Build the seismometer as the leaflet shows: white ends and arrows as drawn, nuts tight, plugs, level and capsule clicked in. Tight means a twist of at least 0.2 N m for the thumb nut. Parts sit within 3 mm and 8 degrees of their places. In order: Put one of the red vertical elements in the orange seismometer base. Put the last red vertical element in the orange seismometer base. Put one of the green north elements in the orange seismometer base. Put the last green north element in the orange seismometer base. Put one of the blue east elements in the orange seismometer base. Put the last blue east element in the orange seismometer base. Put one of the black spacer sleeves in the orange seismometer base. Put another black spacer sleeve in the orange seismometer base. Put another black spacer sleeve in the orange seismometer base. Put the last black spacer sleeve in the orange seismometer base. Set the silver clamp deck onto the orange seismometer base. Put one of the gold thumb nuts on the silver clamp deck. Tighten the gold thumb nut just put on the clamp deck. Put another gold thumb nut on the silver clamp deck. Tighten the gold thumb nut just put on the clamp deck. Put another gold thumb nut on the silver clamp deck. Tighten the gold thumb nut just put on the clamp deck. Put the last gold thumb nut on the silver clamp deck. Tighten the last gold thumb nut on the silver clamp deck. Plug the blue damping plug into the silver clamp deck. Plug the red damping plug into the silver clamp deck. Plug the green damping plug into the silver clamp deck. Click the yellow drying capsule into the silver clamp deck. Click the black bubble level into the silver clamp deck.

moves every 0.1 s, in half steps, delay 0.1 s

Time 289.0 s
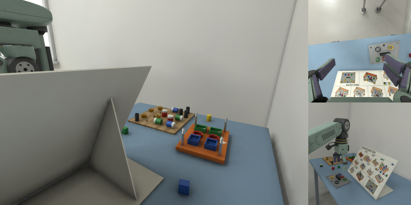C517 R393520334500600500563500578120e311490353

hold
B502502501
B508508503
B517516507
B525525510
B532532513
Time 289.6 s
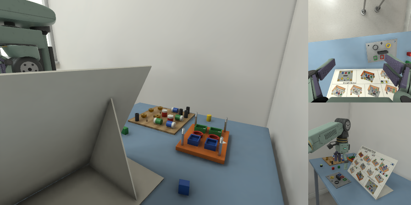C517 R401519335500600500562500579120e316490353

B536537515
B539539517
B541541517
B540540517
B537537516
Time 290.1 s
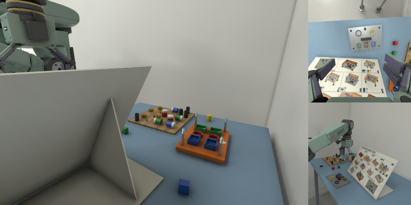C517 R436520345500600500557500582120e348490358

B533534514
B527528511
B520521508
B512511505
hold
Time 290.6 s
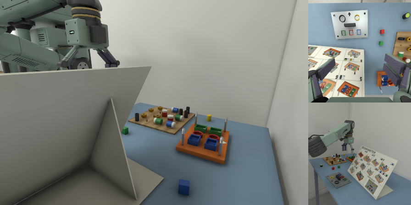C517 R461520353500600500554500584120e376490363

hold
hold
hold
hold
hold
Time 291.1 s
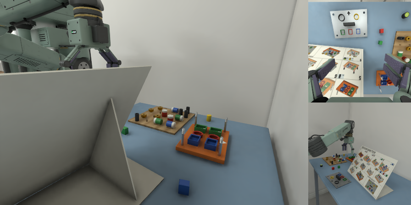C517 R462520353500600500554500584120e377490363

hold
R509504513500506500460e501482506
R522510530500516500460e507476507
R542518557500528500460e523474502
R558526576500540500460e540474498
R569532592500548500460e555468497
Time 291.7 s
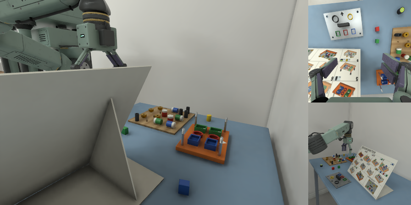C517 R466522359500600500563500578108e379486364

R572534598500550500460e565466499
R575534601502552500460e576482493
R575534599502552498460e591512484
R577534599502552498466e600524482
R574532597500550498500e604522490
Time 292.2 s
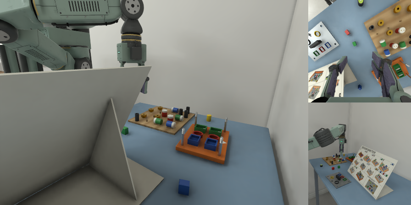C517 R485530384499600500590501543062e398481362

R573532602500552498500e610518499
R575534601500552498500e613522506
R572534596502550500500
R569538590502548500500e604514522
R552538569502538498500e583530516
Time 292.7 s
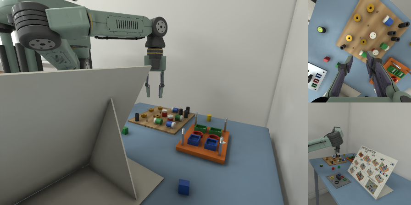C517 R503539409499600500600501499038e427485363

R536540548502526498500e557532509
R519534523e527520505
R505520507500504498500e508510500
R500510500
hold
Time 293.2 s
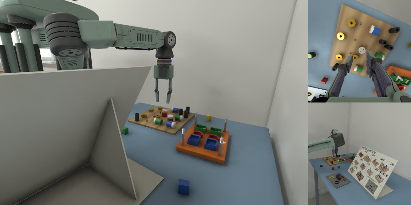C517 R512548420499600500598501479038e440490366

hold
R500500500
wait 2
R504504501
R509508502
R511518504
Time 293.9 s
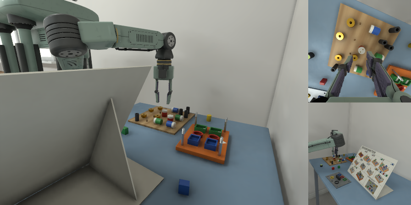C517 R512549420500600500598500479038e440490366

R511528502
R506540501
R504546499
R500544502
R500534500
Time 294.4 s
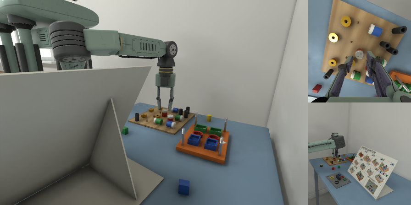C517 R514558421500600500598500479038e443494366

R500524500
R500512500
hold
R500502500
R500500500500500500477
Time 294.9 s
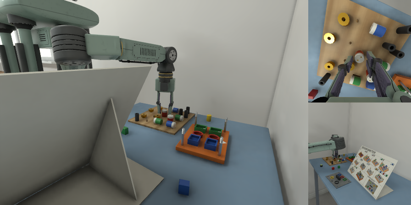C517 R514562421500600500598500479038e443497365

R500500500
hold
hold
hold
hold
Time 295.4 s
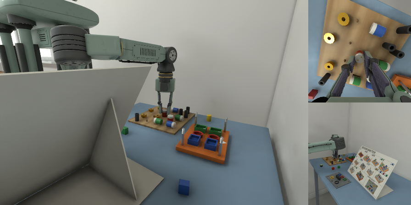C517 R514562421500600500598500479025e443497365

hold
hold
R500484500
R500462498
R503430495
R509412486
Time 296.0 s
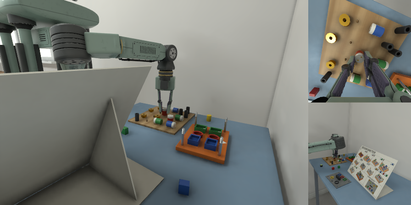C517 R514558421500600500598500479024e443495365

R527420462
R542446435
R558472411
R569484397
R571490394
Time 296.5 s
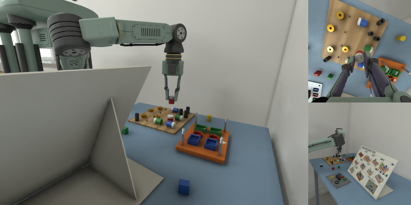C517 R522542408500600500598500479024e442490367

R570492392
R571494392
R571494392
R571496392
R565502404
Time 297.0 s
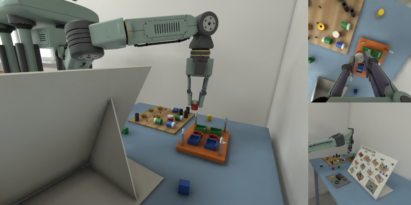C517 R540539381499600501598501479024e452493371

R547522428
R528542458
R514556479
R505560493
R502550500
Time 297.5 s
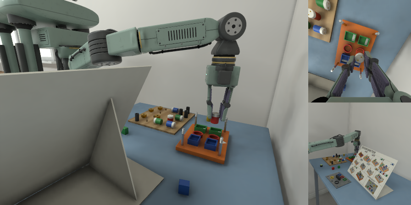C517 R551546365500600500598500479024e463498378

R500534500
R500516502
hold
R500500500
R500500500
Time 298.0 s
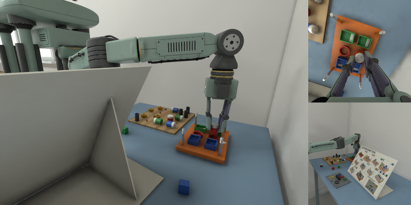C517 R551554365500600500598500479024e462502376

hold
hold
R500500500
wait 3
R500500500
R499502496
R499502494
R498504492
R499504494
R499508494
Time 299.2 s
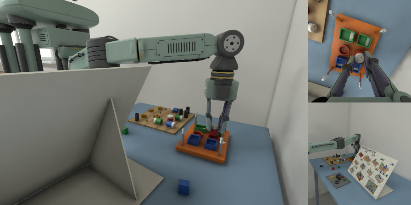C517 R551555364500600500598500479024e462502376

R499508496
R500510498
R500510500
R500510500
R500512500
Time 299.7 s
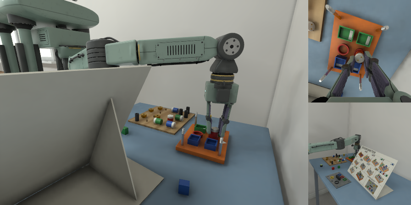C517 R551557363500600500598500479024e461503375

R500508500
R500506500
hold
hold
hold
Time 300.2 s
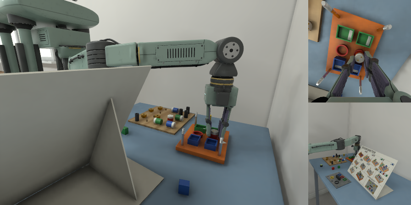C517 R551559363500600500598500479024e461504375

R500500500500500500515
R500500500500500500506
hold
hold
hold
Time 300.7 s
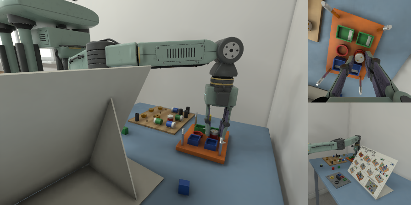C517 R551559363500600500598500479031e461504375

hold
R500484500
R498466502
R495438507
R491426514500500500507
R474436534
R454462556
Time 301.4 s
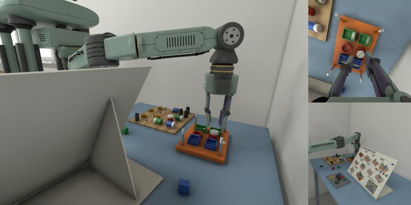C517 R550548364500600500598500479032e461499376

R436486578
R430502589
R423510597
R423512597
R427514594
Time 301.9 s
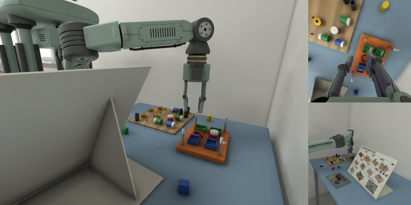C517 R534544384501600499598499479038e446494367

R433516586
R450524565
R467530541
R485528519
R495518507
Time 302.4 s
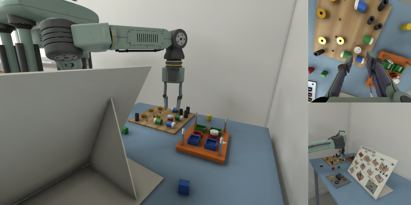C517 R520549402501600499598499479038e438493364

hold
R500504500
hold
hold
hold
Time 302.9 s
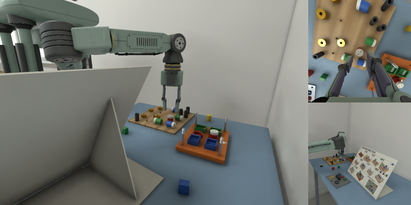C517 R519552403500600500598500479038e438494363

R500510502
R500520502
R500536502
R500542502
R500536500
R500522500
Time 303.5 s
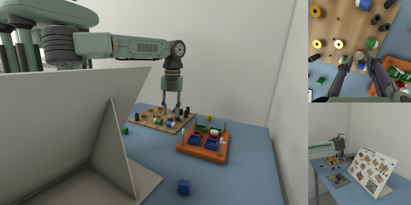C517 R519558403500600500598500479038e438497363

R500510500
hold
hold
R500500498500500500477
hold
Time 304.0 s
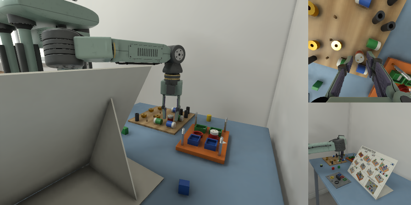C517 R519561403500600500598500479038e438499363

R500500500
hold
hold
hold
hold
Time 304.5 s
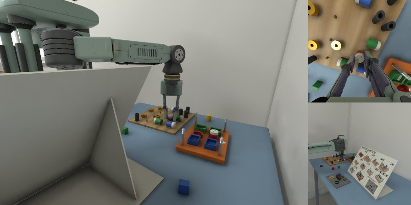C517 R519561403500600500598500479025e438499363

hold
R500482500
R502460500
R503428495
R507410486
R523416461
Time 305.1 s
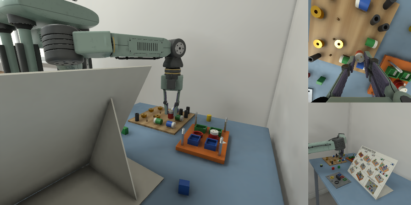C517 R519554403500600500598500479024e438495363

R540440433
R555468408
R563482394
R563492394
R558500403
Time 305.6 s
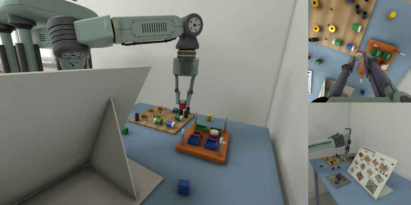C517 R530540385499600501598501479024e443491367

R541522431
R524542458
R511558482
R505564495
R500552500
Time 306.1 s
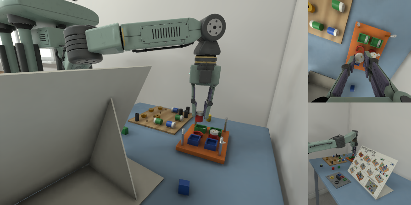C517 R539546369500600500598500479024e450497369

R498536500
R500516500
hold
R500502500
hold
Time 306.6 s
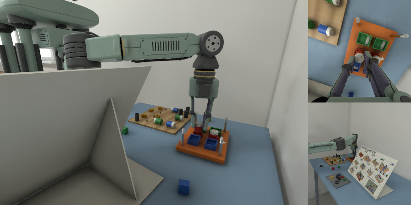C517 R539555369500600500598500479024e449500368

hold
R500500500
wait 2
R500500500
R500502500
R500504500
R498508500
R498510500
R500510498
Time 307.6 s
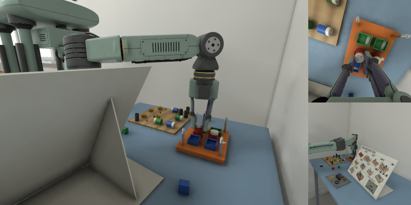C517 R539556369500600500598500479024e449501367

R500510500
R500510500
R500510500
hold
R500502500
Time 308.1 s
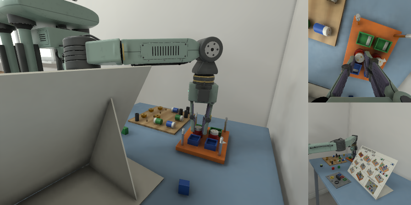C517 R539559369500600500598500479024e449502367

hold
hold
R500502500500500500514
R500502500500500500506
hold
hold
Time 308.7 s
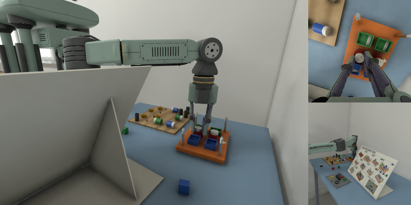C517 R539559369500600500598500479028e449503367

hold
hold
R500482500
R500462502
R498436509500502500500
R494424522500506500515
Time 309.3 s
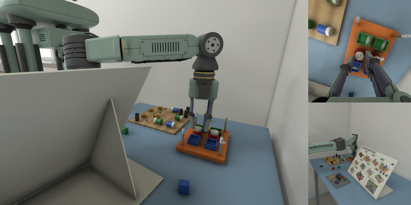C517 R539554369500600500598500479031e449501367

R490438553500512500500
R482468585500520500500
R477494609500526500500
R474506617500528502500
R473512622502528502500
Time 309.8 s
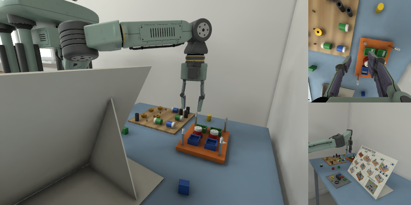C517 R535544388501600499593499464046e447493368

R475516613502528500500
R482526587502522500500
R487534558502514502500
R495530525
R498522511
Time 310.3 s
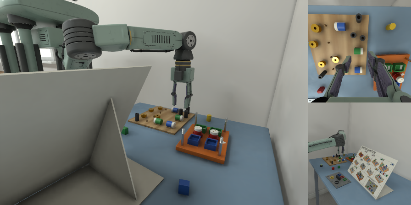C517 R530550410500600499585500447046e449492370

R500510502
hold
hold
hold
R500506500
R502514500500502500500
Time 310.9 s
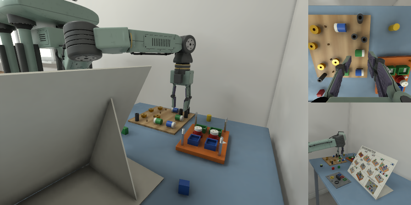C517 R530552411500600500585500447046e450493370

R500526500
R500538500
R500540500
R500538502
R500526500
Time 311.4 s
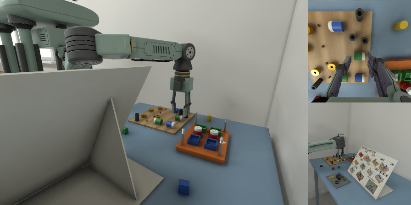C517 R530560411500600500584500446046e450496369

R500514500
R500504500
hold
R500500500500502500476
hold
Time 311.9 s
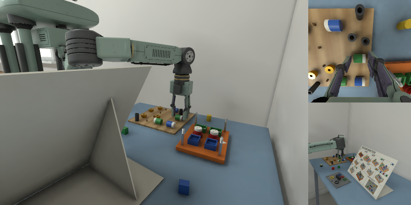C517 R530563411500600500584500446046e450498369

hold
hold
hold
hold
hold
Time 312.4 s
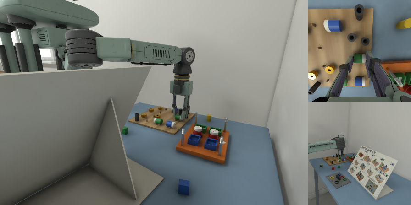C517 R530563411500600500584500446033e450498369

hold
R500484500
R500464500
R502430498
R505408493
R518412476500498500500
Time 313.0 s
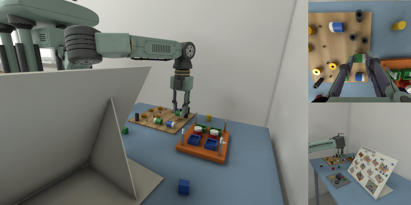C517 R530555411500600500584500446032e450495369

R534432455500496500500
R553458426500496500500
R566478410498496500500
R574490400498494500500
R574496400498494498500
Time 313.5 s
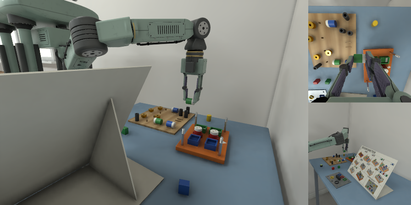C517 R540540397499600501585501448032e454490374

R567502405498494498500
R557512419
R540532445498496498500
R523548471
R508560488
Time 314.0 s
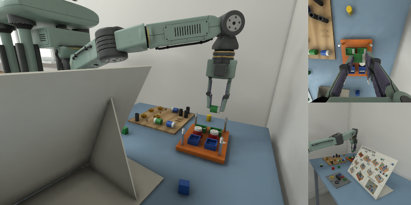C517 R556542376499600501588501452032e467495383

R502558498
R500546500
R500526500
R500512500
hold
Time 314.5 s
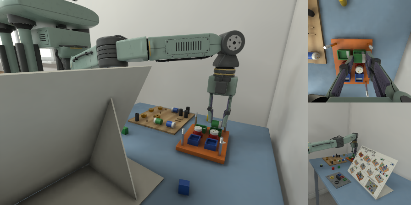C517 R557554375500600500588500452032e467501381

R500502500
hold
hold
R500500500
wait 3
R500502500
R500504500
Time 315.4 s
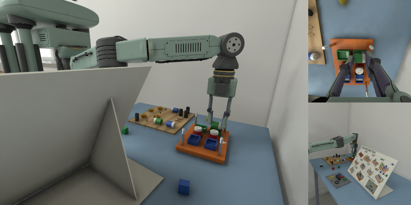C517 R557555375500600500588500452032e467501381

R500506500
R500508500
R500510500
R500510500
R500508500
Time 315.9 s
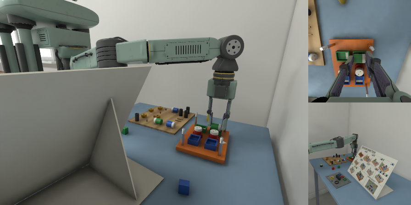C517 R557557375500600500588500452032e467502381

R500506500
R500506500
hold
hold
R500502500500500500515
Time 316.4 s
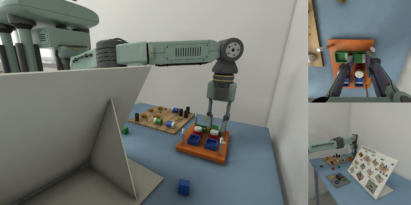C517 R557558375500600500588500452032e467503380

R500502500500500500506
hold
hold
hold
hold
R500482500
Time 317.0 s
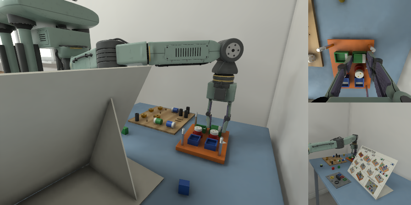C517 R557559375500600500588500452039e467503380

R498464500
R491438506
R480426512500500500507
R452438526500502500500
R422468540
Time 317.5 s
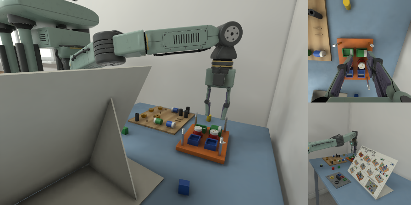C517 R554546376500600500588500452042e465497380

R399492548500504500500
R390504554
R385510559502504502500
R385510559
R387512557503504504500
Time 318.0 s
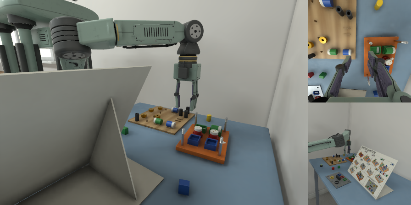C517 R528545390501600499586499449046e443492367

R395514555
R419524543502502502500
R443530530502502502500
R473528516
R491520506
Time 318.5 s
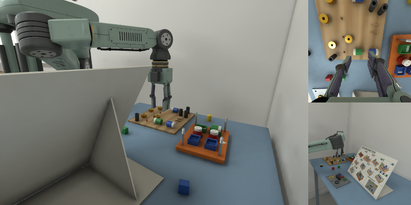C517 R506550400501600499585499448046e425491361

R500512500
hold
hold
hold
R500506502
R500514502
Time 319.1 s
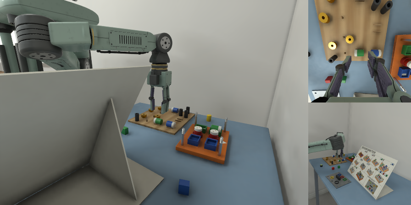C517 R506552400500600500585500448046e425492360

R500528502
R500538502
R500542502
R500536500
R500524500
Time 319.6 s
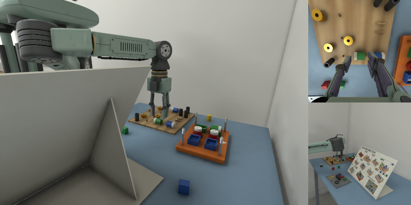C517 R506559401500600500585500448046e426495359

R500514500
hold
R498502500
R500500500500500500476
R500500500
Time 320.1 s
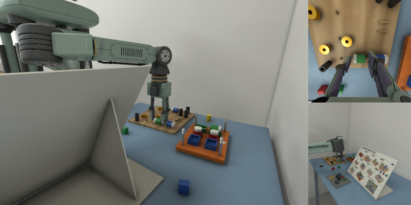C517 R506563401500600500585500448046e426497359

hold
hold
hold
hold
hold
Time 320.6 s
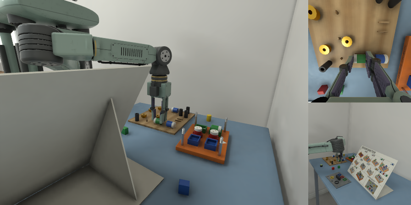C517 R506563401500600500585500448033e426497359

hold
R500476500
R500446500
R500404498
R500382500
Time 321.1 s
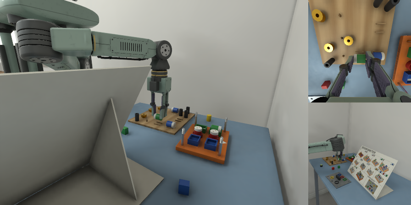C517 R506556401500600500585500448032e426495360

R500390500
R500424500
R500460500
hold
hold
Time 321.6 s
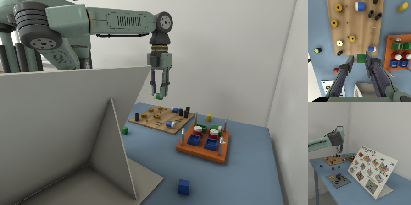C517 R506535401500600500585500448032e425485363

hold
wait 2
B505500500
B510500500
B511500500
hold
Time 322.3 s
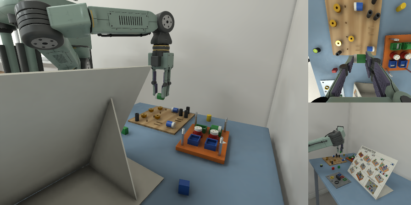C517 R508536400500600500585500448032e426485362

hold
hold
hold
hold
hold
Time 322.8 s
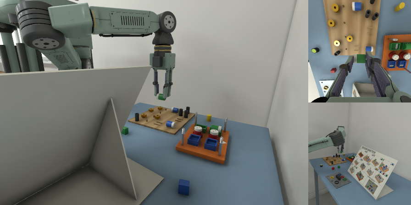C517 R509536399500600500585500448032e427485361

R505500497500514500500
R513500493500532500500
R524500487500558500500e513494506
R531500484500580500500e525508503
R539504480500594500500e528502507
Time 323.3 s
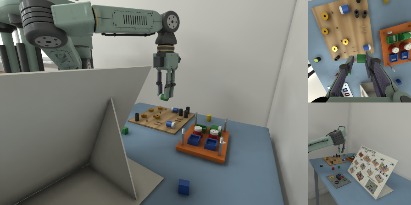C517 R512536397500600500566500425032e429483362

R543504479500600498500e527494511
R543502479498600498500e530506508
R541502480498602500500e530506508
R541504480500604500500
R541502480500602498500e527498511
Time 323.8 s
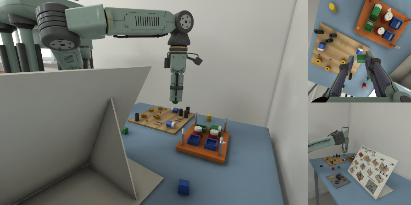C517 R523537392499600500482500402032e437485364

R540500478500602498500e530510508
R542504477500604500500e533506512
R543504479498602500500
R543502479498604498500
R541500480500604498500e530494519
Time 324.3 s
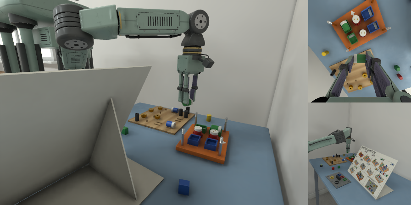C517 R534538387499600500411500454032e445484367

R541502480500600498500e533516512
R539506480500596500500e535518511
R535514483500588500500e531510514
R526528487498566498500
R516544491498540498500
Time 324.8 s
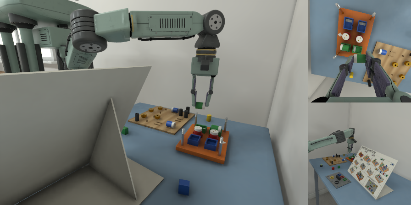C517 R544540382500600501407500537032e454486371

R507556495500518500500
R500562498
R498550502
R498532500
R500514500
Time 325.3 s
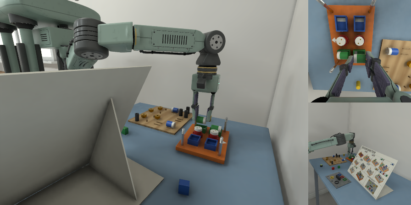C517 R545553381500600500412500548032e455491371

R500506500
hold
R500500500
hold
hold
R500500500
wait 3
R500502500
R500504500
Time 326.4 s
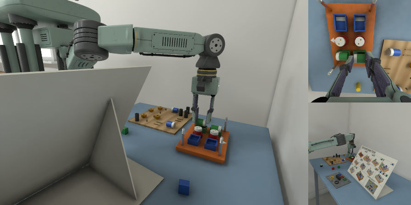C517 R545555381500600500412500548032e455492370

R500506500
R500508500
R500510500
R500510500
R500510500
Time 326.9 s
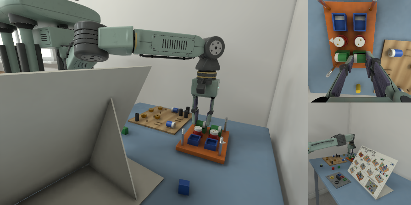C517 R545557381500600500412500547032e455493370

R500508500
R500506500
hold
hold
R500500500500500500514
R500500500500500500506
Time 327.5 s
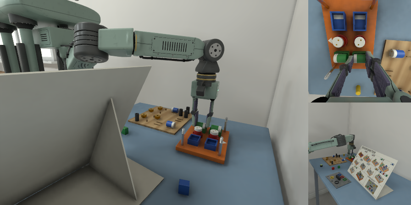C517 R545558381500600500412500548032e456494370

hold
hold
hold
hold
R500484500
R500464500
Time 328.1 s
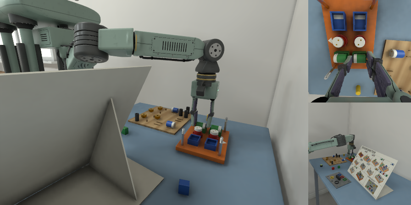C517 R545558381500600500412500548039e456494370

R498436502500492500500
R495424503500480500507
R487438507500454500500
R477466509500430500500
R472490514500410500500
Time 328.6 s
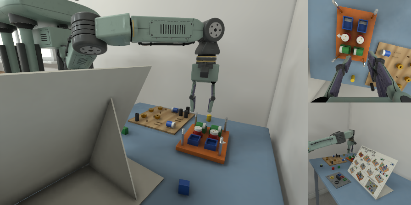C517 R543544382500600500404500527046e454488371

R470500514500400500500
R470506514500398500500
R470506514500400502500
R471506516500400502500
R470506514500398500500
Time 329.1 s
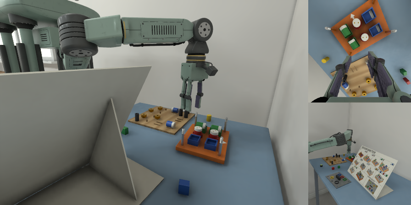C517 R536544385500600500418500443046e448490367

R468504514500396500500
R468504514500398502500
R470504514500398502500e483526485
R470506514500396500500
R470506514500398500500
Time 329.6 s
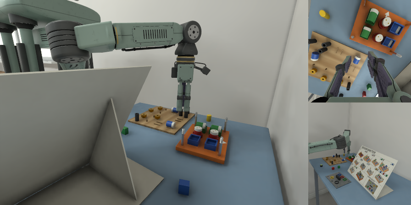C517 R528545389500600500496500400046e442494363

R470504514500398500500
R470506514500400502500
R472510514500406502500
R478518511500426502500
R485526507500450500500
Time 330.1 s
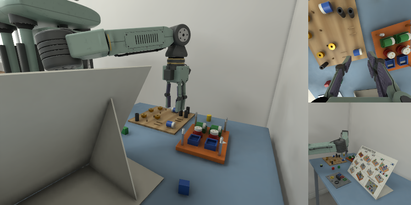C517 R520547393500600500574500432046e438500359

R493528504500472500500
R496522501
R500510500
R500504500
hold
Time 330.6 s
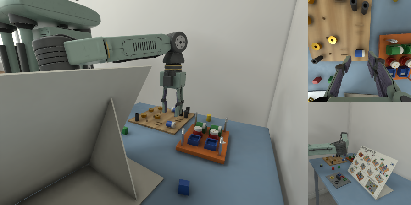C517 R519552393500600500584500446046e436504358

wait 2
R500504498
R502512498
R502528498
R500538500
R500542500
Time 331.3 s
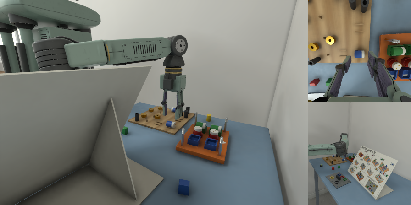C517 R519556393500600500584500446046e436505358

R500536500
R500526500
R500516500
hold
hold
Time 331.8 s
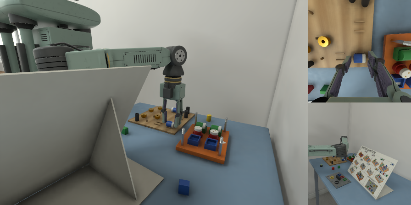C517 R519563393500600500584500446046e436509357

R500500500500500500476
hold
hold
hold
hold
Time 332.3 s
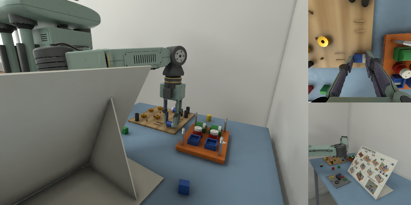C517 R519563393500600500584500446033e436509357

hold
hold
hold
R500484500
R500464500
R500432498
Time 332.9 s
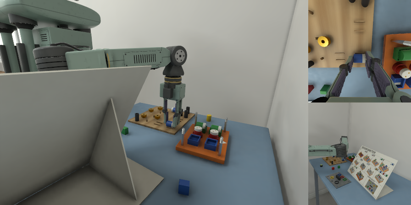C517 R519562393500600500584500446032e436508357

R503410495500506500500
R515410481500522500500
R527430462500542502500
R541460439500568502500
R552480424500586500500
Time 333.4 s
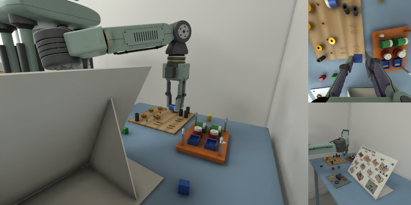C517 R522543389500600500575500434032e438498360

R558490413498596498500e534492516
R560494413498596498500
R560494413498596498500
R559496415498596498500
R550504425498584498500
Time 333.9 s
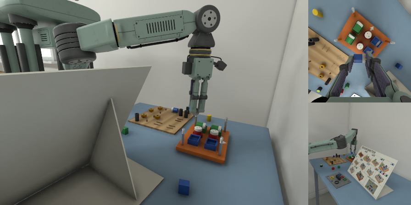C517 R536539368499600501503501400032e448495365

R542514435498572498500
R528536458498546498500
R514552479498524498500
R505560493
R502556498498502500500
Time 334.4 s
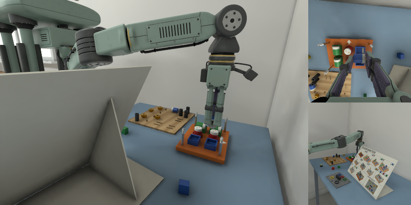C517 R545545355500600501453501412032e457498370

R500542500
R500524500
R500510500
R500504498
hold
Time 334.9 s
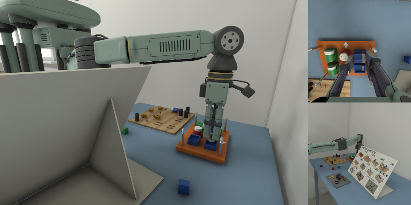C517 R545554354500600500452500412032e457502368

hold
R500500500
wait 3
R500502500
R500504500
R500506500
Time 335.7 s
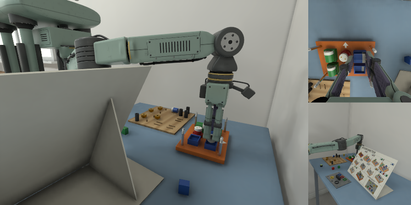C517 R545555354500600500452500412032e457502368

R500508500
R500510500
R500512500
R500510500
R500508500
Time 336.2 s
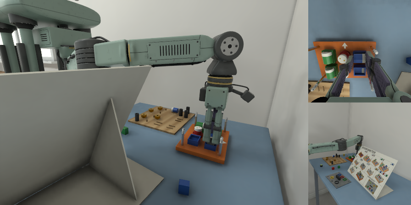C517 R545558354500600500452500412032e456504368

R500504500
R498504500
hold
hold
hold
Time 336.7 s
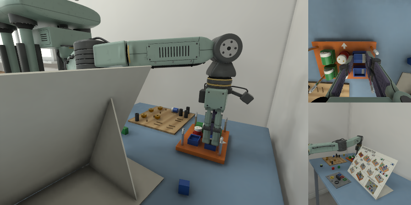C517 R545558354500600500452500412032e456504368

R500502500500500500514
R500502500500500500506
hold
hold
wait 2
R500482500
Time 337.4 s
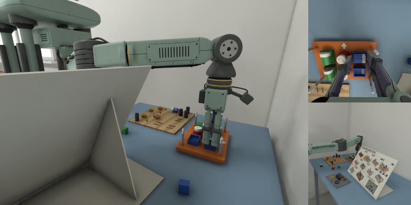C517 R545559354500600500452500412039e456504368

R500462502500498500500
R500436510500494500500
R497424525500488500504
R488438555500472500500
R482466585500456500500
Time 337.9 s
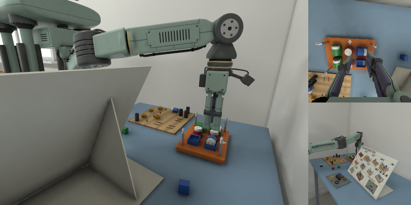C517 R545545358501600500458500409041e456499369

R479492608500444502500
R475502623500436502500
R475506629502432502500
R476506625502434502500
R476508627502434502500
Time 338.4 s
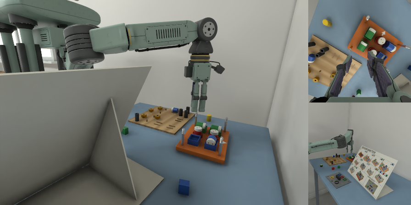C517 R539544387500600499509499400043e452496367

R475508629502434500500
R475508629502434500500
R474508627500434502500
R475508623500436502500e542514524
R478512614502440502500
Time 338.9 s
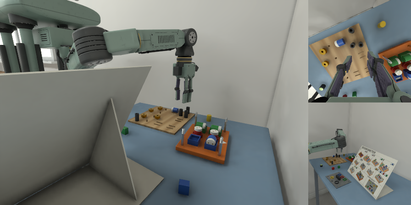C517 R532545420500600499563499422043e456496370

R482520593502452502500
R488528565502466500500
R494526532502484500500
R498520511
R500510500
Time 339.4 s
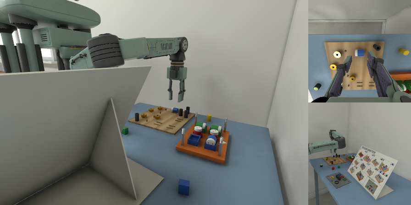C517 R529551437500600500584500446043e464500374

hold
hold
hold
R500506500
R500514498
R500528498500498500500
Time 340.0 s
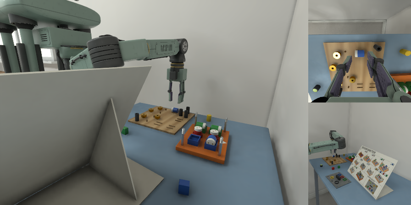C517 R529552437500600500584500446043e464501374

R500538498
R500542500
R502538498
R500526500
R500516500
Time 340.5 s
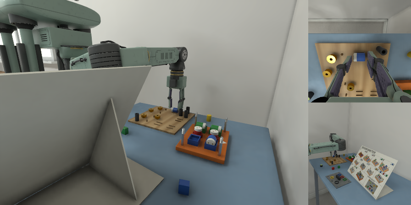C517 R529562437500600500585500447043e464505373

hold
hold
R500500500500500500479
hold
hold
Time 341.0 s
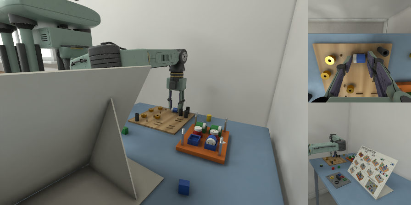C517 R529563437500600500585500447040e464506373

hold
hold
hold
hold
hold
R500482500
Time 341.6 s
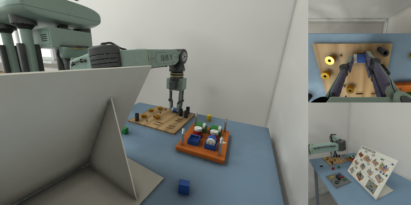C517 R529563437500600500585500447032e464506373

R500462500
R501430496500498500500
R499410486498492500500
R502416459498476500500
R505438430500456500500
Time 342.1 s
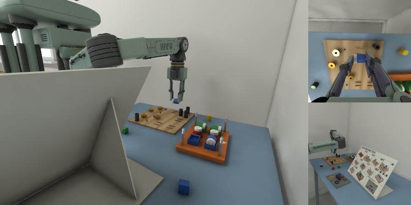C517 R529548435501600500587499450032e463500374

R507470401500440502500e456484472
R509486380500428500500e451490469
R507490372498422500500e451500469
R508492374500422500500e455490476
R510492374498420500500e460488481
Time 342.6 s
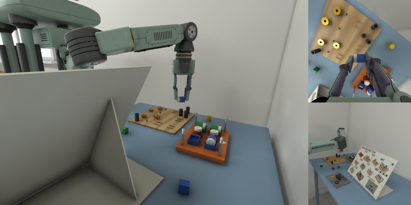C517 R531541407500600501600500507032e453497367

R509492372498420498500e470502483
R507494370498420498500e481514485
R507494372500422500500e486512491
R507498382498426500500
R508506396498434498500
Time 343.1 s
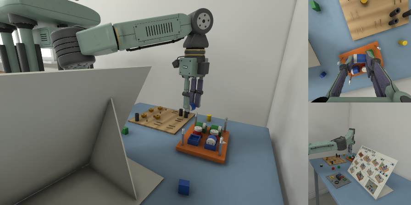C517 R533539374500600501572499569032e446498363

R506526427498452498500
R502546461498472500500
R501560484
R501558496
R500546500
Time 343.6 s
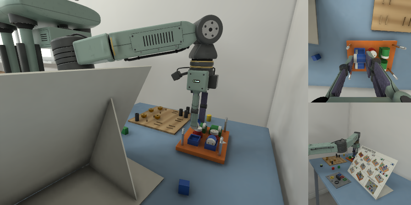C517 R534549360500600500548500588032e445503362

R500530502
R500514502
hold
R500500500
R500502500
hold
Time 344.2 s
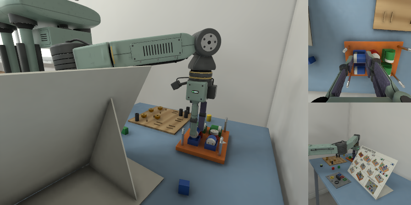C517 R534555360500600500548500588032e445506361

R500500500
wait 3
R500502500
R500504500
R500506500500498500500
R500508500
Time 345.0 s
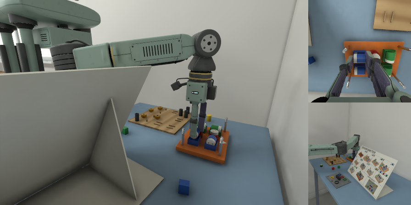C517 R534555360500600500548500588032e444507361

R500510500
R500510500
R500510500
R500508500
R500506500
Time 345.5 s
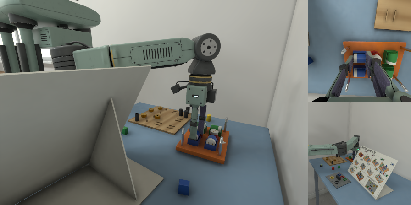C517 R534558360500600500547500588032e444508361

hold
hold
R500502500500500500515
R500502500500500500506
hold
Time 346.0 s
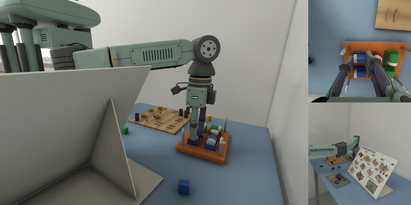C517 R534559360500600500548500588035e444508361

hold
hold
hold
R500482500
R498462500
R493438505500502500500
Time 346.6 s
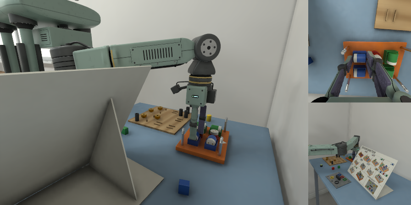C517 R534557360500600500548500588039e444508361

R485426515500504500492
R463440538500508500500
R440466559500512500500e444470485
R419494575500516500500e425470480
R412508583500518502500e423476483
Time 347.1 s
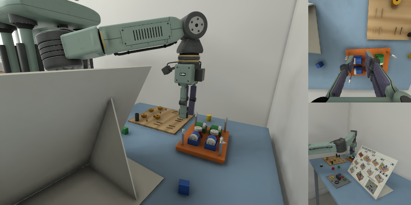C517 R525543369501600499553500585031e438500359

R409514587502518502500
R409514587502518502500
R405514588502518502500
R407514588502518502500
R411516585502518502500
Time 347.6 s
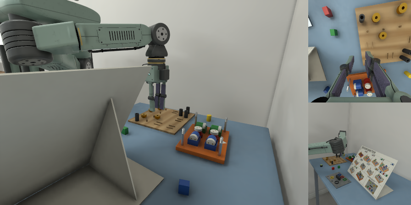C517 R501547391501600499566500575031e420496356

R414520582502518502500
R437526561502514502500
R458532543502508502500
R478528523504504501500
R491520508502502502500
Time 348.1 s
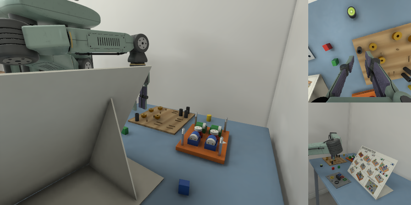C517 R484553407501600499574500567031e411495355

R498510502
hold
R500502500
hold
hold
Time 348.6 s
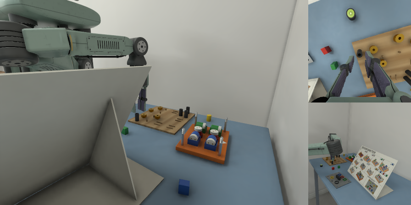C517 R484555408500600500575500566031e411497355

hold
R500506500
R500514500
R500526500
R502530500
R502524500
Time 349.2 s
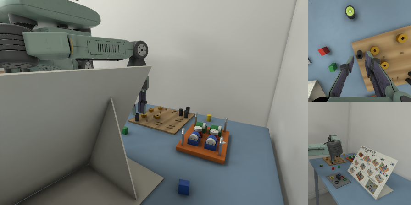C517 R484558408500600500575500566031e411498354

R500514500
R500506500
hold
hold
R500500500500500500478
hold
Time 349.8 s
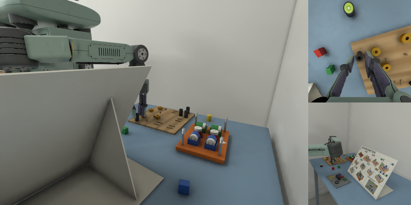C517 R484561408500600500575500566031e411500354

hold
hold
hold
hold
hold
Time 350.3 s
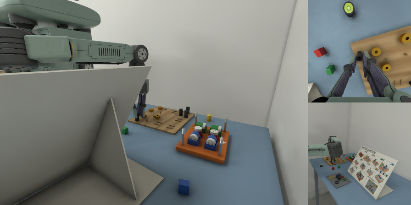C517 R484561408500600500575500566017e411500354

hold
R500482500
R500462498500502500500
R508436488500510500500
R517422474500520500500
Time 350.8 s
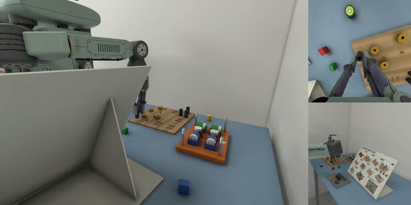C517 R484556407500600500576500565017e411498354

R539434448500544500500
R558456421500568500500
R571476404500582500500
R575482395500588500500
R576484391498592500500
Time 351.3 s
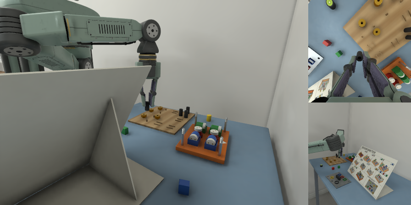C517 R497543390499600501598500519017e412490357

R579484393498592498500
R577484395498592498500
R576486397498588498500
R566498410498578498500
R553510426496562499500
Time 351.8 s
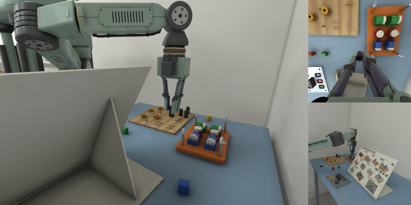C517 R517539363499600502582501442017e425485360

R528520458496536499500
R513522481498516498500
R503516495
R502508498500502500500
hold
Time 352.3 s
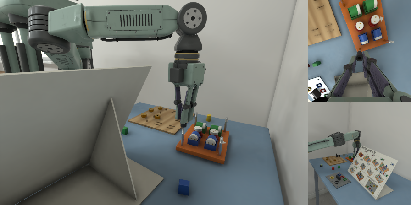C517 R522543355500600500567500425017e432487361

R500502500500500500500
hold
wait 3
R500502502
R500506502
R500508500
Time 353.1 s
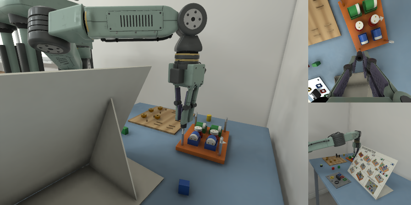C517 R522543355500600500566500425017e432488361

R500510500
R500510500
R500508500
R500508500
hold
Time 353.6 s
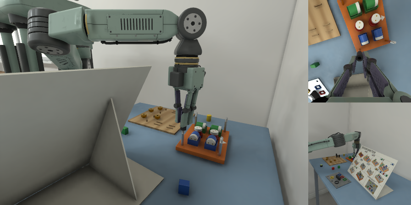C517 R522545355500600500566500425017e432489361

hold
hold
R500508500
R500518500
R500534500
R500546500e499516494
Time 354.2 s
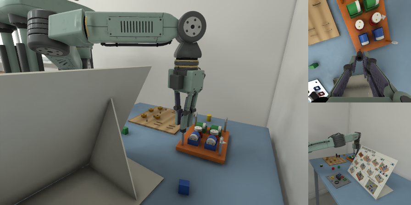C517 R522548355500600500566500425017e432490360

R500550500e499516494
R500542500
R500526500
R500514500500500500514
R500506500500500500506
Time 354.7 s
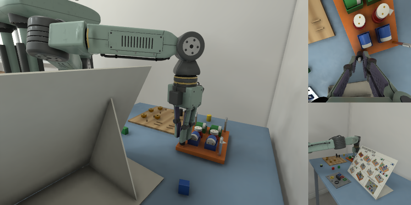C517 R522558355500600500566500425017e432493359

hold
hold
hold
hold
R500482500
R500462502
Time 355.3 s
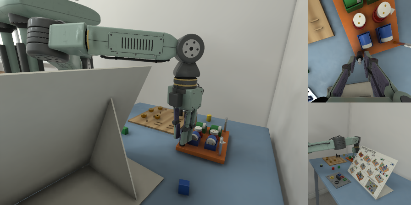C517 R522559355500600500566500425023e432494359

R502436510500498500500
R507424523500492500507
R515440554500482500500
R525466585500472500500
R532490610500466500500
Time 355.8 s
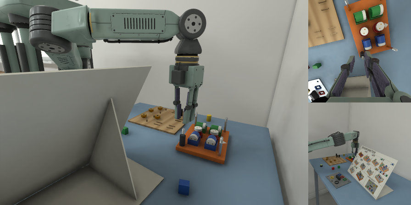C517 R524544363500600500573500431030e433487361

R533502618500464500500
R535508626500460500500
R535508624500460500500
R535508628500460500500
R532508622500462500500
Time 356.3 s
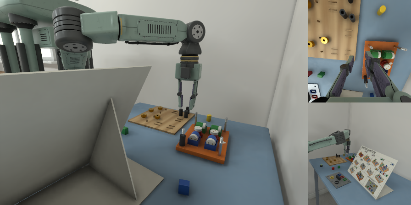C517 R533544394500600499591500459030e445486366

R531514614502464500500
R527522597502468500500
R518534562500480500500
R509542535500488500500
R502536512
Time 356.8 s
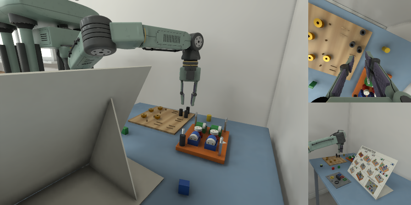C517 R539550417500600499599500484030e459489374

R500524502
hold
R500504500
hold
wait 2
R500508498
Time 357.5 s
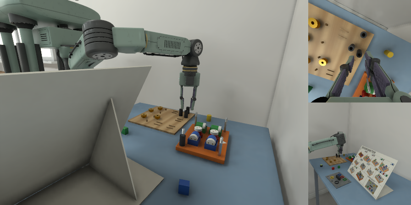C517 R540555418500600500599500485030e461492374

R500516498
R500526500
R498530500
R498526500
R500516500
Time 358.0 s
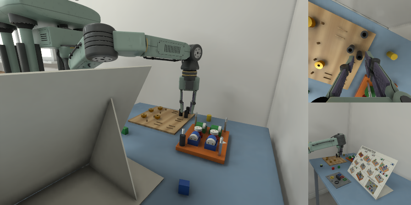C517 R539560418500600500599500485030e461494374

hold
hold
R500500500500500500478
hold
hold
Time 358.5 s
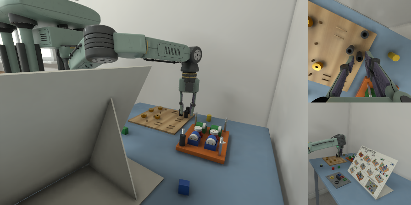C517 R539561418500600500599500485029e461495373

hold
hold
hold
hold
hold
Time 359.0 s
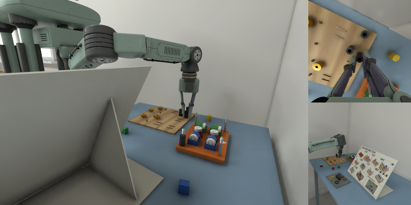C517 R539561418500600500599500485016e461495373

R500486500
R500466500
R502434498
R504412491500502500500
R517416474500508500500
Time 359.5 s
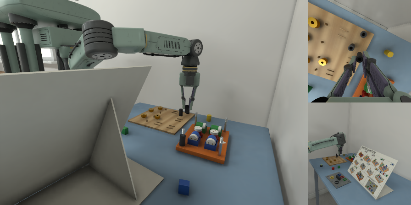C517 R540552418500600500599500485016e460492374

R532436453500512500500
R549462427500518502500
R560482411500522500500
R564492402500524500500
R567494397498524498500
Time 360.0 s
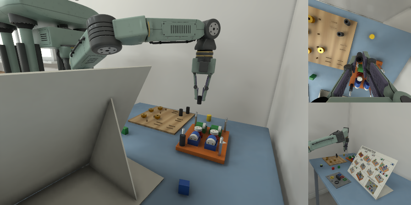C517 R550540402499600501596501471016e463488378

R566496399498524498500
R561500406498524498500
R547512430498518498500
R532520453496512499500
R516522477
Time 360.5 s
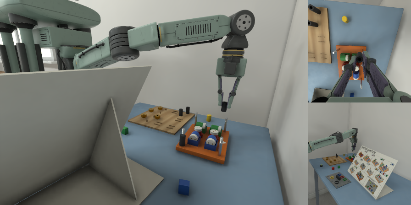C517 R565540380499600501589501454016e476493389

R506518491
R502510498
R500506500
hold
hold
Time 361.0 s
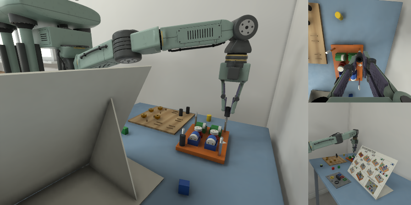C517 R566543377500600500588500452016e478495390

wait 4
R502502502
R503504504
R503508504
R500510502
R500510500
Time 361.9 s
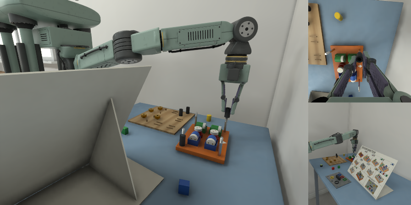C517 R567544378500600500588500452016e478496390

R500510500
R500508500
hold
hold
hold
R500508500
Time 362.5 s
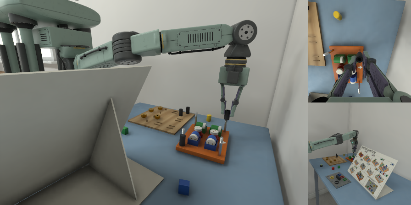C517 R567546378500600500588500452016e478497390

R500518500
R500536500
R500546500
R500548500
R500540500
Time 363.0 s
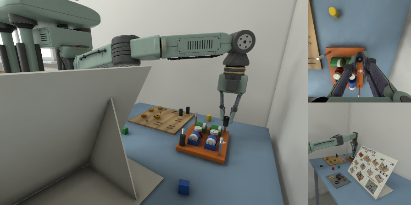C517 R567554378500600500588500452016e477499388

R500528500
R500514500500500500515
R500506500500500500507
hold
hold
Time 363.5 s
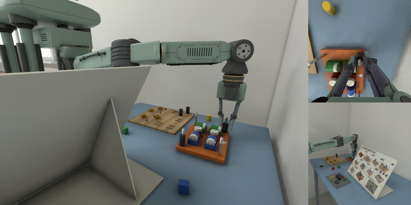C517 R567559378500600500588500452023e477502387

hold
hold
R500482500
R500460502
R494434509
R484424522500500500507
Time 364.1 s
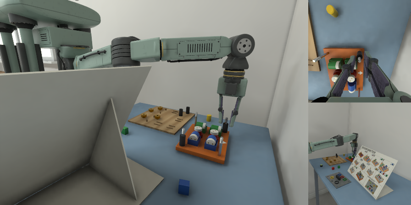C517 R567554379500600500588500452023e477501387

R467440547
R448470576
R431496595e438466453
R425506605
R423510607
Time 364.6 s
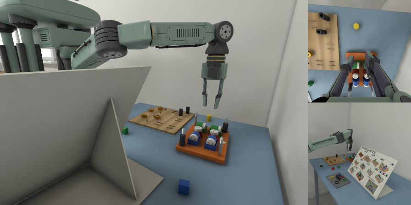C517 R555544395501600499588499452030e467491380

R424512609
R428516600
R433522595e486514482
R452530569e499532484
R472540542
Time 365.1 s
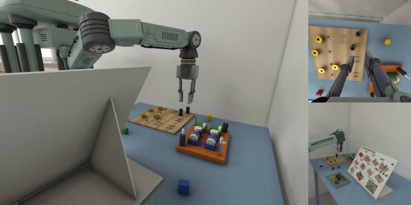C517 R536548421501600499588499453030e459487375

R487538519
R497526507
R500512502
hold
hold
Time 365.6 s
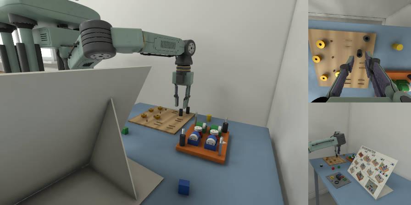C517 R534555424500600500588500452030e459492373

R500508500
R500516500
R500528500
R500532500
R500526500
R500514500
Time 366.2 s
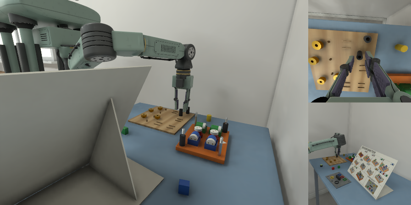C517 R534560424500600500588500452030e460494373

R500506500
hold
hold
R500500500500500500478
hold
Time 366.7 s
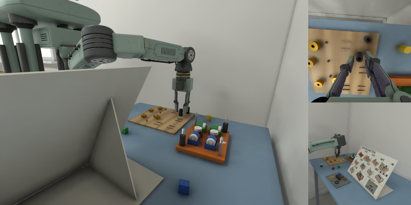C517 R534561424500600500588500452030e460495373

hold
hold
hold
hold
hold
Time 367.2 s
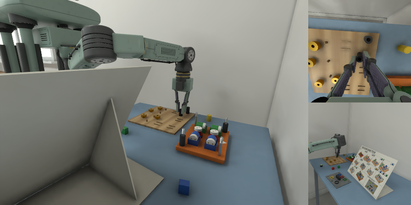C517 R534562424500600500588500452016e460495373

hold
R500482500
R500462500
R501430496
R502410487
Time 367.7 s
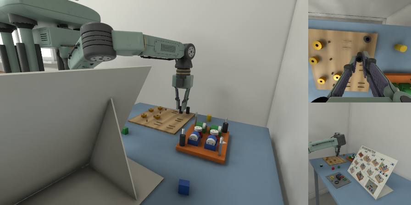C517 R534557424500600500588500452016e460493373

R506416460
R511440431
R515468399
R517486380
R520494374
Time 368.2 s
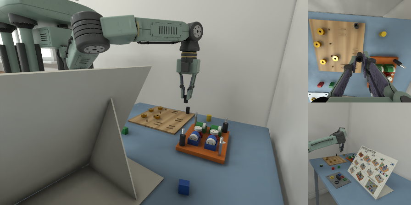C517 R536540408500600500588501452016e455487372

R520496372
R520496372
R518498374
R520496372
R520496374
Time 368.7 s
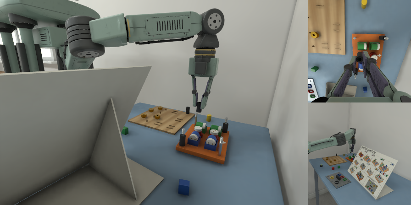C517 R541539375499600501588501452016e452490369

R520496374
R521500378
R517508399
R513518422
R508522456
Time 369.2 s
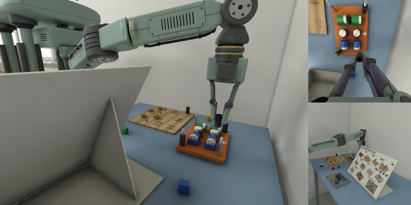C517 R546539345499600501588501452016e461494374

R505522483
R504514497
hold
R500502502
R500502502
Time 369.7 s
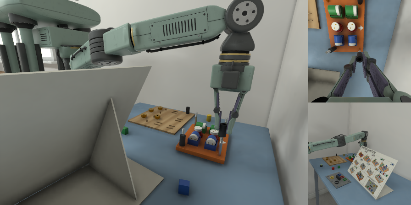C517 R546543341500600500588500452016e464497375

hold
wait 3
R500502502
R502504502
R502508502
R500510502
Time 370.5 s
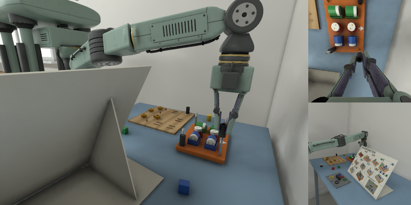C517 R547544342500600500588500452016e464497375

R500510502
R500508500
R500506500
R500504500
R500502500
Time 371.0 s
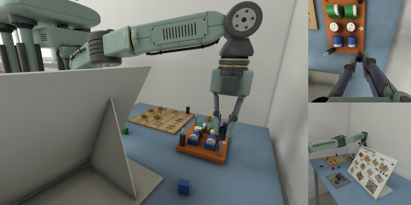C517 R547546342500600500588500452016e464498374

hold
hold
R500508500
R500518500
R500536500
R500546500
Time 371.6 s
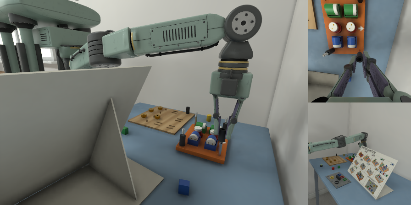C517 R547548342500600500588500452016e463499374

R500548500
R500542500
R500528500
R500514500500500498515
R500504500500500500507
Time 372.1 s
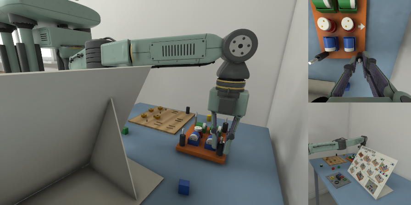C517 R547558342500600500588500452016e462504372

hold
hold
hold
hold
R500484500
R500464502
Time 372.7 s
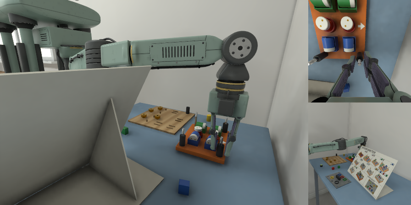C517 R547559342500600500588500452023e462504372

R500436508
R500422522500496498507
R498436553500490500500
R498462584500486500500
R497490607500482502500
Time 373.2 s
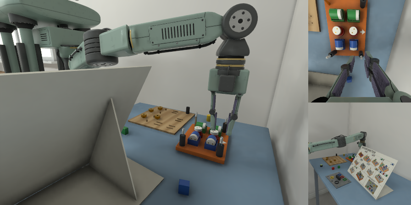C517 R547544347500600500589499455030e461497372

R497500619500480500500
R496506625502480500500
R498506627502480502500
R499506629502478502500
R499508631502478500500
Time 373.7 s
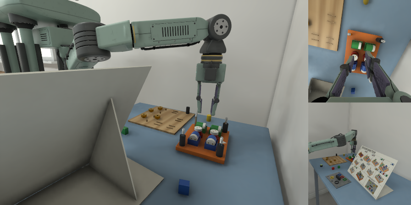C517 R546544377500600499596500471030e456494370

R497508627502480500500
R496506625502480502500
R498504625502478502500
R498506627502478500500
R499512616500480500500
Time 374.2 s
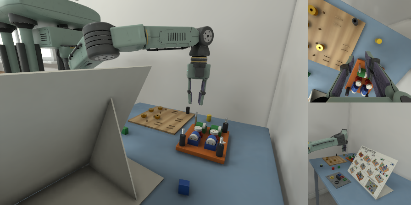C517 R545545410500600500599500490030e462493375

R497520600500484500500
R497534568500490500500
R499542535502494500500
R500534510
R500522502
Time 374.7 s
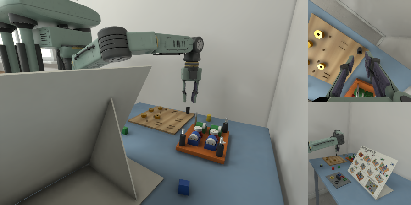C517 R544552432500600499600500502030e470495381

R500510500
hold
hold
hold
R500506500
R500514500
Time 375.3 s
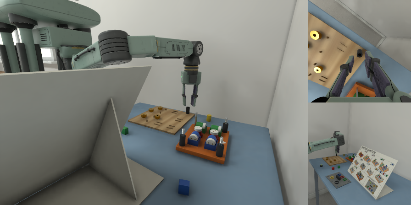C517 R544555432500600500600500503030e470496381

R500526500
R500530502
R500526502
R500516500
hold
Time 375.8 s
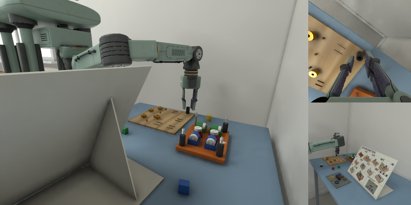C517 R545560432500600500600500503030e470499380

hold
hold
R500500500500500500478
hold
hold
hold
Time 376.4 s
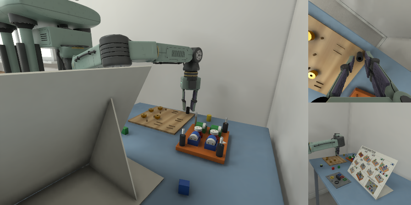C517 R544561432500600500600500503026e470500380

hold
hold
hold
hold
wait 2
R500484500
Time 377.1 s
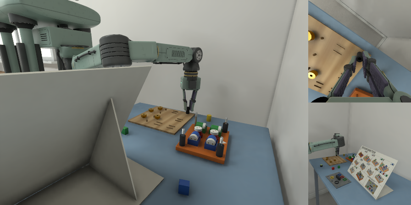C517 R544561432500600500600500503016e470500380

R502464500
R501434494
R499416484500498502500
R499422455500494500500
R497442425500492500500
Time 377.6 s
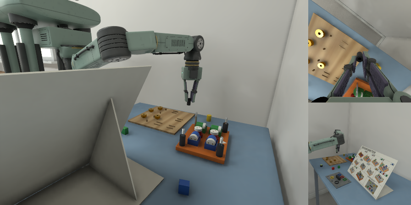C517 R545547430500600500600500504016e469494381

R498466396500488500500
R497478382500486502500
R496486378498486502500
R497490380498486500500
R498502407498488500500
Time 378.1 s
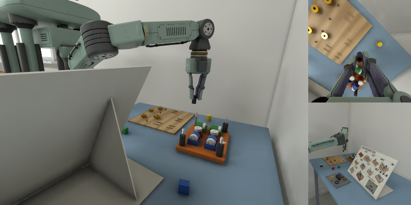C517 R544539402500600501599500515016e460492374

R499514435498492500500
R499520465
R500518488
R500512500500500498500
hold
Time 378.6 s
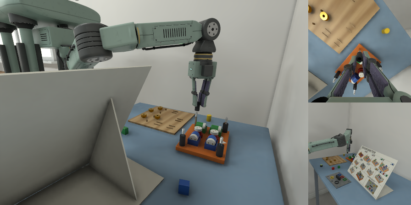C517 R544543390500600500598500520016e457494370

R500502500
hold
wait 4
R500502500
R500504502
R498508502
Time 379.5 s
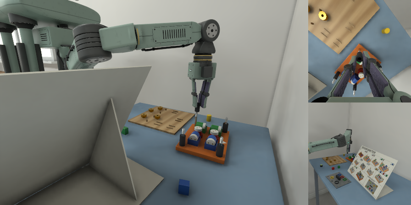C517 R544543390500600500598500520016e456495370

R498510502
R500510500
R500508500
R500506500
R500504500
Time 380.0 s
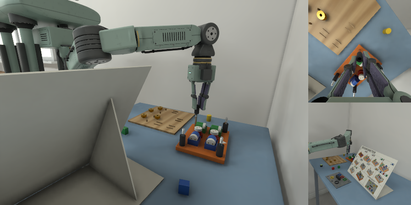C517 R544546391500600500598500520016e456496370

hold
hold
hold
R500508500
R500518500
R500536500
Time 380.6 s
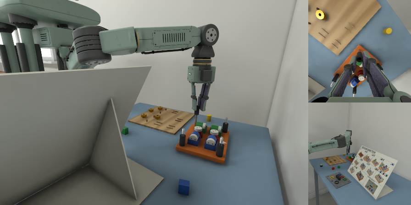C517 R544547391500600500598500520016e456496369

R500546500
R500548500
R500540500
R500526500
R500516500500500500514
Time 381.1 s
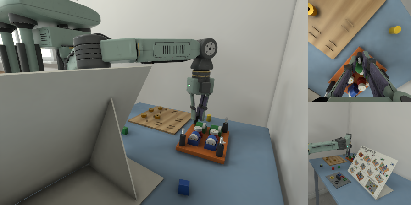C517 R544558391500600500598500520016e456501368

R500506500500500500507
hold
hold
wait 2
R500482500
R498464500
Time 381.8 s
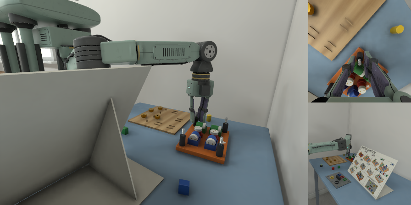C517 R544559391500600500598500520023e456502368

R491438498
R480426494500504500503
R450436485500510500500
R420462477500514500500
R396488469500518502500
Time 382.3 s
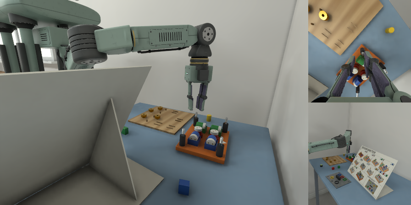C517 R539545390501600500599500517026e452495367

R385502466500520502500
R377508465500520502500
R375510464502522502500
R379508465502522502500
R377510463502522502500
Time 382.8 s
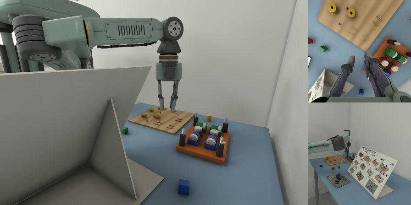C517 R510544381501600499600499500026e423493357

R379508467500520502500
R375510466500522502500
R377510465500522502500
R377510465502522502500
R379508465502522502500
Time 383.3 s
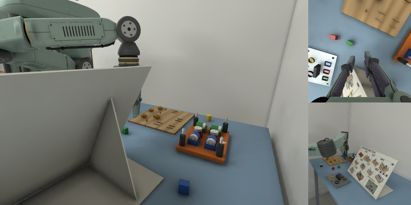C517 R479546372501600499598499481026e390495357

R379508465500520502500
R377508465500520502500
R377510465500522502500
R383512466500522502500
R390514469500520502500
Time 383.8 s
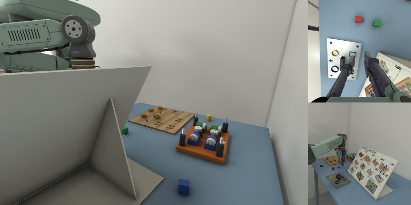C517 R448548363501600500593499463026e358500369

R414520476500514502500
R442528485500510502500
R472528491
R491520496
hold
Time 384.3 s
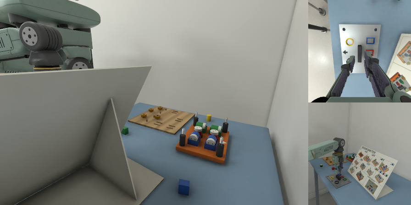C517 R428553357500600500588500452026e342506381

hold
R500502500
hold
hold
hold
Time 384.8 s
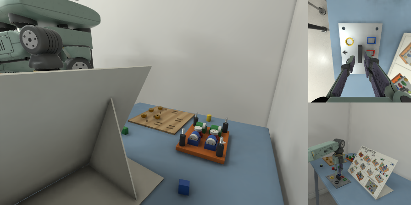C517 R428555357500600500588500452026e342506381

R502508500
R502520502
R502538502500502500500
R502546502
R502538500
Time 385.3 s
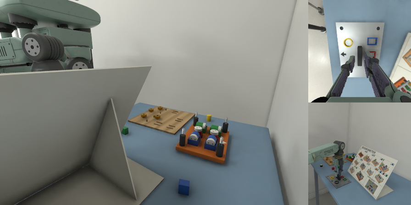C517 R429560357500600500587500451026e342508381

R500524500
R500510500
hold
hold
R500500500500500500474
hold
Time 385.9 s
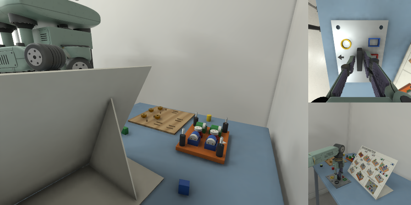C517 R429565357500600500587500451026e342511381

hold
hold
hold
hold
hold
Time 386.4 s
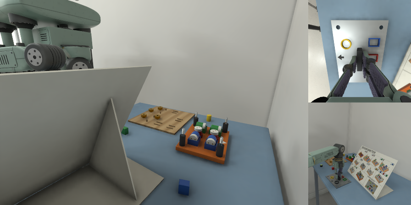C517 R429565357500600500587500451014e342511381

hold
R500482500
R500462500
R504430499500502500500
R511408504500508500500
R535412511500528500500
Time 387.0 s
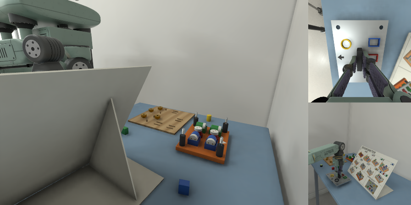C517 R429558357500600500587500451014e342508381

R561434521500550500500
R594460530500572500500
R611478537500586500500e592418457
R620486542500592500500e605434453
R618486540500594498500e610468450
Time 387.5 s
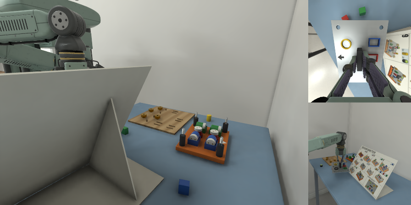C517 R447543363499600500553501415014e358490372

R620486540500596498500e618492446
R621486537500596498500e623500451
R623486535500594498500e625496463
R622488527500594498500e627504471
R620492511500596498500e623500484
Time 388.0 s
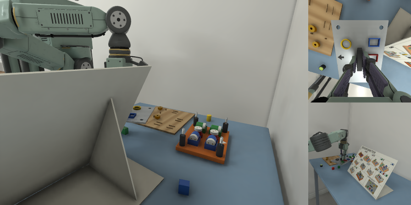C517 R478540373499600500472500404014e389485361

R621496494500594498500e620508491
R626496485498596498500e622506500
R627498481498596498500
R626498479498596498500
R622498480500594498500
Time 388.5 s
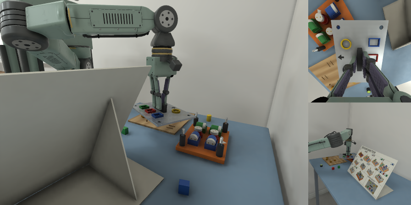C517 R510539373499600500409499458014e421485359

R620498480500592498500
R620500478498592498500
R598510481498574498500
R571520486498554498500
R539524490498532498500
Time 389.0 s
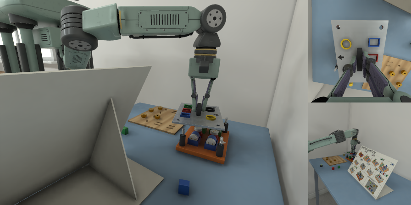C517 R540540369499600501406499535014e450485370

R515520495
R501510496
hold
hold
hold
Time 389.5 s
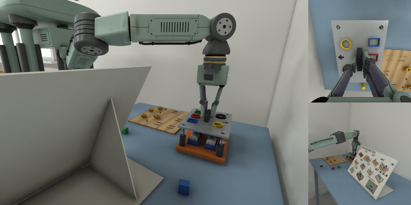C517 R545545368500600500412500548014e455488372

R498498500
R500500500
R500500498500502500500
R500502498
R498504500
R498508500
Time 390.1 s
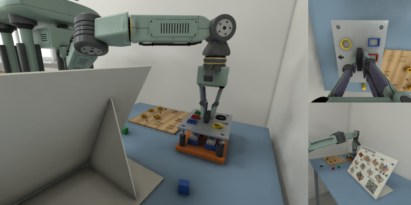C517 R545546367500600500413500549014e455488372

R500508500
R500508500
R500508500
R500508500
R500508500
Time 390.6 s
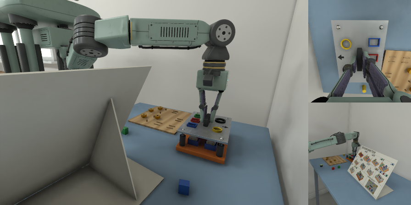C517 R545549367500600500413500549014e455490371

R500508500
R498508500
R498506500
R500508500
R500506500
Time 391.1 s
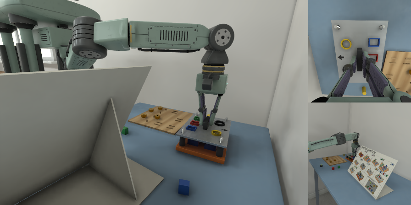C517 R545551367500600500413500549014e455491370

R500502500
hold
hold
R500504500500500500514
R500504500500500500505
hold
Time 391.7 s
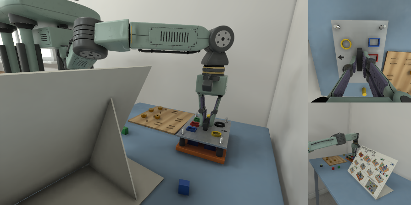C517 R545552367500600500413500548016e455491370

R500500500
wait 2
R500484500
R498466502500498500500
R488450513500486500500
R472448526500468500519
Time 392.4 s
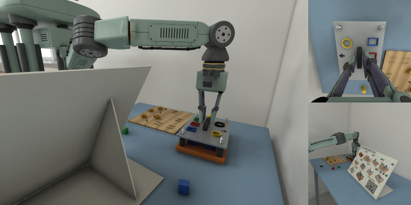C517 R545548368500600500412500547019e455490371

R450466545500442500500
R431490563500422500500
R419506573502408500500
R417510575502404502500e435508468
R415512576500402502500
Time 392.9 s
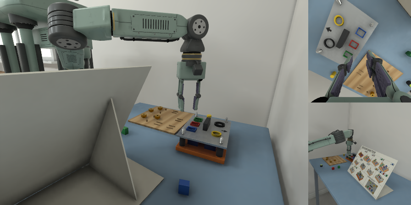C517 R529543382501600500401501488038e442484366

R415514578500402502500
R416514580500400502500
R416514580503400504500
R415514578503402504500
R415514578502402502500
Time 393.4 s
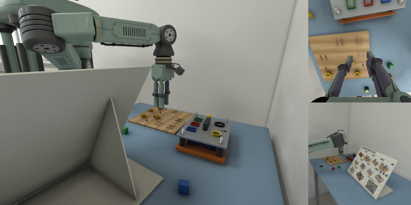C517 R508546402501600499446500416038e429487360

R419516575500406502500e480536483
R426520568500414502500e489536488
R445528552502436502500
R467532531502460502500
R485528515
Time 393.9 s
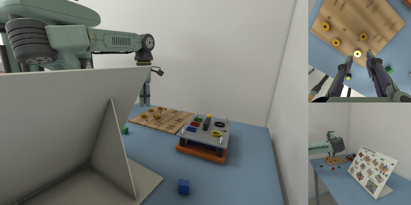C517 R490551418501600500514500401038e423495357

R495520505500494502500
R500510500
hold
hold
hold
R498510500
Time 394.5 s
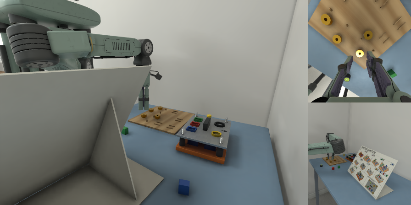C517 R489555419500600500519500402038e424497356

R498520498
R496532499
R498540498
R498536500
R500520500
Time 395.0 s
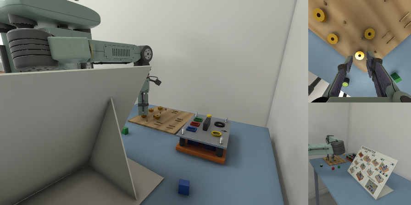C517 R488562418500600500519500402038e423500355

R500506500
hold
hold
R500500500500500500477
hold
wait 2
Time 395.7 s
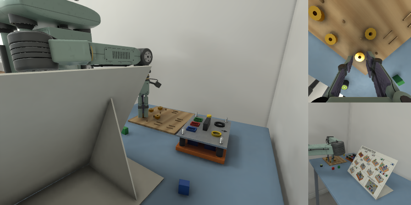C517 R488564418500600500519500402034e423501355

hold
hold
hold
hold
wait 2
R500484500
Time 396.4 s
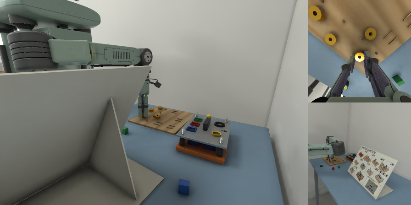C517 R488564419500600500519500402024e423501355

R500462498500498500500
R505434493500490500500
R511420484500478500500
R523432461500452500500
R533456440500428502500
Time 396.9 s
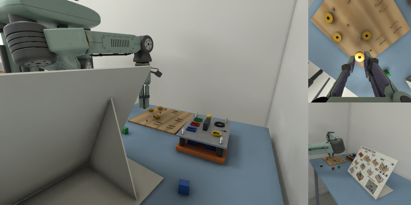C517 R490550416501600500530500405024e422497356

R543478426500410502500
R548486421500400500500e505520497
R547490419498396498500e500498500
R547488417498394498500e499476504
R547488419498396498500e505478505
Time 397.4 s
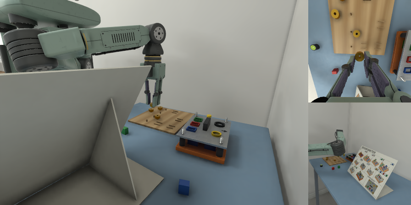C517 R501544397500600501591501458024e422500355

R549488419500396498500e509478506
R549490417500396498500e517494505
R547488417498398498500e524498506
R549488417498394498500e526488509
R549488419498396498500e533488510
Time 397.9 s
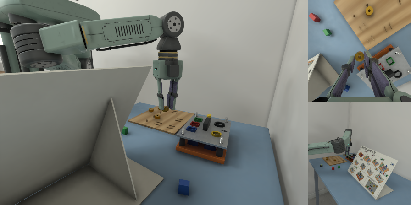C517 R513541376500600501588500547024e426497356

R549490419498396498500
R544496424498404498500
R535510438498422498500
R526524458498444498500
R514530479498470498500
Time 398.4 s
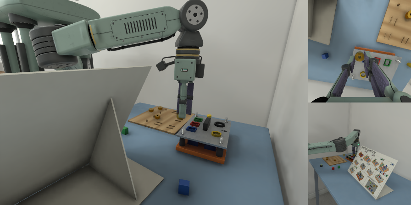C517 R524541357500600501528499596024e435498359

R507528493
R500516498
R500506500500500500500
R500502500
hold
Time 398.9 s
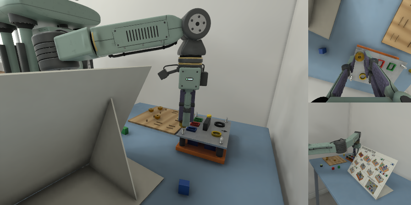C517 R525545356500600500519500598024e436501358

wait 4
R500502500
R500504500
R500508500
R500510500
R500510500
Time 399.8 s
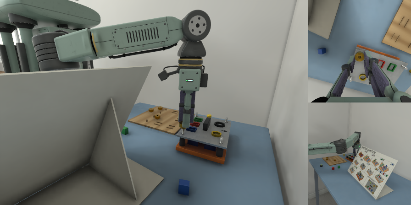C517 R525546356500600500519500598024e436501358

R500510500
R498510500
R498510500
R500510500
R500508500
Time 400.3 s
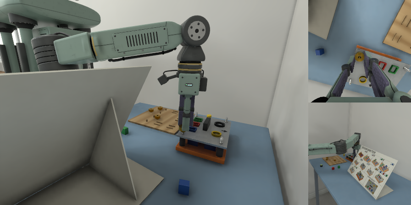C517 R525549356500600500519500598024e436503358

R500506500
hold
hold
R498504498500548500500
R497502496500596500500
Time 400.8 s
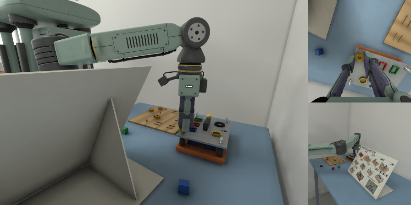C517 R525550356500600500522500598024e436503358

R495502495500620502500
R493502495500624502500
R493502497500620500500
R492502500500624500500
R492502500500624502500
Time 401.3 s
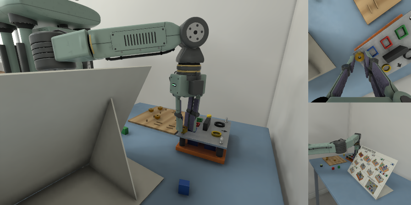C517 R524550355501600500596499529024e434501358

R492502502502622502500
R493502504500624500500
R493502505500622500500
R495502505500620502500
R495502507502622502500
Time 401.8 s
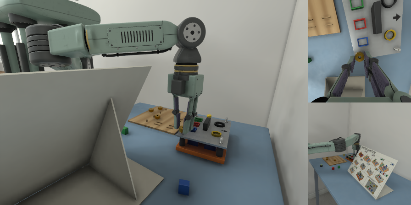C517 R523550355501600500570499429024e432498358

R497502507502624500500
R498502509500622500500
R500502508500622502500
R502502508502620502500
R503502505502622500500
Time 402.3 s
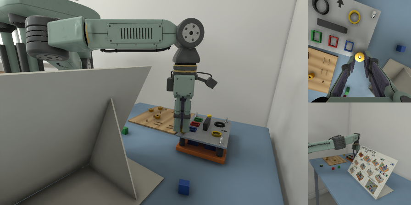C517 R522550356500600500470500405024e432493359

R503502505500624500500
R505502505500624500500
R505502503502622500500
R506502501502620500500e508484509
R506502501500622500500e508506500
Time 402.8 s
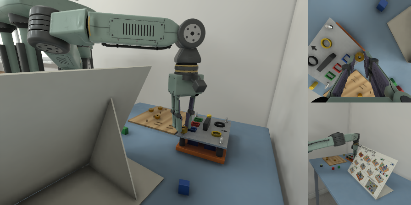C517 R523550358501600500401501483024e433487361

R506502499500620500500
R505500497502622500500
R505502495502624500500
R503502495500614500515
R502502498500576500509
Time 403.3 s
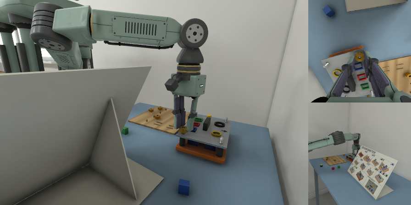C517 R525550357500600500438500579024e434485362

hold
R500502500500504502500
hold
hold
hold
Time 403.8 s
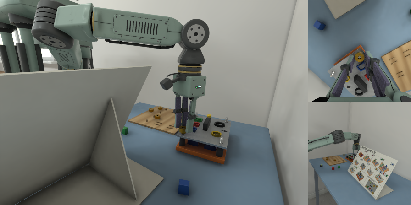C517 R525551357500600500458500591032e435484364

hold
R500498500500492500500
R498500502500452500500
R497500505500408498500
R495500505500382498500
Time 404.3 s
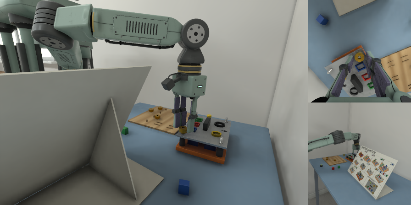C517 R525550357500600500439500580033e435484363

R495500505500376500500
R494502501500380500500
R494502501500380500500
R494502499500378500500
R494500499500376500500
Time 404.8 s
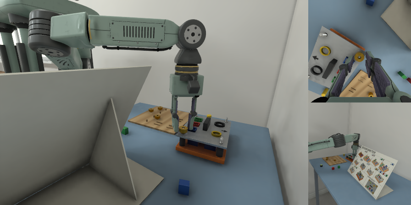C517 R523551358500600500401500483033e433490360

R495500497500378500500
R495500495498378500500
R497502495500380500500
R497502495500380500500
R498502492500378500500
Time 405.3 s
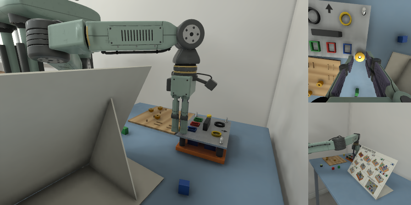C517 R522551357500600500468500405033e432495359

R501500494500376500500
R501500494500380500500
R503500495500380500500
R505502495500378500500
R505502497500376500500
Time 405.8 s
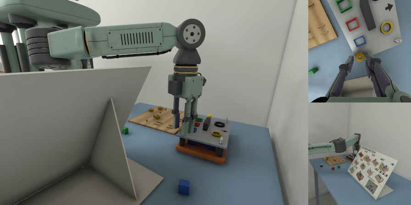C517 R522551355500600500569500428033e432499358

R505500497500378500500
R508500498500376500500
R508500500500378500500
R506502501500376500500
R504500501500378498500
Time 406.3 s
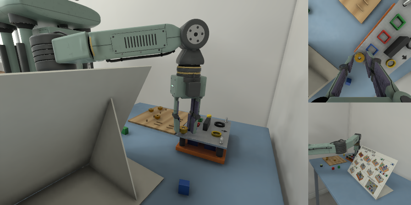C517 R524551355500600501596500529033e435502358

R505500505500380498500
R505500505498378500500
R503502505498388500480
R501502504500428500500
R500500502500470500500
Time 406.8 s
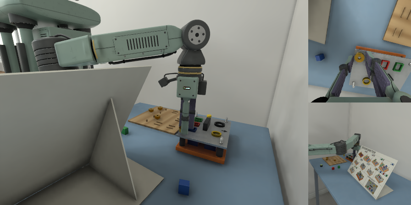C517 R525551356500600500525500597032e436504358

hold
hold
hold
hold
hold
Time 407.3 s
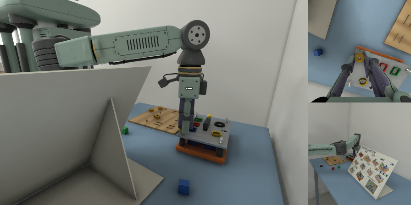C517 R525551356500600500519500598025e436504358

R500500498500548500500
R497500496500598500500
R495500495500620500500e496500499
R495500495500622500500
R493500497500620500500
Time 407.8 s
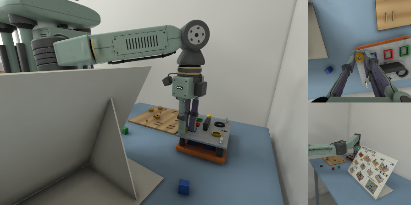C517 R525551355500600500575500567024e435504358

R493500497500622500500
R494500499500622500500
R492500502500624500500
R492500502500624500500
R493500504500622500500
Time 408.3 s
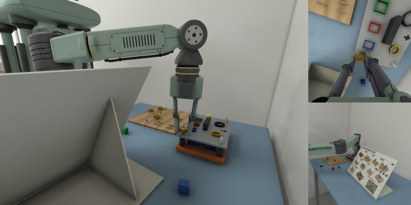C517 R523551355500600500593500464024e434502358

R495500505500620500500
R495500505500622500500
R495500507500624500500
R497500507500624500500
R499500506502622500500
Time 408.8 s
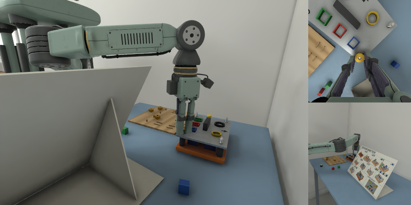C517 R522551356500600500512500401024e432498358

R500500508502622500500
R502500508500622500500
R503500505500622502500
R505500505500624502500
R505500503500622500500
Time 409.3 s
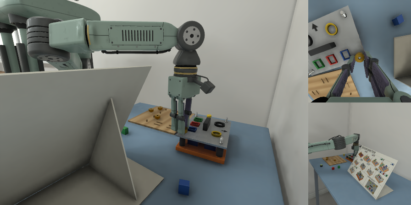C517 R523551357500600500418500443024e432493359

R505500503500622500500e505486505
R506500501500622500500
R506500499502622500500
R506500499502622500500
R505500497500620500500
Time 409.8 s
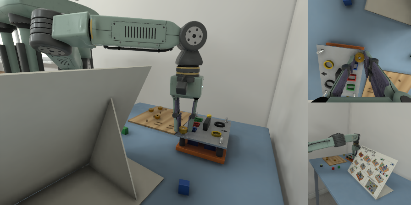C517 R524552357500600500411500546024e434489361

R504500497500616500514
R502500498500574500509
R500498500500528500500
hold
R500500500500492500500
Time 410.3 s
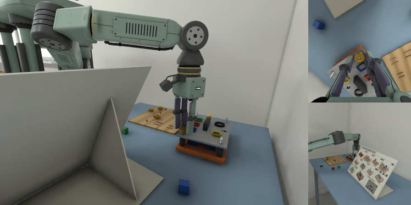C517 R525551357500600500458500591033e435485363

R498500502500452500500
R496500503500408500500
R495500503500384500500
R495500503500380500500
R495500503500378500500
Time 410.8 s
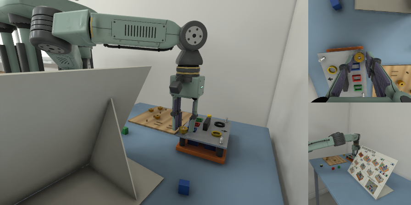C517 R524551358500600500411500546033e434488361

R494500501500378500500
R494500499500376500500
R493502497500380500500
R495500497500380500500
R495500495500380500500
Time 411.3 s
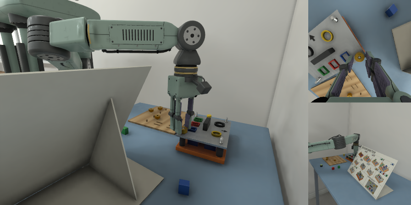C517 R522551357500600500417500444033e432493359

R497500495500376498500
R497500495500378500500
R499500494500378500500
R500500492498378500500
R501500494500378500500
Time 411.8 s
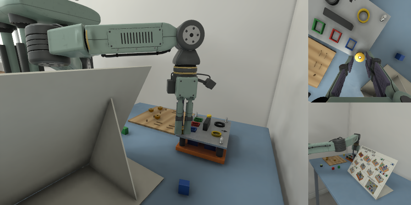C517 R522551356500600500511500401033e432497358

R503500495500378500500
R505500495500378500500
R505500497500376500500
R507500496500378500500
R508500498500378500500
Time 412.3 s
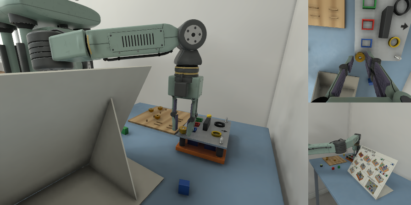C517 R523551355500600500593500464033e433501358

R506500501500378500500
R506500501500378500500
R507500503500376500500
R505500505500380498500
R503500505500378498500
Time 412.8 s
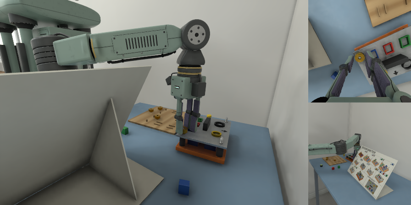C517 R525551355500600500575500566033e435503358

R503500504500384500480
R503500504498426500500
R502500502500472500500
R500500500500496500500
hold
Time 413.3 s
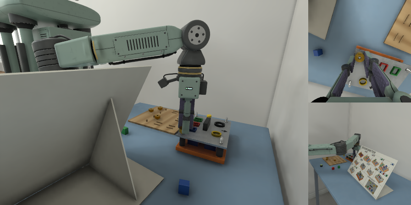C517 R525551356500600500519500598025e436504358

hold
hold
hold
R498500498500548500500
R497500496500596500500
R495500495500622500500e496498499
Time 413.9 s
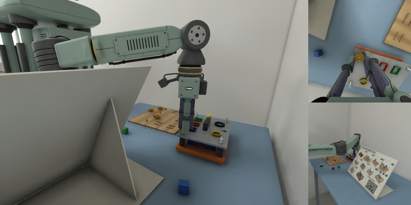C517 R525551356500600500530500595024e436504358

R495500495500622500500
R493500497500622500500
R493500497500622500500
R492500500500624500500
R492500502500624500500
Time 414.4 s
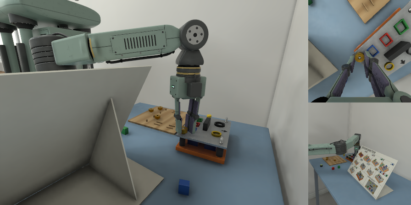C517 R524551355500600500598500519024e434503358

R493500504502620500500
R493500504502622500500
R495500505500624502500
R495500505500622502500
R497500507500622500500
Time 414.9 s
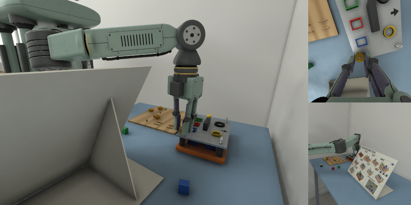C517 R522551355500600500562500422024e432500358

R497500507500622500500
R500500508500622500500
R502500508500622500500e498492502
R501500506502624500500e505488503
R503500505502624500500
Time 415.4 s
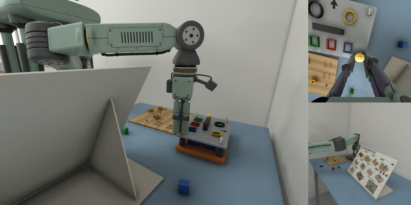C517 R522551357500600500460500408024e432496358

R505500505500622500500
R505500503500624500500
R507500503502622500500
R506500501502620500500
R506500499500620500500
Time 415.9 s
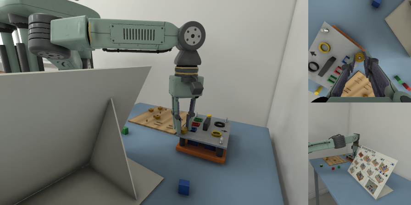C517 R524552358500600500400500494024e433491360

R506500499500624500500
R505500497500624500500
R503500495500616500515
R502500498500574500509e503494504
R500498500500530500500
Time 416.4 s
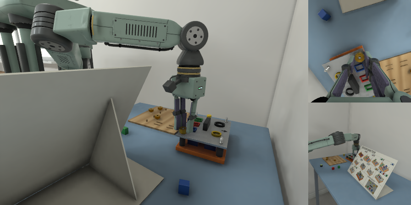C517 R525552357500600500446500584026e435485363

hold
R500500500500492500500
R498500502500452500500
R498500502500408500500
R496500503500382500500
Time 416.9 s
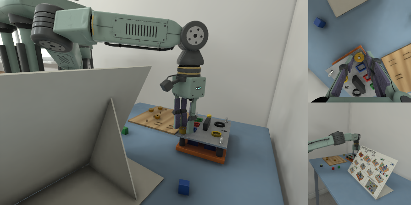C517 R525551357500600500447500585033e434486362

R495500503500378500500
R493500504500378500500
R492500502500380500500
R494500499500380500500
R495500497500380500500
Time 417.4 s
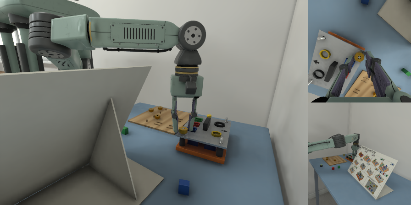C517 R523551358500600500400500494033e433491360

R493500497500378500500
R495500497500378500500
R497500495498378500500
R498500492500376500500
R498500492500378500500
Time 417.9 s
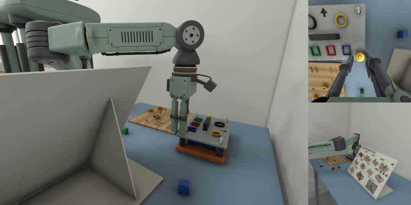C517 R522551357500600500458500409033e432496358

R498500492500378500500
R501500496500378500500
R503500495500378500500
R505500495500378500500
R505500495500378500500
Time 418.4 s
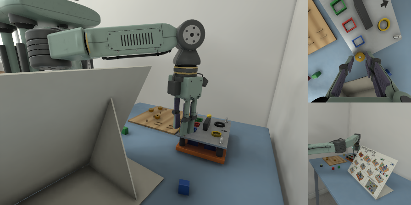C517 R522551355500600500561500421033e432500358

R507500496500376500500
R508500498500378500500
R506500501500378500500
R506500501500378498500
R507500503500376498500
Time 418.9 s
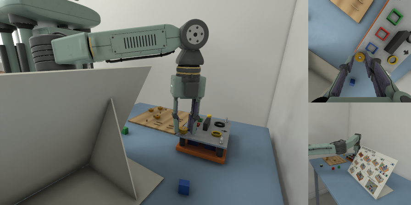C517 R524551355500600501599500517033e434503358

R505500505498380500500
R503500505498380500500
R503500505500386500480
R503500504500426500500
R502500502500472500500
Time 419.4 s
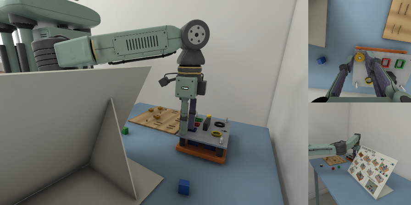C517 R525551356500600500531500595032e436505358

hold
hold
hold
hold
hold
R498500498500548500500
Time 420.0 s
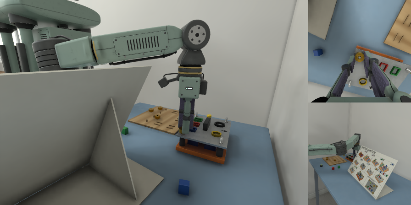C517 R525551356500600500519500598024e436505358

R497500496500596500500
R495500495500620500500
R495500495500622500500e496498499
R493500497500622500500
R493500497500620500500
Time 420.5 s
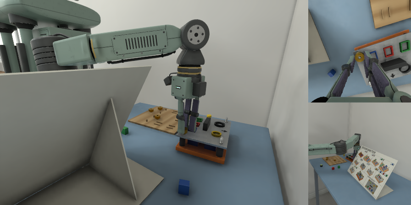C517 R524551355500600500582500557024e435504358

R494500499500620500500
R492500502500624500500
R492500502500622500500
R493500504500622500500
R495500505500624500500
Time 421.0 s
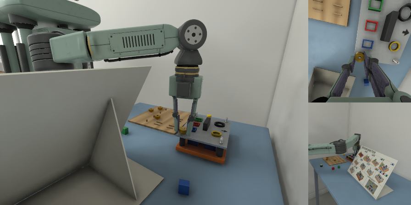C517 R523551355500600500590500455024e433501358

R495500505500622500500
R495500507502622500500
R497500507502624500500
R499500506500622502500
R502500508500622502500
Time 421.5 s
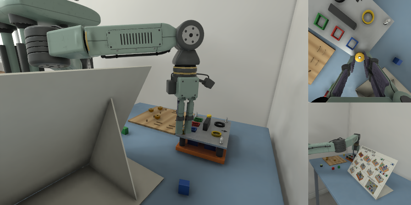C517 R522551356501600500501500400024e431498358

R501500506500622500500
R503500505500620500500e503490504
R503500505502624500500
R505500503502622500500
R505500503500622500500
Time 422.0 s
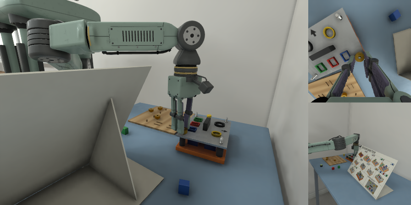C517 R523551357500600500412500452024e432494359

R506500501500622502500
R506500501500624500500
R506500499500620500500
R504500497500620500500
R503500495502614500515
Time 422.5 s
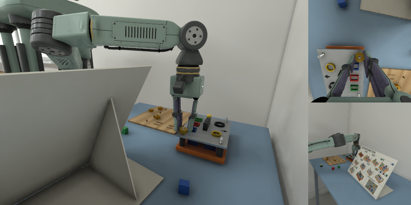C517 R524551357500600500417500556024e434489361

R502500498502574500509
R500500500500530500500
hold
R500500500500492500500
R500500502500452500500
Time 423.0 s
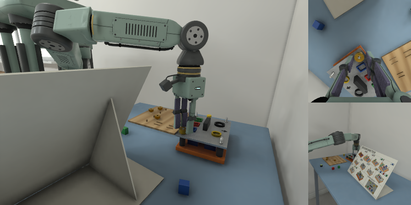C517 R525551357500600500458500591033e435486363

R498500502500412500500
R495500505500390500500
R493500504500382500500
R494500501500382500500
R494500501500384500500
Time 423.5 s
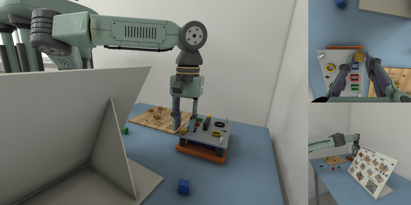C517 R524551358500600500408500539033e434489361

R494500499500384500500
R494500499500382500500
R495500497500384500500
R495500497500382500500
R497500495500382500500
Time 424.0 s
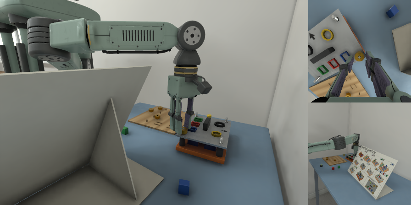C517 R523551357500600500419500441033e432494359

R497500495500382500500
R499500494500384500500
R498500492500386500500
R501500494500382500500
R503500493500382500500
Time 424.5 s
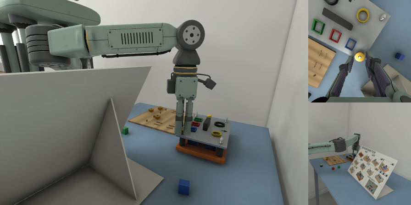C517 R522551356500600500510500401033e432498358

R503500495500384500500
R504500497500384500500
R505500497500384500500
R507500496500384500500
R506500499500384500500
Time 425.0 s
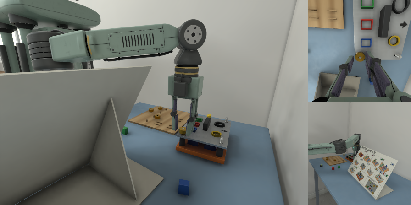C517 R523551355500600500592500460033e433501358

R506500501500384500500
R506500501500384500500
R507500503500390500480
R503500504500430500500
R500500502
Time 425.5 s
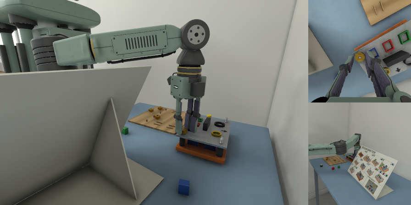C517 R524551355500600500582500558032e435504358

R500500500500496500500
hold
hold
hold
hold
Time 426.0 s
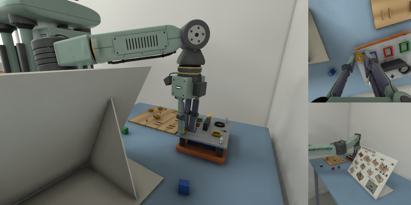C517 R525551355500600500574500567024e435504358

R498500498500544500500
R495500497500588500500
R495500497500606500500e496498499
R493500497500610500500
R494500499500610500500
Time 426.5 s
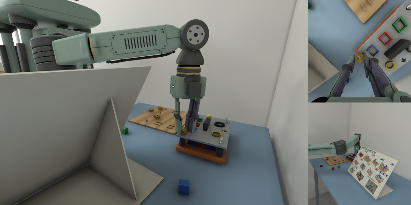C517 R524551355500600500599500515024e435503358

R494500501500610500500
R494500501500612500500
R495500503500608500500
R495500503500610500500
R495500505500608502500
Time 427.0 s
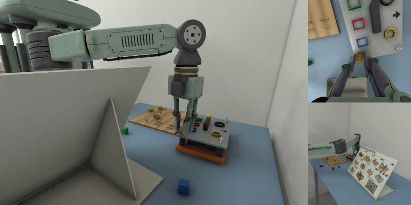C517 R523551355501600500567500426024e433501358

R495500505500610502500
R497500507500610502500
R497500507500610502500
R499500506500606500500e502490502
R499500506500582500500
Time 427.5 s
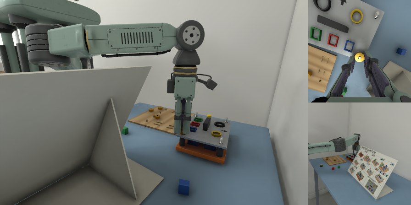C517 R522551356500600500477500403024e432497358

R499500504500558500500
R498500502500542502500
R498500502502538502500
R499500504502540502500
R499500504500538500500
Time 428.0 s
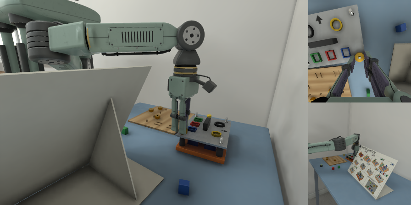C517 R523551357501600500434500425024e432496358

R498500502500528502500
R498500502500520502500
R498500502500514502500
R498500502500512500500
R498500502500512500500
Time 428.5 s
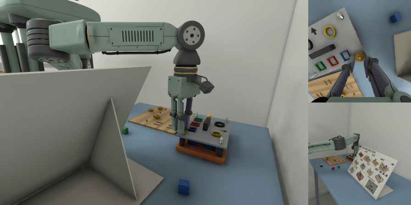C517 R523551357500600500419500441024e432494359

R498500502500514502500
R498500502502512502500
R498500502502512502500
R498500502500512500500
R498500502500512500500
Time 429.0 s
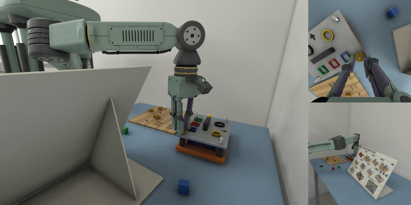C517 R523551357500600500413500451024e432494359

R498500502500514502500
R500500502500514502500
R500500502500512502500
R500500502500512500500
R500500500500500500500
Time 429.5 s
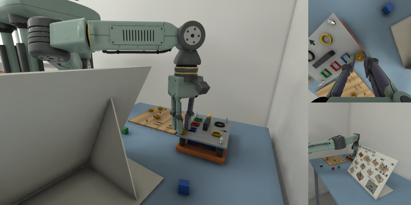C517 R523551357500600500408500461024e432493359

hold
hold
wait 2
R500500500500502500500
R500500502500516500500
R502500502500528500500
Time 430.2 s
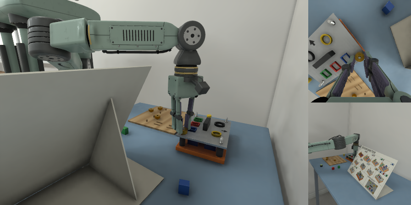C517 R523551357500600500408500462024e432493359

R502500502500524500500
hold
hold
hold
R500500502500510500500
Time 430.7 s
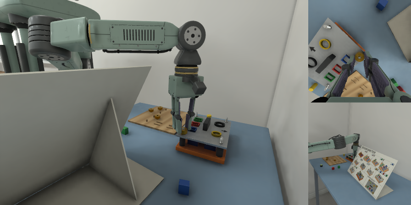C517 R523551357500600500404500473024e433493359

R500500502500518500500
R500500502500516500500
hold
hold
R500500500502502500514
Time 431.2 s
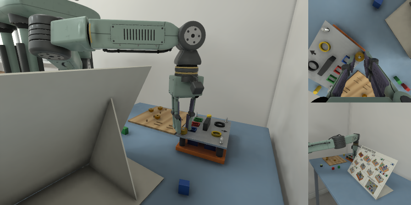C517 R523551358500600499402500481025e433492360

R500500500502502500509
hold
hold
hold
hold
R500484500
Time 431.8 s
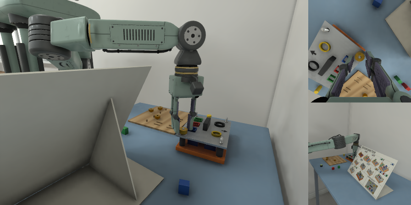C517 R523551358500600500402500482034e433492360

R501468504500498500500
R495456517498484500500
R489454535498466500504
R479470559500442500500
R473494579500422500500
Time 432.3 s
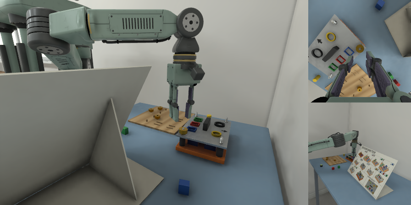C517 R522542363500600499406500467037e432488361

R470510594500410502500
R468514598500406502500
R466516598502404502500
R466516598502402502500
R467516600502404502500
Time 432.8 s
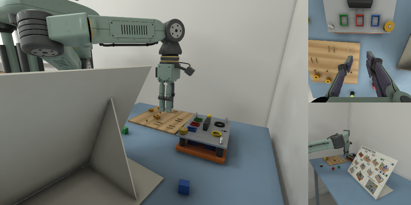C517 R513545387500600499460500408038e428490359

R467516600502404502500
R468518594500410502500e520530496
R470522587500414500500
R478528565502436500500
R486532543502458502500
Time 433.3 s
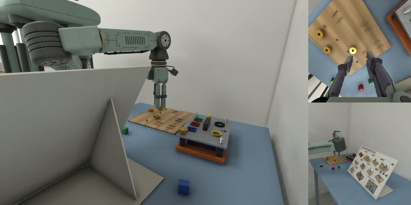C517 R505550411501600499539499408038e432496358

R494526520502480502500
R499518506
R500510500
R500504500500502500500
hold
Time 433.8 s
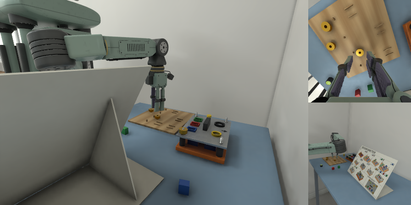C517 R504555415500600500551500414038e434500358

hold
R502508500
R502520500
R500534500
R500540498
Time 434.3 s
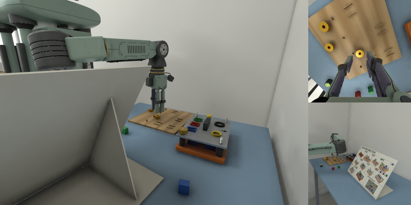C517 R504557415500600500550500414038e434501358

R500534498
R500522500
hold
hold
hold
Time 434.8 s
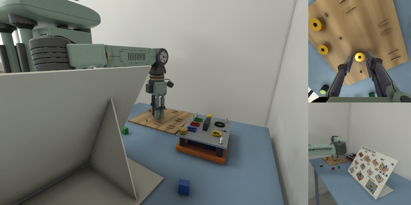C517 R504564415500600500550500414038e434504357

R500500500500500500477
hold
hold
hold
hold
hold
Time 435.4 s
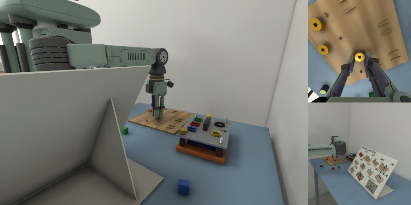C517 R504564415500600500550500414026e434504357

hold
hold
R500484500
R500464498
R502432498500498500500
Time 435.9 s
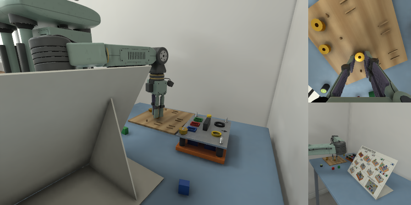C517 R504561414500600500550500414025e434503357

R507412496500494500500
R524412487500476500500
R542436477500454502500
R568462462500430502500
R583484455500414500500e547494519
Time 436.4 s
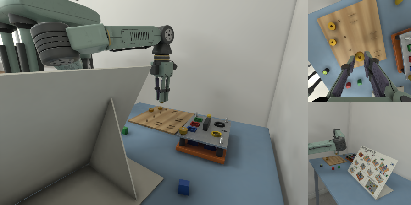C517 R511543411500600501569501428025e436496360

R590494450498406498500e547494521
R592492449497402496500e556506524
R593494447500400498500e558514525
R593496447500402498500e559514529
R595494447498402498500
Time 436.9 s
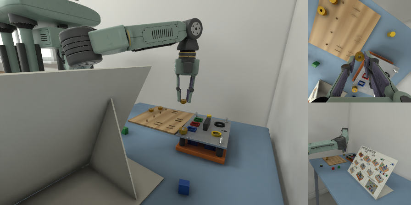C517 R534540398499600501600501504025e450497365

R594494449497402496500
R592496449497404496500
R590496448498404498500
R586498452498410498500
R577502458497420496500
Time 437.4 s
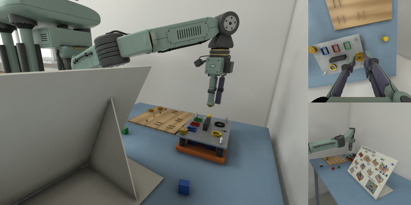C517 R557539385499600501562500579025e468499378

R559516466497438496500
R538528476497460496500
R522532488498478498500
R509524496
R502514500
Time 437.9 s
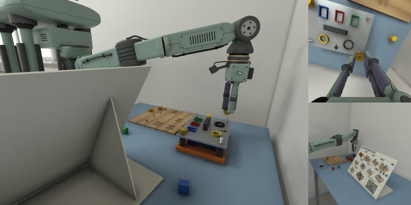C517 R568544379500600501526500597025e481500393

hold
hold
R500500500
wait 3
R500502500
hold
R500504500
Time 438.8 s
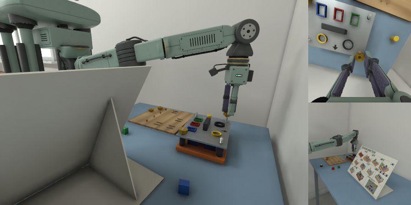C517 R569545379500600500526500597025e481501392

R500506500
R500510498
R500510498
R500512500
R500512500
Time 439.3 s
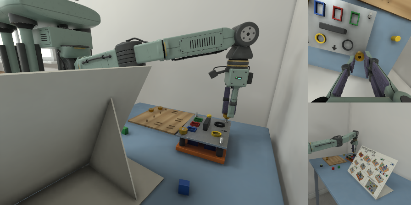C517 R569547378500600500526500597024e481502392

R500512500
R500510500
R500508500
R500506500
hold
hold
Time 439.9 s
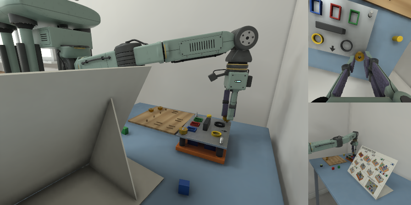C517 R569550379500600500526500597024e480504391

R500502498500548500500
R497500496500596500500
R497500495500622500500
R495500497500622500500
R496500499500622500500
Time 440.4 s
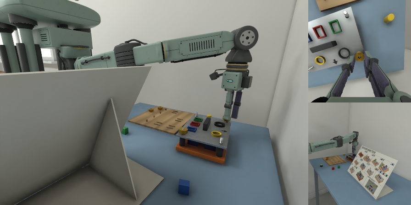C517 R568550378500600500579500562024e480503390

R496500499500622500500
R494500501500622500500
R495500503500622500500
R496500503500624500500
R497500505500620500500
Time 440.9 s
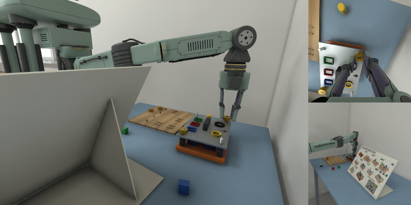C517 R566550378500600500591500458024e478503388

R499500506500620498500
R499500506500624498500
R501500506500620498500
R504500507500620500500
R505500507500620500500
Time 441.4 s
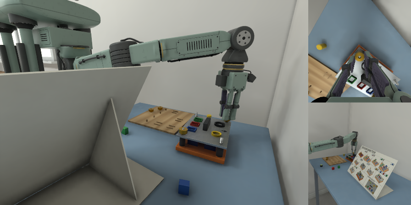C517 R565550379500600500506500400024e477503386

R505500507500622498500
R507500505500624498500e502508502
R507500503500622498500
R509500502500622498500
R508500500500622498500
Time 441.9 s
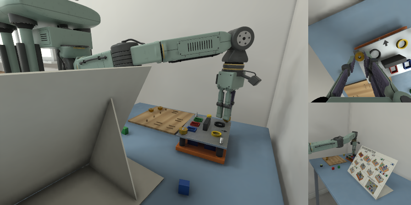C517 R566550380499600500415500448024e478503387

R510500500500624498500
R510500498500620498500
R507500496500622498500
R507500496500622498500
R507500495498624500500
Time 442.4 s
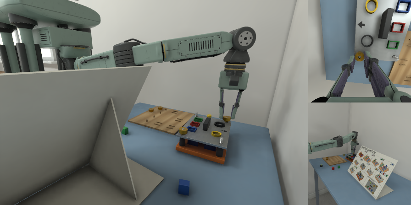C517 R568550380500600500415500552024e479503389

R505500495498614500515
R503500495500572498509
R502500498500530498500
hold
R500500502500492500500
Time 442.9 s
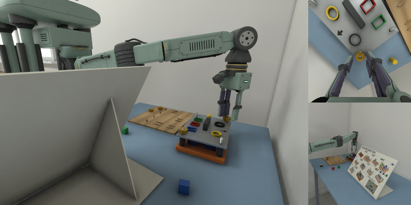C517 R569550379500600500464500593039e480503390

R498500502500450500500
R497500505500406500500
R497502505500384500500
R497502505500380500500
R495502503500378500500
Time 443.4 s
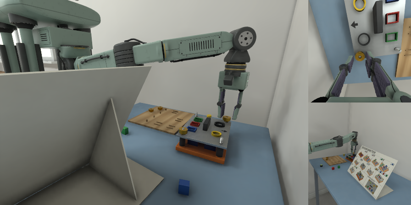C517 R568550380500600500415500553033e479503390

R492500502500378500500
R491500498500378500500
R494500499500378500500
R495502497500378500500
R495500495500378500500
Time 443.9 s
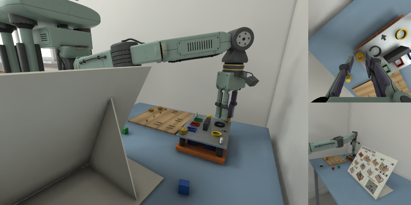C517 R567550380500600500414500449033e477503387

R495500495500378500500
R497500495500378500500
R499500494500376500500
R501500494500380500500
R501500494500380500500
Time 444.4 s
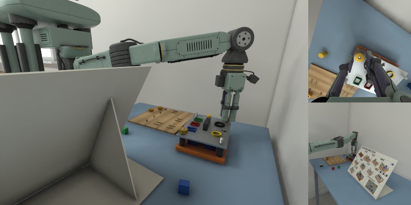C517 R566550379500600500506500400033e477503386

R503502495500378500500
R505502495500380500500
R505502495500378500500
R505500495500376500500
R505500497500378498500
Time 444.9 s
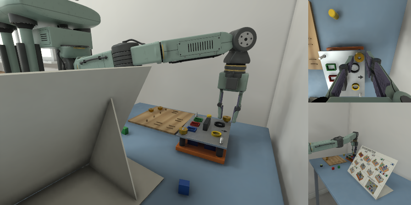C517 R567551377500600500591501458033e478504388

R508500500500378498500
R506500501498376500500
R507500503498378500500
R505500503500378500500
R505502505500378500500
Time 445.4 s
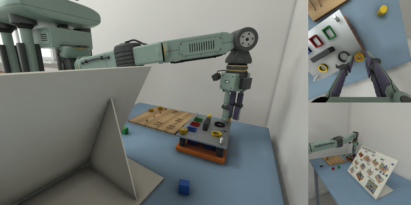C517 R568551378500600500579500561033e480504390

R503502505500386500480
R503500504500428500500
R500500502500472500500
hold
R500500500
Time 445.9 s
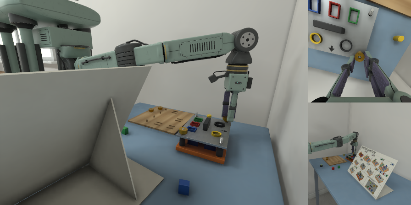C517 R569551378500600500525500597025e480504391

hold
R500500500500500500500
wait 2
R500500498500548500500
R497500496500596500500
R495500495500622500500
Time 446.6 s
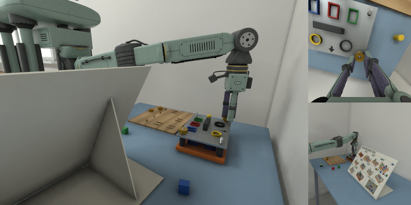C517 R569551378500600500536500593024e480504391

R495500497500622500500
R496500499500622500500
R494500499500624500500
R494500501500622500500
R495500503500620500500e492504491
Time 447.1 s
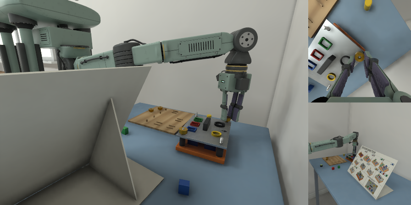C517 R567551377500600500599500511024e479503389

R497500505500622500500
R497500507500622500500
R499500506500624498500
R499500506500622498500
R502500508500622498500
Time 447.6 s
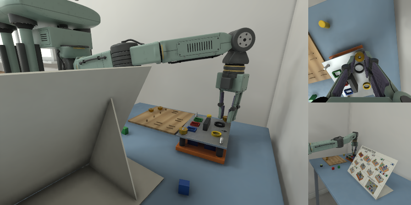C517 R566551378499600500557500417024e477504387

R504500507500620498500
R505500507500622498500
R507500507500622498500
R507500505500622498500
R509500504498620498500
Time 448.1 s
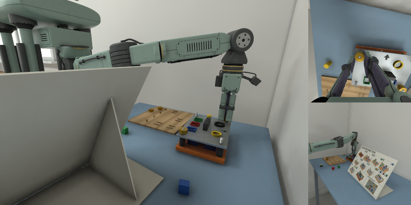C517 R565551380499600500453500412024e477503386

R509500502498624498500
R511500502500622498500e507506507
R510500500500622498500
R510500498500622498500
R509500496500622498500
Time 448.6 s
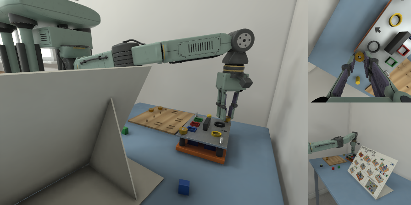C517 R567551381499600500400499500024e478504388

R507500495500624498500
R507500495500624498500
R505500493500612500514
R503500495498576500509
hold
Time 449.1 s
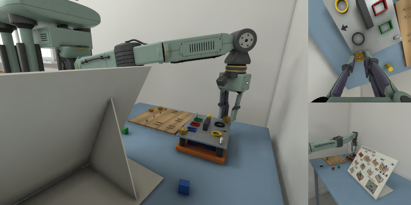C517 R569551380500600501452499587024e480503390

hold
R500500500500492500500
R498500502500452500500
R497500505500408500500
R495500505500382500500
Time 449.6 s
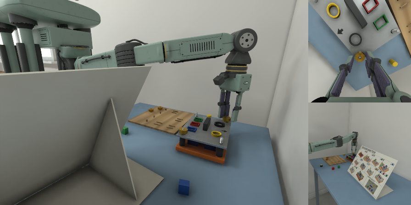C517 R569551380500600500453500588033e480503390

R495500503500380500500
R495500503500376500500
R494500501500376500500
R494500499500376502500
R493500497500376502500
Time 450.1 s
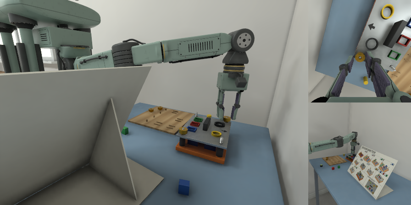C517 R567551381500600499400500502033e478503388

R493500497500378500500
R493500497500376500500
R495500495500376500500
R499500494500378500500
R498500492500380500500
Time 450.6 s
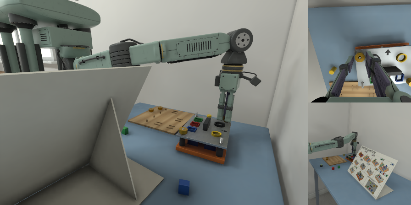C517 R566551380500600500453500412033e476503386

R501498494500378500500
R501498494500378500500
R503500495500378500500
R505500495500378500500
R505500495498376500500
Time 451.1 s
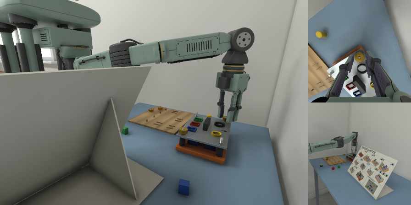C517 R566551378500600500556500417033e477504386

R505500497498378500500
R505500497500380500500
R506500499500380500500
R506500501500380500500
R507500503498378500500
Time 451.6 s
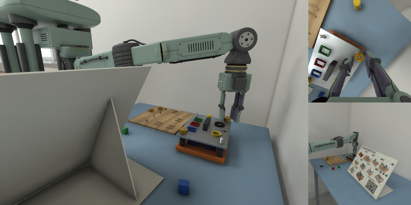C517 R567551377500600500599500512033e479504388

R507500505498376500500
R505500505500378500500
R503498505500386500480
R501500504500424500500
hold
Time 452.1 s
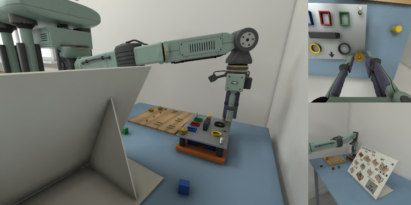C517 R569551378500600500538500593033e480504391

hold
hold
R500500500500500500500
hold
hold
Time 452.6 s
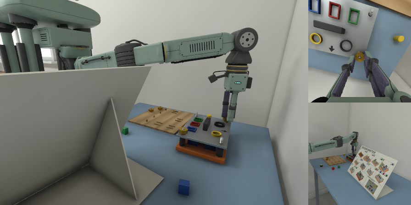C517 R569551379500600500525500597024e480504391

R500500498500548500500
R499500496500596500500
R497500495500622500500
R495500497500622500500
R495500497500622500500
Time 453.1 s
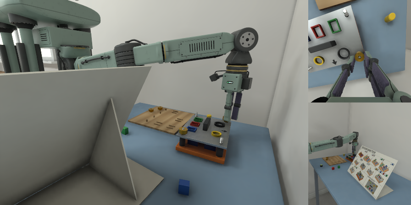C517 R568551378500600500579500561024e480504390

R496500499500620500500
R494500501500624500500e494504491
R495500503500622500500
R497500505500622500500
R497500505500622498500
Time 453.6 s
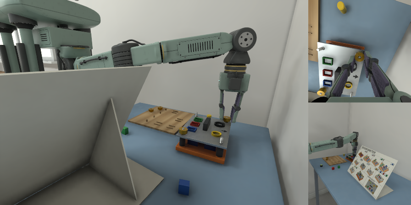C517 R566551377500600500591500459024e478504388

R497500507500624498500
R499500506500624498500
R502500508500622500500
R504500507500622498500
R504500507500622498500
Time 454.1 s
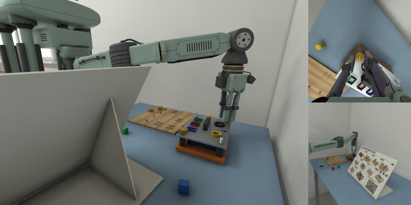C517 R565551379499600500505500400024e477504386

R505500507500620498500
R507500505500624498500
R507500505500624498500e507504505
R509500502500624498500
R509500502500620498500
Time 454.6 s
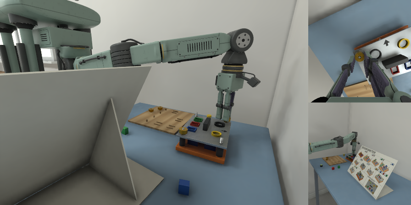C517 R566551380499600500414499449024e477503387

R510500500500622498500
R510500498500620498500
R509500496500624498500
R507500496500620498500
R507500495500620498500
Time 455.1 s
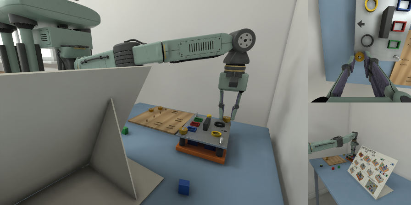C517 R568551380500600500415500553024e479503389

R505500495500612500515
R503500495500574500509
R502500498500530500500
hold
R500500500500492500500
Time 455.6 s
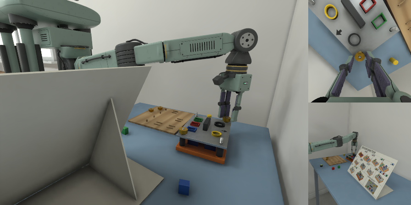C517 R569551379500600500464500593033e480503391

R498500502500450498500
R497500505500406498500
R495500505500384500500
R495500503500380500500
R495500503500378500500
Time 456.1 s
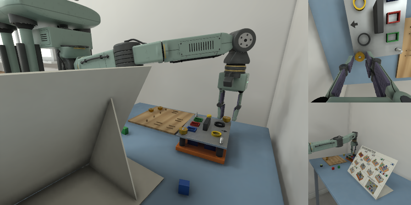C517 R568551380500600500414500552033e479503389

R494500501500380500500
R494500501500378500500
R493500497500378500500
R493500495500378500500
R495500495500380500500
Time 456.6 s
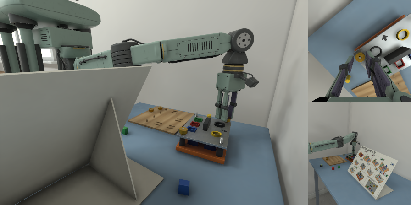C517 R566551380500600500414500448033e477503387

R497500496500378500500
R497500495500378500500
R499500494500378500500
R499500494500378500500
R501500494500378500500
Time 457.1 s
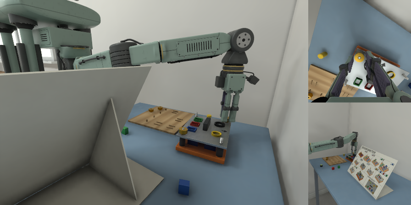C517 R566551379500600500506500400033e477504386

R503500493500380500500
R505498495500378500500
R505500497500380500500
R505500497500380500500
R505500497500378500500
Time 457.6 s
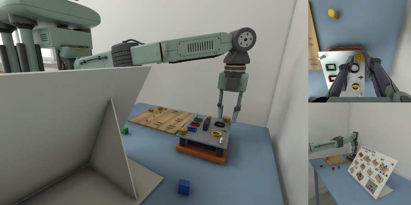C517 R567551378500600500591500458033e478504388

R506500499500378500500
R506500501500378498500
R507500503500378498500
R507500503498378500500
R505498505498378500500
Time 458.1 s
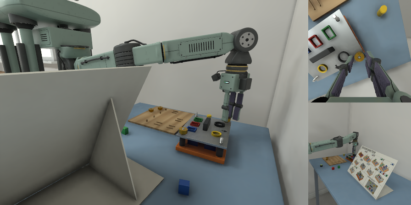C517 R568551378500600500579499561033e479504389

R503498505500384500480
R501500504500426500500
R500500502500472500500
hold
hold
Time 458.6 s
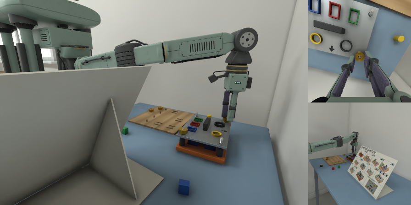C517 R569551379500600500525500597025e480504391

hold
hold
hold
R500500498500548500500
R499500496500596500500
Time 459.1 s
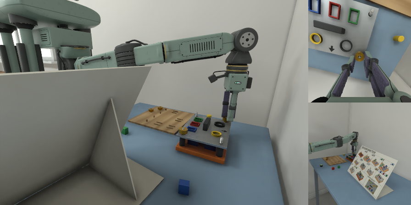C517 R569551378500600500528500596024e480504391

R497500495500620500500
R495500497500622500500
R495500497500622500500
R496500499500622500500
R494500501500620500500
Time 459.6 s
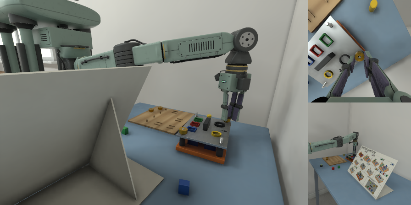C517 R567551377500600500597500523024e479503389

R495500503500624498500e493506485
R497500505500622498500
R497500505500622498500
R499500506500622498500
R499500506500620498500
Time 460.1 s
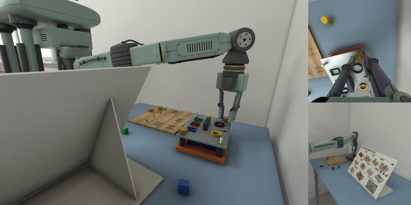C517 R566551378500600499565500424024e477504387

R502500508502624498500
R504500507502622498500
R504500507500624498500
R505500507500622500500
R507500505500620500500
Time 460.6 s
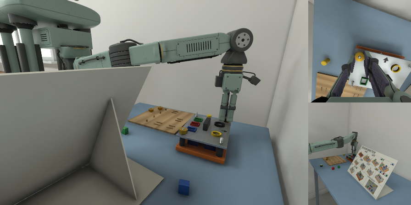C517 R565551380500600500463500407024e476504386

R507500505500622498500
R509500502500622498500
R509500502500624498500
R510500500500620498500
R510500498500624498500
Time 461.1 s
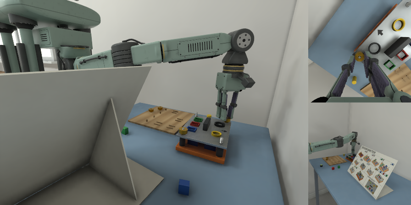C517 R567551381500600500401500489024e478503388

R509500496500624498500
R507500496500624500500
R507500495500620500500
R505500495500614500514
R503500495500574500509
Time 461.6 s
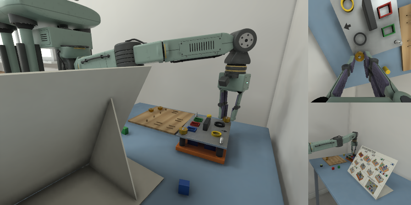C517 R568551380500600500444500583024e480503390

R502500498500528500500
hold
R500500500500492500500
R498500502500454500500
R497500505500412500500
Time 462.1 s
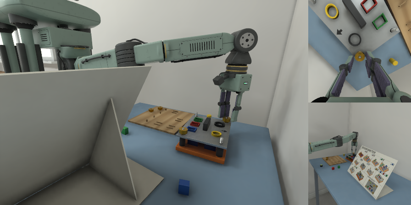C517 R569551380500600500460500591033e480503391

R495500505500388500500
R495500505500384500500
R495500503500382500500
R494500501500382500500
R494500499500386500500
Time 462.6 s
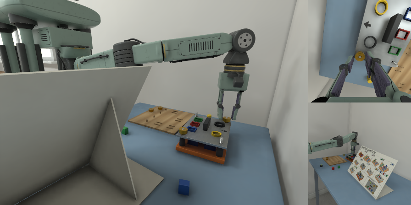C517 R568551381500600500401500516033e479503389

R493500497500382500500e494510489
R495500497500384500500
R495500495500382500500
R495498495500382500500
R497498495500384500500
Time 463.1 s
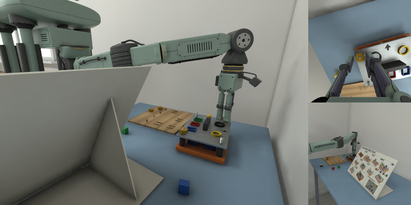C517 R566551380500600500436500423033e477504387

R499500494500382500500
R499500494500382500500
R499500494500382500500
R501500494500384500500
R503500495500382500500
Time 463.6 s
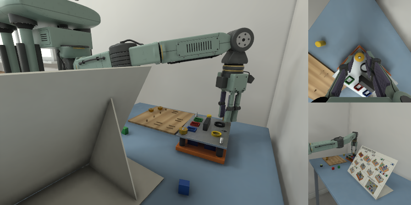C517 R566551378500600500535500406033e477504386

R505500497500384500500
R505500497500384500500
R505500495498382500500
R505500497498384500500
R508498500500380500500
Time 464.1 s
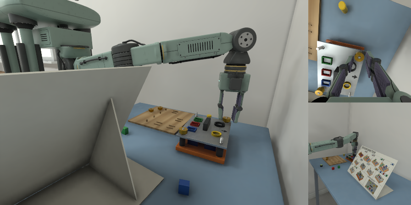C517 R567551377500600500599500483033e478504388

R507500503500384500500
R507500503500388500480
R502500502500430500500
R502500502500472500500
R500500500
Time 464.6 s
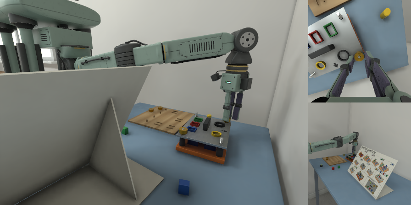C517 R568551378500600500579500561027e480504390

hold
hold
hold
hold
R498500500500544500500
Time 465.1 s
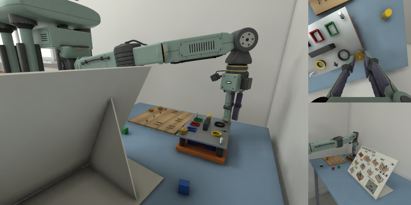C517 R568551378500600500579500562024e480504390

R496500499500588500500
R496500499500608500500
R496500501500610500500
R496500501500610500500
R496500503500610498500
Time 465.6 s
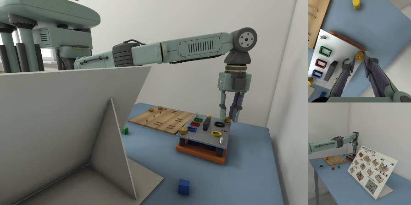C517 R567551377500600500599500488024e479504389

R497500505500608498500
R497500505500606498500
R499500504502580500500
R501500504502554500500
R503500504500540500500
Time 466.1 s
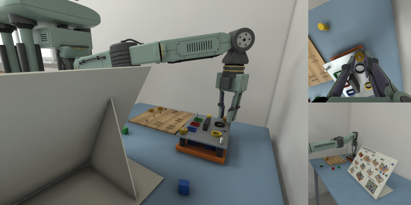C517 R566551378500600500557500418024e477504386

R502500502500538498500
R502500502500536498500
R502500502500540498500
R503500504500564500500
R503500506500592498500e502506498
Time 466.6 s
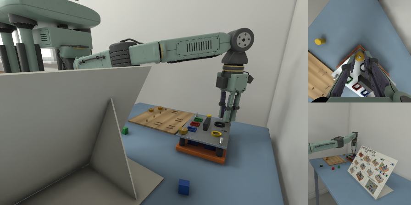C517 R565551379500600500525500403024e477503386

R504500507500606498500
R505500505500606498500
R505500503500580500500
R505500503500556498500
R504500501500544498500
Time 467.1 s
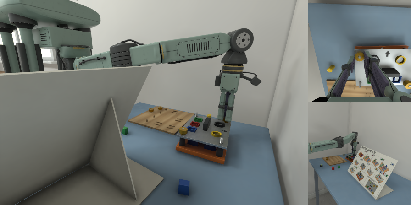C517 R566551380499600500446500416024e477504386

R504500501500540498500
R504500501500538500500
R504500501500540500500
R504500501500540498500
R504500501500540498500
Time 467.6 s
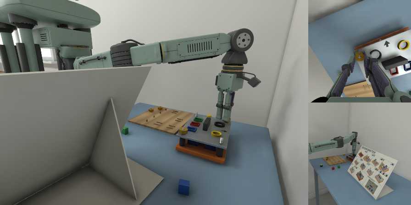C517 R566551380499600500420500440024e477504387

R504498501500538498500
R504498501500538500500
R504498499500530500500
R504498499500520498500
R502498500500514498500
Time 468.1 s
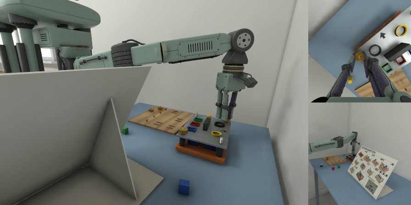C517 R567551381499600500406499467024e478504387

R500500500500498500500
hold
hold
hold
hold
R502500500500516500500
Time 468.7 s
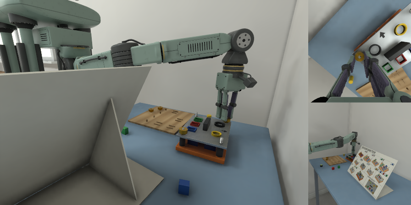C517 R567551381500600500405500468024e478504387

R504500499500528500500
R502500500500524500500
hold
hold
R502500500500502498515
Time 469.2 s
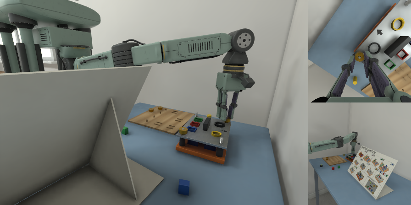C517 R567551380499600500402499481024e478504388

R502500500500502498510
hold
R500500500500502500500
hold
hold
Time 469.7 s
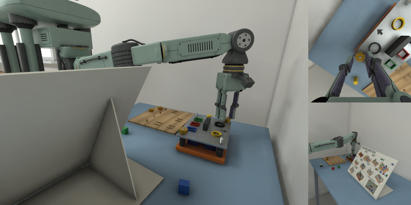C517 R567551381500600500402500482034e478504387

R500484500
R496468503500496500500
R485452517500482500500
R469454537500464500504
R446470559500440500500
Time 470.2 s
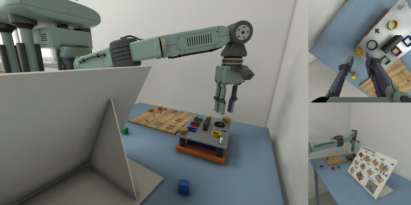C517 R565544383500600500404500473035e477501387

R428494579500420502500
R418508592500408502500
R417512594500406502500
R413512599502402502500e457494466
R415514596503404504500e465488476
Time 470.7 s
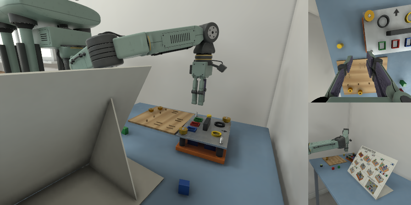C517 R546543404501600499446499416038e464500374

R415514596503404504500e474502481
R415514596503404504500
R415512596502402502500
R417512594500406502500
R418514592500408502500
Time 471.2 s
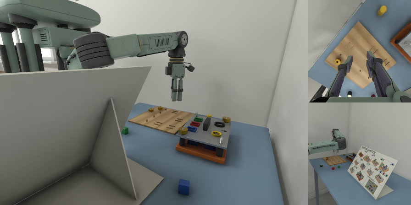C517 R524546428501600499528499404038e457500369

R423520586501412504500
R443528564503436504500
R463534542502458502500
R484530522502480502500
R496520509
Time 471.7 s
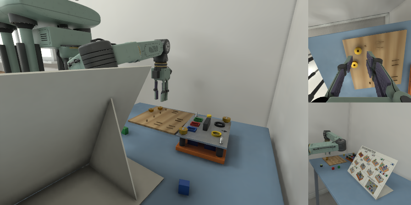C517 R509553445500600500577499436038e460505370

R500510502
R500504500500500500500
hold
hold
R500510500
R500520500
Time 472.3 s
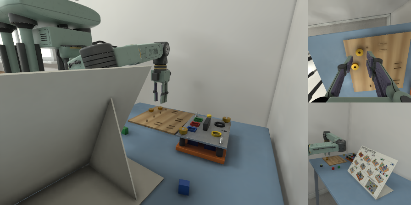C517 R509555445500600500577500436038e460506370

R500534500e502526498
R500540500
R500536500
R500520500
R500510500
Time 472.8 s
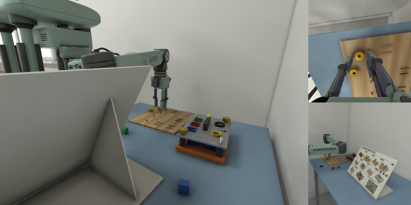C517 R509563445500600500577500436038e460511370

hold
R500500500
R500500500500500500477
hold
hold
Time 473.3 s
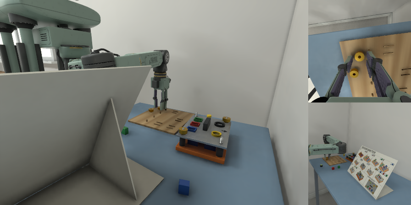C517 R509564445500600500577500436036e460512370

hold
hold
hold
hold
hold
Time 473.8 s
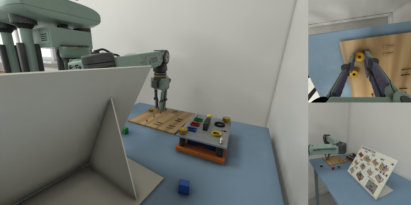C517 R509564445500600500577500436026e460512370

R500482500
R500460500
R501428496500498500500
R506410487500492500500e488438500
R516420458500480500500e475438495
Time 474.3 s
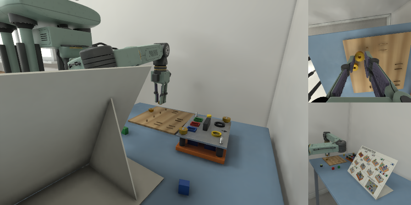C517 R509553445500600500578500437026e460508370

R529442429500466500500e458444486
R538472403500452502500e453472477
R544486383500442500500e457494476
R547494379500440500500e459492479
R547496377498440500500e466492484
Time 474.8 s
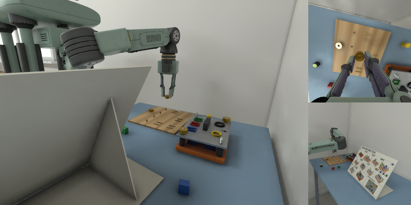C517 R518543423500600501596501471026e451497366

R547494377498440498500e480500490
R547494379498440498500
R547494377498440498500e491494498
R547494377498440498500e501486504
R547494375498438498500e512492508
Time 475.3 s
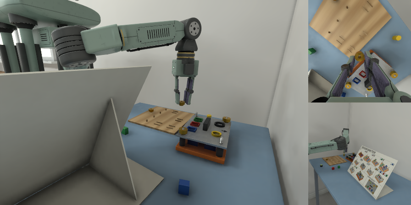C517 R530541391499600501597501524026e446497363

R547496379498440498500
R547496379498440498500
R548494381498440498500
R545496387498444498500
R544500393498446498500
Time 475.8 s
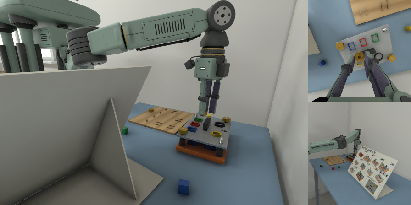C517 R542539359500600501571499570026e453497367

R536512413496456499500
R526524438496468499500
R515532462496480499500
R507528486
R504520497498498500500
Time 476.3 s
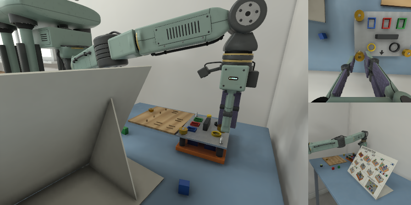C517 R549544342500600500548500588026e467500377

hold
R502504502
hold
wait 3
R500502500
R498502500
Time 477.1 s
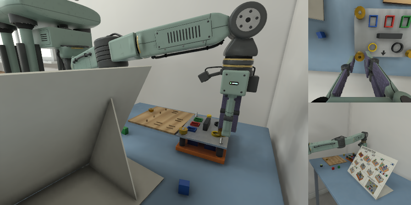C517 R549546342500600500547500588026e468501377

R498504500
R498506500
R498508500
R498510500
R500510500
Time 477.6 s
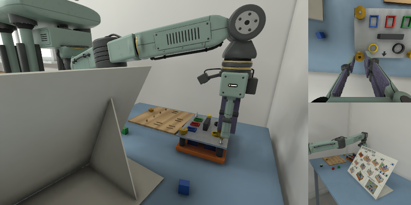C517 R549547342500600500547500588026e466502376

R500512500
R500512500
R500510500
R500508500
R500506500
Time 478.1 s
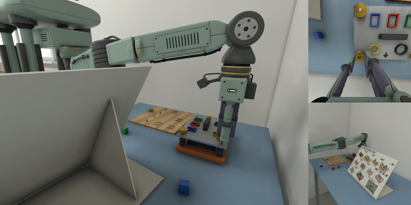C517 R549550342500600500547500588026e466503375

R500506500
hold
hold
R498504498500548500500
R495502497500596500500
R493502497502620500500
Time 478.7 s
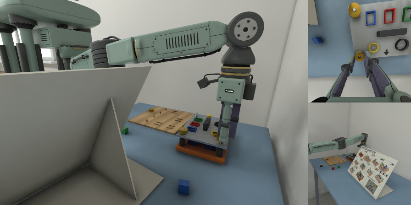C517 R549550342500600500566500576026e466503375

R493502497502622500500
R494502499500622500500
R492502502500624500500
R493502504500624500500
R493502504502624500500
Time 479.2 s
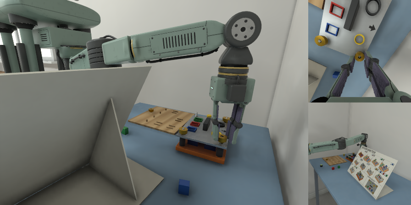C517 R547550341500600500598500478026e463503373

R495502505502622500500
R497502507500622500500
R497502507500622502500
R500502508502622500500
R500502508500622500500
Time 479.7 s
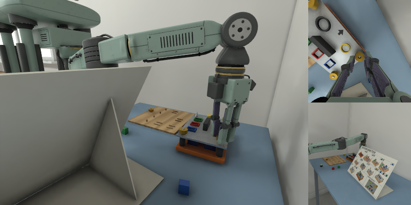C517 R546550343500600500526500403026e461502371

R502502508500622500500
R504502507502620500500
R505502507502624500500
R507502505500622500500
R507502505500620500500
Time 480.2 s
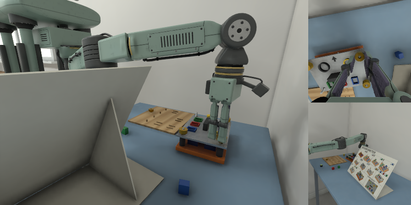C517 R546550344500600500426500433026e461501371

R509502502500622500500
R508502500500622500500
R508502498500620500500
R507502496500620500500
R507502496500624498500
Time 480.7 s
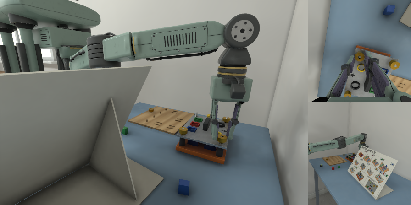C517 R548550345499600500406499534026e463501373

R505502495500622498500
R505502493500622500500
R503502493500614500514
R501502496500574500507
hold
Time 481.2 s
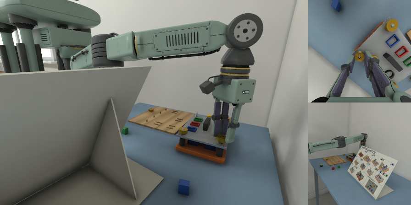C517 R549551343500600500481500598029e465500375

hold
R500498500500492500500
R498500502500452500500
R497500505500408500500
R497500505500384500500
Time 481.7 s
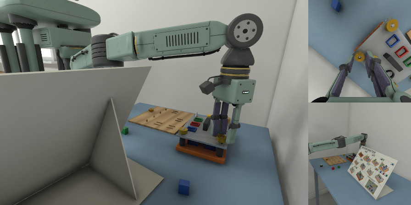C517 R549551344500600500465500594033e465500375

R497500505500380500500
R495502505500378500500
R493502504500378500500
R494500501500380500500
R494500499500378500500
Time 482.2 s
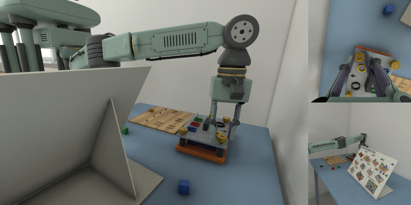C517 R547551345500600500401500513033e463501373

R494500499500378500500
R493502497500376500500
R495500495500378500500
R495500495500378500500
R497500495500376500500
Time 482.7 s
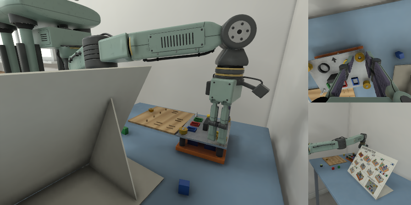C517 R546551344500600500442500419033e461501371

R499502494500378500500
R501502494500378500500
R501500494500380500500
R503500493500378500500
R503500495500378500500
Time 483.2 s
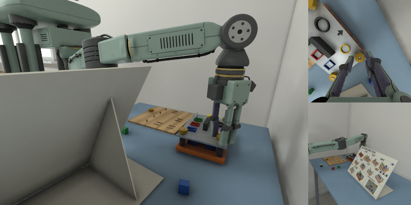C517 R546551342500600500545500411033e461502371

R505500495500380500500
R505500495500376500500
R508500498498380500500
R508502500498376500500
R506500501500378500500
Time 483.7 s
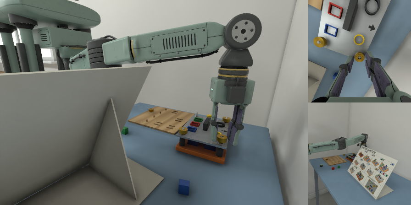C517 R547551342500600500600500499033e463503373

R504500501500380500500
R505500505500378500500
R505502505500386500480
R505502503500426500500
R502500500500470500500
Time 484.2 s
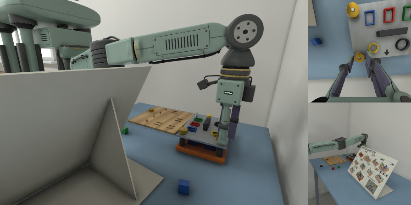C517 R549551342500600500553500585032e465503375

R500500500
hold
hold
hold
hold
R498500498500548500500
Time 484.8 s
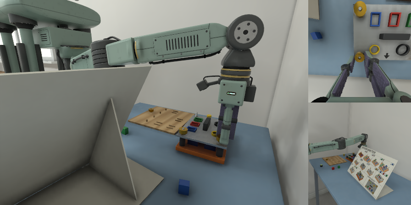C517 R549551342500600500548500588026e466503375

R497500496500596500500
R495500497500618500500
R493500497500620500500
R494500499500624500500
R494500501500620500500
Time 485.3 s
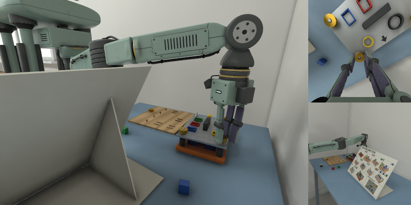C517 R548551341500600500595500531026e464503374

R495500503500620500500
R495500503500622500500
R495500505500620500500
R495500505500624500500
R497500507500624500500e495504495
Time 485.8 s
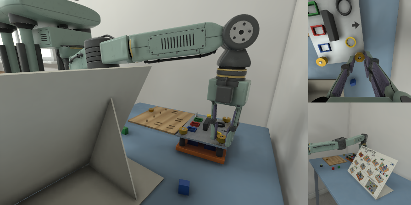C517 R546551342500600500572500431026e462502372

R499500506500624500500
R502500508500624500500
R502500508500622500500
R504500507500622500500
R505500505500622500500
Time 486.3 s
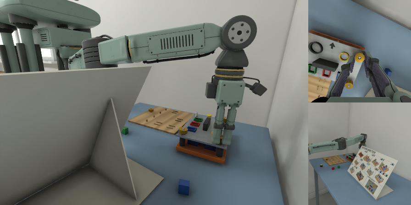C517 R546551344500600500472500404026e461502371

R505500505500624498500
R507500503500624498500
R507500503500624500500
R508500500500622500500
R508500498500622500500
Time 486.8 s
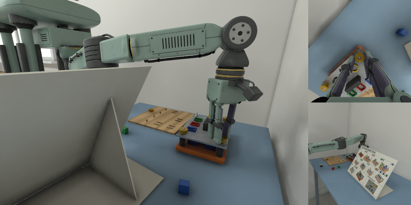C517 R547552345500600500402500481026e462502372

R508500498500622500500
R505500497500622500500
R505500495500622500500
R503500495500620500500
R503500493500616500514
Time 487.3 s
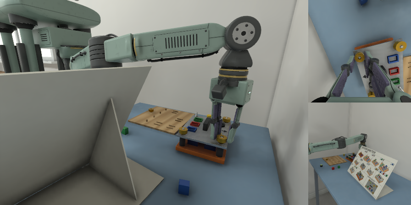C517 R549552344500600500437500577026e464501374

R501500496500574500507
hold
hold
R500500500500492500500
R498500502500452500500
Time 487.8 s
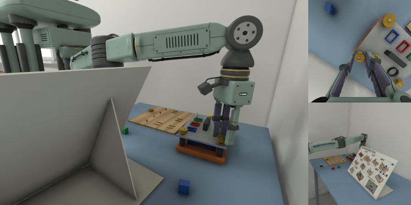C517 R549552343500600500487500599033e465501375

R497500505500408500500
R497500505500382500500
R497500505500380500500
R495500505500378500500
R493500504500378500500
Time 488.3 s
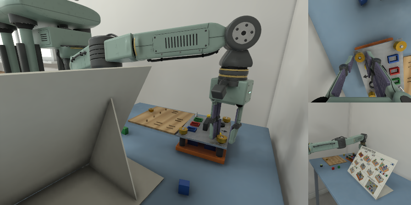C517 R548552344500600500422500563033e464501374

R492500502500378500500
R494500499500380500500
R496500499500380500500
R495500497500380500500
R495500495500380500500
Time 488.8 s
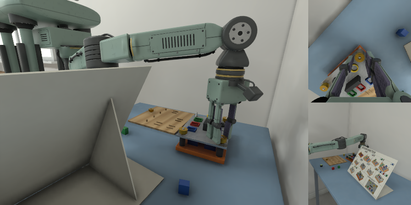C517 R547552345500600500408500460033e461501372

R495498495500378500500
R497498495500378500500
R499500494500376500500
R499500494500378500500
R501500494500376500500
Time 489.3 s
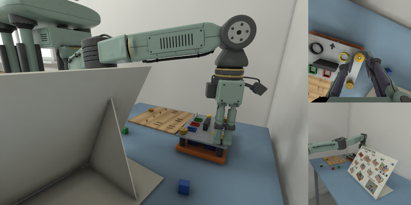C517 R546551343500600500492500400033e460502371

R503500493500378500500
R505500495500378500500
R505500497500380500500
R505500497500378500500
R506500499498376500500
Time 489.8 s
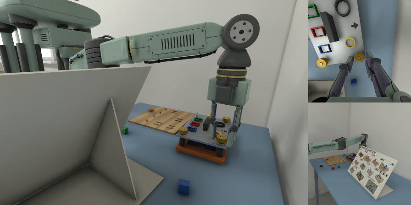C517 R546551342500600500584500446033e462503372

R506500499498378500500
R506500501500378500500
R506500501500378500500
R507500503500378500500
R505500505500388500480
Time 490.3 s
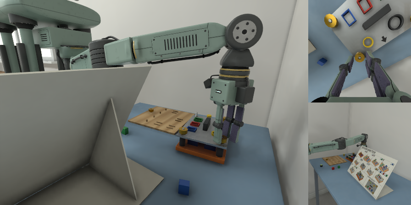C517 R548551342500600500586500551033e465503374

R503500504500428500500
R500500500500470500500
hold
hold
hold
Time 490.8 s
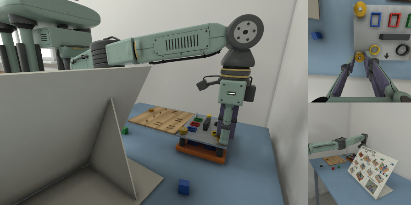C517 R549551342500600500548500588026e465503375

hold
hold
R500500498500548500500
R497500496500596500500
R495500497500618500500
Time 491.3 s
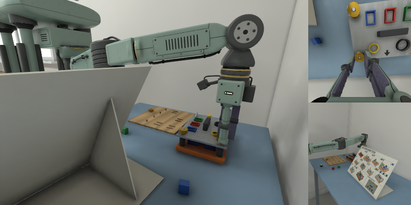C517 R548551342500600500565500576026e465503375

R495500497500624500500
R494500499500624500500
R494500499500620500500
R494500501500620500500
R495500503500622500500
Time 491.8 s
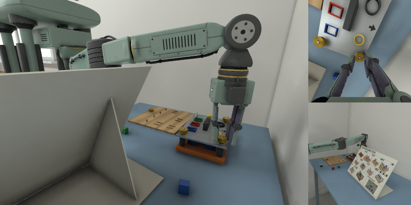C517 R547551341500600500597500478026e463503373

R495500505500624500500
R495500505500620500500
R497500507500622500500
R497500507500624500500e497504495
R499500506500624500500
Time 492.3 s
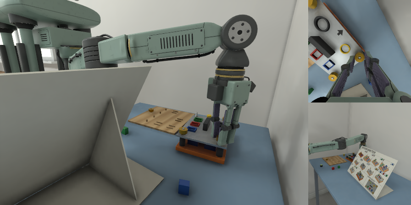C517 R546551343500600500526500403026e461502371

R501500506500624500500
R503500505500620500500
R503500506500622500500
R505500505500622500500
R505500505500622500500
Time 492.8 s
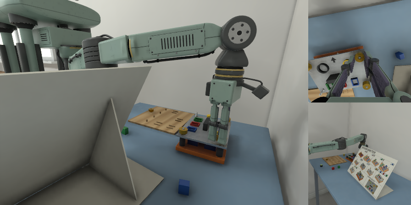C517 R546551344500600500426500433026e461502371

R507500503500620500500
R506500501500622500500
R506500501500622500500
R506500499500620500500
R505500497500622500500
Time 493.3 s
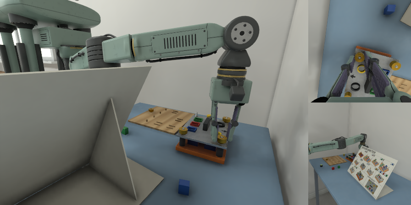C517 R548552344500600500406500534026e463502373

R505500497500624500500
R505500495500622500500
R503500495500612500515
R501500496500574500507
hold
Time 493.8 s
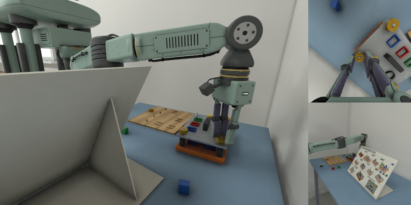C517 R549552343500600500482500598030e465501375

R500500500
R500500500500492500500
R500500502500452500500
R499500504500408500500
R497500507500382500500
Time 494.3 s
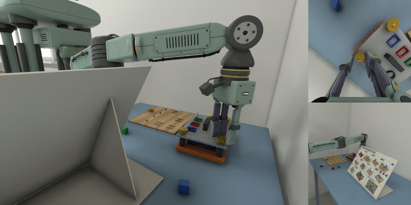C517 R549551344500600500465500594033e465501375

R495500505500380500500
R495500503500380500500
R493500504500376500500
R492500502500378500500
R494500499500378500500
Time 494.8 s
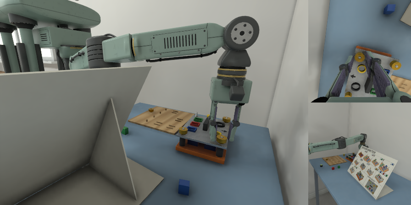C517 R547551345500600500401500514033e463501373

R494500499500376500500
R493500497502378500500
R495500495502380500500
R497500495500378500500
R497500495500376500500
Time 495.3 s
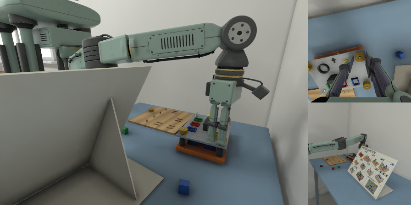C517 R546552344500600500442500419033e461502371

R497498495500380500500
R501498494500378500500
R503500493500378500500
R503500493500378500500
R503500493500378500500
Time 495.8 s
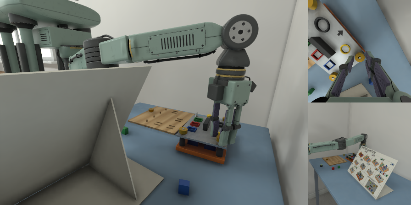C517 R546551342500600500545500411033e461502372

R505500495500378500500
R506502499500380500500
R506500499500378500500
R506500499500376500500
R508500500500376500500
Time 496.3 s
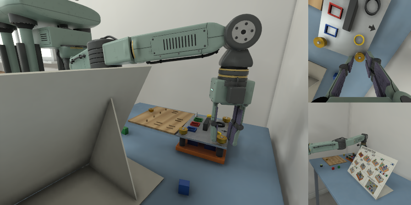C517 R547551342500600500600500498033e464503373

R507500503500378500500
R505500505500380500500
R505500503500386498480
R502500502500424500500
hold
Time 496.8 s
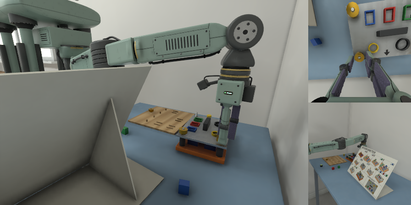C517 R549551342500600500552500585030e465503375

R500500500500496500500
hold
hold
hold
hold
R500500498500548500500
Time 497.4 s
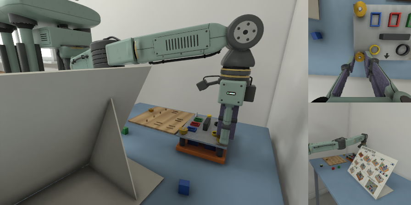C517 R549551342500600500548500588026e465503375

R497500496500596500500
R495500497500620500500
R493500497500620500500
R494500499500620500500
R494500499500622500500
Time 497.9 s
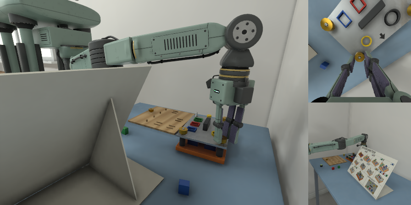C517 R548551341500600500598500521026e464503374

R494500501500622500500
R495500503500620500500
R495500505500624500500
R495500505500624500500
R497500507500622500500
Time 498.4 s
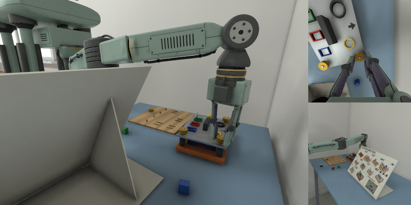C517 R546551342500600500563500423026e462502372

R499500506500620500500e497504496
R499500506500620500500
R502500508500622500500
R504500507500622500500
R503500506500622500500
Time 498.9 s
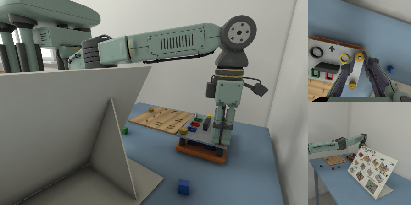C517 R546551344500600500461500408026e461502371

R505500505500622500500
R507500503500622500500
R507500503500620500500
R506500501500622500500
R508500500500624500500
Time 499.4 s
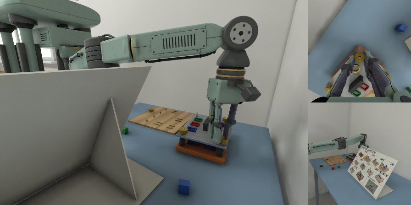C517 R547552345500600500400500491026e462502372

R506500499500622500500
R505500497500622500500
R505500495500624500500
R505500495500622500500
R503500495498614500515
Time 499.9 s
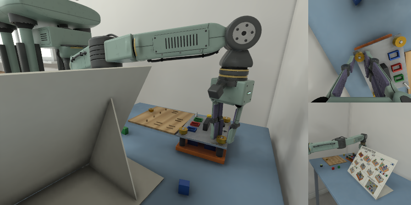C517 R549552344500600501446500584026e464501374

R501500496500574500507
R500500498500530500500
R500500500
R500500502500492500500
R500500502500452500500
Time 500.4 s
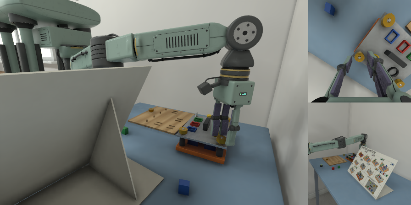C517 R549552343500600500487500599041e465501375

R499500504500410500500
R497500505500388500500
R495500505500384500500
R495500503500382500500
R495500503500382500500
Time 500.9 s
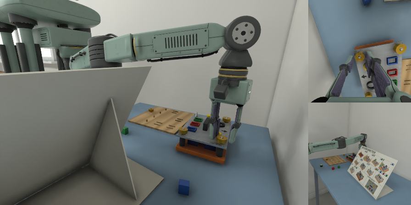C517 R548551345500600500417500556033e464501374

R494500501500384500500
R494500499500384500500
R494500499500384500500
R494500499500382500500
R493500497500382500500
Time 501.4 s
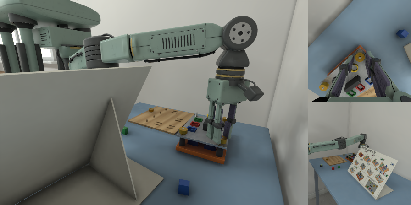C517 R547552345500600500409500458033e461502372

R495500495500382500500
R497500495500384500500
R499498494500386500500
R499498494500384500500
R501500494500382500500
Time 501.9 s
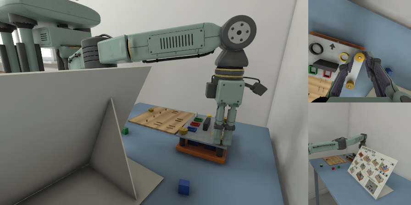C517 R546551343500600500490500401033e460502371

R501500494500380500500
R503500493500384500500
R503500495500384500500
R505502497500384500500
R505500497500382500500
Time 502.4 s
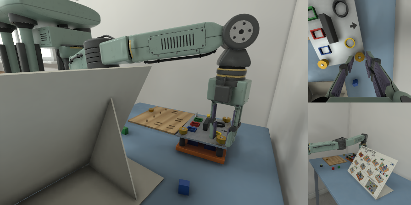C517 R546551342500600500581500442033e462503372

R508500498500384500500
R506500499498382500500
R506500501498390500480
R504500499500428500500
R502500500500472500500
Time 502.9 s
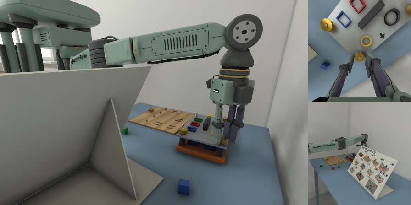C517 R548551342500600500593500537030e464503374

hold
hold
R500500500500500500500
hold
hold
R498500500500544500500
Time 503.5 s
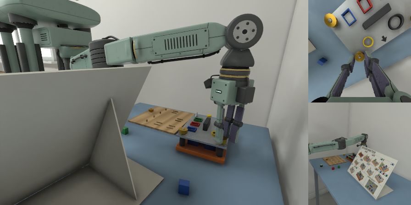C517 R548551341500600500591500542026e465503374

R496500501500588500500
R494500501500608500500
R494500501500608500500
R495500503500610500500
R495500503500610500500
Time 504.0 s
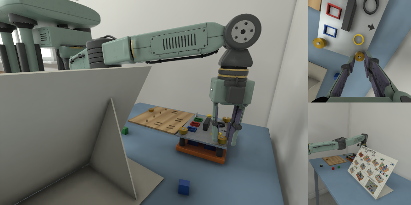C517 R547551341500600500597500475026e463503373

R497500505500608500500
R497500505500610500500
R499500506500610500500
R499500506500610498500
R501500506500608498500e495506495
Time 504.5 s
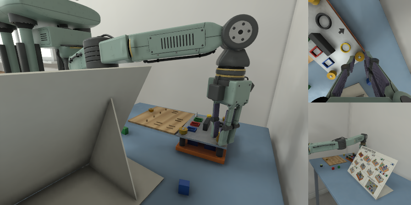C517 R546551342499600500533500405026e461502372

R501500506500610500500
R503500505500610500500
R503500506500604500500
R503500504500580498500
R502500502500556498500
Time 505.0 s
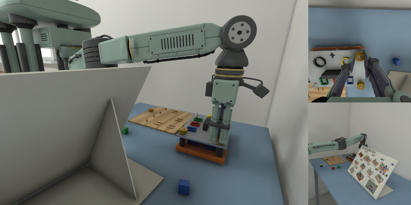C517 R546551344499600500441500419026e461502371

R502500502500544500500
R502500502502540500500
R502500502502538500500
R502500502500538500500
R502500502500540500500
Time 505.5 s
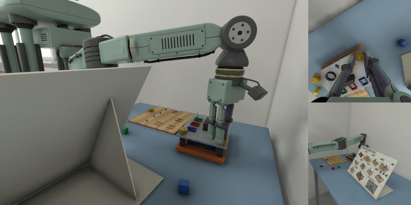C517 R546551345500600500413500451026e461502371

R502500500500540500500
R502500500500538500500
R502500500500538500500
R502500500500540500500
R502500500500538500500
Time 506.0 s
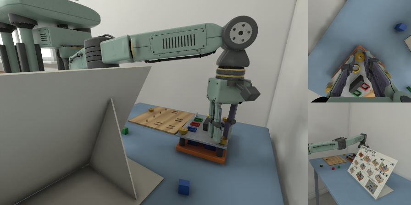C517 R547551345500600500401500485026e462502372

R502500500500530500500
R502500500500520500500
R502500500500514500500
R500500500500512500500
R500500500500514498500
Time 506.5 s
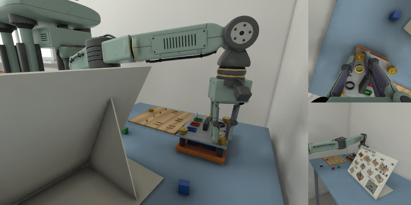C517 R547551345500600500400500508026e463502373

R500500500500516498500
R502500500500524500500
R502500500500532502500
R502500500500538500500
R502500500500540500500
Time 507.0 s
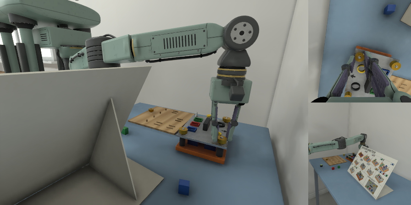C517 R548551345500600500404500527025e463502373

R502500500500540500500
R500500500500500500500
hold
hold
hold
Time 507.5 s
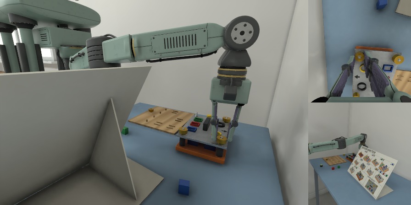C517 R548551345500600500409500541024e463502373

hold
R500500500500502500500
R502500500500514500500
R502500500500528500500
R502500500500526500500
hold
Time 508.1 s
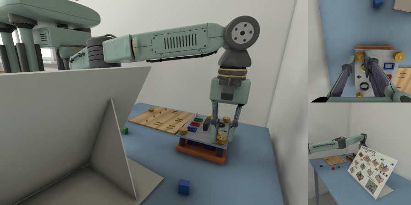C517 R548551345500600500414500551024e463502373

hold
R500500500500502500514
R500500500500502500510
hold
hold
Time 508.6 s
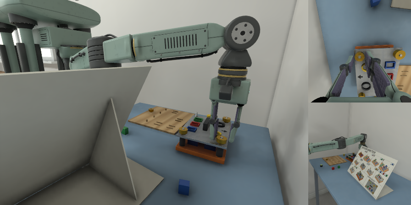C517 R548551345500600500415500553034e463502373

hold
hold
R500484500
R498466502500496500500
R490450520500480500500
R478450541500460500504
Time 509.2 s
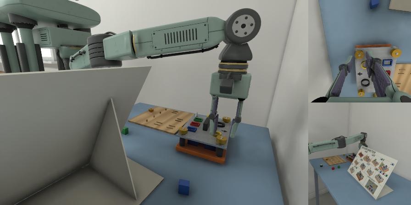C517 R548547345500600500414500551034e464500374

R462468567500434500500
R448490590500412500500
R442506601500402502500
R441508605500398502500
R443508605502398502500
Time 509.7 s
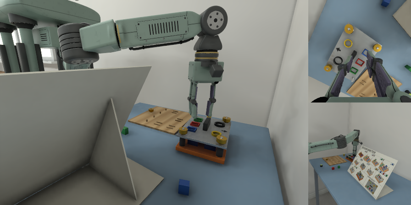C517 R536542365500600499401500485038e448495365

R441508605502396502500
R441508605502396502500e475518485
R442508607502396502500e481522487
R443508605503398504500
R443508603503398504500e489490498
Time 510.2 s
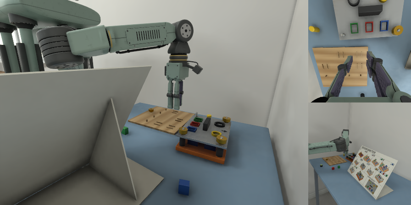C517 R521544392501600499452500412038e439498360

R442508607502396502500e494486501
R441508605500398502500
R441510605500398502500
R443510605502398502500
R446512598502402502500
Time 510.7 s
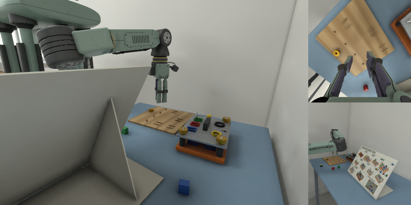C517 R506546419501600499540498408038e439498360

R449518592502410502500
R462530567500436502500
R478538541502462502500
R491534518502482502500
R499524506
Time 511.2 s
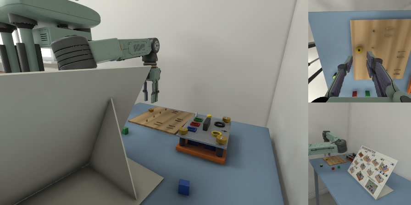C517 R496553436501600500584499446038e446503362

R500512502
hold
hold
R502510502
R504520501
R504532501
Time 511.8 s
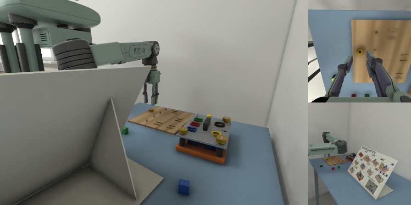C517 R497555437500600500585500447038e447505362

R502540502
R500534502e504526499
R500522502e502516500
Re502506502
hold
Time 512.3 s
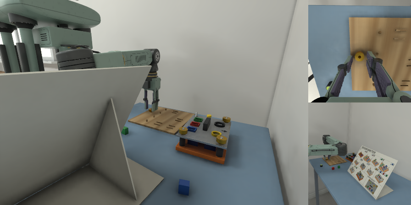C517 R497563437500600500585500447038e448510362

hold
R500502498500500500476
hold
R500500500
hold
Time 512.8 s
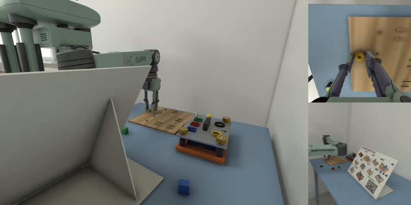C517 R497564437500600500585500447031e447510362

hold
hold
hold
hold
R500484500
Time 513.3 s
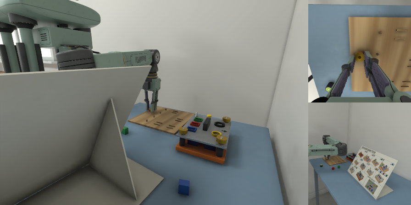C517 R497564437500600500585500447024e448510362

R500464498
R505436495500492500500
R514420487500482500500
R533432469500458502500e493450505
R552452451498432502500e495466503
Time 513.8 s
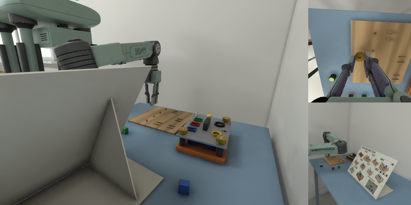C517 R498552436501600500588500452024e447505362

R565472438500414500500e493470504
R572482433500404498500e498488502
R574486428500400498500e501478506
R576486428500398498500e512490508
R576486428500400498500e518494511
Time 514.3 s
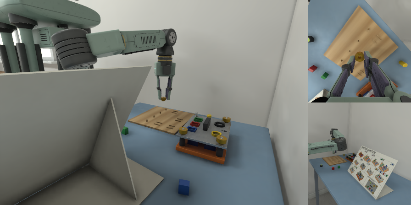C517 R514544421499600501597500524024e446498363

R574488430500400498500e521488514
R574488430498400498500e526490517
R574486430497400496500
R572490431498402498500
R567496436498412498500
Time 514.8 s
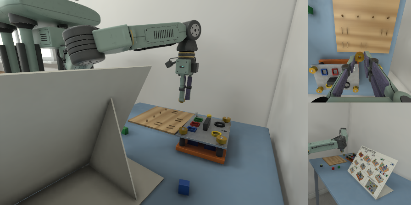C517 R534540403499600501542500591024e453497367

R550512451498432498500
R531526471498456498500
R516530487498476498500
R507524496
R502514500
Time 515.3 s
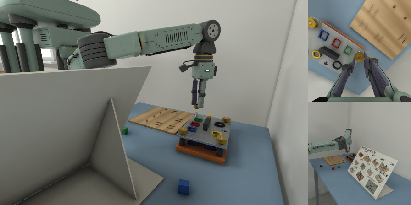C517 R545544392500600500491500600024e459500370

hold
hold
R498500500
hold
R500502500
hold
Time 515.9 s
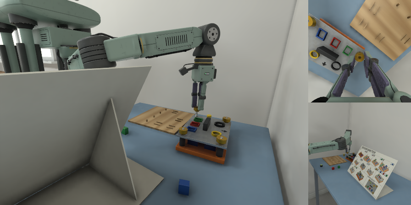C517 R545546392500600500491500600024e459501370

hold
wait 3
R500502500
R498506500
R498508498
R500510498
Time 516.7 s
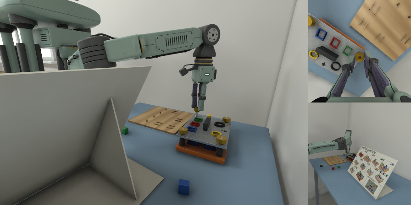C517 R545546392500600500491500600024e459502370

R500510500
R500516500
R500514500
R500510500
R500508500
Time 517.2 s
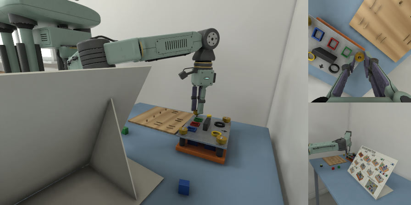C517 R545550392500600500491500600024e459503369

R500506498
R500506498
hold
hold
R499504496500548500500
R499502494500598500500
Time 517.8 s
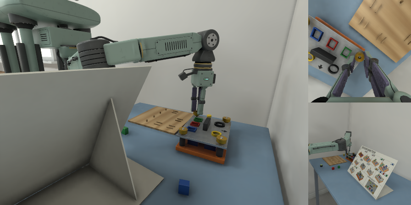C517 R545550392500600500493500600024e459504369

R497502495500622500500
R497502495500624500500
R495502495500622500500
R493502497500622500500
R493502497500622500500
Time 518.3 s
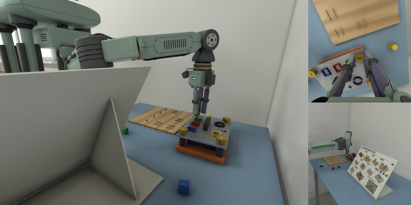C517 R544550391500600500584500555024e457501369

R494502499500622500500
R494502501500624500500
R495502503500622500500
R495502503500620500500
R495502505500620500500
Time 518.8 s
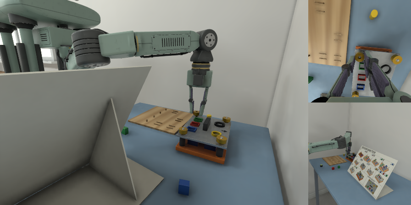C517 R543550391500600500587500451024e456498369

R497502505500622500500
R499502506500620500500
R499502506500622500500
R501502506500622500500
R503502505500620500500
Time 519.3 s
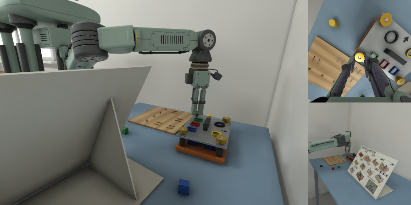C517 R542550392500600500497500400024e455494369

R503502505500622500500
R505502505500622500500
R505502503500622500500e501486506
R507502503500620498500
R506502501500620500500
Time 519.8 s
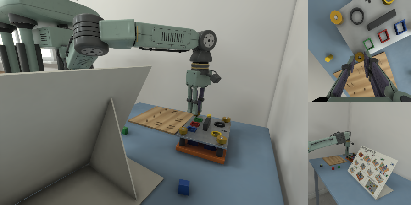C517 R543550393500600500410500456024e455489371

R506502499500622500500e505498505
R506502499500622500500e504506501
R506502497500624500500
R506502497500616500514
R504502497500574500509
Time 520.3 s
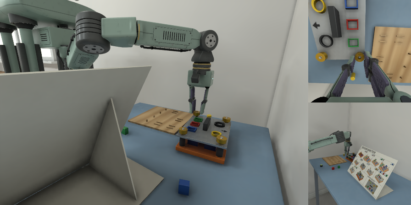C517 R544550393500600500419500559024e456487373

hold
hold
R500498500500492500500
R498500502500452500500
R497500505500408500500
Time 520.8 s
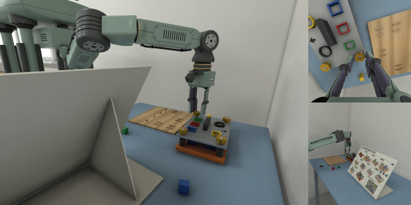C517 R545551393500600500430500572033e456485374

R495500503500382500500
R492500502500378500500
R492502502500376500500
R494502499500378500500
R495502497500380500500
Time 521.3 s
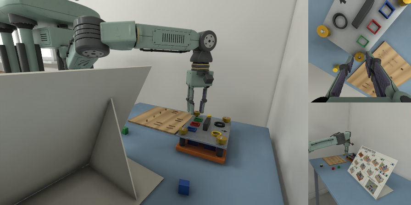C517 R543551394500600500403500476033e456490371

R495500495500380500500
R495500495500378500500
R497500495500380500500
R499502494500378500500
R499502494500380500500
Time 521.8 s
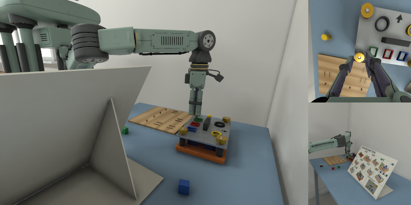C517 R542551392500600500475500403033e455495369

R501502494500378500500
R501500494500380500500
R503500495500378500500
R505500495500376500500
R505500497500378500500
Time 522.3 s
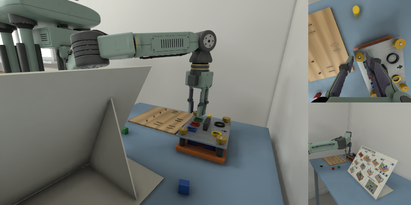C517 R542551391500600500574500433033e455499368

R508500498500378500500
R508502498500380500500
R506502501500378500500
R505502503498378500500
R505500503498380500500
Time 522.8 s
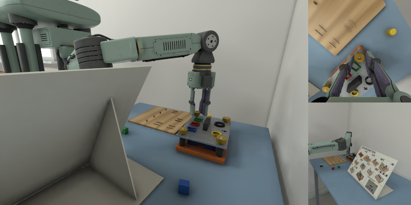C517 R544551390500600500594500535033e457502368

R505500503500378500500
R505500505500376500500
R504500507500378500500
R502500508500388500480
R500502502500428500500
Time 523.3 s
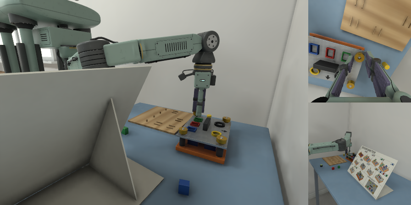C517 R545551392500600500513500599033e458504369

R500502500
R500500500
hold
R500500500500500500500
hold
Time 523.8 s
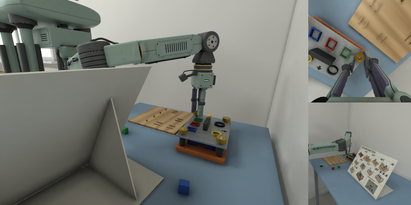C517 R545551392500600500491500600024e459505369

hold
R500500498500548500500
R499500494500596500500e498498498
R499500494500622500500
R497500495500620500500
R495500495500622500500
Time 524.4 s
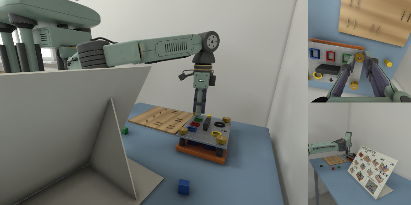C517 R545551391500600500543500590024e458504369

R495500495500622500500
R493500497500622500500
R494500499500622500500
R494500501500622500500e498496498
R494500501500622500500
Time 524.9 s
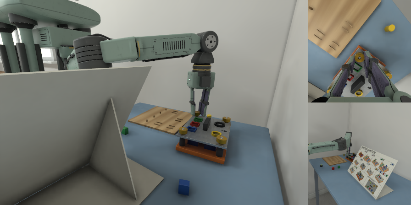C517 R543551390500600500600500503024e456502368

R495500503500622500500
R495500505500622500500
R497500505500622500500
R497500507500622500500
R499500506500620500500
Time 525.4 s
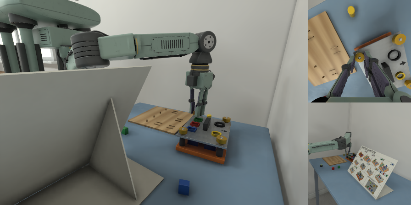C517 R542552391500600500549500413024e455499368

R499500506500624500500
R501500506500620500500
R503500505500622500500
R505500505500624500500
R505500505500624500500
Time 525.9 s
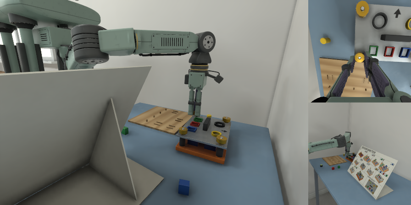C517 R542552393500600500447500415024e455495369

R507500503500624500500
R506500501500620500500
R506500501500622500500
R508500498500624500500e504486507
R505500497500624500500e504486507
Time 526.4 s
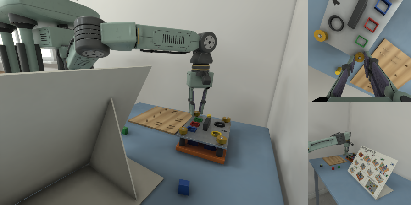C517 R543552394500600500400500508024e456490371

R505500497500616500514
R504500497500574500509
hold
hold
R500498500500492500500
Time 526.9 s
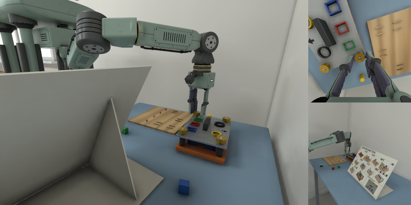C517 R545552393500600500434500575033e456487373

R498500502500452500500
R495500503500408500500
R493500504500382500500
R494500501500380500500
R494500499500380500500
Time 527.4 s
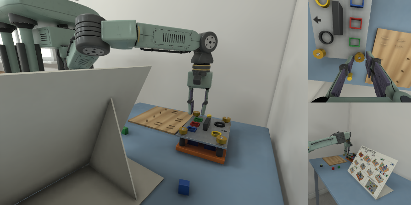C517 R544551393500600500405500530033e456489372

R494500499500376500500
R493500497500378500500
R495500497500378500500
R495502495500380500500
R497500495500378500500
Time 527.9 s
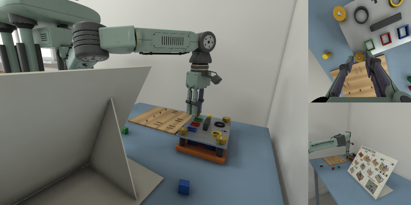C517 R542551393500600500429500430033e455494369

R497500495500376500500
R501500494500376500500
R501500494500376500500
R503500493500380500500
R505500495500378500500
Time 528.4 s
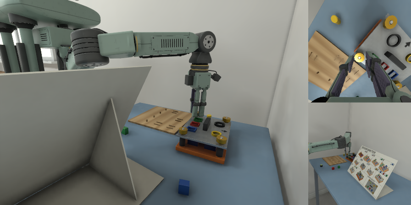C517 R542552391500600500529500404033e455498368

R505500495500380500500
R505500497500378500500
R505500497500378500500
R506500499500378500500
R506500501500378500500
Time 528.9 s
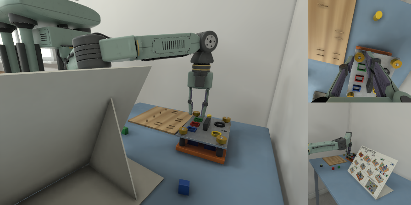C517 R543551390500600500598500481033e456501368

R507500503500376500500
R507500503500378500500
R505500503500378500500
R503500505500378500500
R502500508500376500500
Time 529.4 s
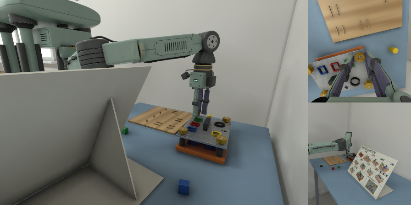C517 R545551391500600500563500578033e458504369

R502500508500386500480
R501500504500426500500
R500500500500472500500
hold
R500500500
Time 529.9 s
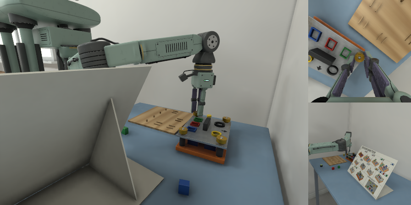C517 R545551392500600500491500600025e459505369

hold
hold
hold
R500500498500548500500
R499500494500596500500e498500498
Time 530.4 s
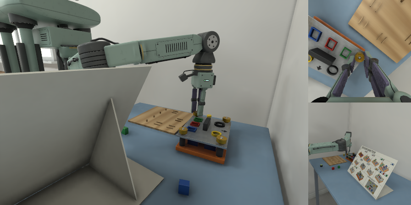C517 R545551392500600500493500600024e459505369

R499500494500620500500
R497500495500622500500
R495500495498620500500
R495500495498622500500
R493500497500622500500
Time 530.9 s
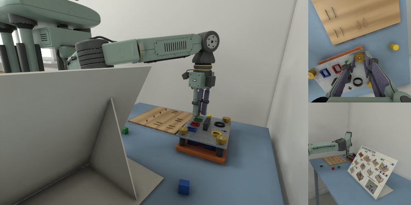C517 R544551391500600500584500555024e458503369

R494500499500622500500
R494500501500620500500
R494500501500622500500e495498497
R495500503500622500500
R495500503500620500500
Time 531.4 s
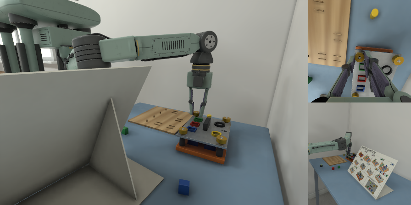C517 R543551391500600500587500451024e456501368

R497500505500622500500
R497500507500622500500
R499500506500624500500
R499500506500624500500
R501500506500624500500
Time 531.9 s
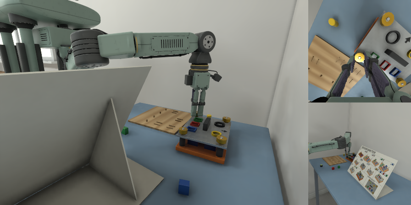C517 R542552392500600500497500400024e455498368

R503500505500622500500
R505500505500622500500
R505500505500620500500
R507500503500620500500
R507500503500624500500
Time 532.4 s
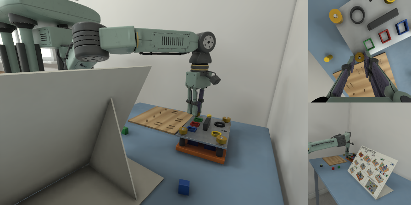C517 R543552393500600500410500456024e455494370

R506500501500622500500
R506500499500620500500
R505500497500622500500
R505500497500614500515
R504500497500574500509
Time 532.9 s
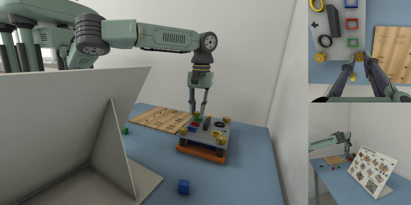C517 R544552393500600500419500559024e456488372

hold
hold
R500500500500492500500
R498500502500452500500
R496500503500408500500
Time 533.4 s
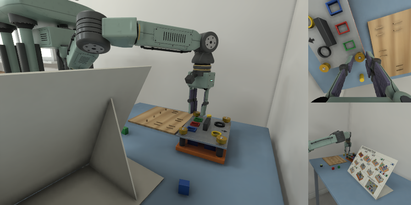C517 R545552393500600500431500572033e456487373

R493500504500382500500
R492500502500376500500
R494500499500378500500
R494500499500378500500
R493500497500380500500e498526490
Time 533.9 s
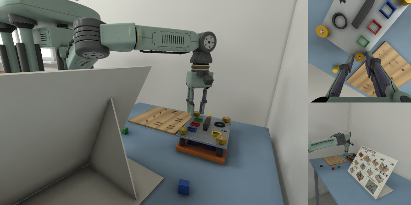C517 R543552393500600500403500476033e456491371

R495500497500380500500
R497500495500376500500
R497500495500380500500
R497500495500376500500
R499500494500378500500
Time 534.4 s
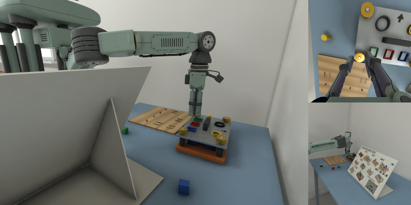C517 R542551392500600500474500403033e455497369

R501500494500376500500
R503500493500378500500
R503500495500378500500
R505500495500376500500
R505500497500376500500
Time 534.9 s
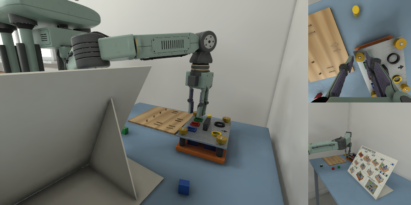C517 R542551391500600500574500433033e455500368

R507500496500378500500
R506500499500378500500
R506500501500380500500
R507500503500380500500
R507500503500380500500
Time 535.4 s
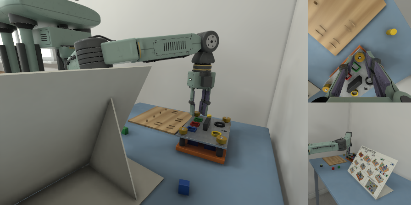C517 R544551390500600500594500535033e457503369

R505500503500378498500
R503500505500380498500
R502500508500376500500
R502500508500388500480
R501500504500428500500
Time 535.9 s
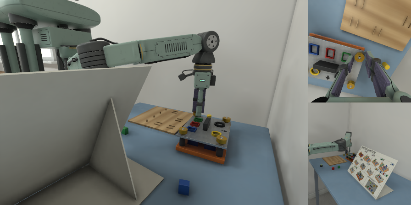C517 R545551392500600500513500599033e458505369

R500500500
R500500500500496500500
R500500500500500500500
hold
hold
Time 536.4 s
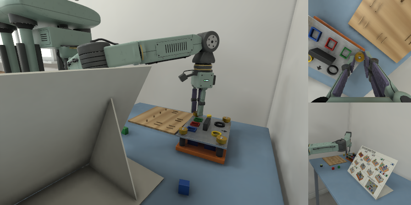C517 R545551392500600500491500600024e459505369

hold
R500500498500548500500
R499500494500596500500
R499500494500622500500
R497500495500622500500e495498497
R495500495500622500500
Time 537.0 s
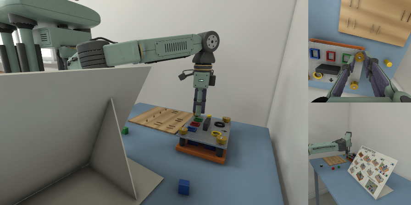C517 R545551391500600500543500590024e458504369

R495500495500624500500
R493500497500624500500
R494500499500620500500
R494500499500620500500
R494500501500622500500
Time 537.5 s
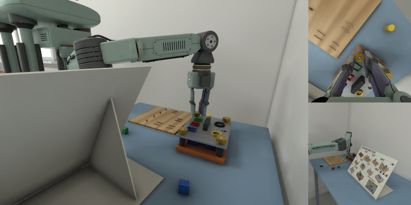C517 R543551390500600500600500503024e456502368

R495500503500622500500
R495500503500622500500
R497500505500624500500
R497500507500622500500
R499500506500622500500
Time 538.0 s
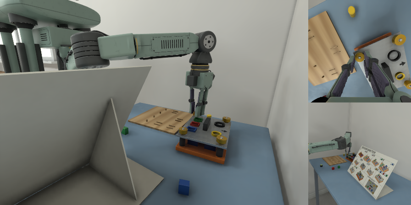C517 R542551391500600500550500413024e455499368

R499500506500624500500e500492502
R501500506500624500500
R503500505500624500500
R505500505500620500500
R505500505500622500500
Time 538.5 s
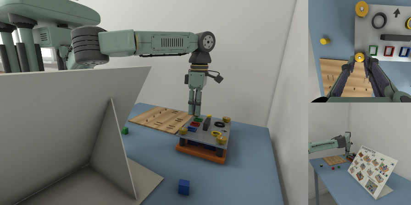C517 R542552393500600500446500416024e455496369

R507500503500622500500
R507500503500624500500
R506500501500620500500
R506500499500622500500
R505500497500620500500
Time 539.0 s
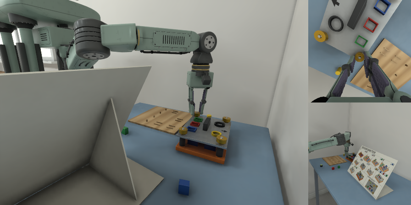C517 R544552394500600500400500509024e456491371

R505500497500616500514
R504500497500574500509
hold
hold
R500500500500492500500
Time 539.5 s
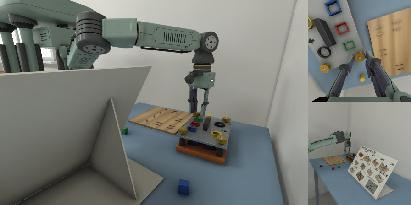C517 R545552393500600500434500575033e457487373

R498500502500454500500
R496500503500410500500
R495500503500386500500
R494500501500386500500
R492500502500384500500
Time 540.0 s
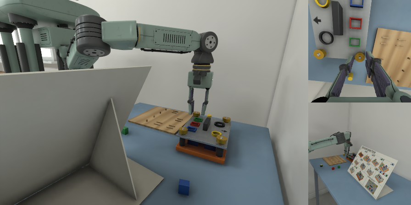C517 R544552393500600500405500532033e456490372

R494500499500382500500
R493500497500382500500
R493500497500382500500
R495500495500384500500
R497500495500384500500
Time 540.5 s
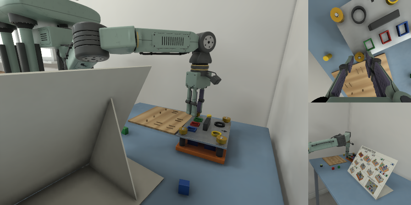C517 R542552393500600500424500435033e455494369

R499502494500384500500
R499500494500382500500
R501500494500384500500e501522496
R501500494500382500500
R503500495500382500500
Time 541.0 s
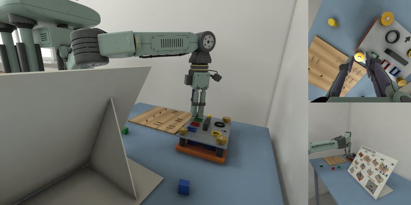C517 R542551392500600500518500402033e455498368

R503500495500382500500
R505500497500384500500
R505500497500384500500
R506500499500382500500
R506500499500384500500
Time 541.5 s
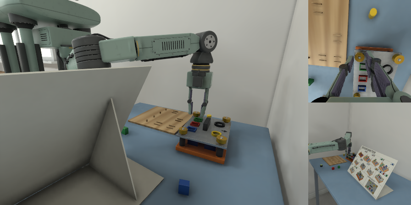C517 R543551391500600500594500467033e456502368

R506500501500382500500
R506500501500384500500
R507500503500382500500
R505500503500390500480
R503500504500430500500
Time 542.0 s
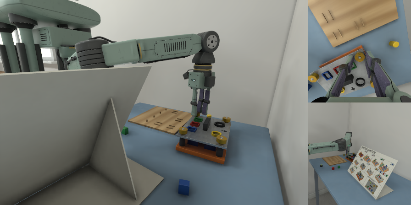C517 R544551391500600500576500565033e458504369

hold
hold
hold
hold
hold
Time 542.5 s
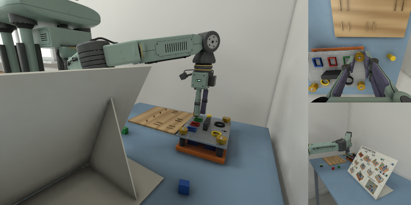C517 R545551391500600500553500585025e458504369

hold
R498500498498542500500
R497500496498586500500
R495500497500608500500
R495500497500610500500
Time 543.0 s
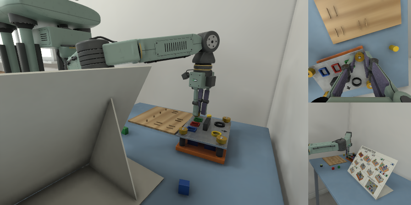C517 R544551391500600500581500559024e458504369

R494500499500610500500e495498497
R494500499500608500500
R494500501500610500500
R494500501500610500500
R495500503500608500500
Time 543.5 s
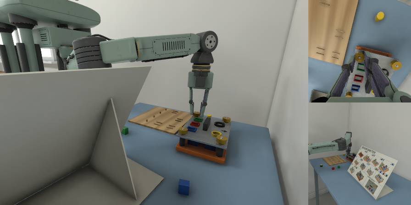C517 R543551390500600500594500465024e456502368

R495500503500610500500
R497500505500608500500
R497500507500610500500
R499500506500610500500
R499500506500606500500
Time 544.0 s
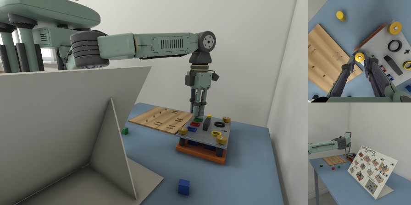C517 R542552392500600500524500403024e455499368

R501500504500582500500
R500500502500556500500
R500500502500544500500
R500500502500538500500
R500500502500538500500
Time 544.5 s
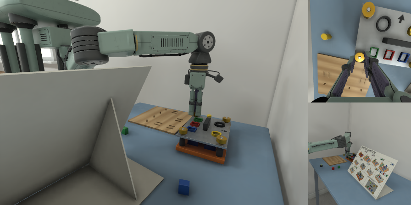C517 R542552393500600500464500407024e455496368

R500500502500540500500
R502500502500540500500
R502500502500538500500e504502501
R502498502500528500500
R500498500500520500500
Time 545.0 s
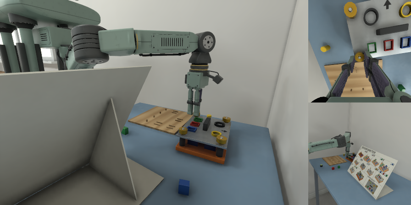C517 R542552393500600500435500424024e455495369

R500498500500514500500
R500498500500514500500
R500498500500514500500
R500498500500514500500
R500498500500512500500
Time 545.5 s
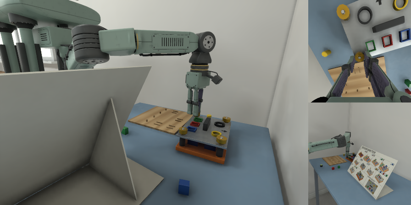C517 R542552393500600500425500433024e455495369

R500498500500514500500
R500500500500514500500
R500500500500498500500
hold
hold
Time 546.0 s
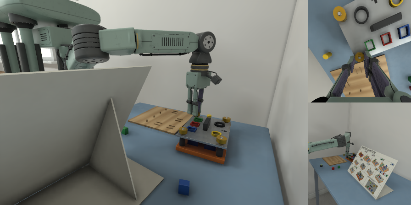C517 R542552393500600500422500437024e455495369

hold
hold
R500500502500516500500
R500500502500528500500
R500500502500524500500
hold
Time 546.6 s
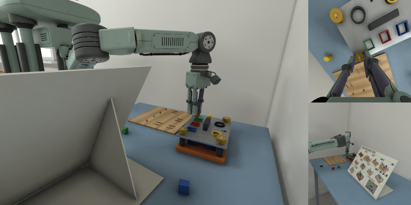C517 R542552393500600500416500446024e455495369

hold
hold
R500500502500502500514
R500500502500502500510
hold
hold
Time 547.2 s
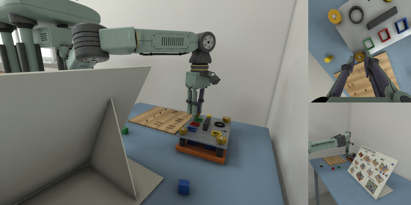C517 R543552394500600500414500449028e455494369

R500500498
hold
hold
hold
R500482500
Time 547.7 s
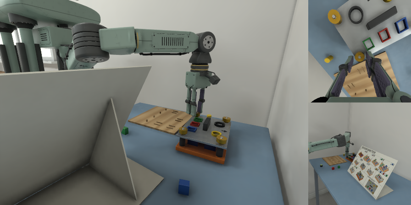C517 R542552393500600500414500449034e455494369

R500462498
R495442483494506501500
R488436462488512502506
R475452425478524504500
R466478399469534506500
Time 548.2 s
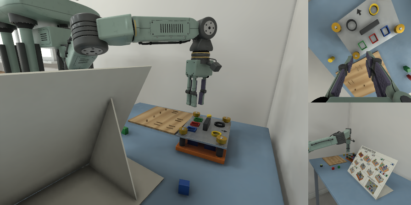C517 R541540388499600495411497454038e454488371

R460494379462540505500
R461498373460540502500
R458500372459538500500
R456500370456540496500
R459500374456538494500e478498490
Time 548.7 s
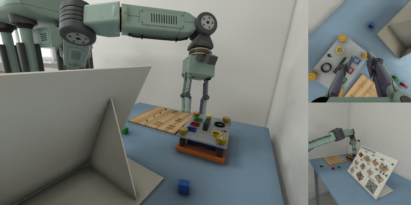C517 R531538357490593464402485490040e447481370

R459500374456536492500e478516482
R462504379457532490500e480520482
R463510387459530488500
R474526418469522490500
R484546448480512494500
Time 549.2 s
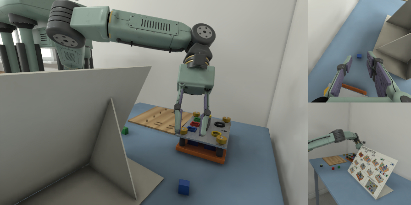C517 R521539326482576437403497524040e442483367

R494560479489504498500
R499562494
R502546502
R500528502
R500512500
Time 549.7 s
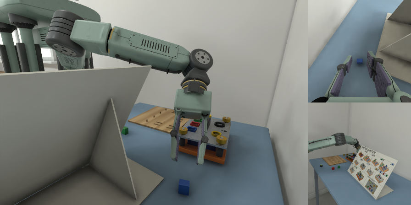C517 R519552322481572433404500527040e443489364

hold
hold
hold
R498506498
R497514496
R496524491500498500500
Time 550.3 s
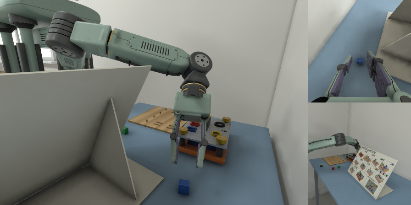C517 R519554321481572433404500527040e443490364

R495532487
R495534487500498500500
R496530489
R498526492
R498522492
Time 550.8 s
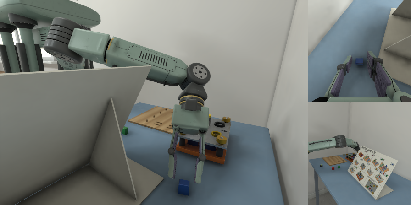C517 R518562318482572433404500526040e442493363

R499516494
R499510496
hold
R500502500
R500500500500500500471
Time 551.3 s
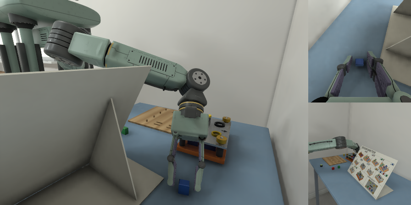C517 R518565317482572433403500526040e442495362

hold
hold
hold
hold
hold
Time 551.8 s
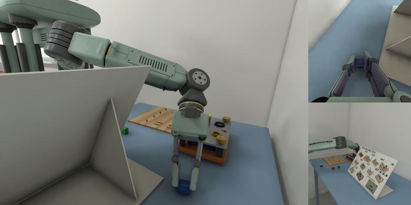C517 R518565317482572433404500526022e442495362

hold
hold
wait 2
R501488504
R504472509
R506448519502498500500
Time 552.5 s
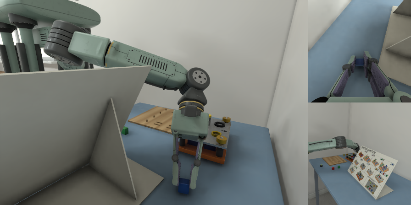C517 R518563318482572433403500526021e442495362

R508432529502492500500
R499432545504478499500e459456498
R488450562504460499500e425476482
R474468576502442500500e392500468
R466482586502430500500e380510471
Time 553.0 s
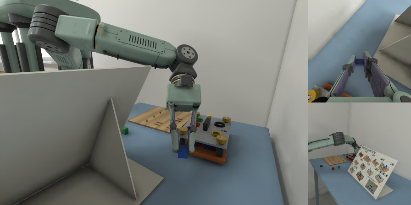C517 R517549329497573432400500505021e434487362

R461498591502426502500e372528472
R455512592502426502500e372534480
R453524591502426500500
R454530587500430498500
R461540573500442498500
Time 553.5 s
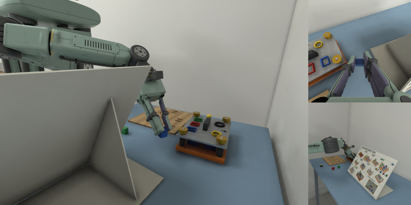C517 R506550352538574444417500444021e402492356

R470548557497454496500
R484552534499474496500
R493552516500488498500
R499540504
R500526500
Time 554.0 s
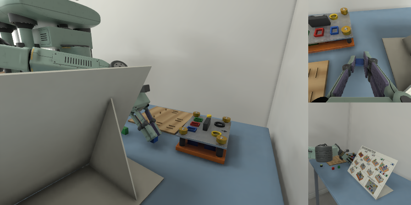C517 R501562363554572456436500423021e386501356

R500512500
R500508500500500500515
R500504500500500500513
hold
hold
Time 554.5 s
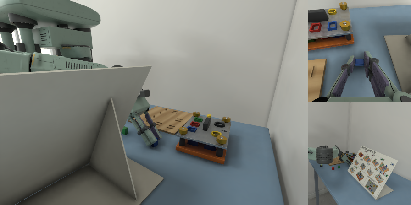C517 R501565363554572456436500423029e386504356

hold
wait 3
R500500500503500505500
R500498498511500512500e515470503
R502498498519500523500
R502498498525500532500
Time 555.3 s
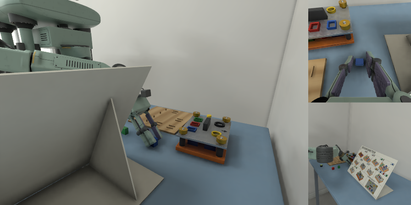C517 R501565362551575458436500423034e387501356

R502496500530500537500
R502494500534500540500
R500494502536500540500
R500494502534500540500
R500494500532500537500
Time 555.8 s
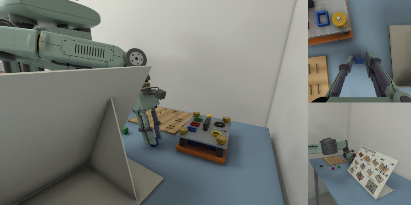C517 R501564362523595481436500423034e399493356

R502496500527500531500
R500500500516500519500
R500500502508500511500
hold
hold
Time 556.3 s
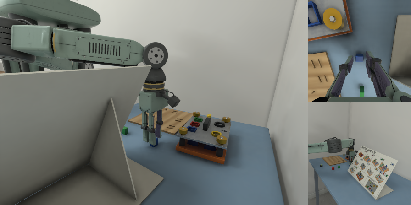C517 R501563362501600500436501423034e411494355

hold
hold
R500506500
R500512500500502500500
R500514500
R500512500
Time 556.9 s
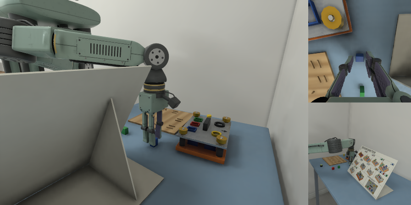C517 R501564362500600500436500424034e411495355

R500508500
hold
hold
R500500500500500500477
hold
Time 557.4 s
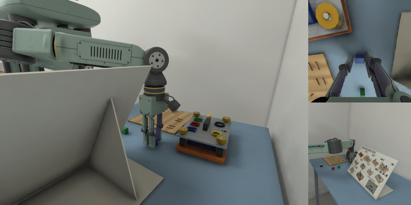C517 R502566362500600500435501424034e412495355

hold
hold
hold
hold
hold
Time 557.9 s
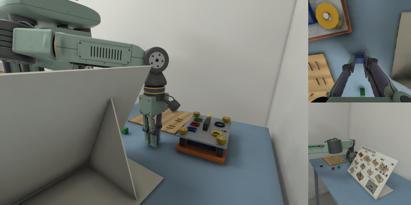C517 R502566362500600500435501424022e412495355

hold
R500484498
R500464498
R500430500
R502408502500498500500
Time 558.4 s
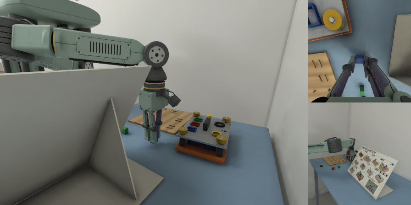C517 R501561362501600500435501424021e411494355

R510404500500484500500
R520418500500466502500
R535450499500442502500
R547474501500420500500
R555490499498406500500
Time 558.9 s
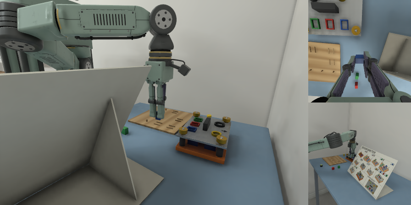C517 R507541362500600501461501408021e415486358

R557494499498404500500
R559494501500402498500
R557494501500404498500
R557494501498404498500
R557496501498406500500
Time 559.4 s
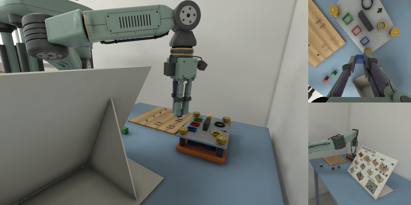C517 R522539362500600501545501411021e431492359

R549506501500418500500
R539518500500430498500
R522534498500458498500
R510542500500480498500
R504538499
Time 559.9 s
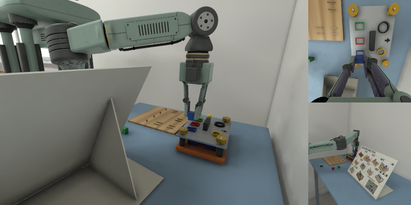C517 R531544362500600500587500450021e442496362

R502524500
R500510500
hold
R500502500
hold
hold
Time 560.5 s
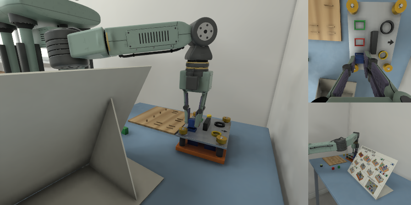C517 R532548362501600500588500452021e442499361

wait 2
R500502498
hold
R498504498
R498506498
R500508498
R500510500
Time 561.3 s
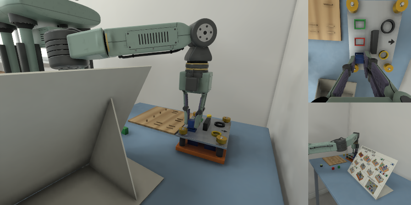C517 R531549362501600500588500452021e441499361

R500512500
R500514500
R500516500
R500516500
R500518500
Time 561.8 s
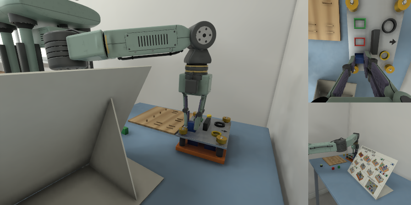C517 R531551362501600500588499452021e441500361

hold
R500514500
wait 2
R500510500
R500504500
R500500500
R500496500
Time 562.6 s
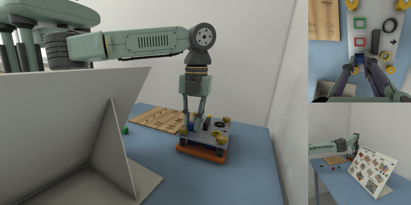C517 R531551362501600500588500452021e441501360

hold
hold
R500496500500500500515
R500496500500500500506
hold
hold
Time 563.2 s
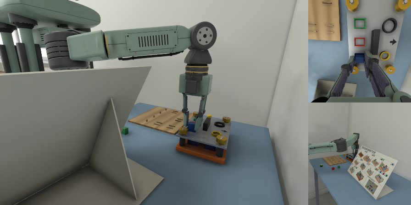C517 R531551362500600500588500452027e441500361

hold
hold
R498484500
R495468503500498500500
R475454509500484500500
R451456520500468500500
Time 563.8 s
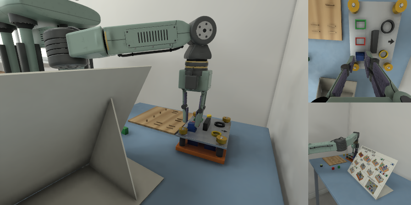C517 R531547362501600500588500453027e441499361

R421476532500448500500
R398498541500432500500
R385512547500424502500
R381514550500420502500e395508482
R379516550500420502500e392498491
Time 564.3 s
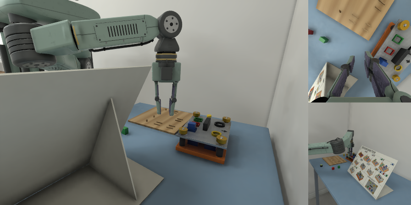C517 R508543372501600500600499504027e422497356

R377516549500420502500e391508495
R379516548503420504500e398528498
R379518548503418504500e397530504
R385518547500422502500e395506517
R389520546500426502500e398506522
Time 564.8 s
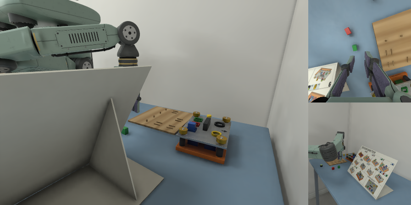C517 R477547384501600500573500569027e395501355

R413526535500444502500
R440534526503460504500
R470530514503478504500
R491520504
R498510500
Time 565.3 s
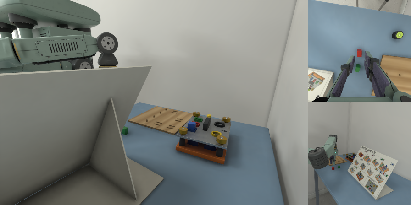C517 R460554391501600500542500591027e377506359

R500506500
R500502500
hold
hold
R500504500
R500512500
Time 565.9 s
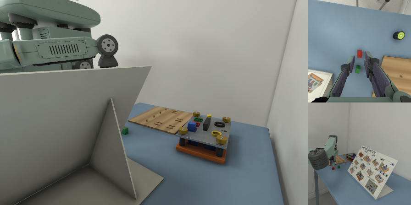C517 R460555391500600500542500591027e377507358

R500526500500502500500
R500538500
R500542500
R500536500
R500524500
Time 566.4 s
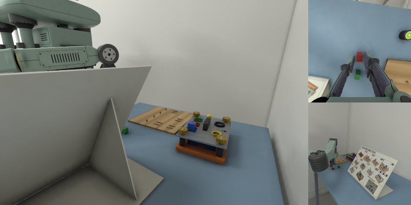C517 R460563391500600500543500590027e376511358

R500514500
hold
hold
R500500500500500500480
hold
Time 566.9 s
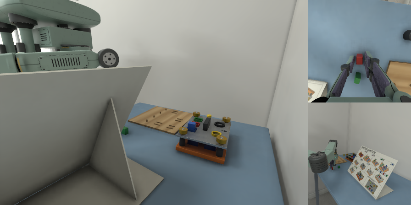C517 R460566391500600500543500590027e376513358

hold
hold
hold
hold
hold
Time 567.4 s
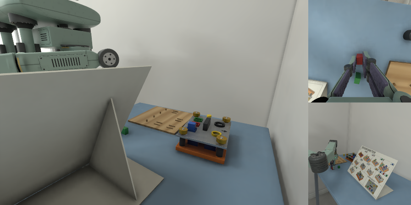C517 R460566391500600500543500590015e376513358

hold
R500482500
R500460500
R508432498
R522416496500502500500
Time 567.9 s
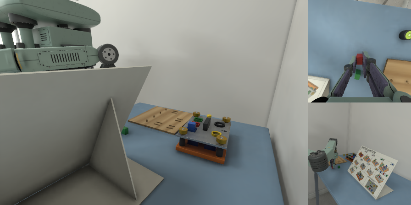C517 R460560391500600500543500590015e376511358

R553428488
R586450479500502500500
R611470472500502500500
R620480470
R624482469500502498500
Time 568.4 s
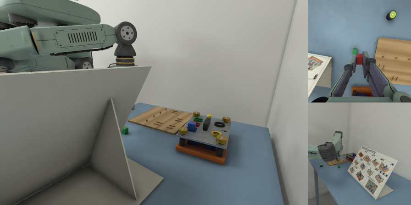C517 R479546386499600501544500590015e393501355

R626484469500504498500
R628486467498504498500
R626486467
R626484469497502496500
R628484469497504496500
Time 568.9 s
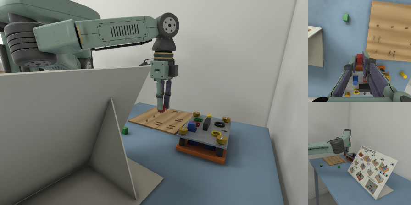C517 R512541378499600501546499589015e423497356

R617494471
R601504474498502498500
R569524480
R538542488
R515542493
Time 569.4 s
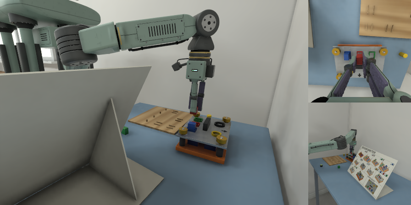C517 R536543372499600501548500588015e447497364

R504532499
R500518500
hold
hold
R500502500
hold
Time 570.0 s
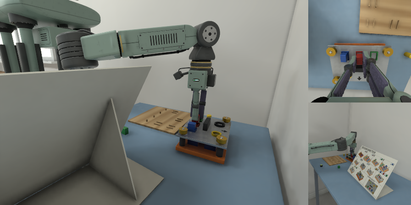C517 R537548372500600500548500588015e448500364

hold
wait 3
R500502500
R500506500
R500508502
R500510502
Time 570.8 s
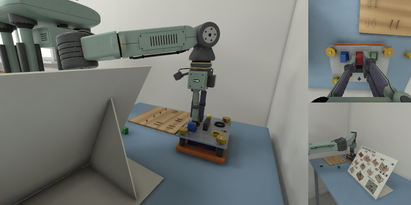C517 R537549372500600500548500588015e448500364

R500510502
R500512500
R500514500
R500516502
R500518502
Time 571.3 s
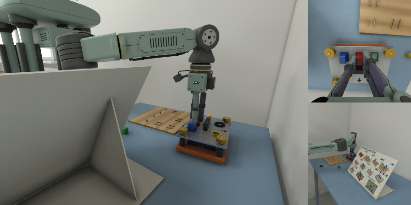C517 R537551372500600500548500588015e448501363

R500518502
hold
hold
R500506502
R500498500
R500496502
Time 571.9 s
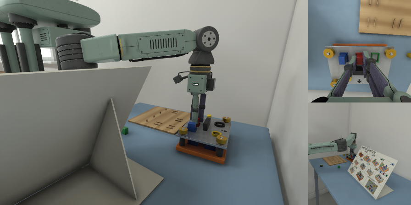C517 R537551372500600500548500588015e448502363

hold
hold
R500500500
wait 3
R500500500500500500515
R500500500500500500506
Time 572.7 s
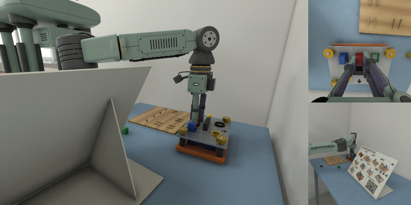C517 R537551372500600500548500588015e448501363

hold
hold
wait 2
R498482500500502500500
R494464501500506500500
R474452505500520500500
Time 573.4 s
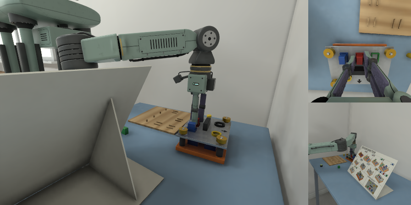C517 R537551372500600500548500587021e448501363

R449456510500540500513
R417476512500566500500
R391500517502584500500
R376516520502598500500
R372518521502602502500
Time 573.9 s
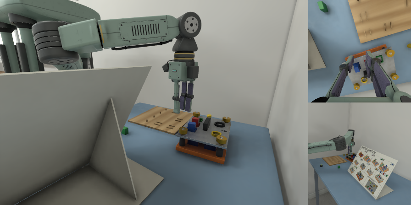C517 R521543375501600499581500559034e433495359

R372518521502604502500
R372518521502602502500
R376520520502598502500
R381522519502594502500
R405530517504576501500
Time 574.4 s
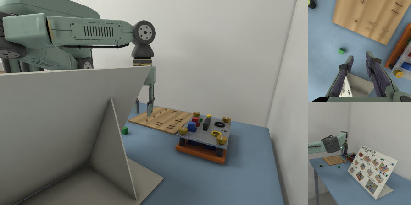C517 R489547380501600499597499474034e401490357

R433534511502554502500
R467532507502528502500
R488522502
R498510500
R500504500
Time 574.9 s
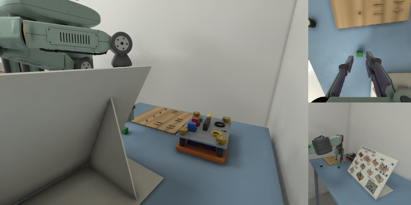C517 R474555382501600500578499437034e386490359

hold
hold
hold
R500506500
R500514500500502500500
R500526500
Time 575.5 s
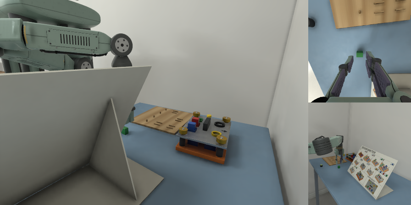C517 R474556382500600500578500437034e386490359

R502536500500502500500
R502540500
R500538500
R500526500
R500514500
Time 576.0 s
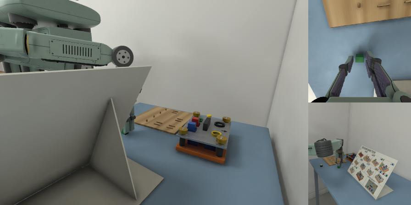C517 R474565382500600500577500437034e387494358

hold
hold
R500500498500500500476
hold
hold
hold
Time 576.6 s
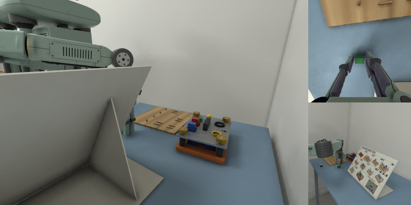C517 R474566382500600500577500437031e387495357

hold
hold
hold
hold
R500484500
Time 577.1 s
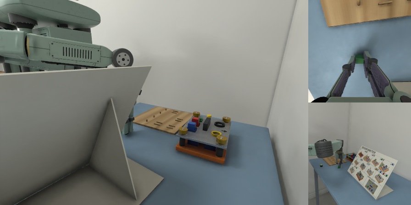C517 R474566382500600500577500436021e387495357

R500466500
R504438501
R516418501
R543422500500496500500
R571442500500494500500
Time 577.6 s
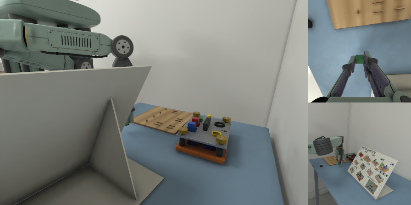C517 R475554382501600500577500436021e388490359

R598464499500492500500
R614476498500492500500
R620484499500490500500
R624484500498490498500
R622484500498490498500
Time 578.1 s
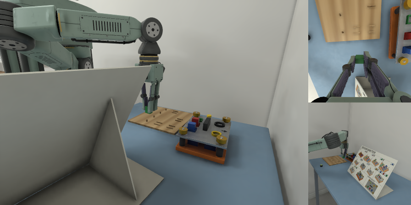C517 R500544382499600501581501442021e413486358

R624482500500490498500
R624484498500490498500
R618488499497492496500
R602500500497492496500
R577514499498494498500
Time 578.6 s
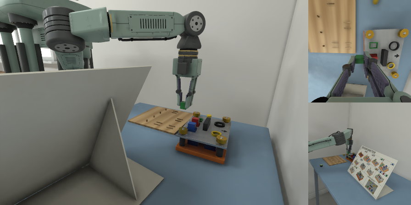C517 R531540382499600501586501449021e443487365

R548532497
R522544498500498498500
R506538499
R500524498
R500510500
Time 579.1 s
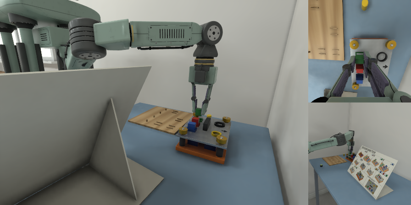C517 R543547382500600500588500452021e453492369

R500506500
R500502500
hold
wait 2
R500502500
hold
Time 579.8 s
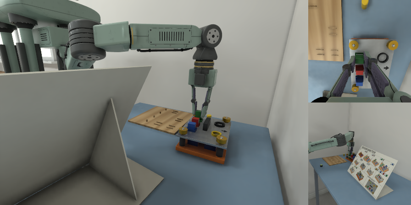C517 R543548382500600500588500452021e453493369

hold
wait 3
R500502498
R500506498
R500510498500502500500
R500512500
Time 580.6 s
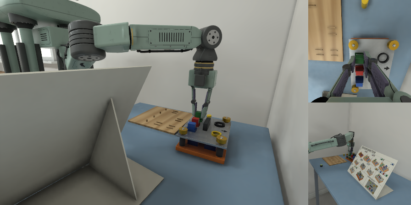C517 R542549382500600500587500452021e453493368

R500514500
R500516500
R500518500
R500518500
hold
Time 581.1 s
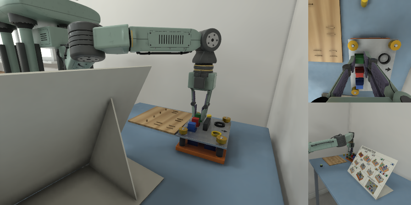C517 R542551382500600500587500451021e453494368

R500512500
hold
hold
R500504500
R500498500
R500496500
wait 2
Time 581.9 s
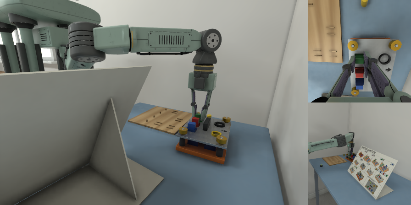C517 R542551382500600500587500451021e453494368

R500496500500500500515
R500496500500500500506
hold
hold
hold
hold
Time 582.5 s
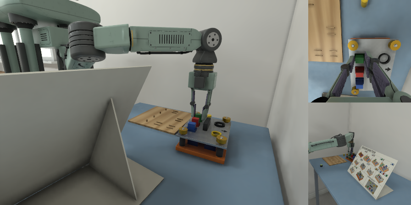C517 R542551382500600500587500451027e453494368

R500486500
R501470504
R512456518
R524456538500500500505
R543472565
R557494584
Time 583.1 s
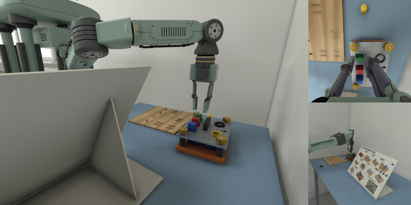C517 R545543385500600501587500451028e456490371

R566512595
R566518597
R557524584
R546532566
R526542540
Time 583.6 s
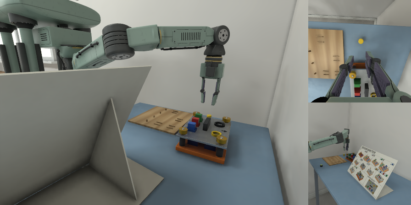C517 R560545408499600500587501451032e473492386

R512546518
R502536502
R500520500
R500508500
hold
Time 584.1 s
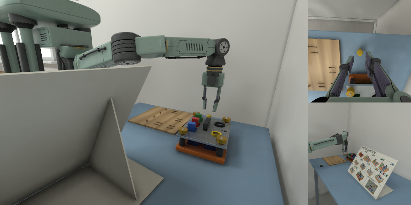C517 R564554414500600500587500451032e477497389

hold
hold
R500510498
R502520498
R502536498
R502544500
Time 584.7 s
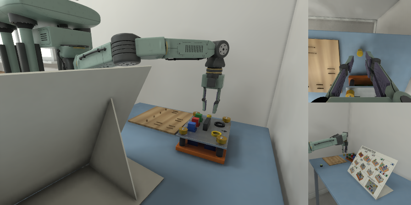C517 R564557414500600500587500451032e477498388

R500538498
R500522500
R500508500
hold
hold
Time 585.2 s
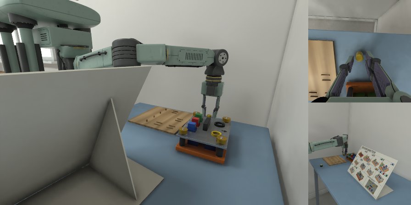C517 R564564413500600500587500451032e478502388

R500500500500500500477
hold
hold
hold
hold
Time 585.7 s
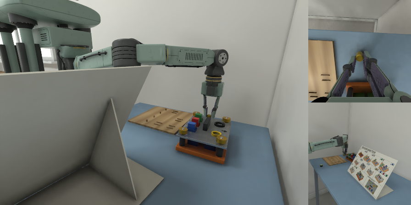C517 R564564413500600500587500451020e478502388

hold
hold
hold
R500482500
R500458500
R500422498
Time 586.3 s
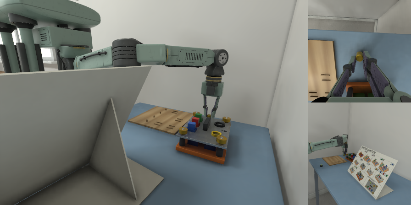C517 R564563413500600500587500451019e477501388

R496400493500498500500
R492402471500494500500
R485424444500490500500
R476458411500486500500
R469480386500482500500
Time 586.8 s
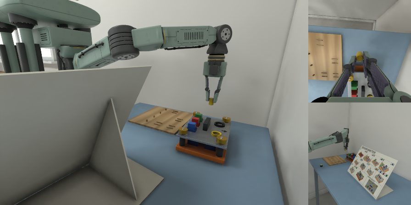C517 R563542408501600500589500454019e475491388

R467492374500480500500
R467494372498480500500
R467492372498480500500
R464492370498478500500
R468498380500480500500
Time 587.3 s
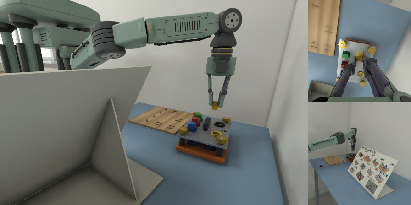C517 R554538376501600500595499470019e465491378

R470508392498482500500
R479526423498488502500
R490542457498492500500
R497544484
R499532496
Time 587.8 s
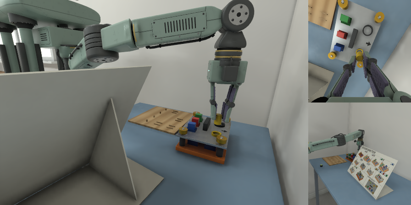C517 R548542353500600500599500484019e461495373

R500518500
hold
R500502500
R500502500
hold
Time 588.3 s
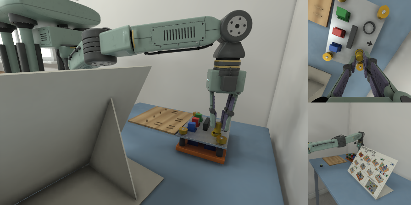C517 R548547353500600500599500484019e460497372

hold
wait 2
R500502500
R500506500
R498508500
R498510502
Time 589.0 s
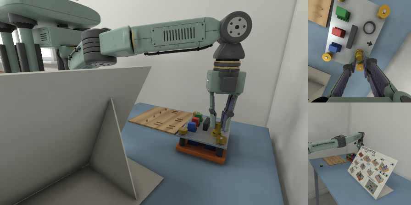C517 R548548352501600500599499484019e460497372

R500512502
R500514500
R500512500
R500512500
R500514500
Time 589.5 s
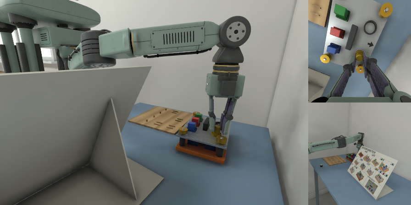C517 R548550353501600500599499484019e460498371

hold
hold
R500506500
R500498500
hold
R500496500
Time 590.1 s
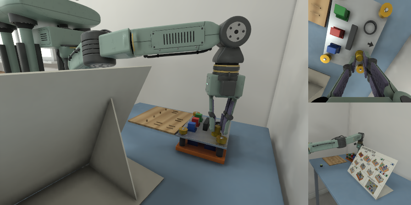C517 R548550353500600500599500484019e460498371

hold
hold
R500496500500500500514
R500496500500500500506
hold
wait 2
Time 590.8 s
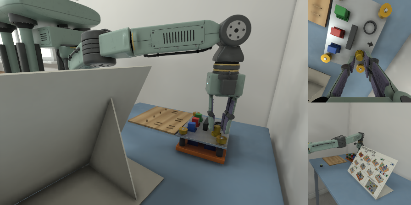C517 R548549353501600500599499484025e460498372

hold
R498486502
R495472507500500500513
R484458523
R472458546
R455470574
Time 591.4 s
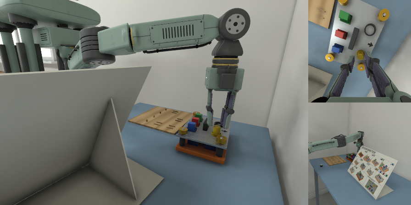C517 R547544355500600500599500484032e458495371

R445488594e438470474
R437498606
R437500606
R436500608
R434500611
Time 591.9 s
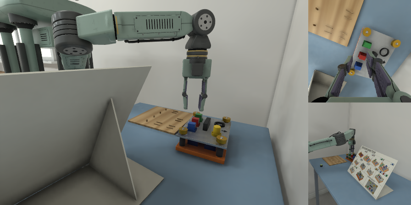C517 R533540378501600499599499484038e444488365

R436500608
R436500608e482500493
R434500611e492514491
R436500608e502508498
R438502608
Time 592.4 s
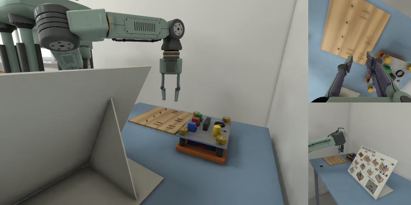C517 R516540406501600499599499484038e436486363

R438500608
R436500610e528506509
R436500610e541516510
R436502610
R436500610e554500526
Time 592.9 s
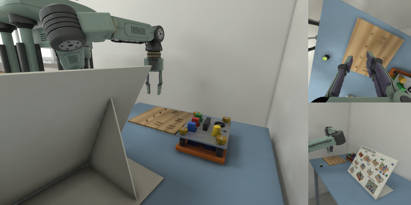C517 R500540434501600499599499484038e441486365

R434500611e568506534
R438500608e567494542
R439500606e576494552
R444500599e579504558
R456500576e560504547
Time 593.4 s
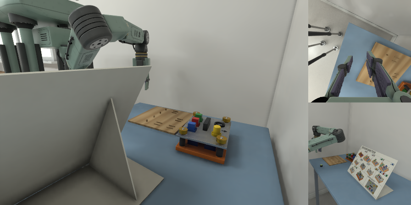C517 R483541461501600499599499484038e457483375

R472500546
R486498523
hold
hold
hold
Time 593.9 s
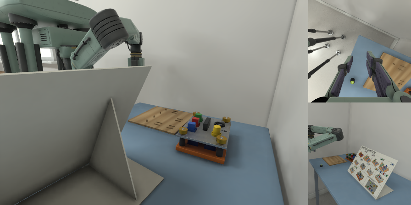C517 R477540472501600500599499484038e466483383

B500498500
B501494500
B503487500
B505479499
B506472499
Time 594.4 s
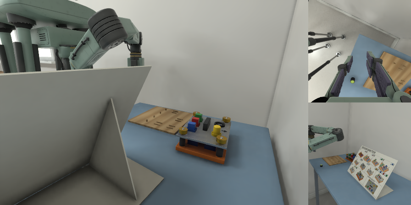C517 R476540470500600500599500484038e465483380

B507467499
B507463500
B508460499
B509459499
B509459499
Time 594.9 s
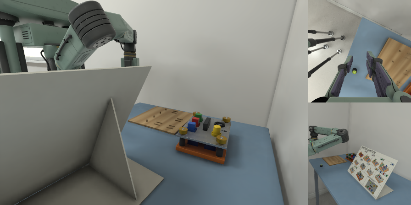C517 R470540453500600500599500484038e458483363

B508460499
B508461499
B507464499
B507469499
B505475499
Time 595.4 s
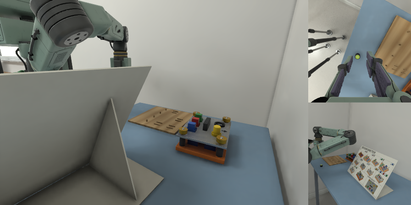C517 R462540433501600500599500483038e451483343

B504482500
B502488500
hold
hold
hold
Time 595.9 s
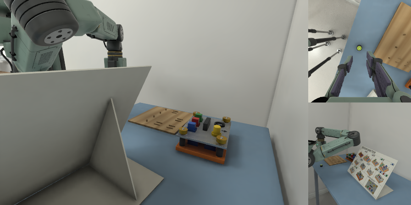C517 R459540424501600500599500483038e447483335

hold
hold
R500516500
R498536500
R498558498
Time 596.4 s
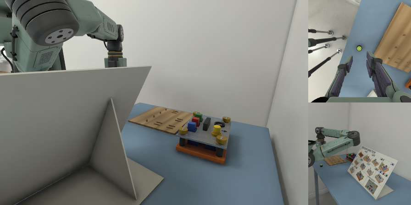C517 R459541425501600500599499483038e447483335

R498566498
R498554500500498500500
R498532500
R500512500
R500504500
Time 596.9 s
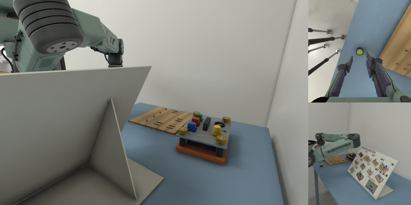C517 R459554425500600500599500484038e450488335

hold
hold
R500506500
R502514500
R502528500
R502538500
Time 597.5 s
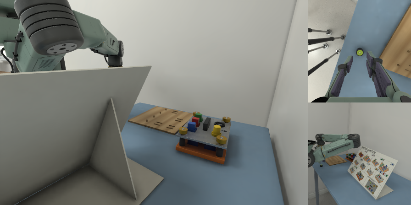C517 R459556425500600500599500484038e450489335

R500540500
R500536500
R500526500
R500514500
R500506500
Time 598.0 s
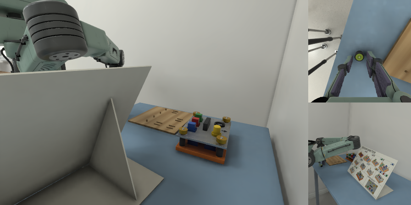C517 R459565425500600500599500484038e452492335

hold
hold
R500498500500500500477
hold
hold
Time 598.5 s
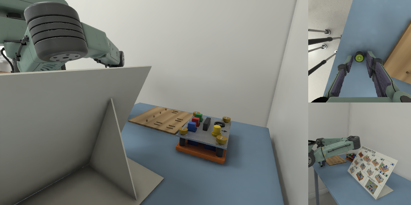C517 R459566425500600500599500484037e452492335

hold
hold
hold
hold
hold
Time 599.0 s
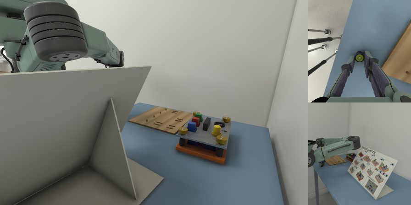C517 R459566425500600500599500484025e452492335

R500484500
R502464500
R507436496500502500500
R516418490500504502500
R542426475500508502500
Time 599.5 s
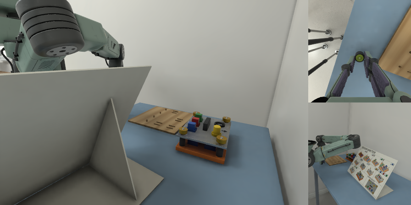C517 R460557424501600500599500483025e450489335

R570448461500514500500
R591470449500520500500
R604480442500522500500
R608488439498522500500
R612490438498522498500
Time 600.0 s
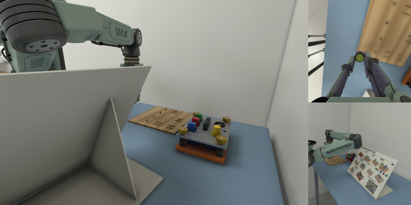C517 R481546413499600501595501469025e444488330

R614490438498522498500e509510502
R612488438500522498500
R610490441500522498500
R612488438497524496500
R612490438497524496500
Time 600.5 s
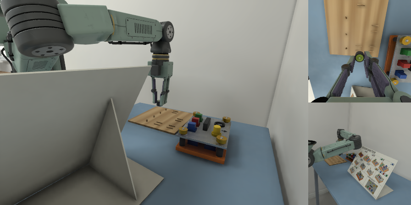C517 R509543397499600501587502450025e447490331

R614488438497524496500
R612490440500522498500
R614488438500522498500
R614488438498522498500
R610492441497522496500
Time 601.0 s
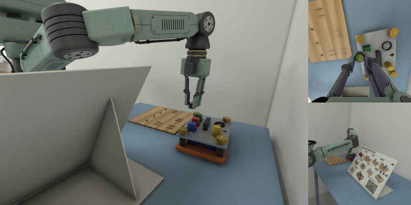C517 R538540381499600501575502434025e456491341

R594502452497520496500
R575516460497516496500
R546536476
R524548489498504498500
R507544496
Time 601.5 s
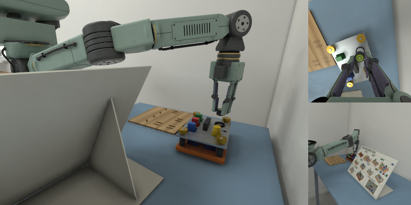C517 R557543371499600501566501424025e468495357

R502528500
R500514500
hold
hold
hold
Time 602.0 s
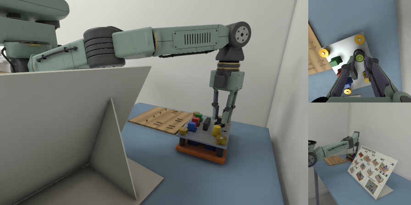C517 R557549370500600500565500424025e469499356

R500502500
hold
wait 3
R498500502
R498502502
R498504500
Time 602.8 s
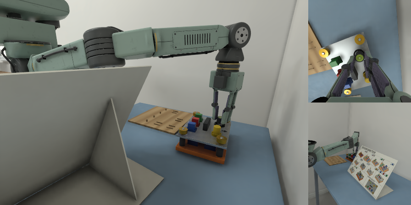C517 R557549371500600500565500424025e469499356

R498508500
R498512500
R500512502
R500512500
R500510500
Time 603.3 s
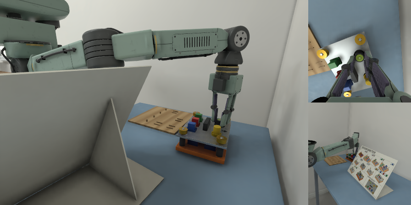C517 R557551371500600500565500424025e469500355

R500512500
R500512500
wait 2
R500506500
R500498500
R500496500
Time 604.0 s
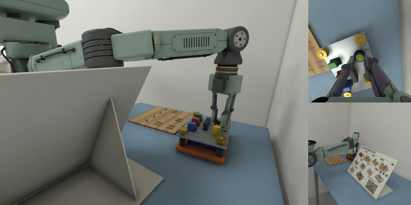C517 R557551371500600500565500424025e468500355

hold
hold
R500496500500500500515
R500496500500500500506
hold
hold
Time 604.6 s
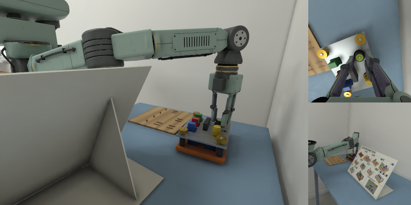C517 R557551371500600500565500424032e468499355

hold
hold
hold
hold
hold
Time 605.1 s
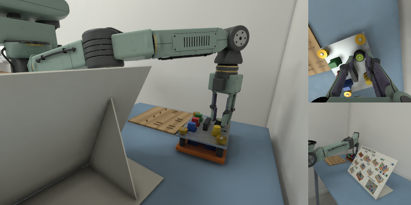C517 R557551371500600500565500424031e468499355

R500490500
R500476500
R496454501
R488438502500500500540
R474432501500500500540
R460436502500500500540
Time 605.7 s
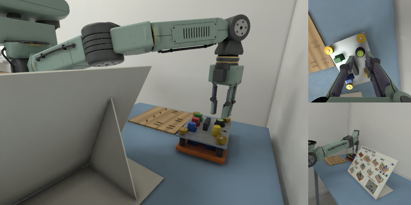C517 R556542371500600500565500424031e468495356

R447440503500500500540
R444444503500500500540
R442446504500500502540
R442446504500500502537
R440444504
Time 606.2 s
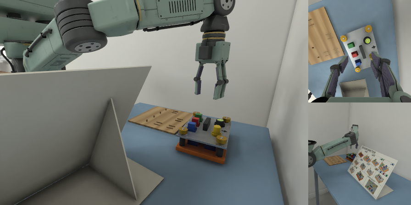C517 R543527372501600499565499424067e458486346

R440444504
R444448503
R452456504
R465468501
R480480502
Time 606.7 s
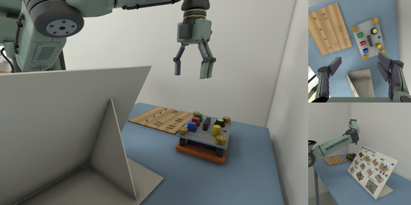C517 R529513373501600499565499424095e448478339

R492492502
R498496500
hold
hold
hold
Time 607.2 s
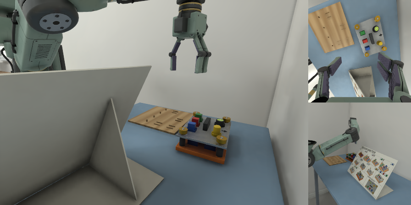C517 R526511373500600500565500424095e447476339

hold
hold
hold
hold
hold
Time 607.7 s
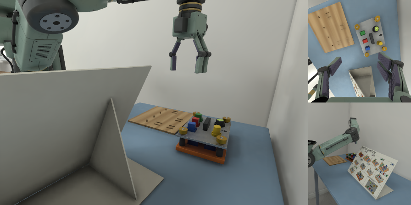C517 R526511373500600500565500424095e447476339

hold
hold
hold
hold
hold
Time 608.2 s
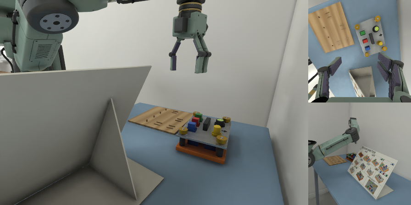C517 R526511373500600500565500424095e447476339

done
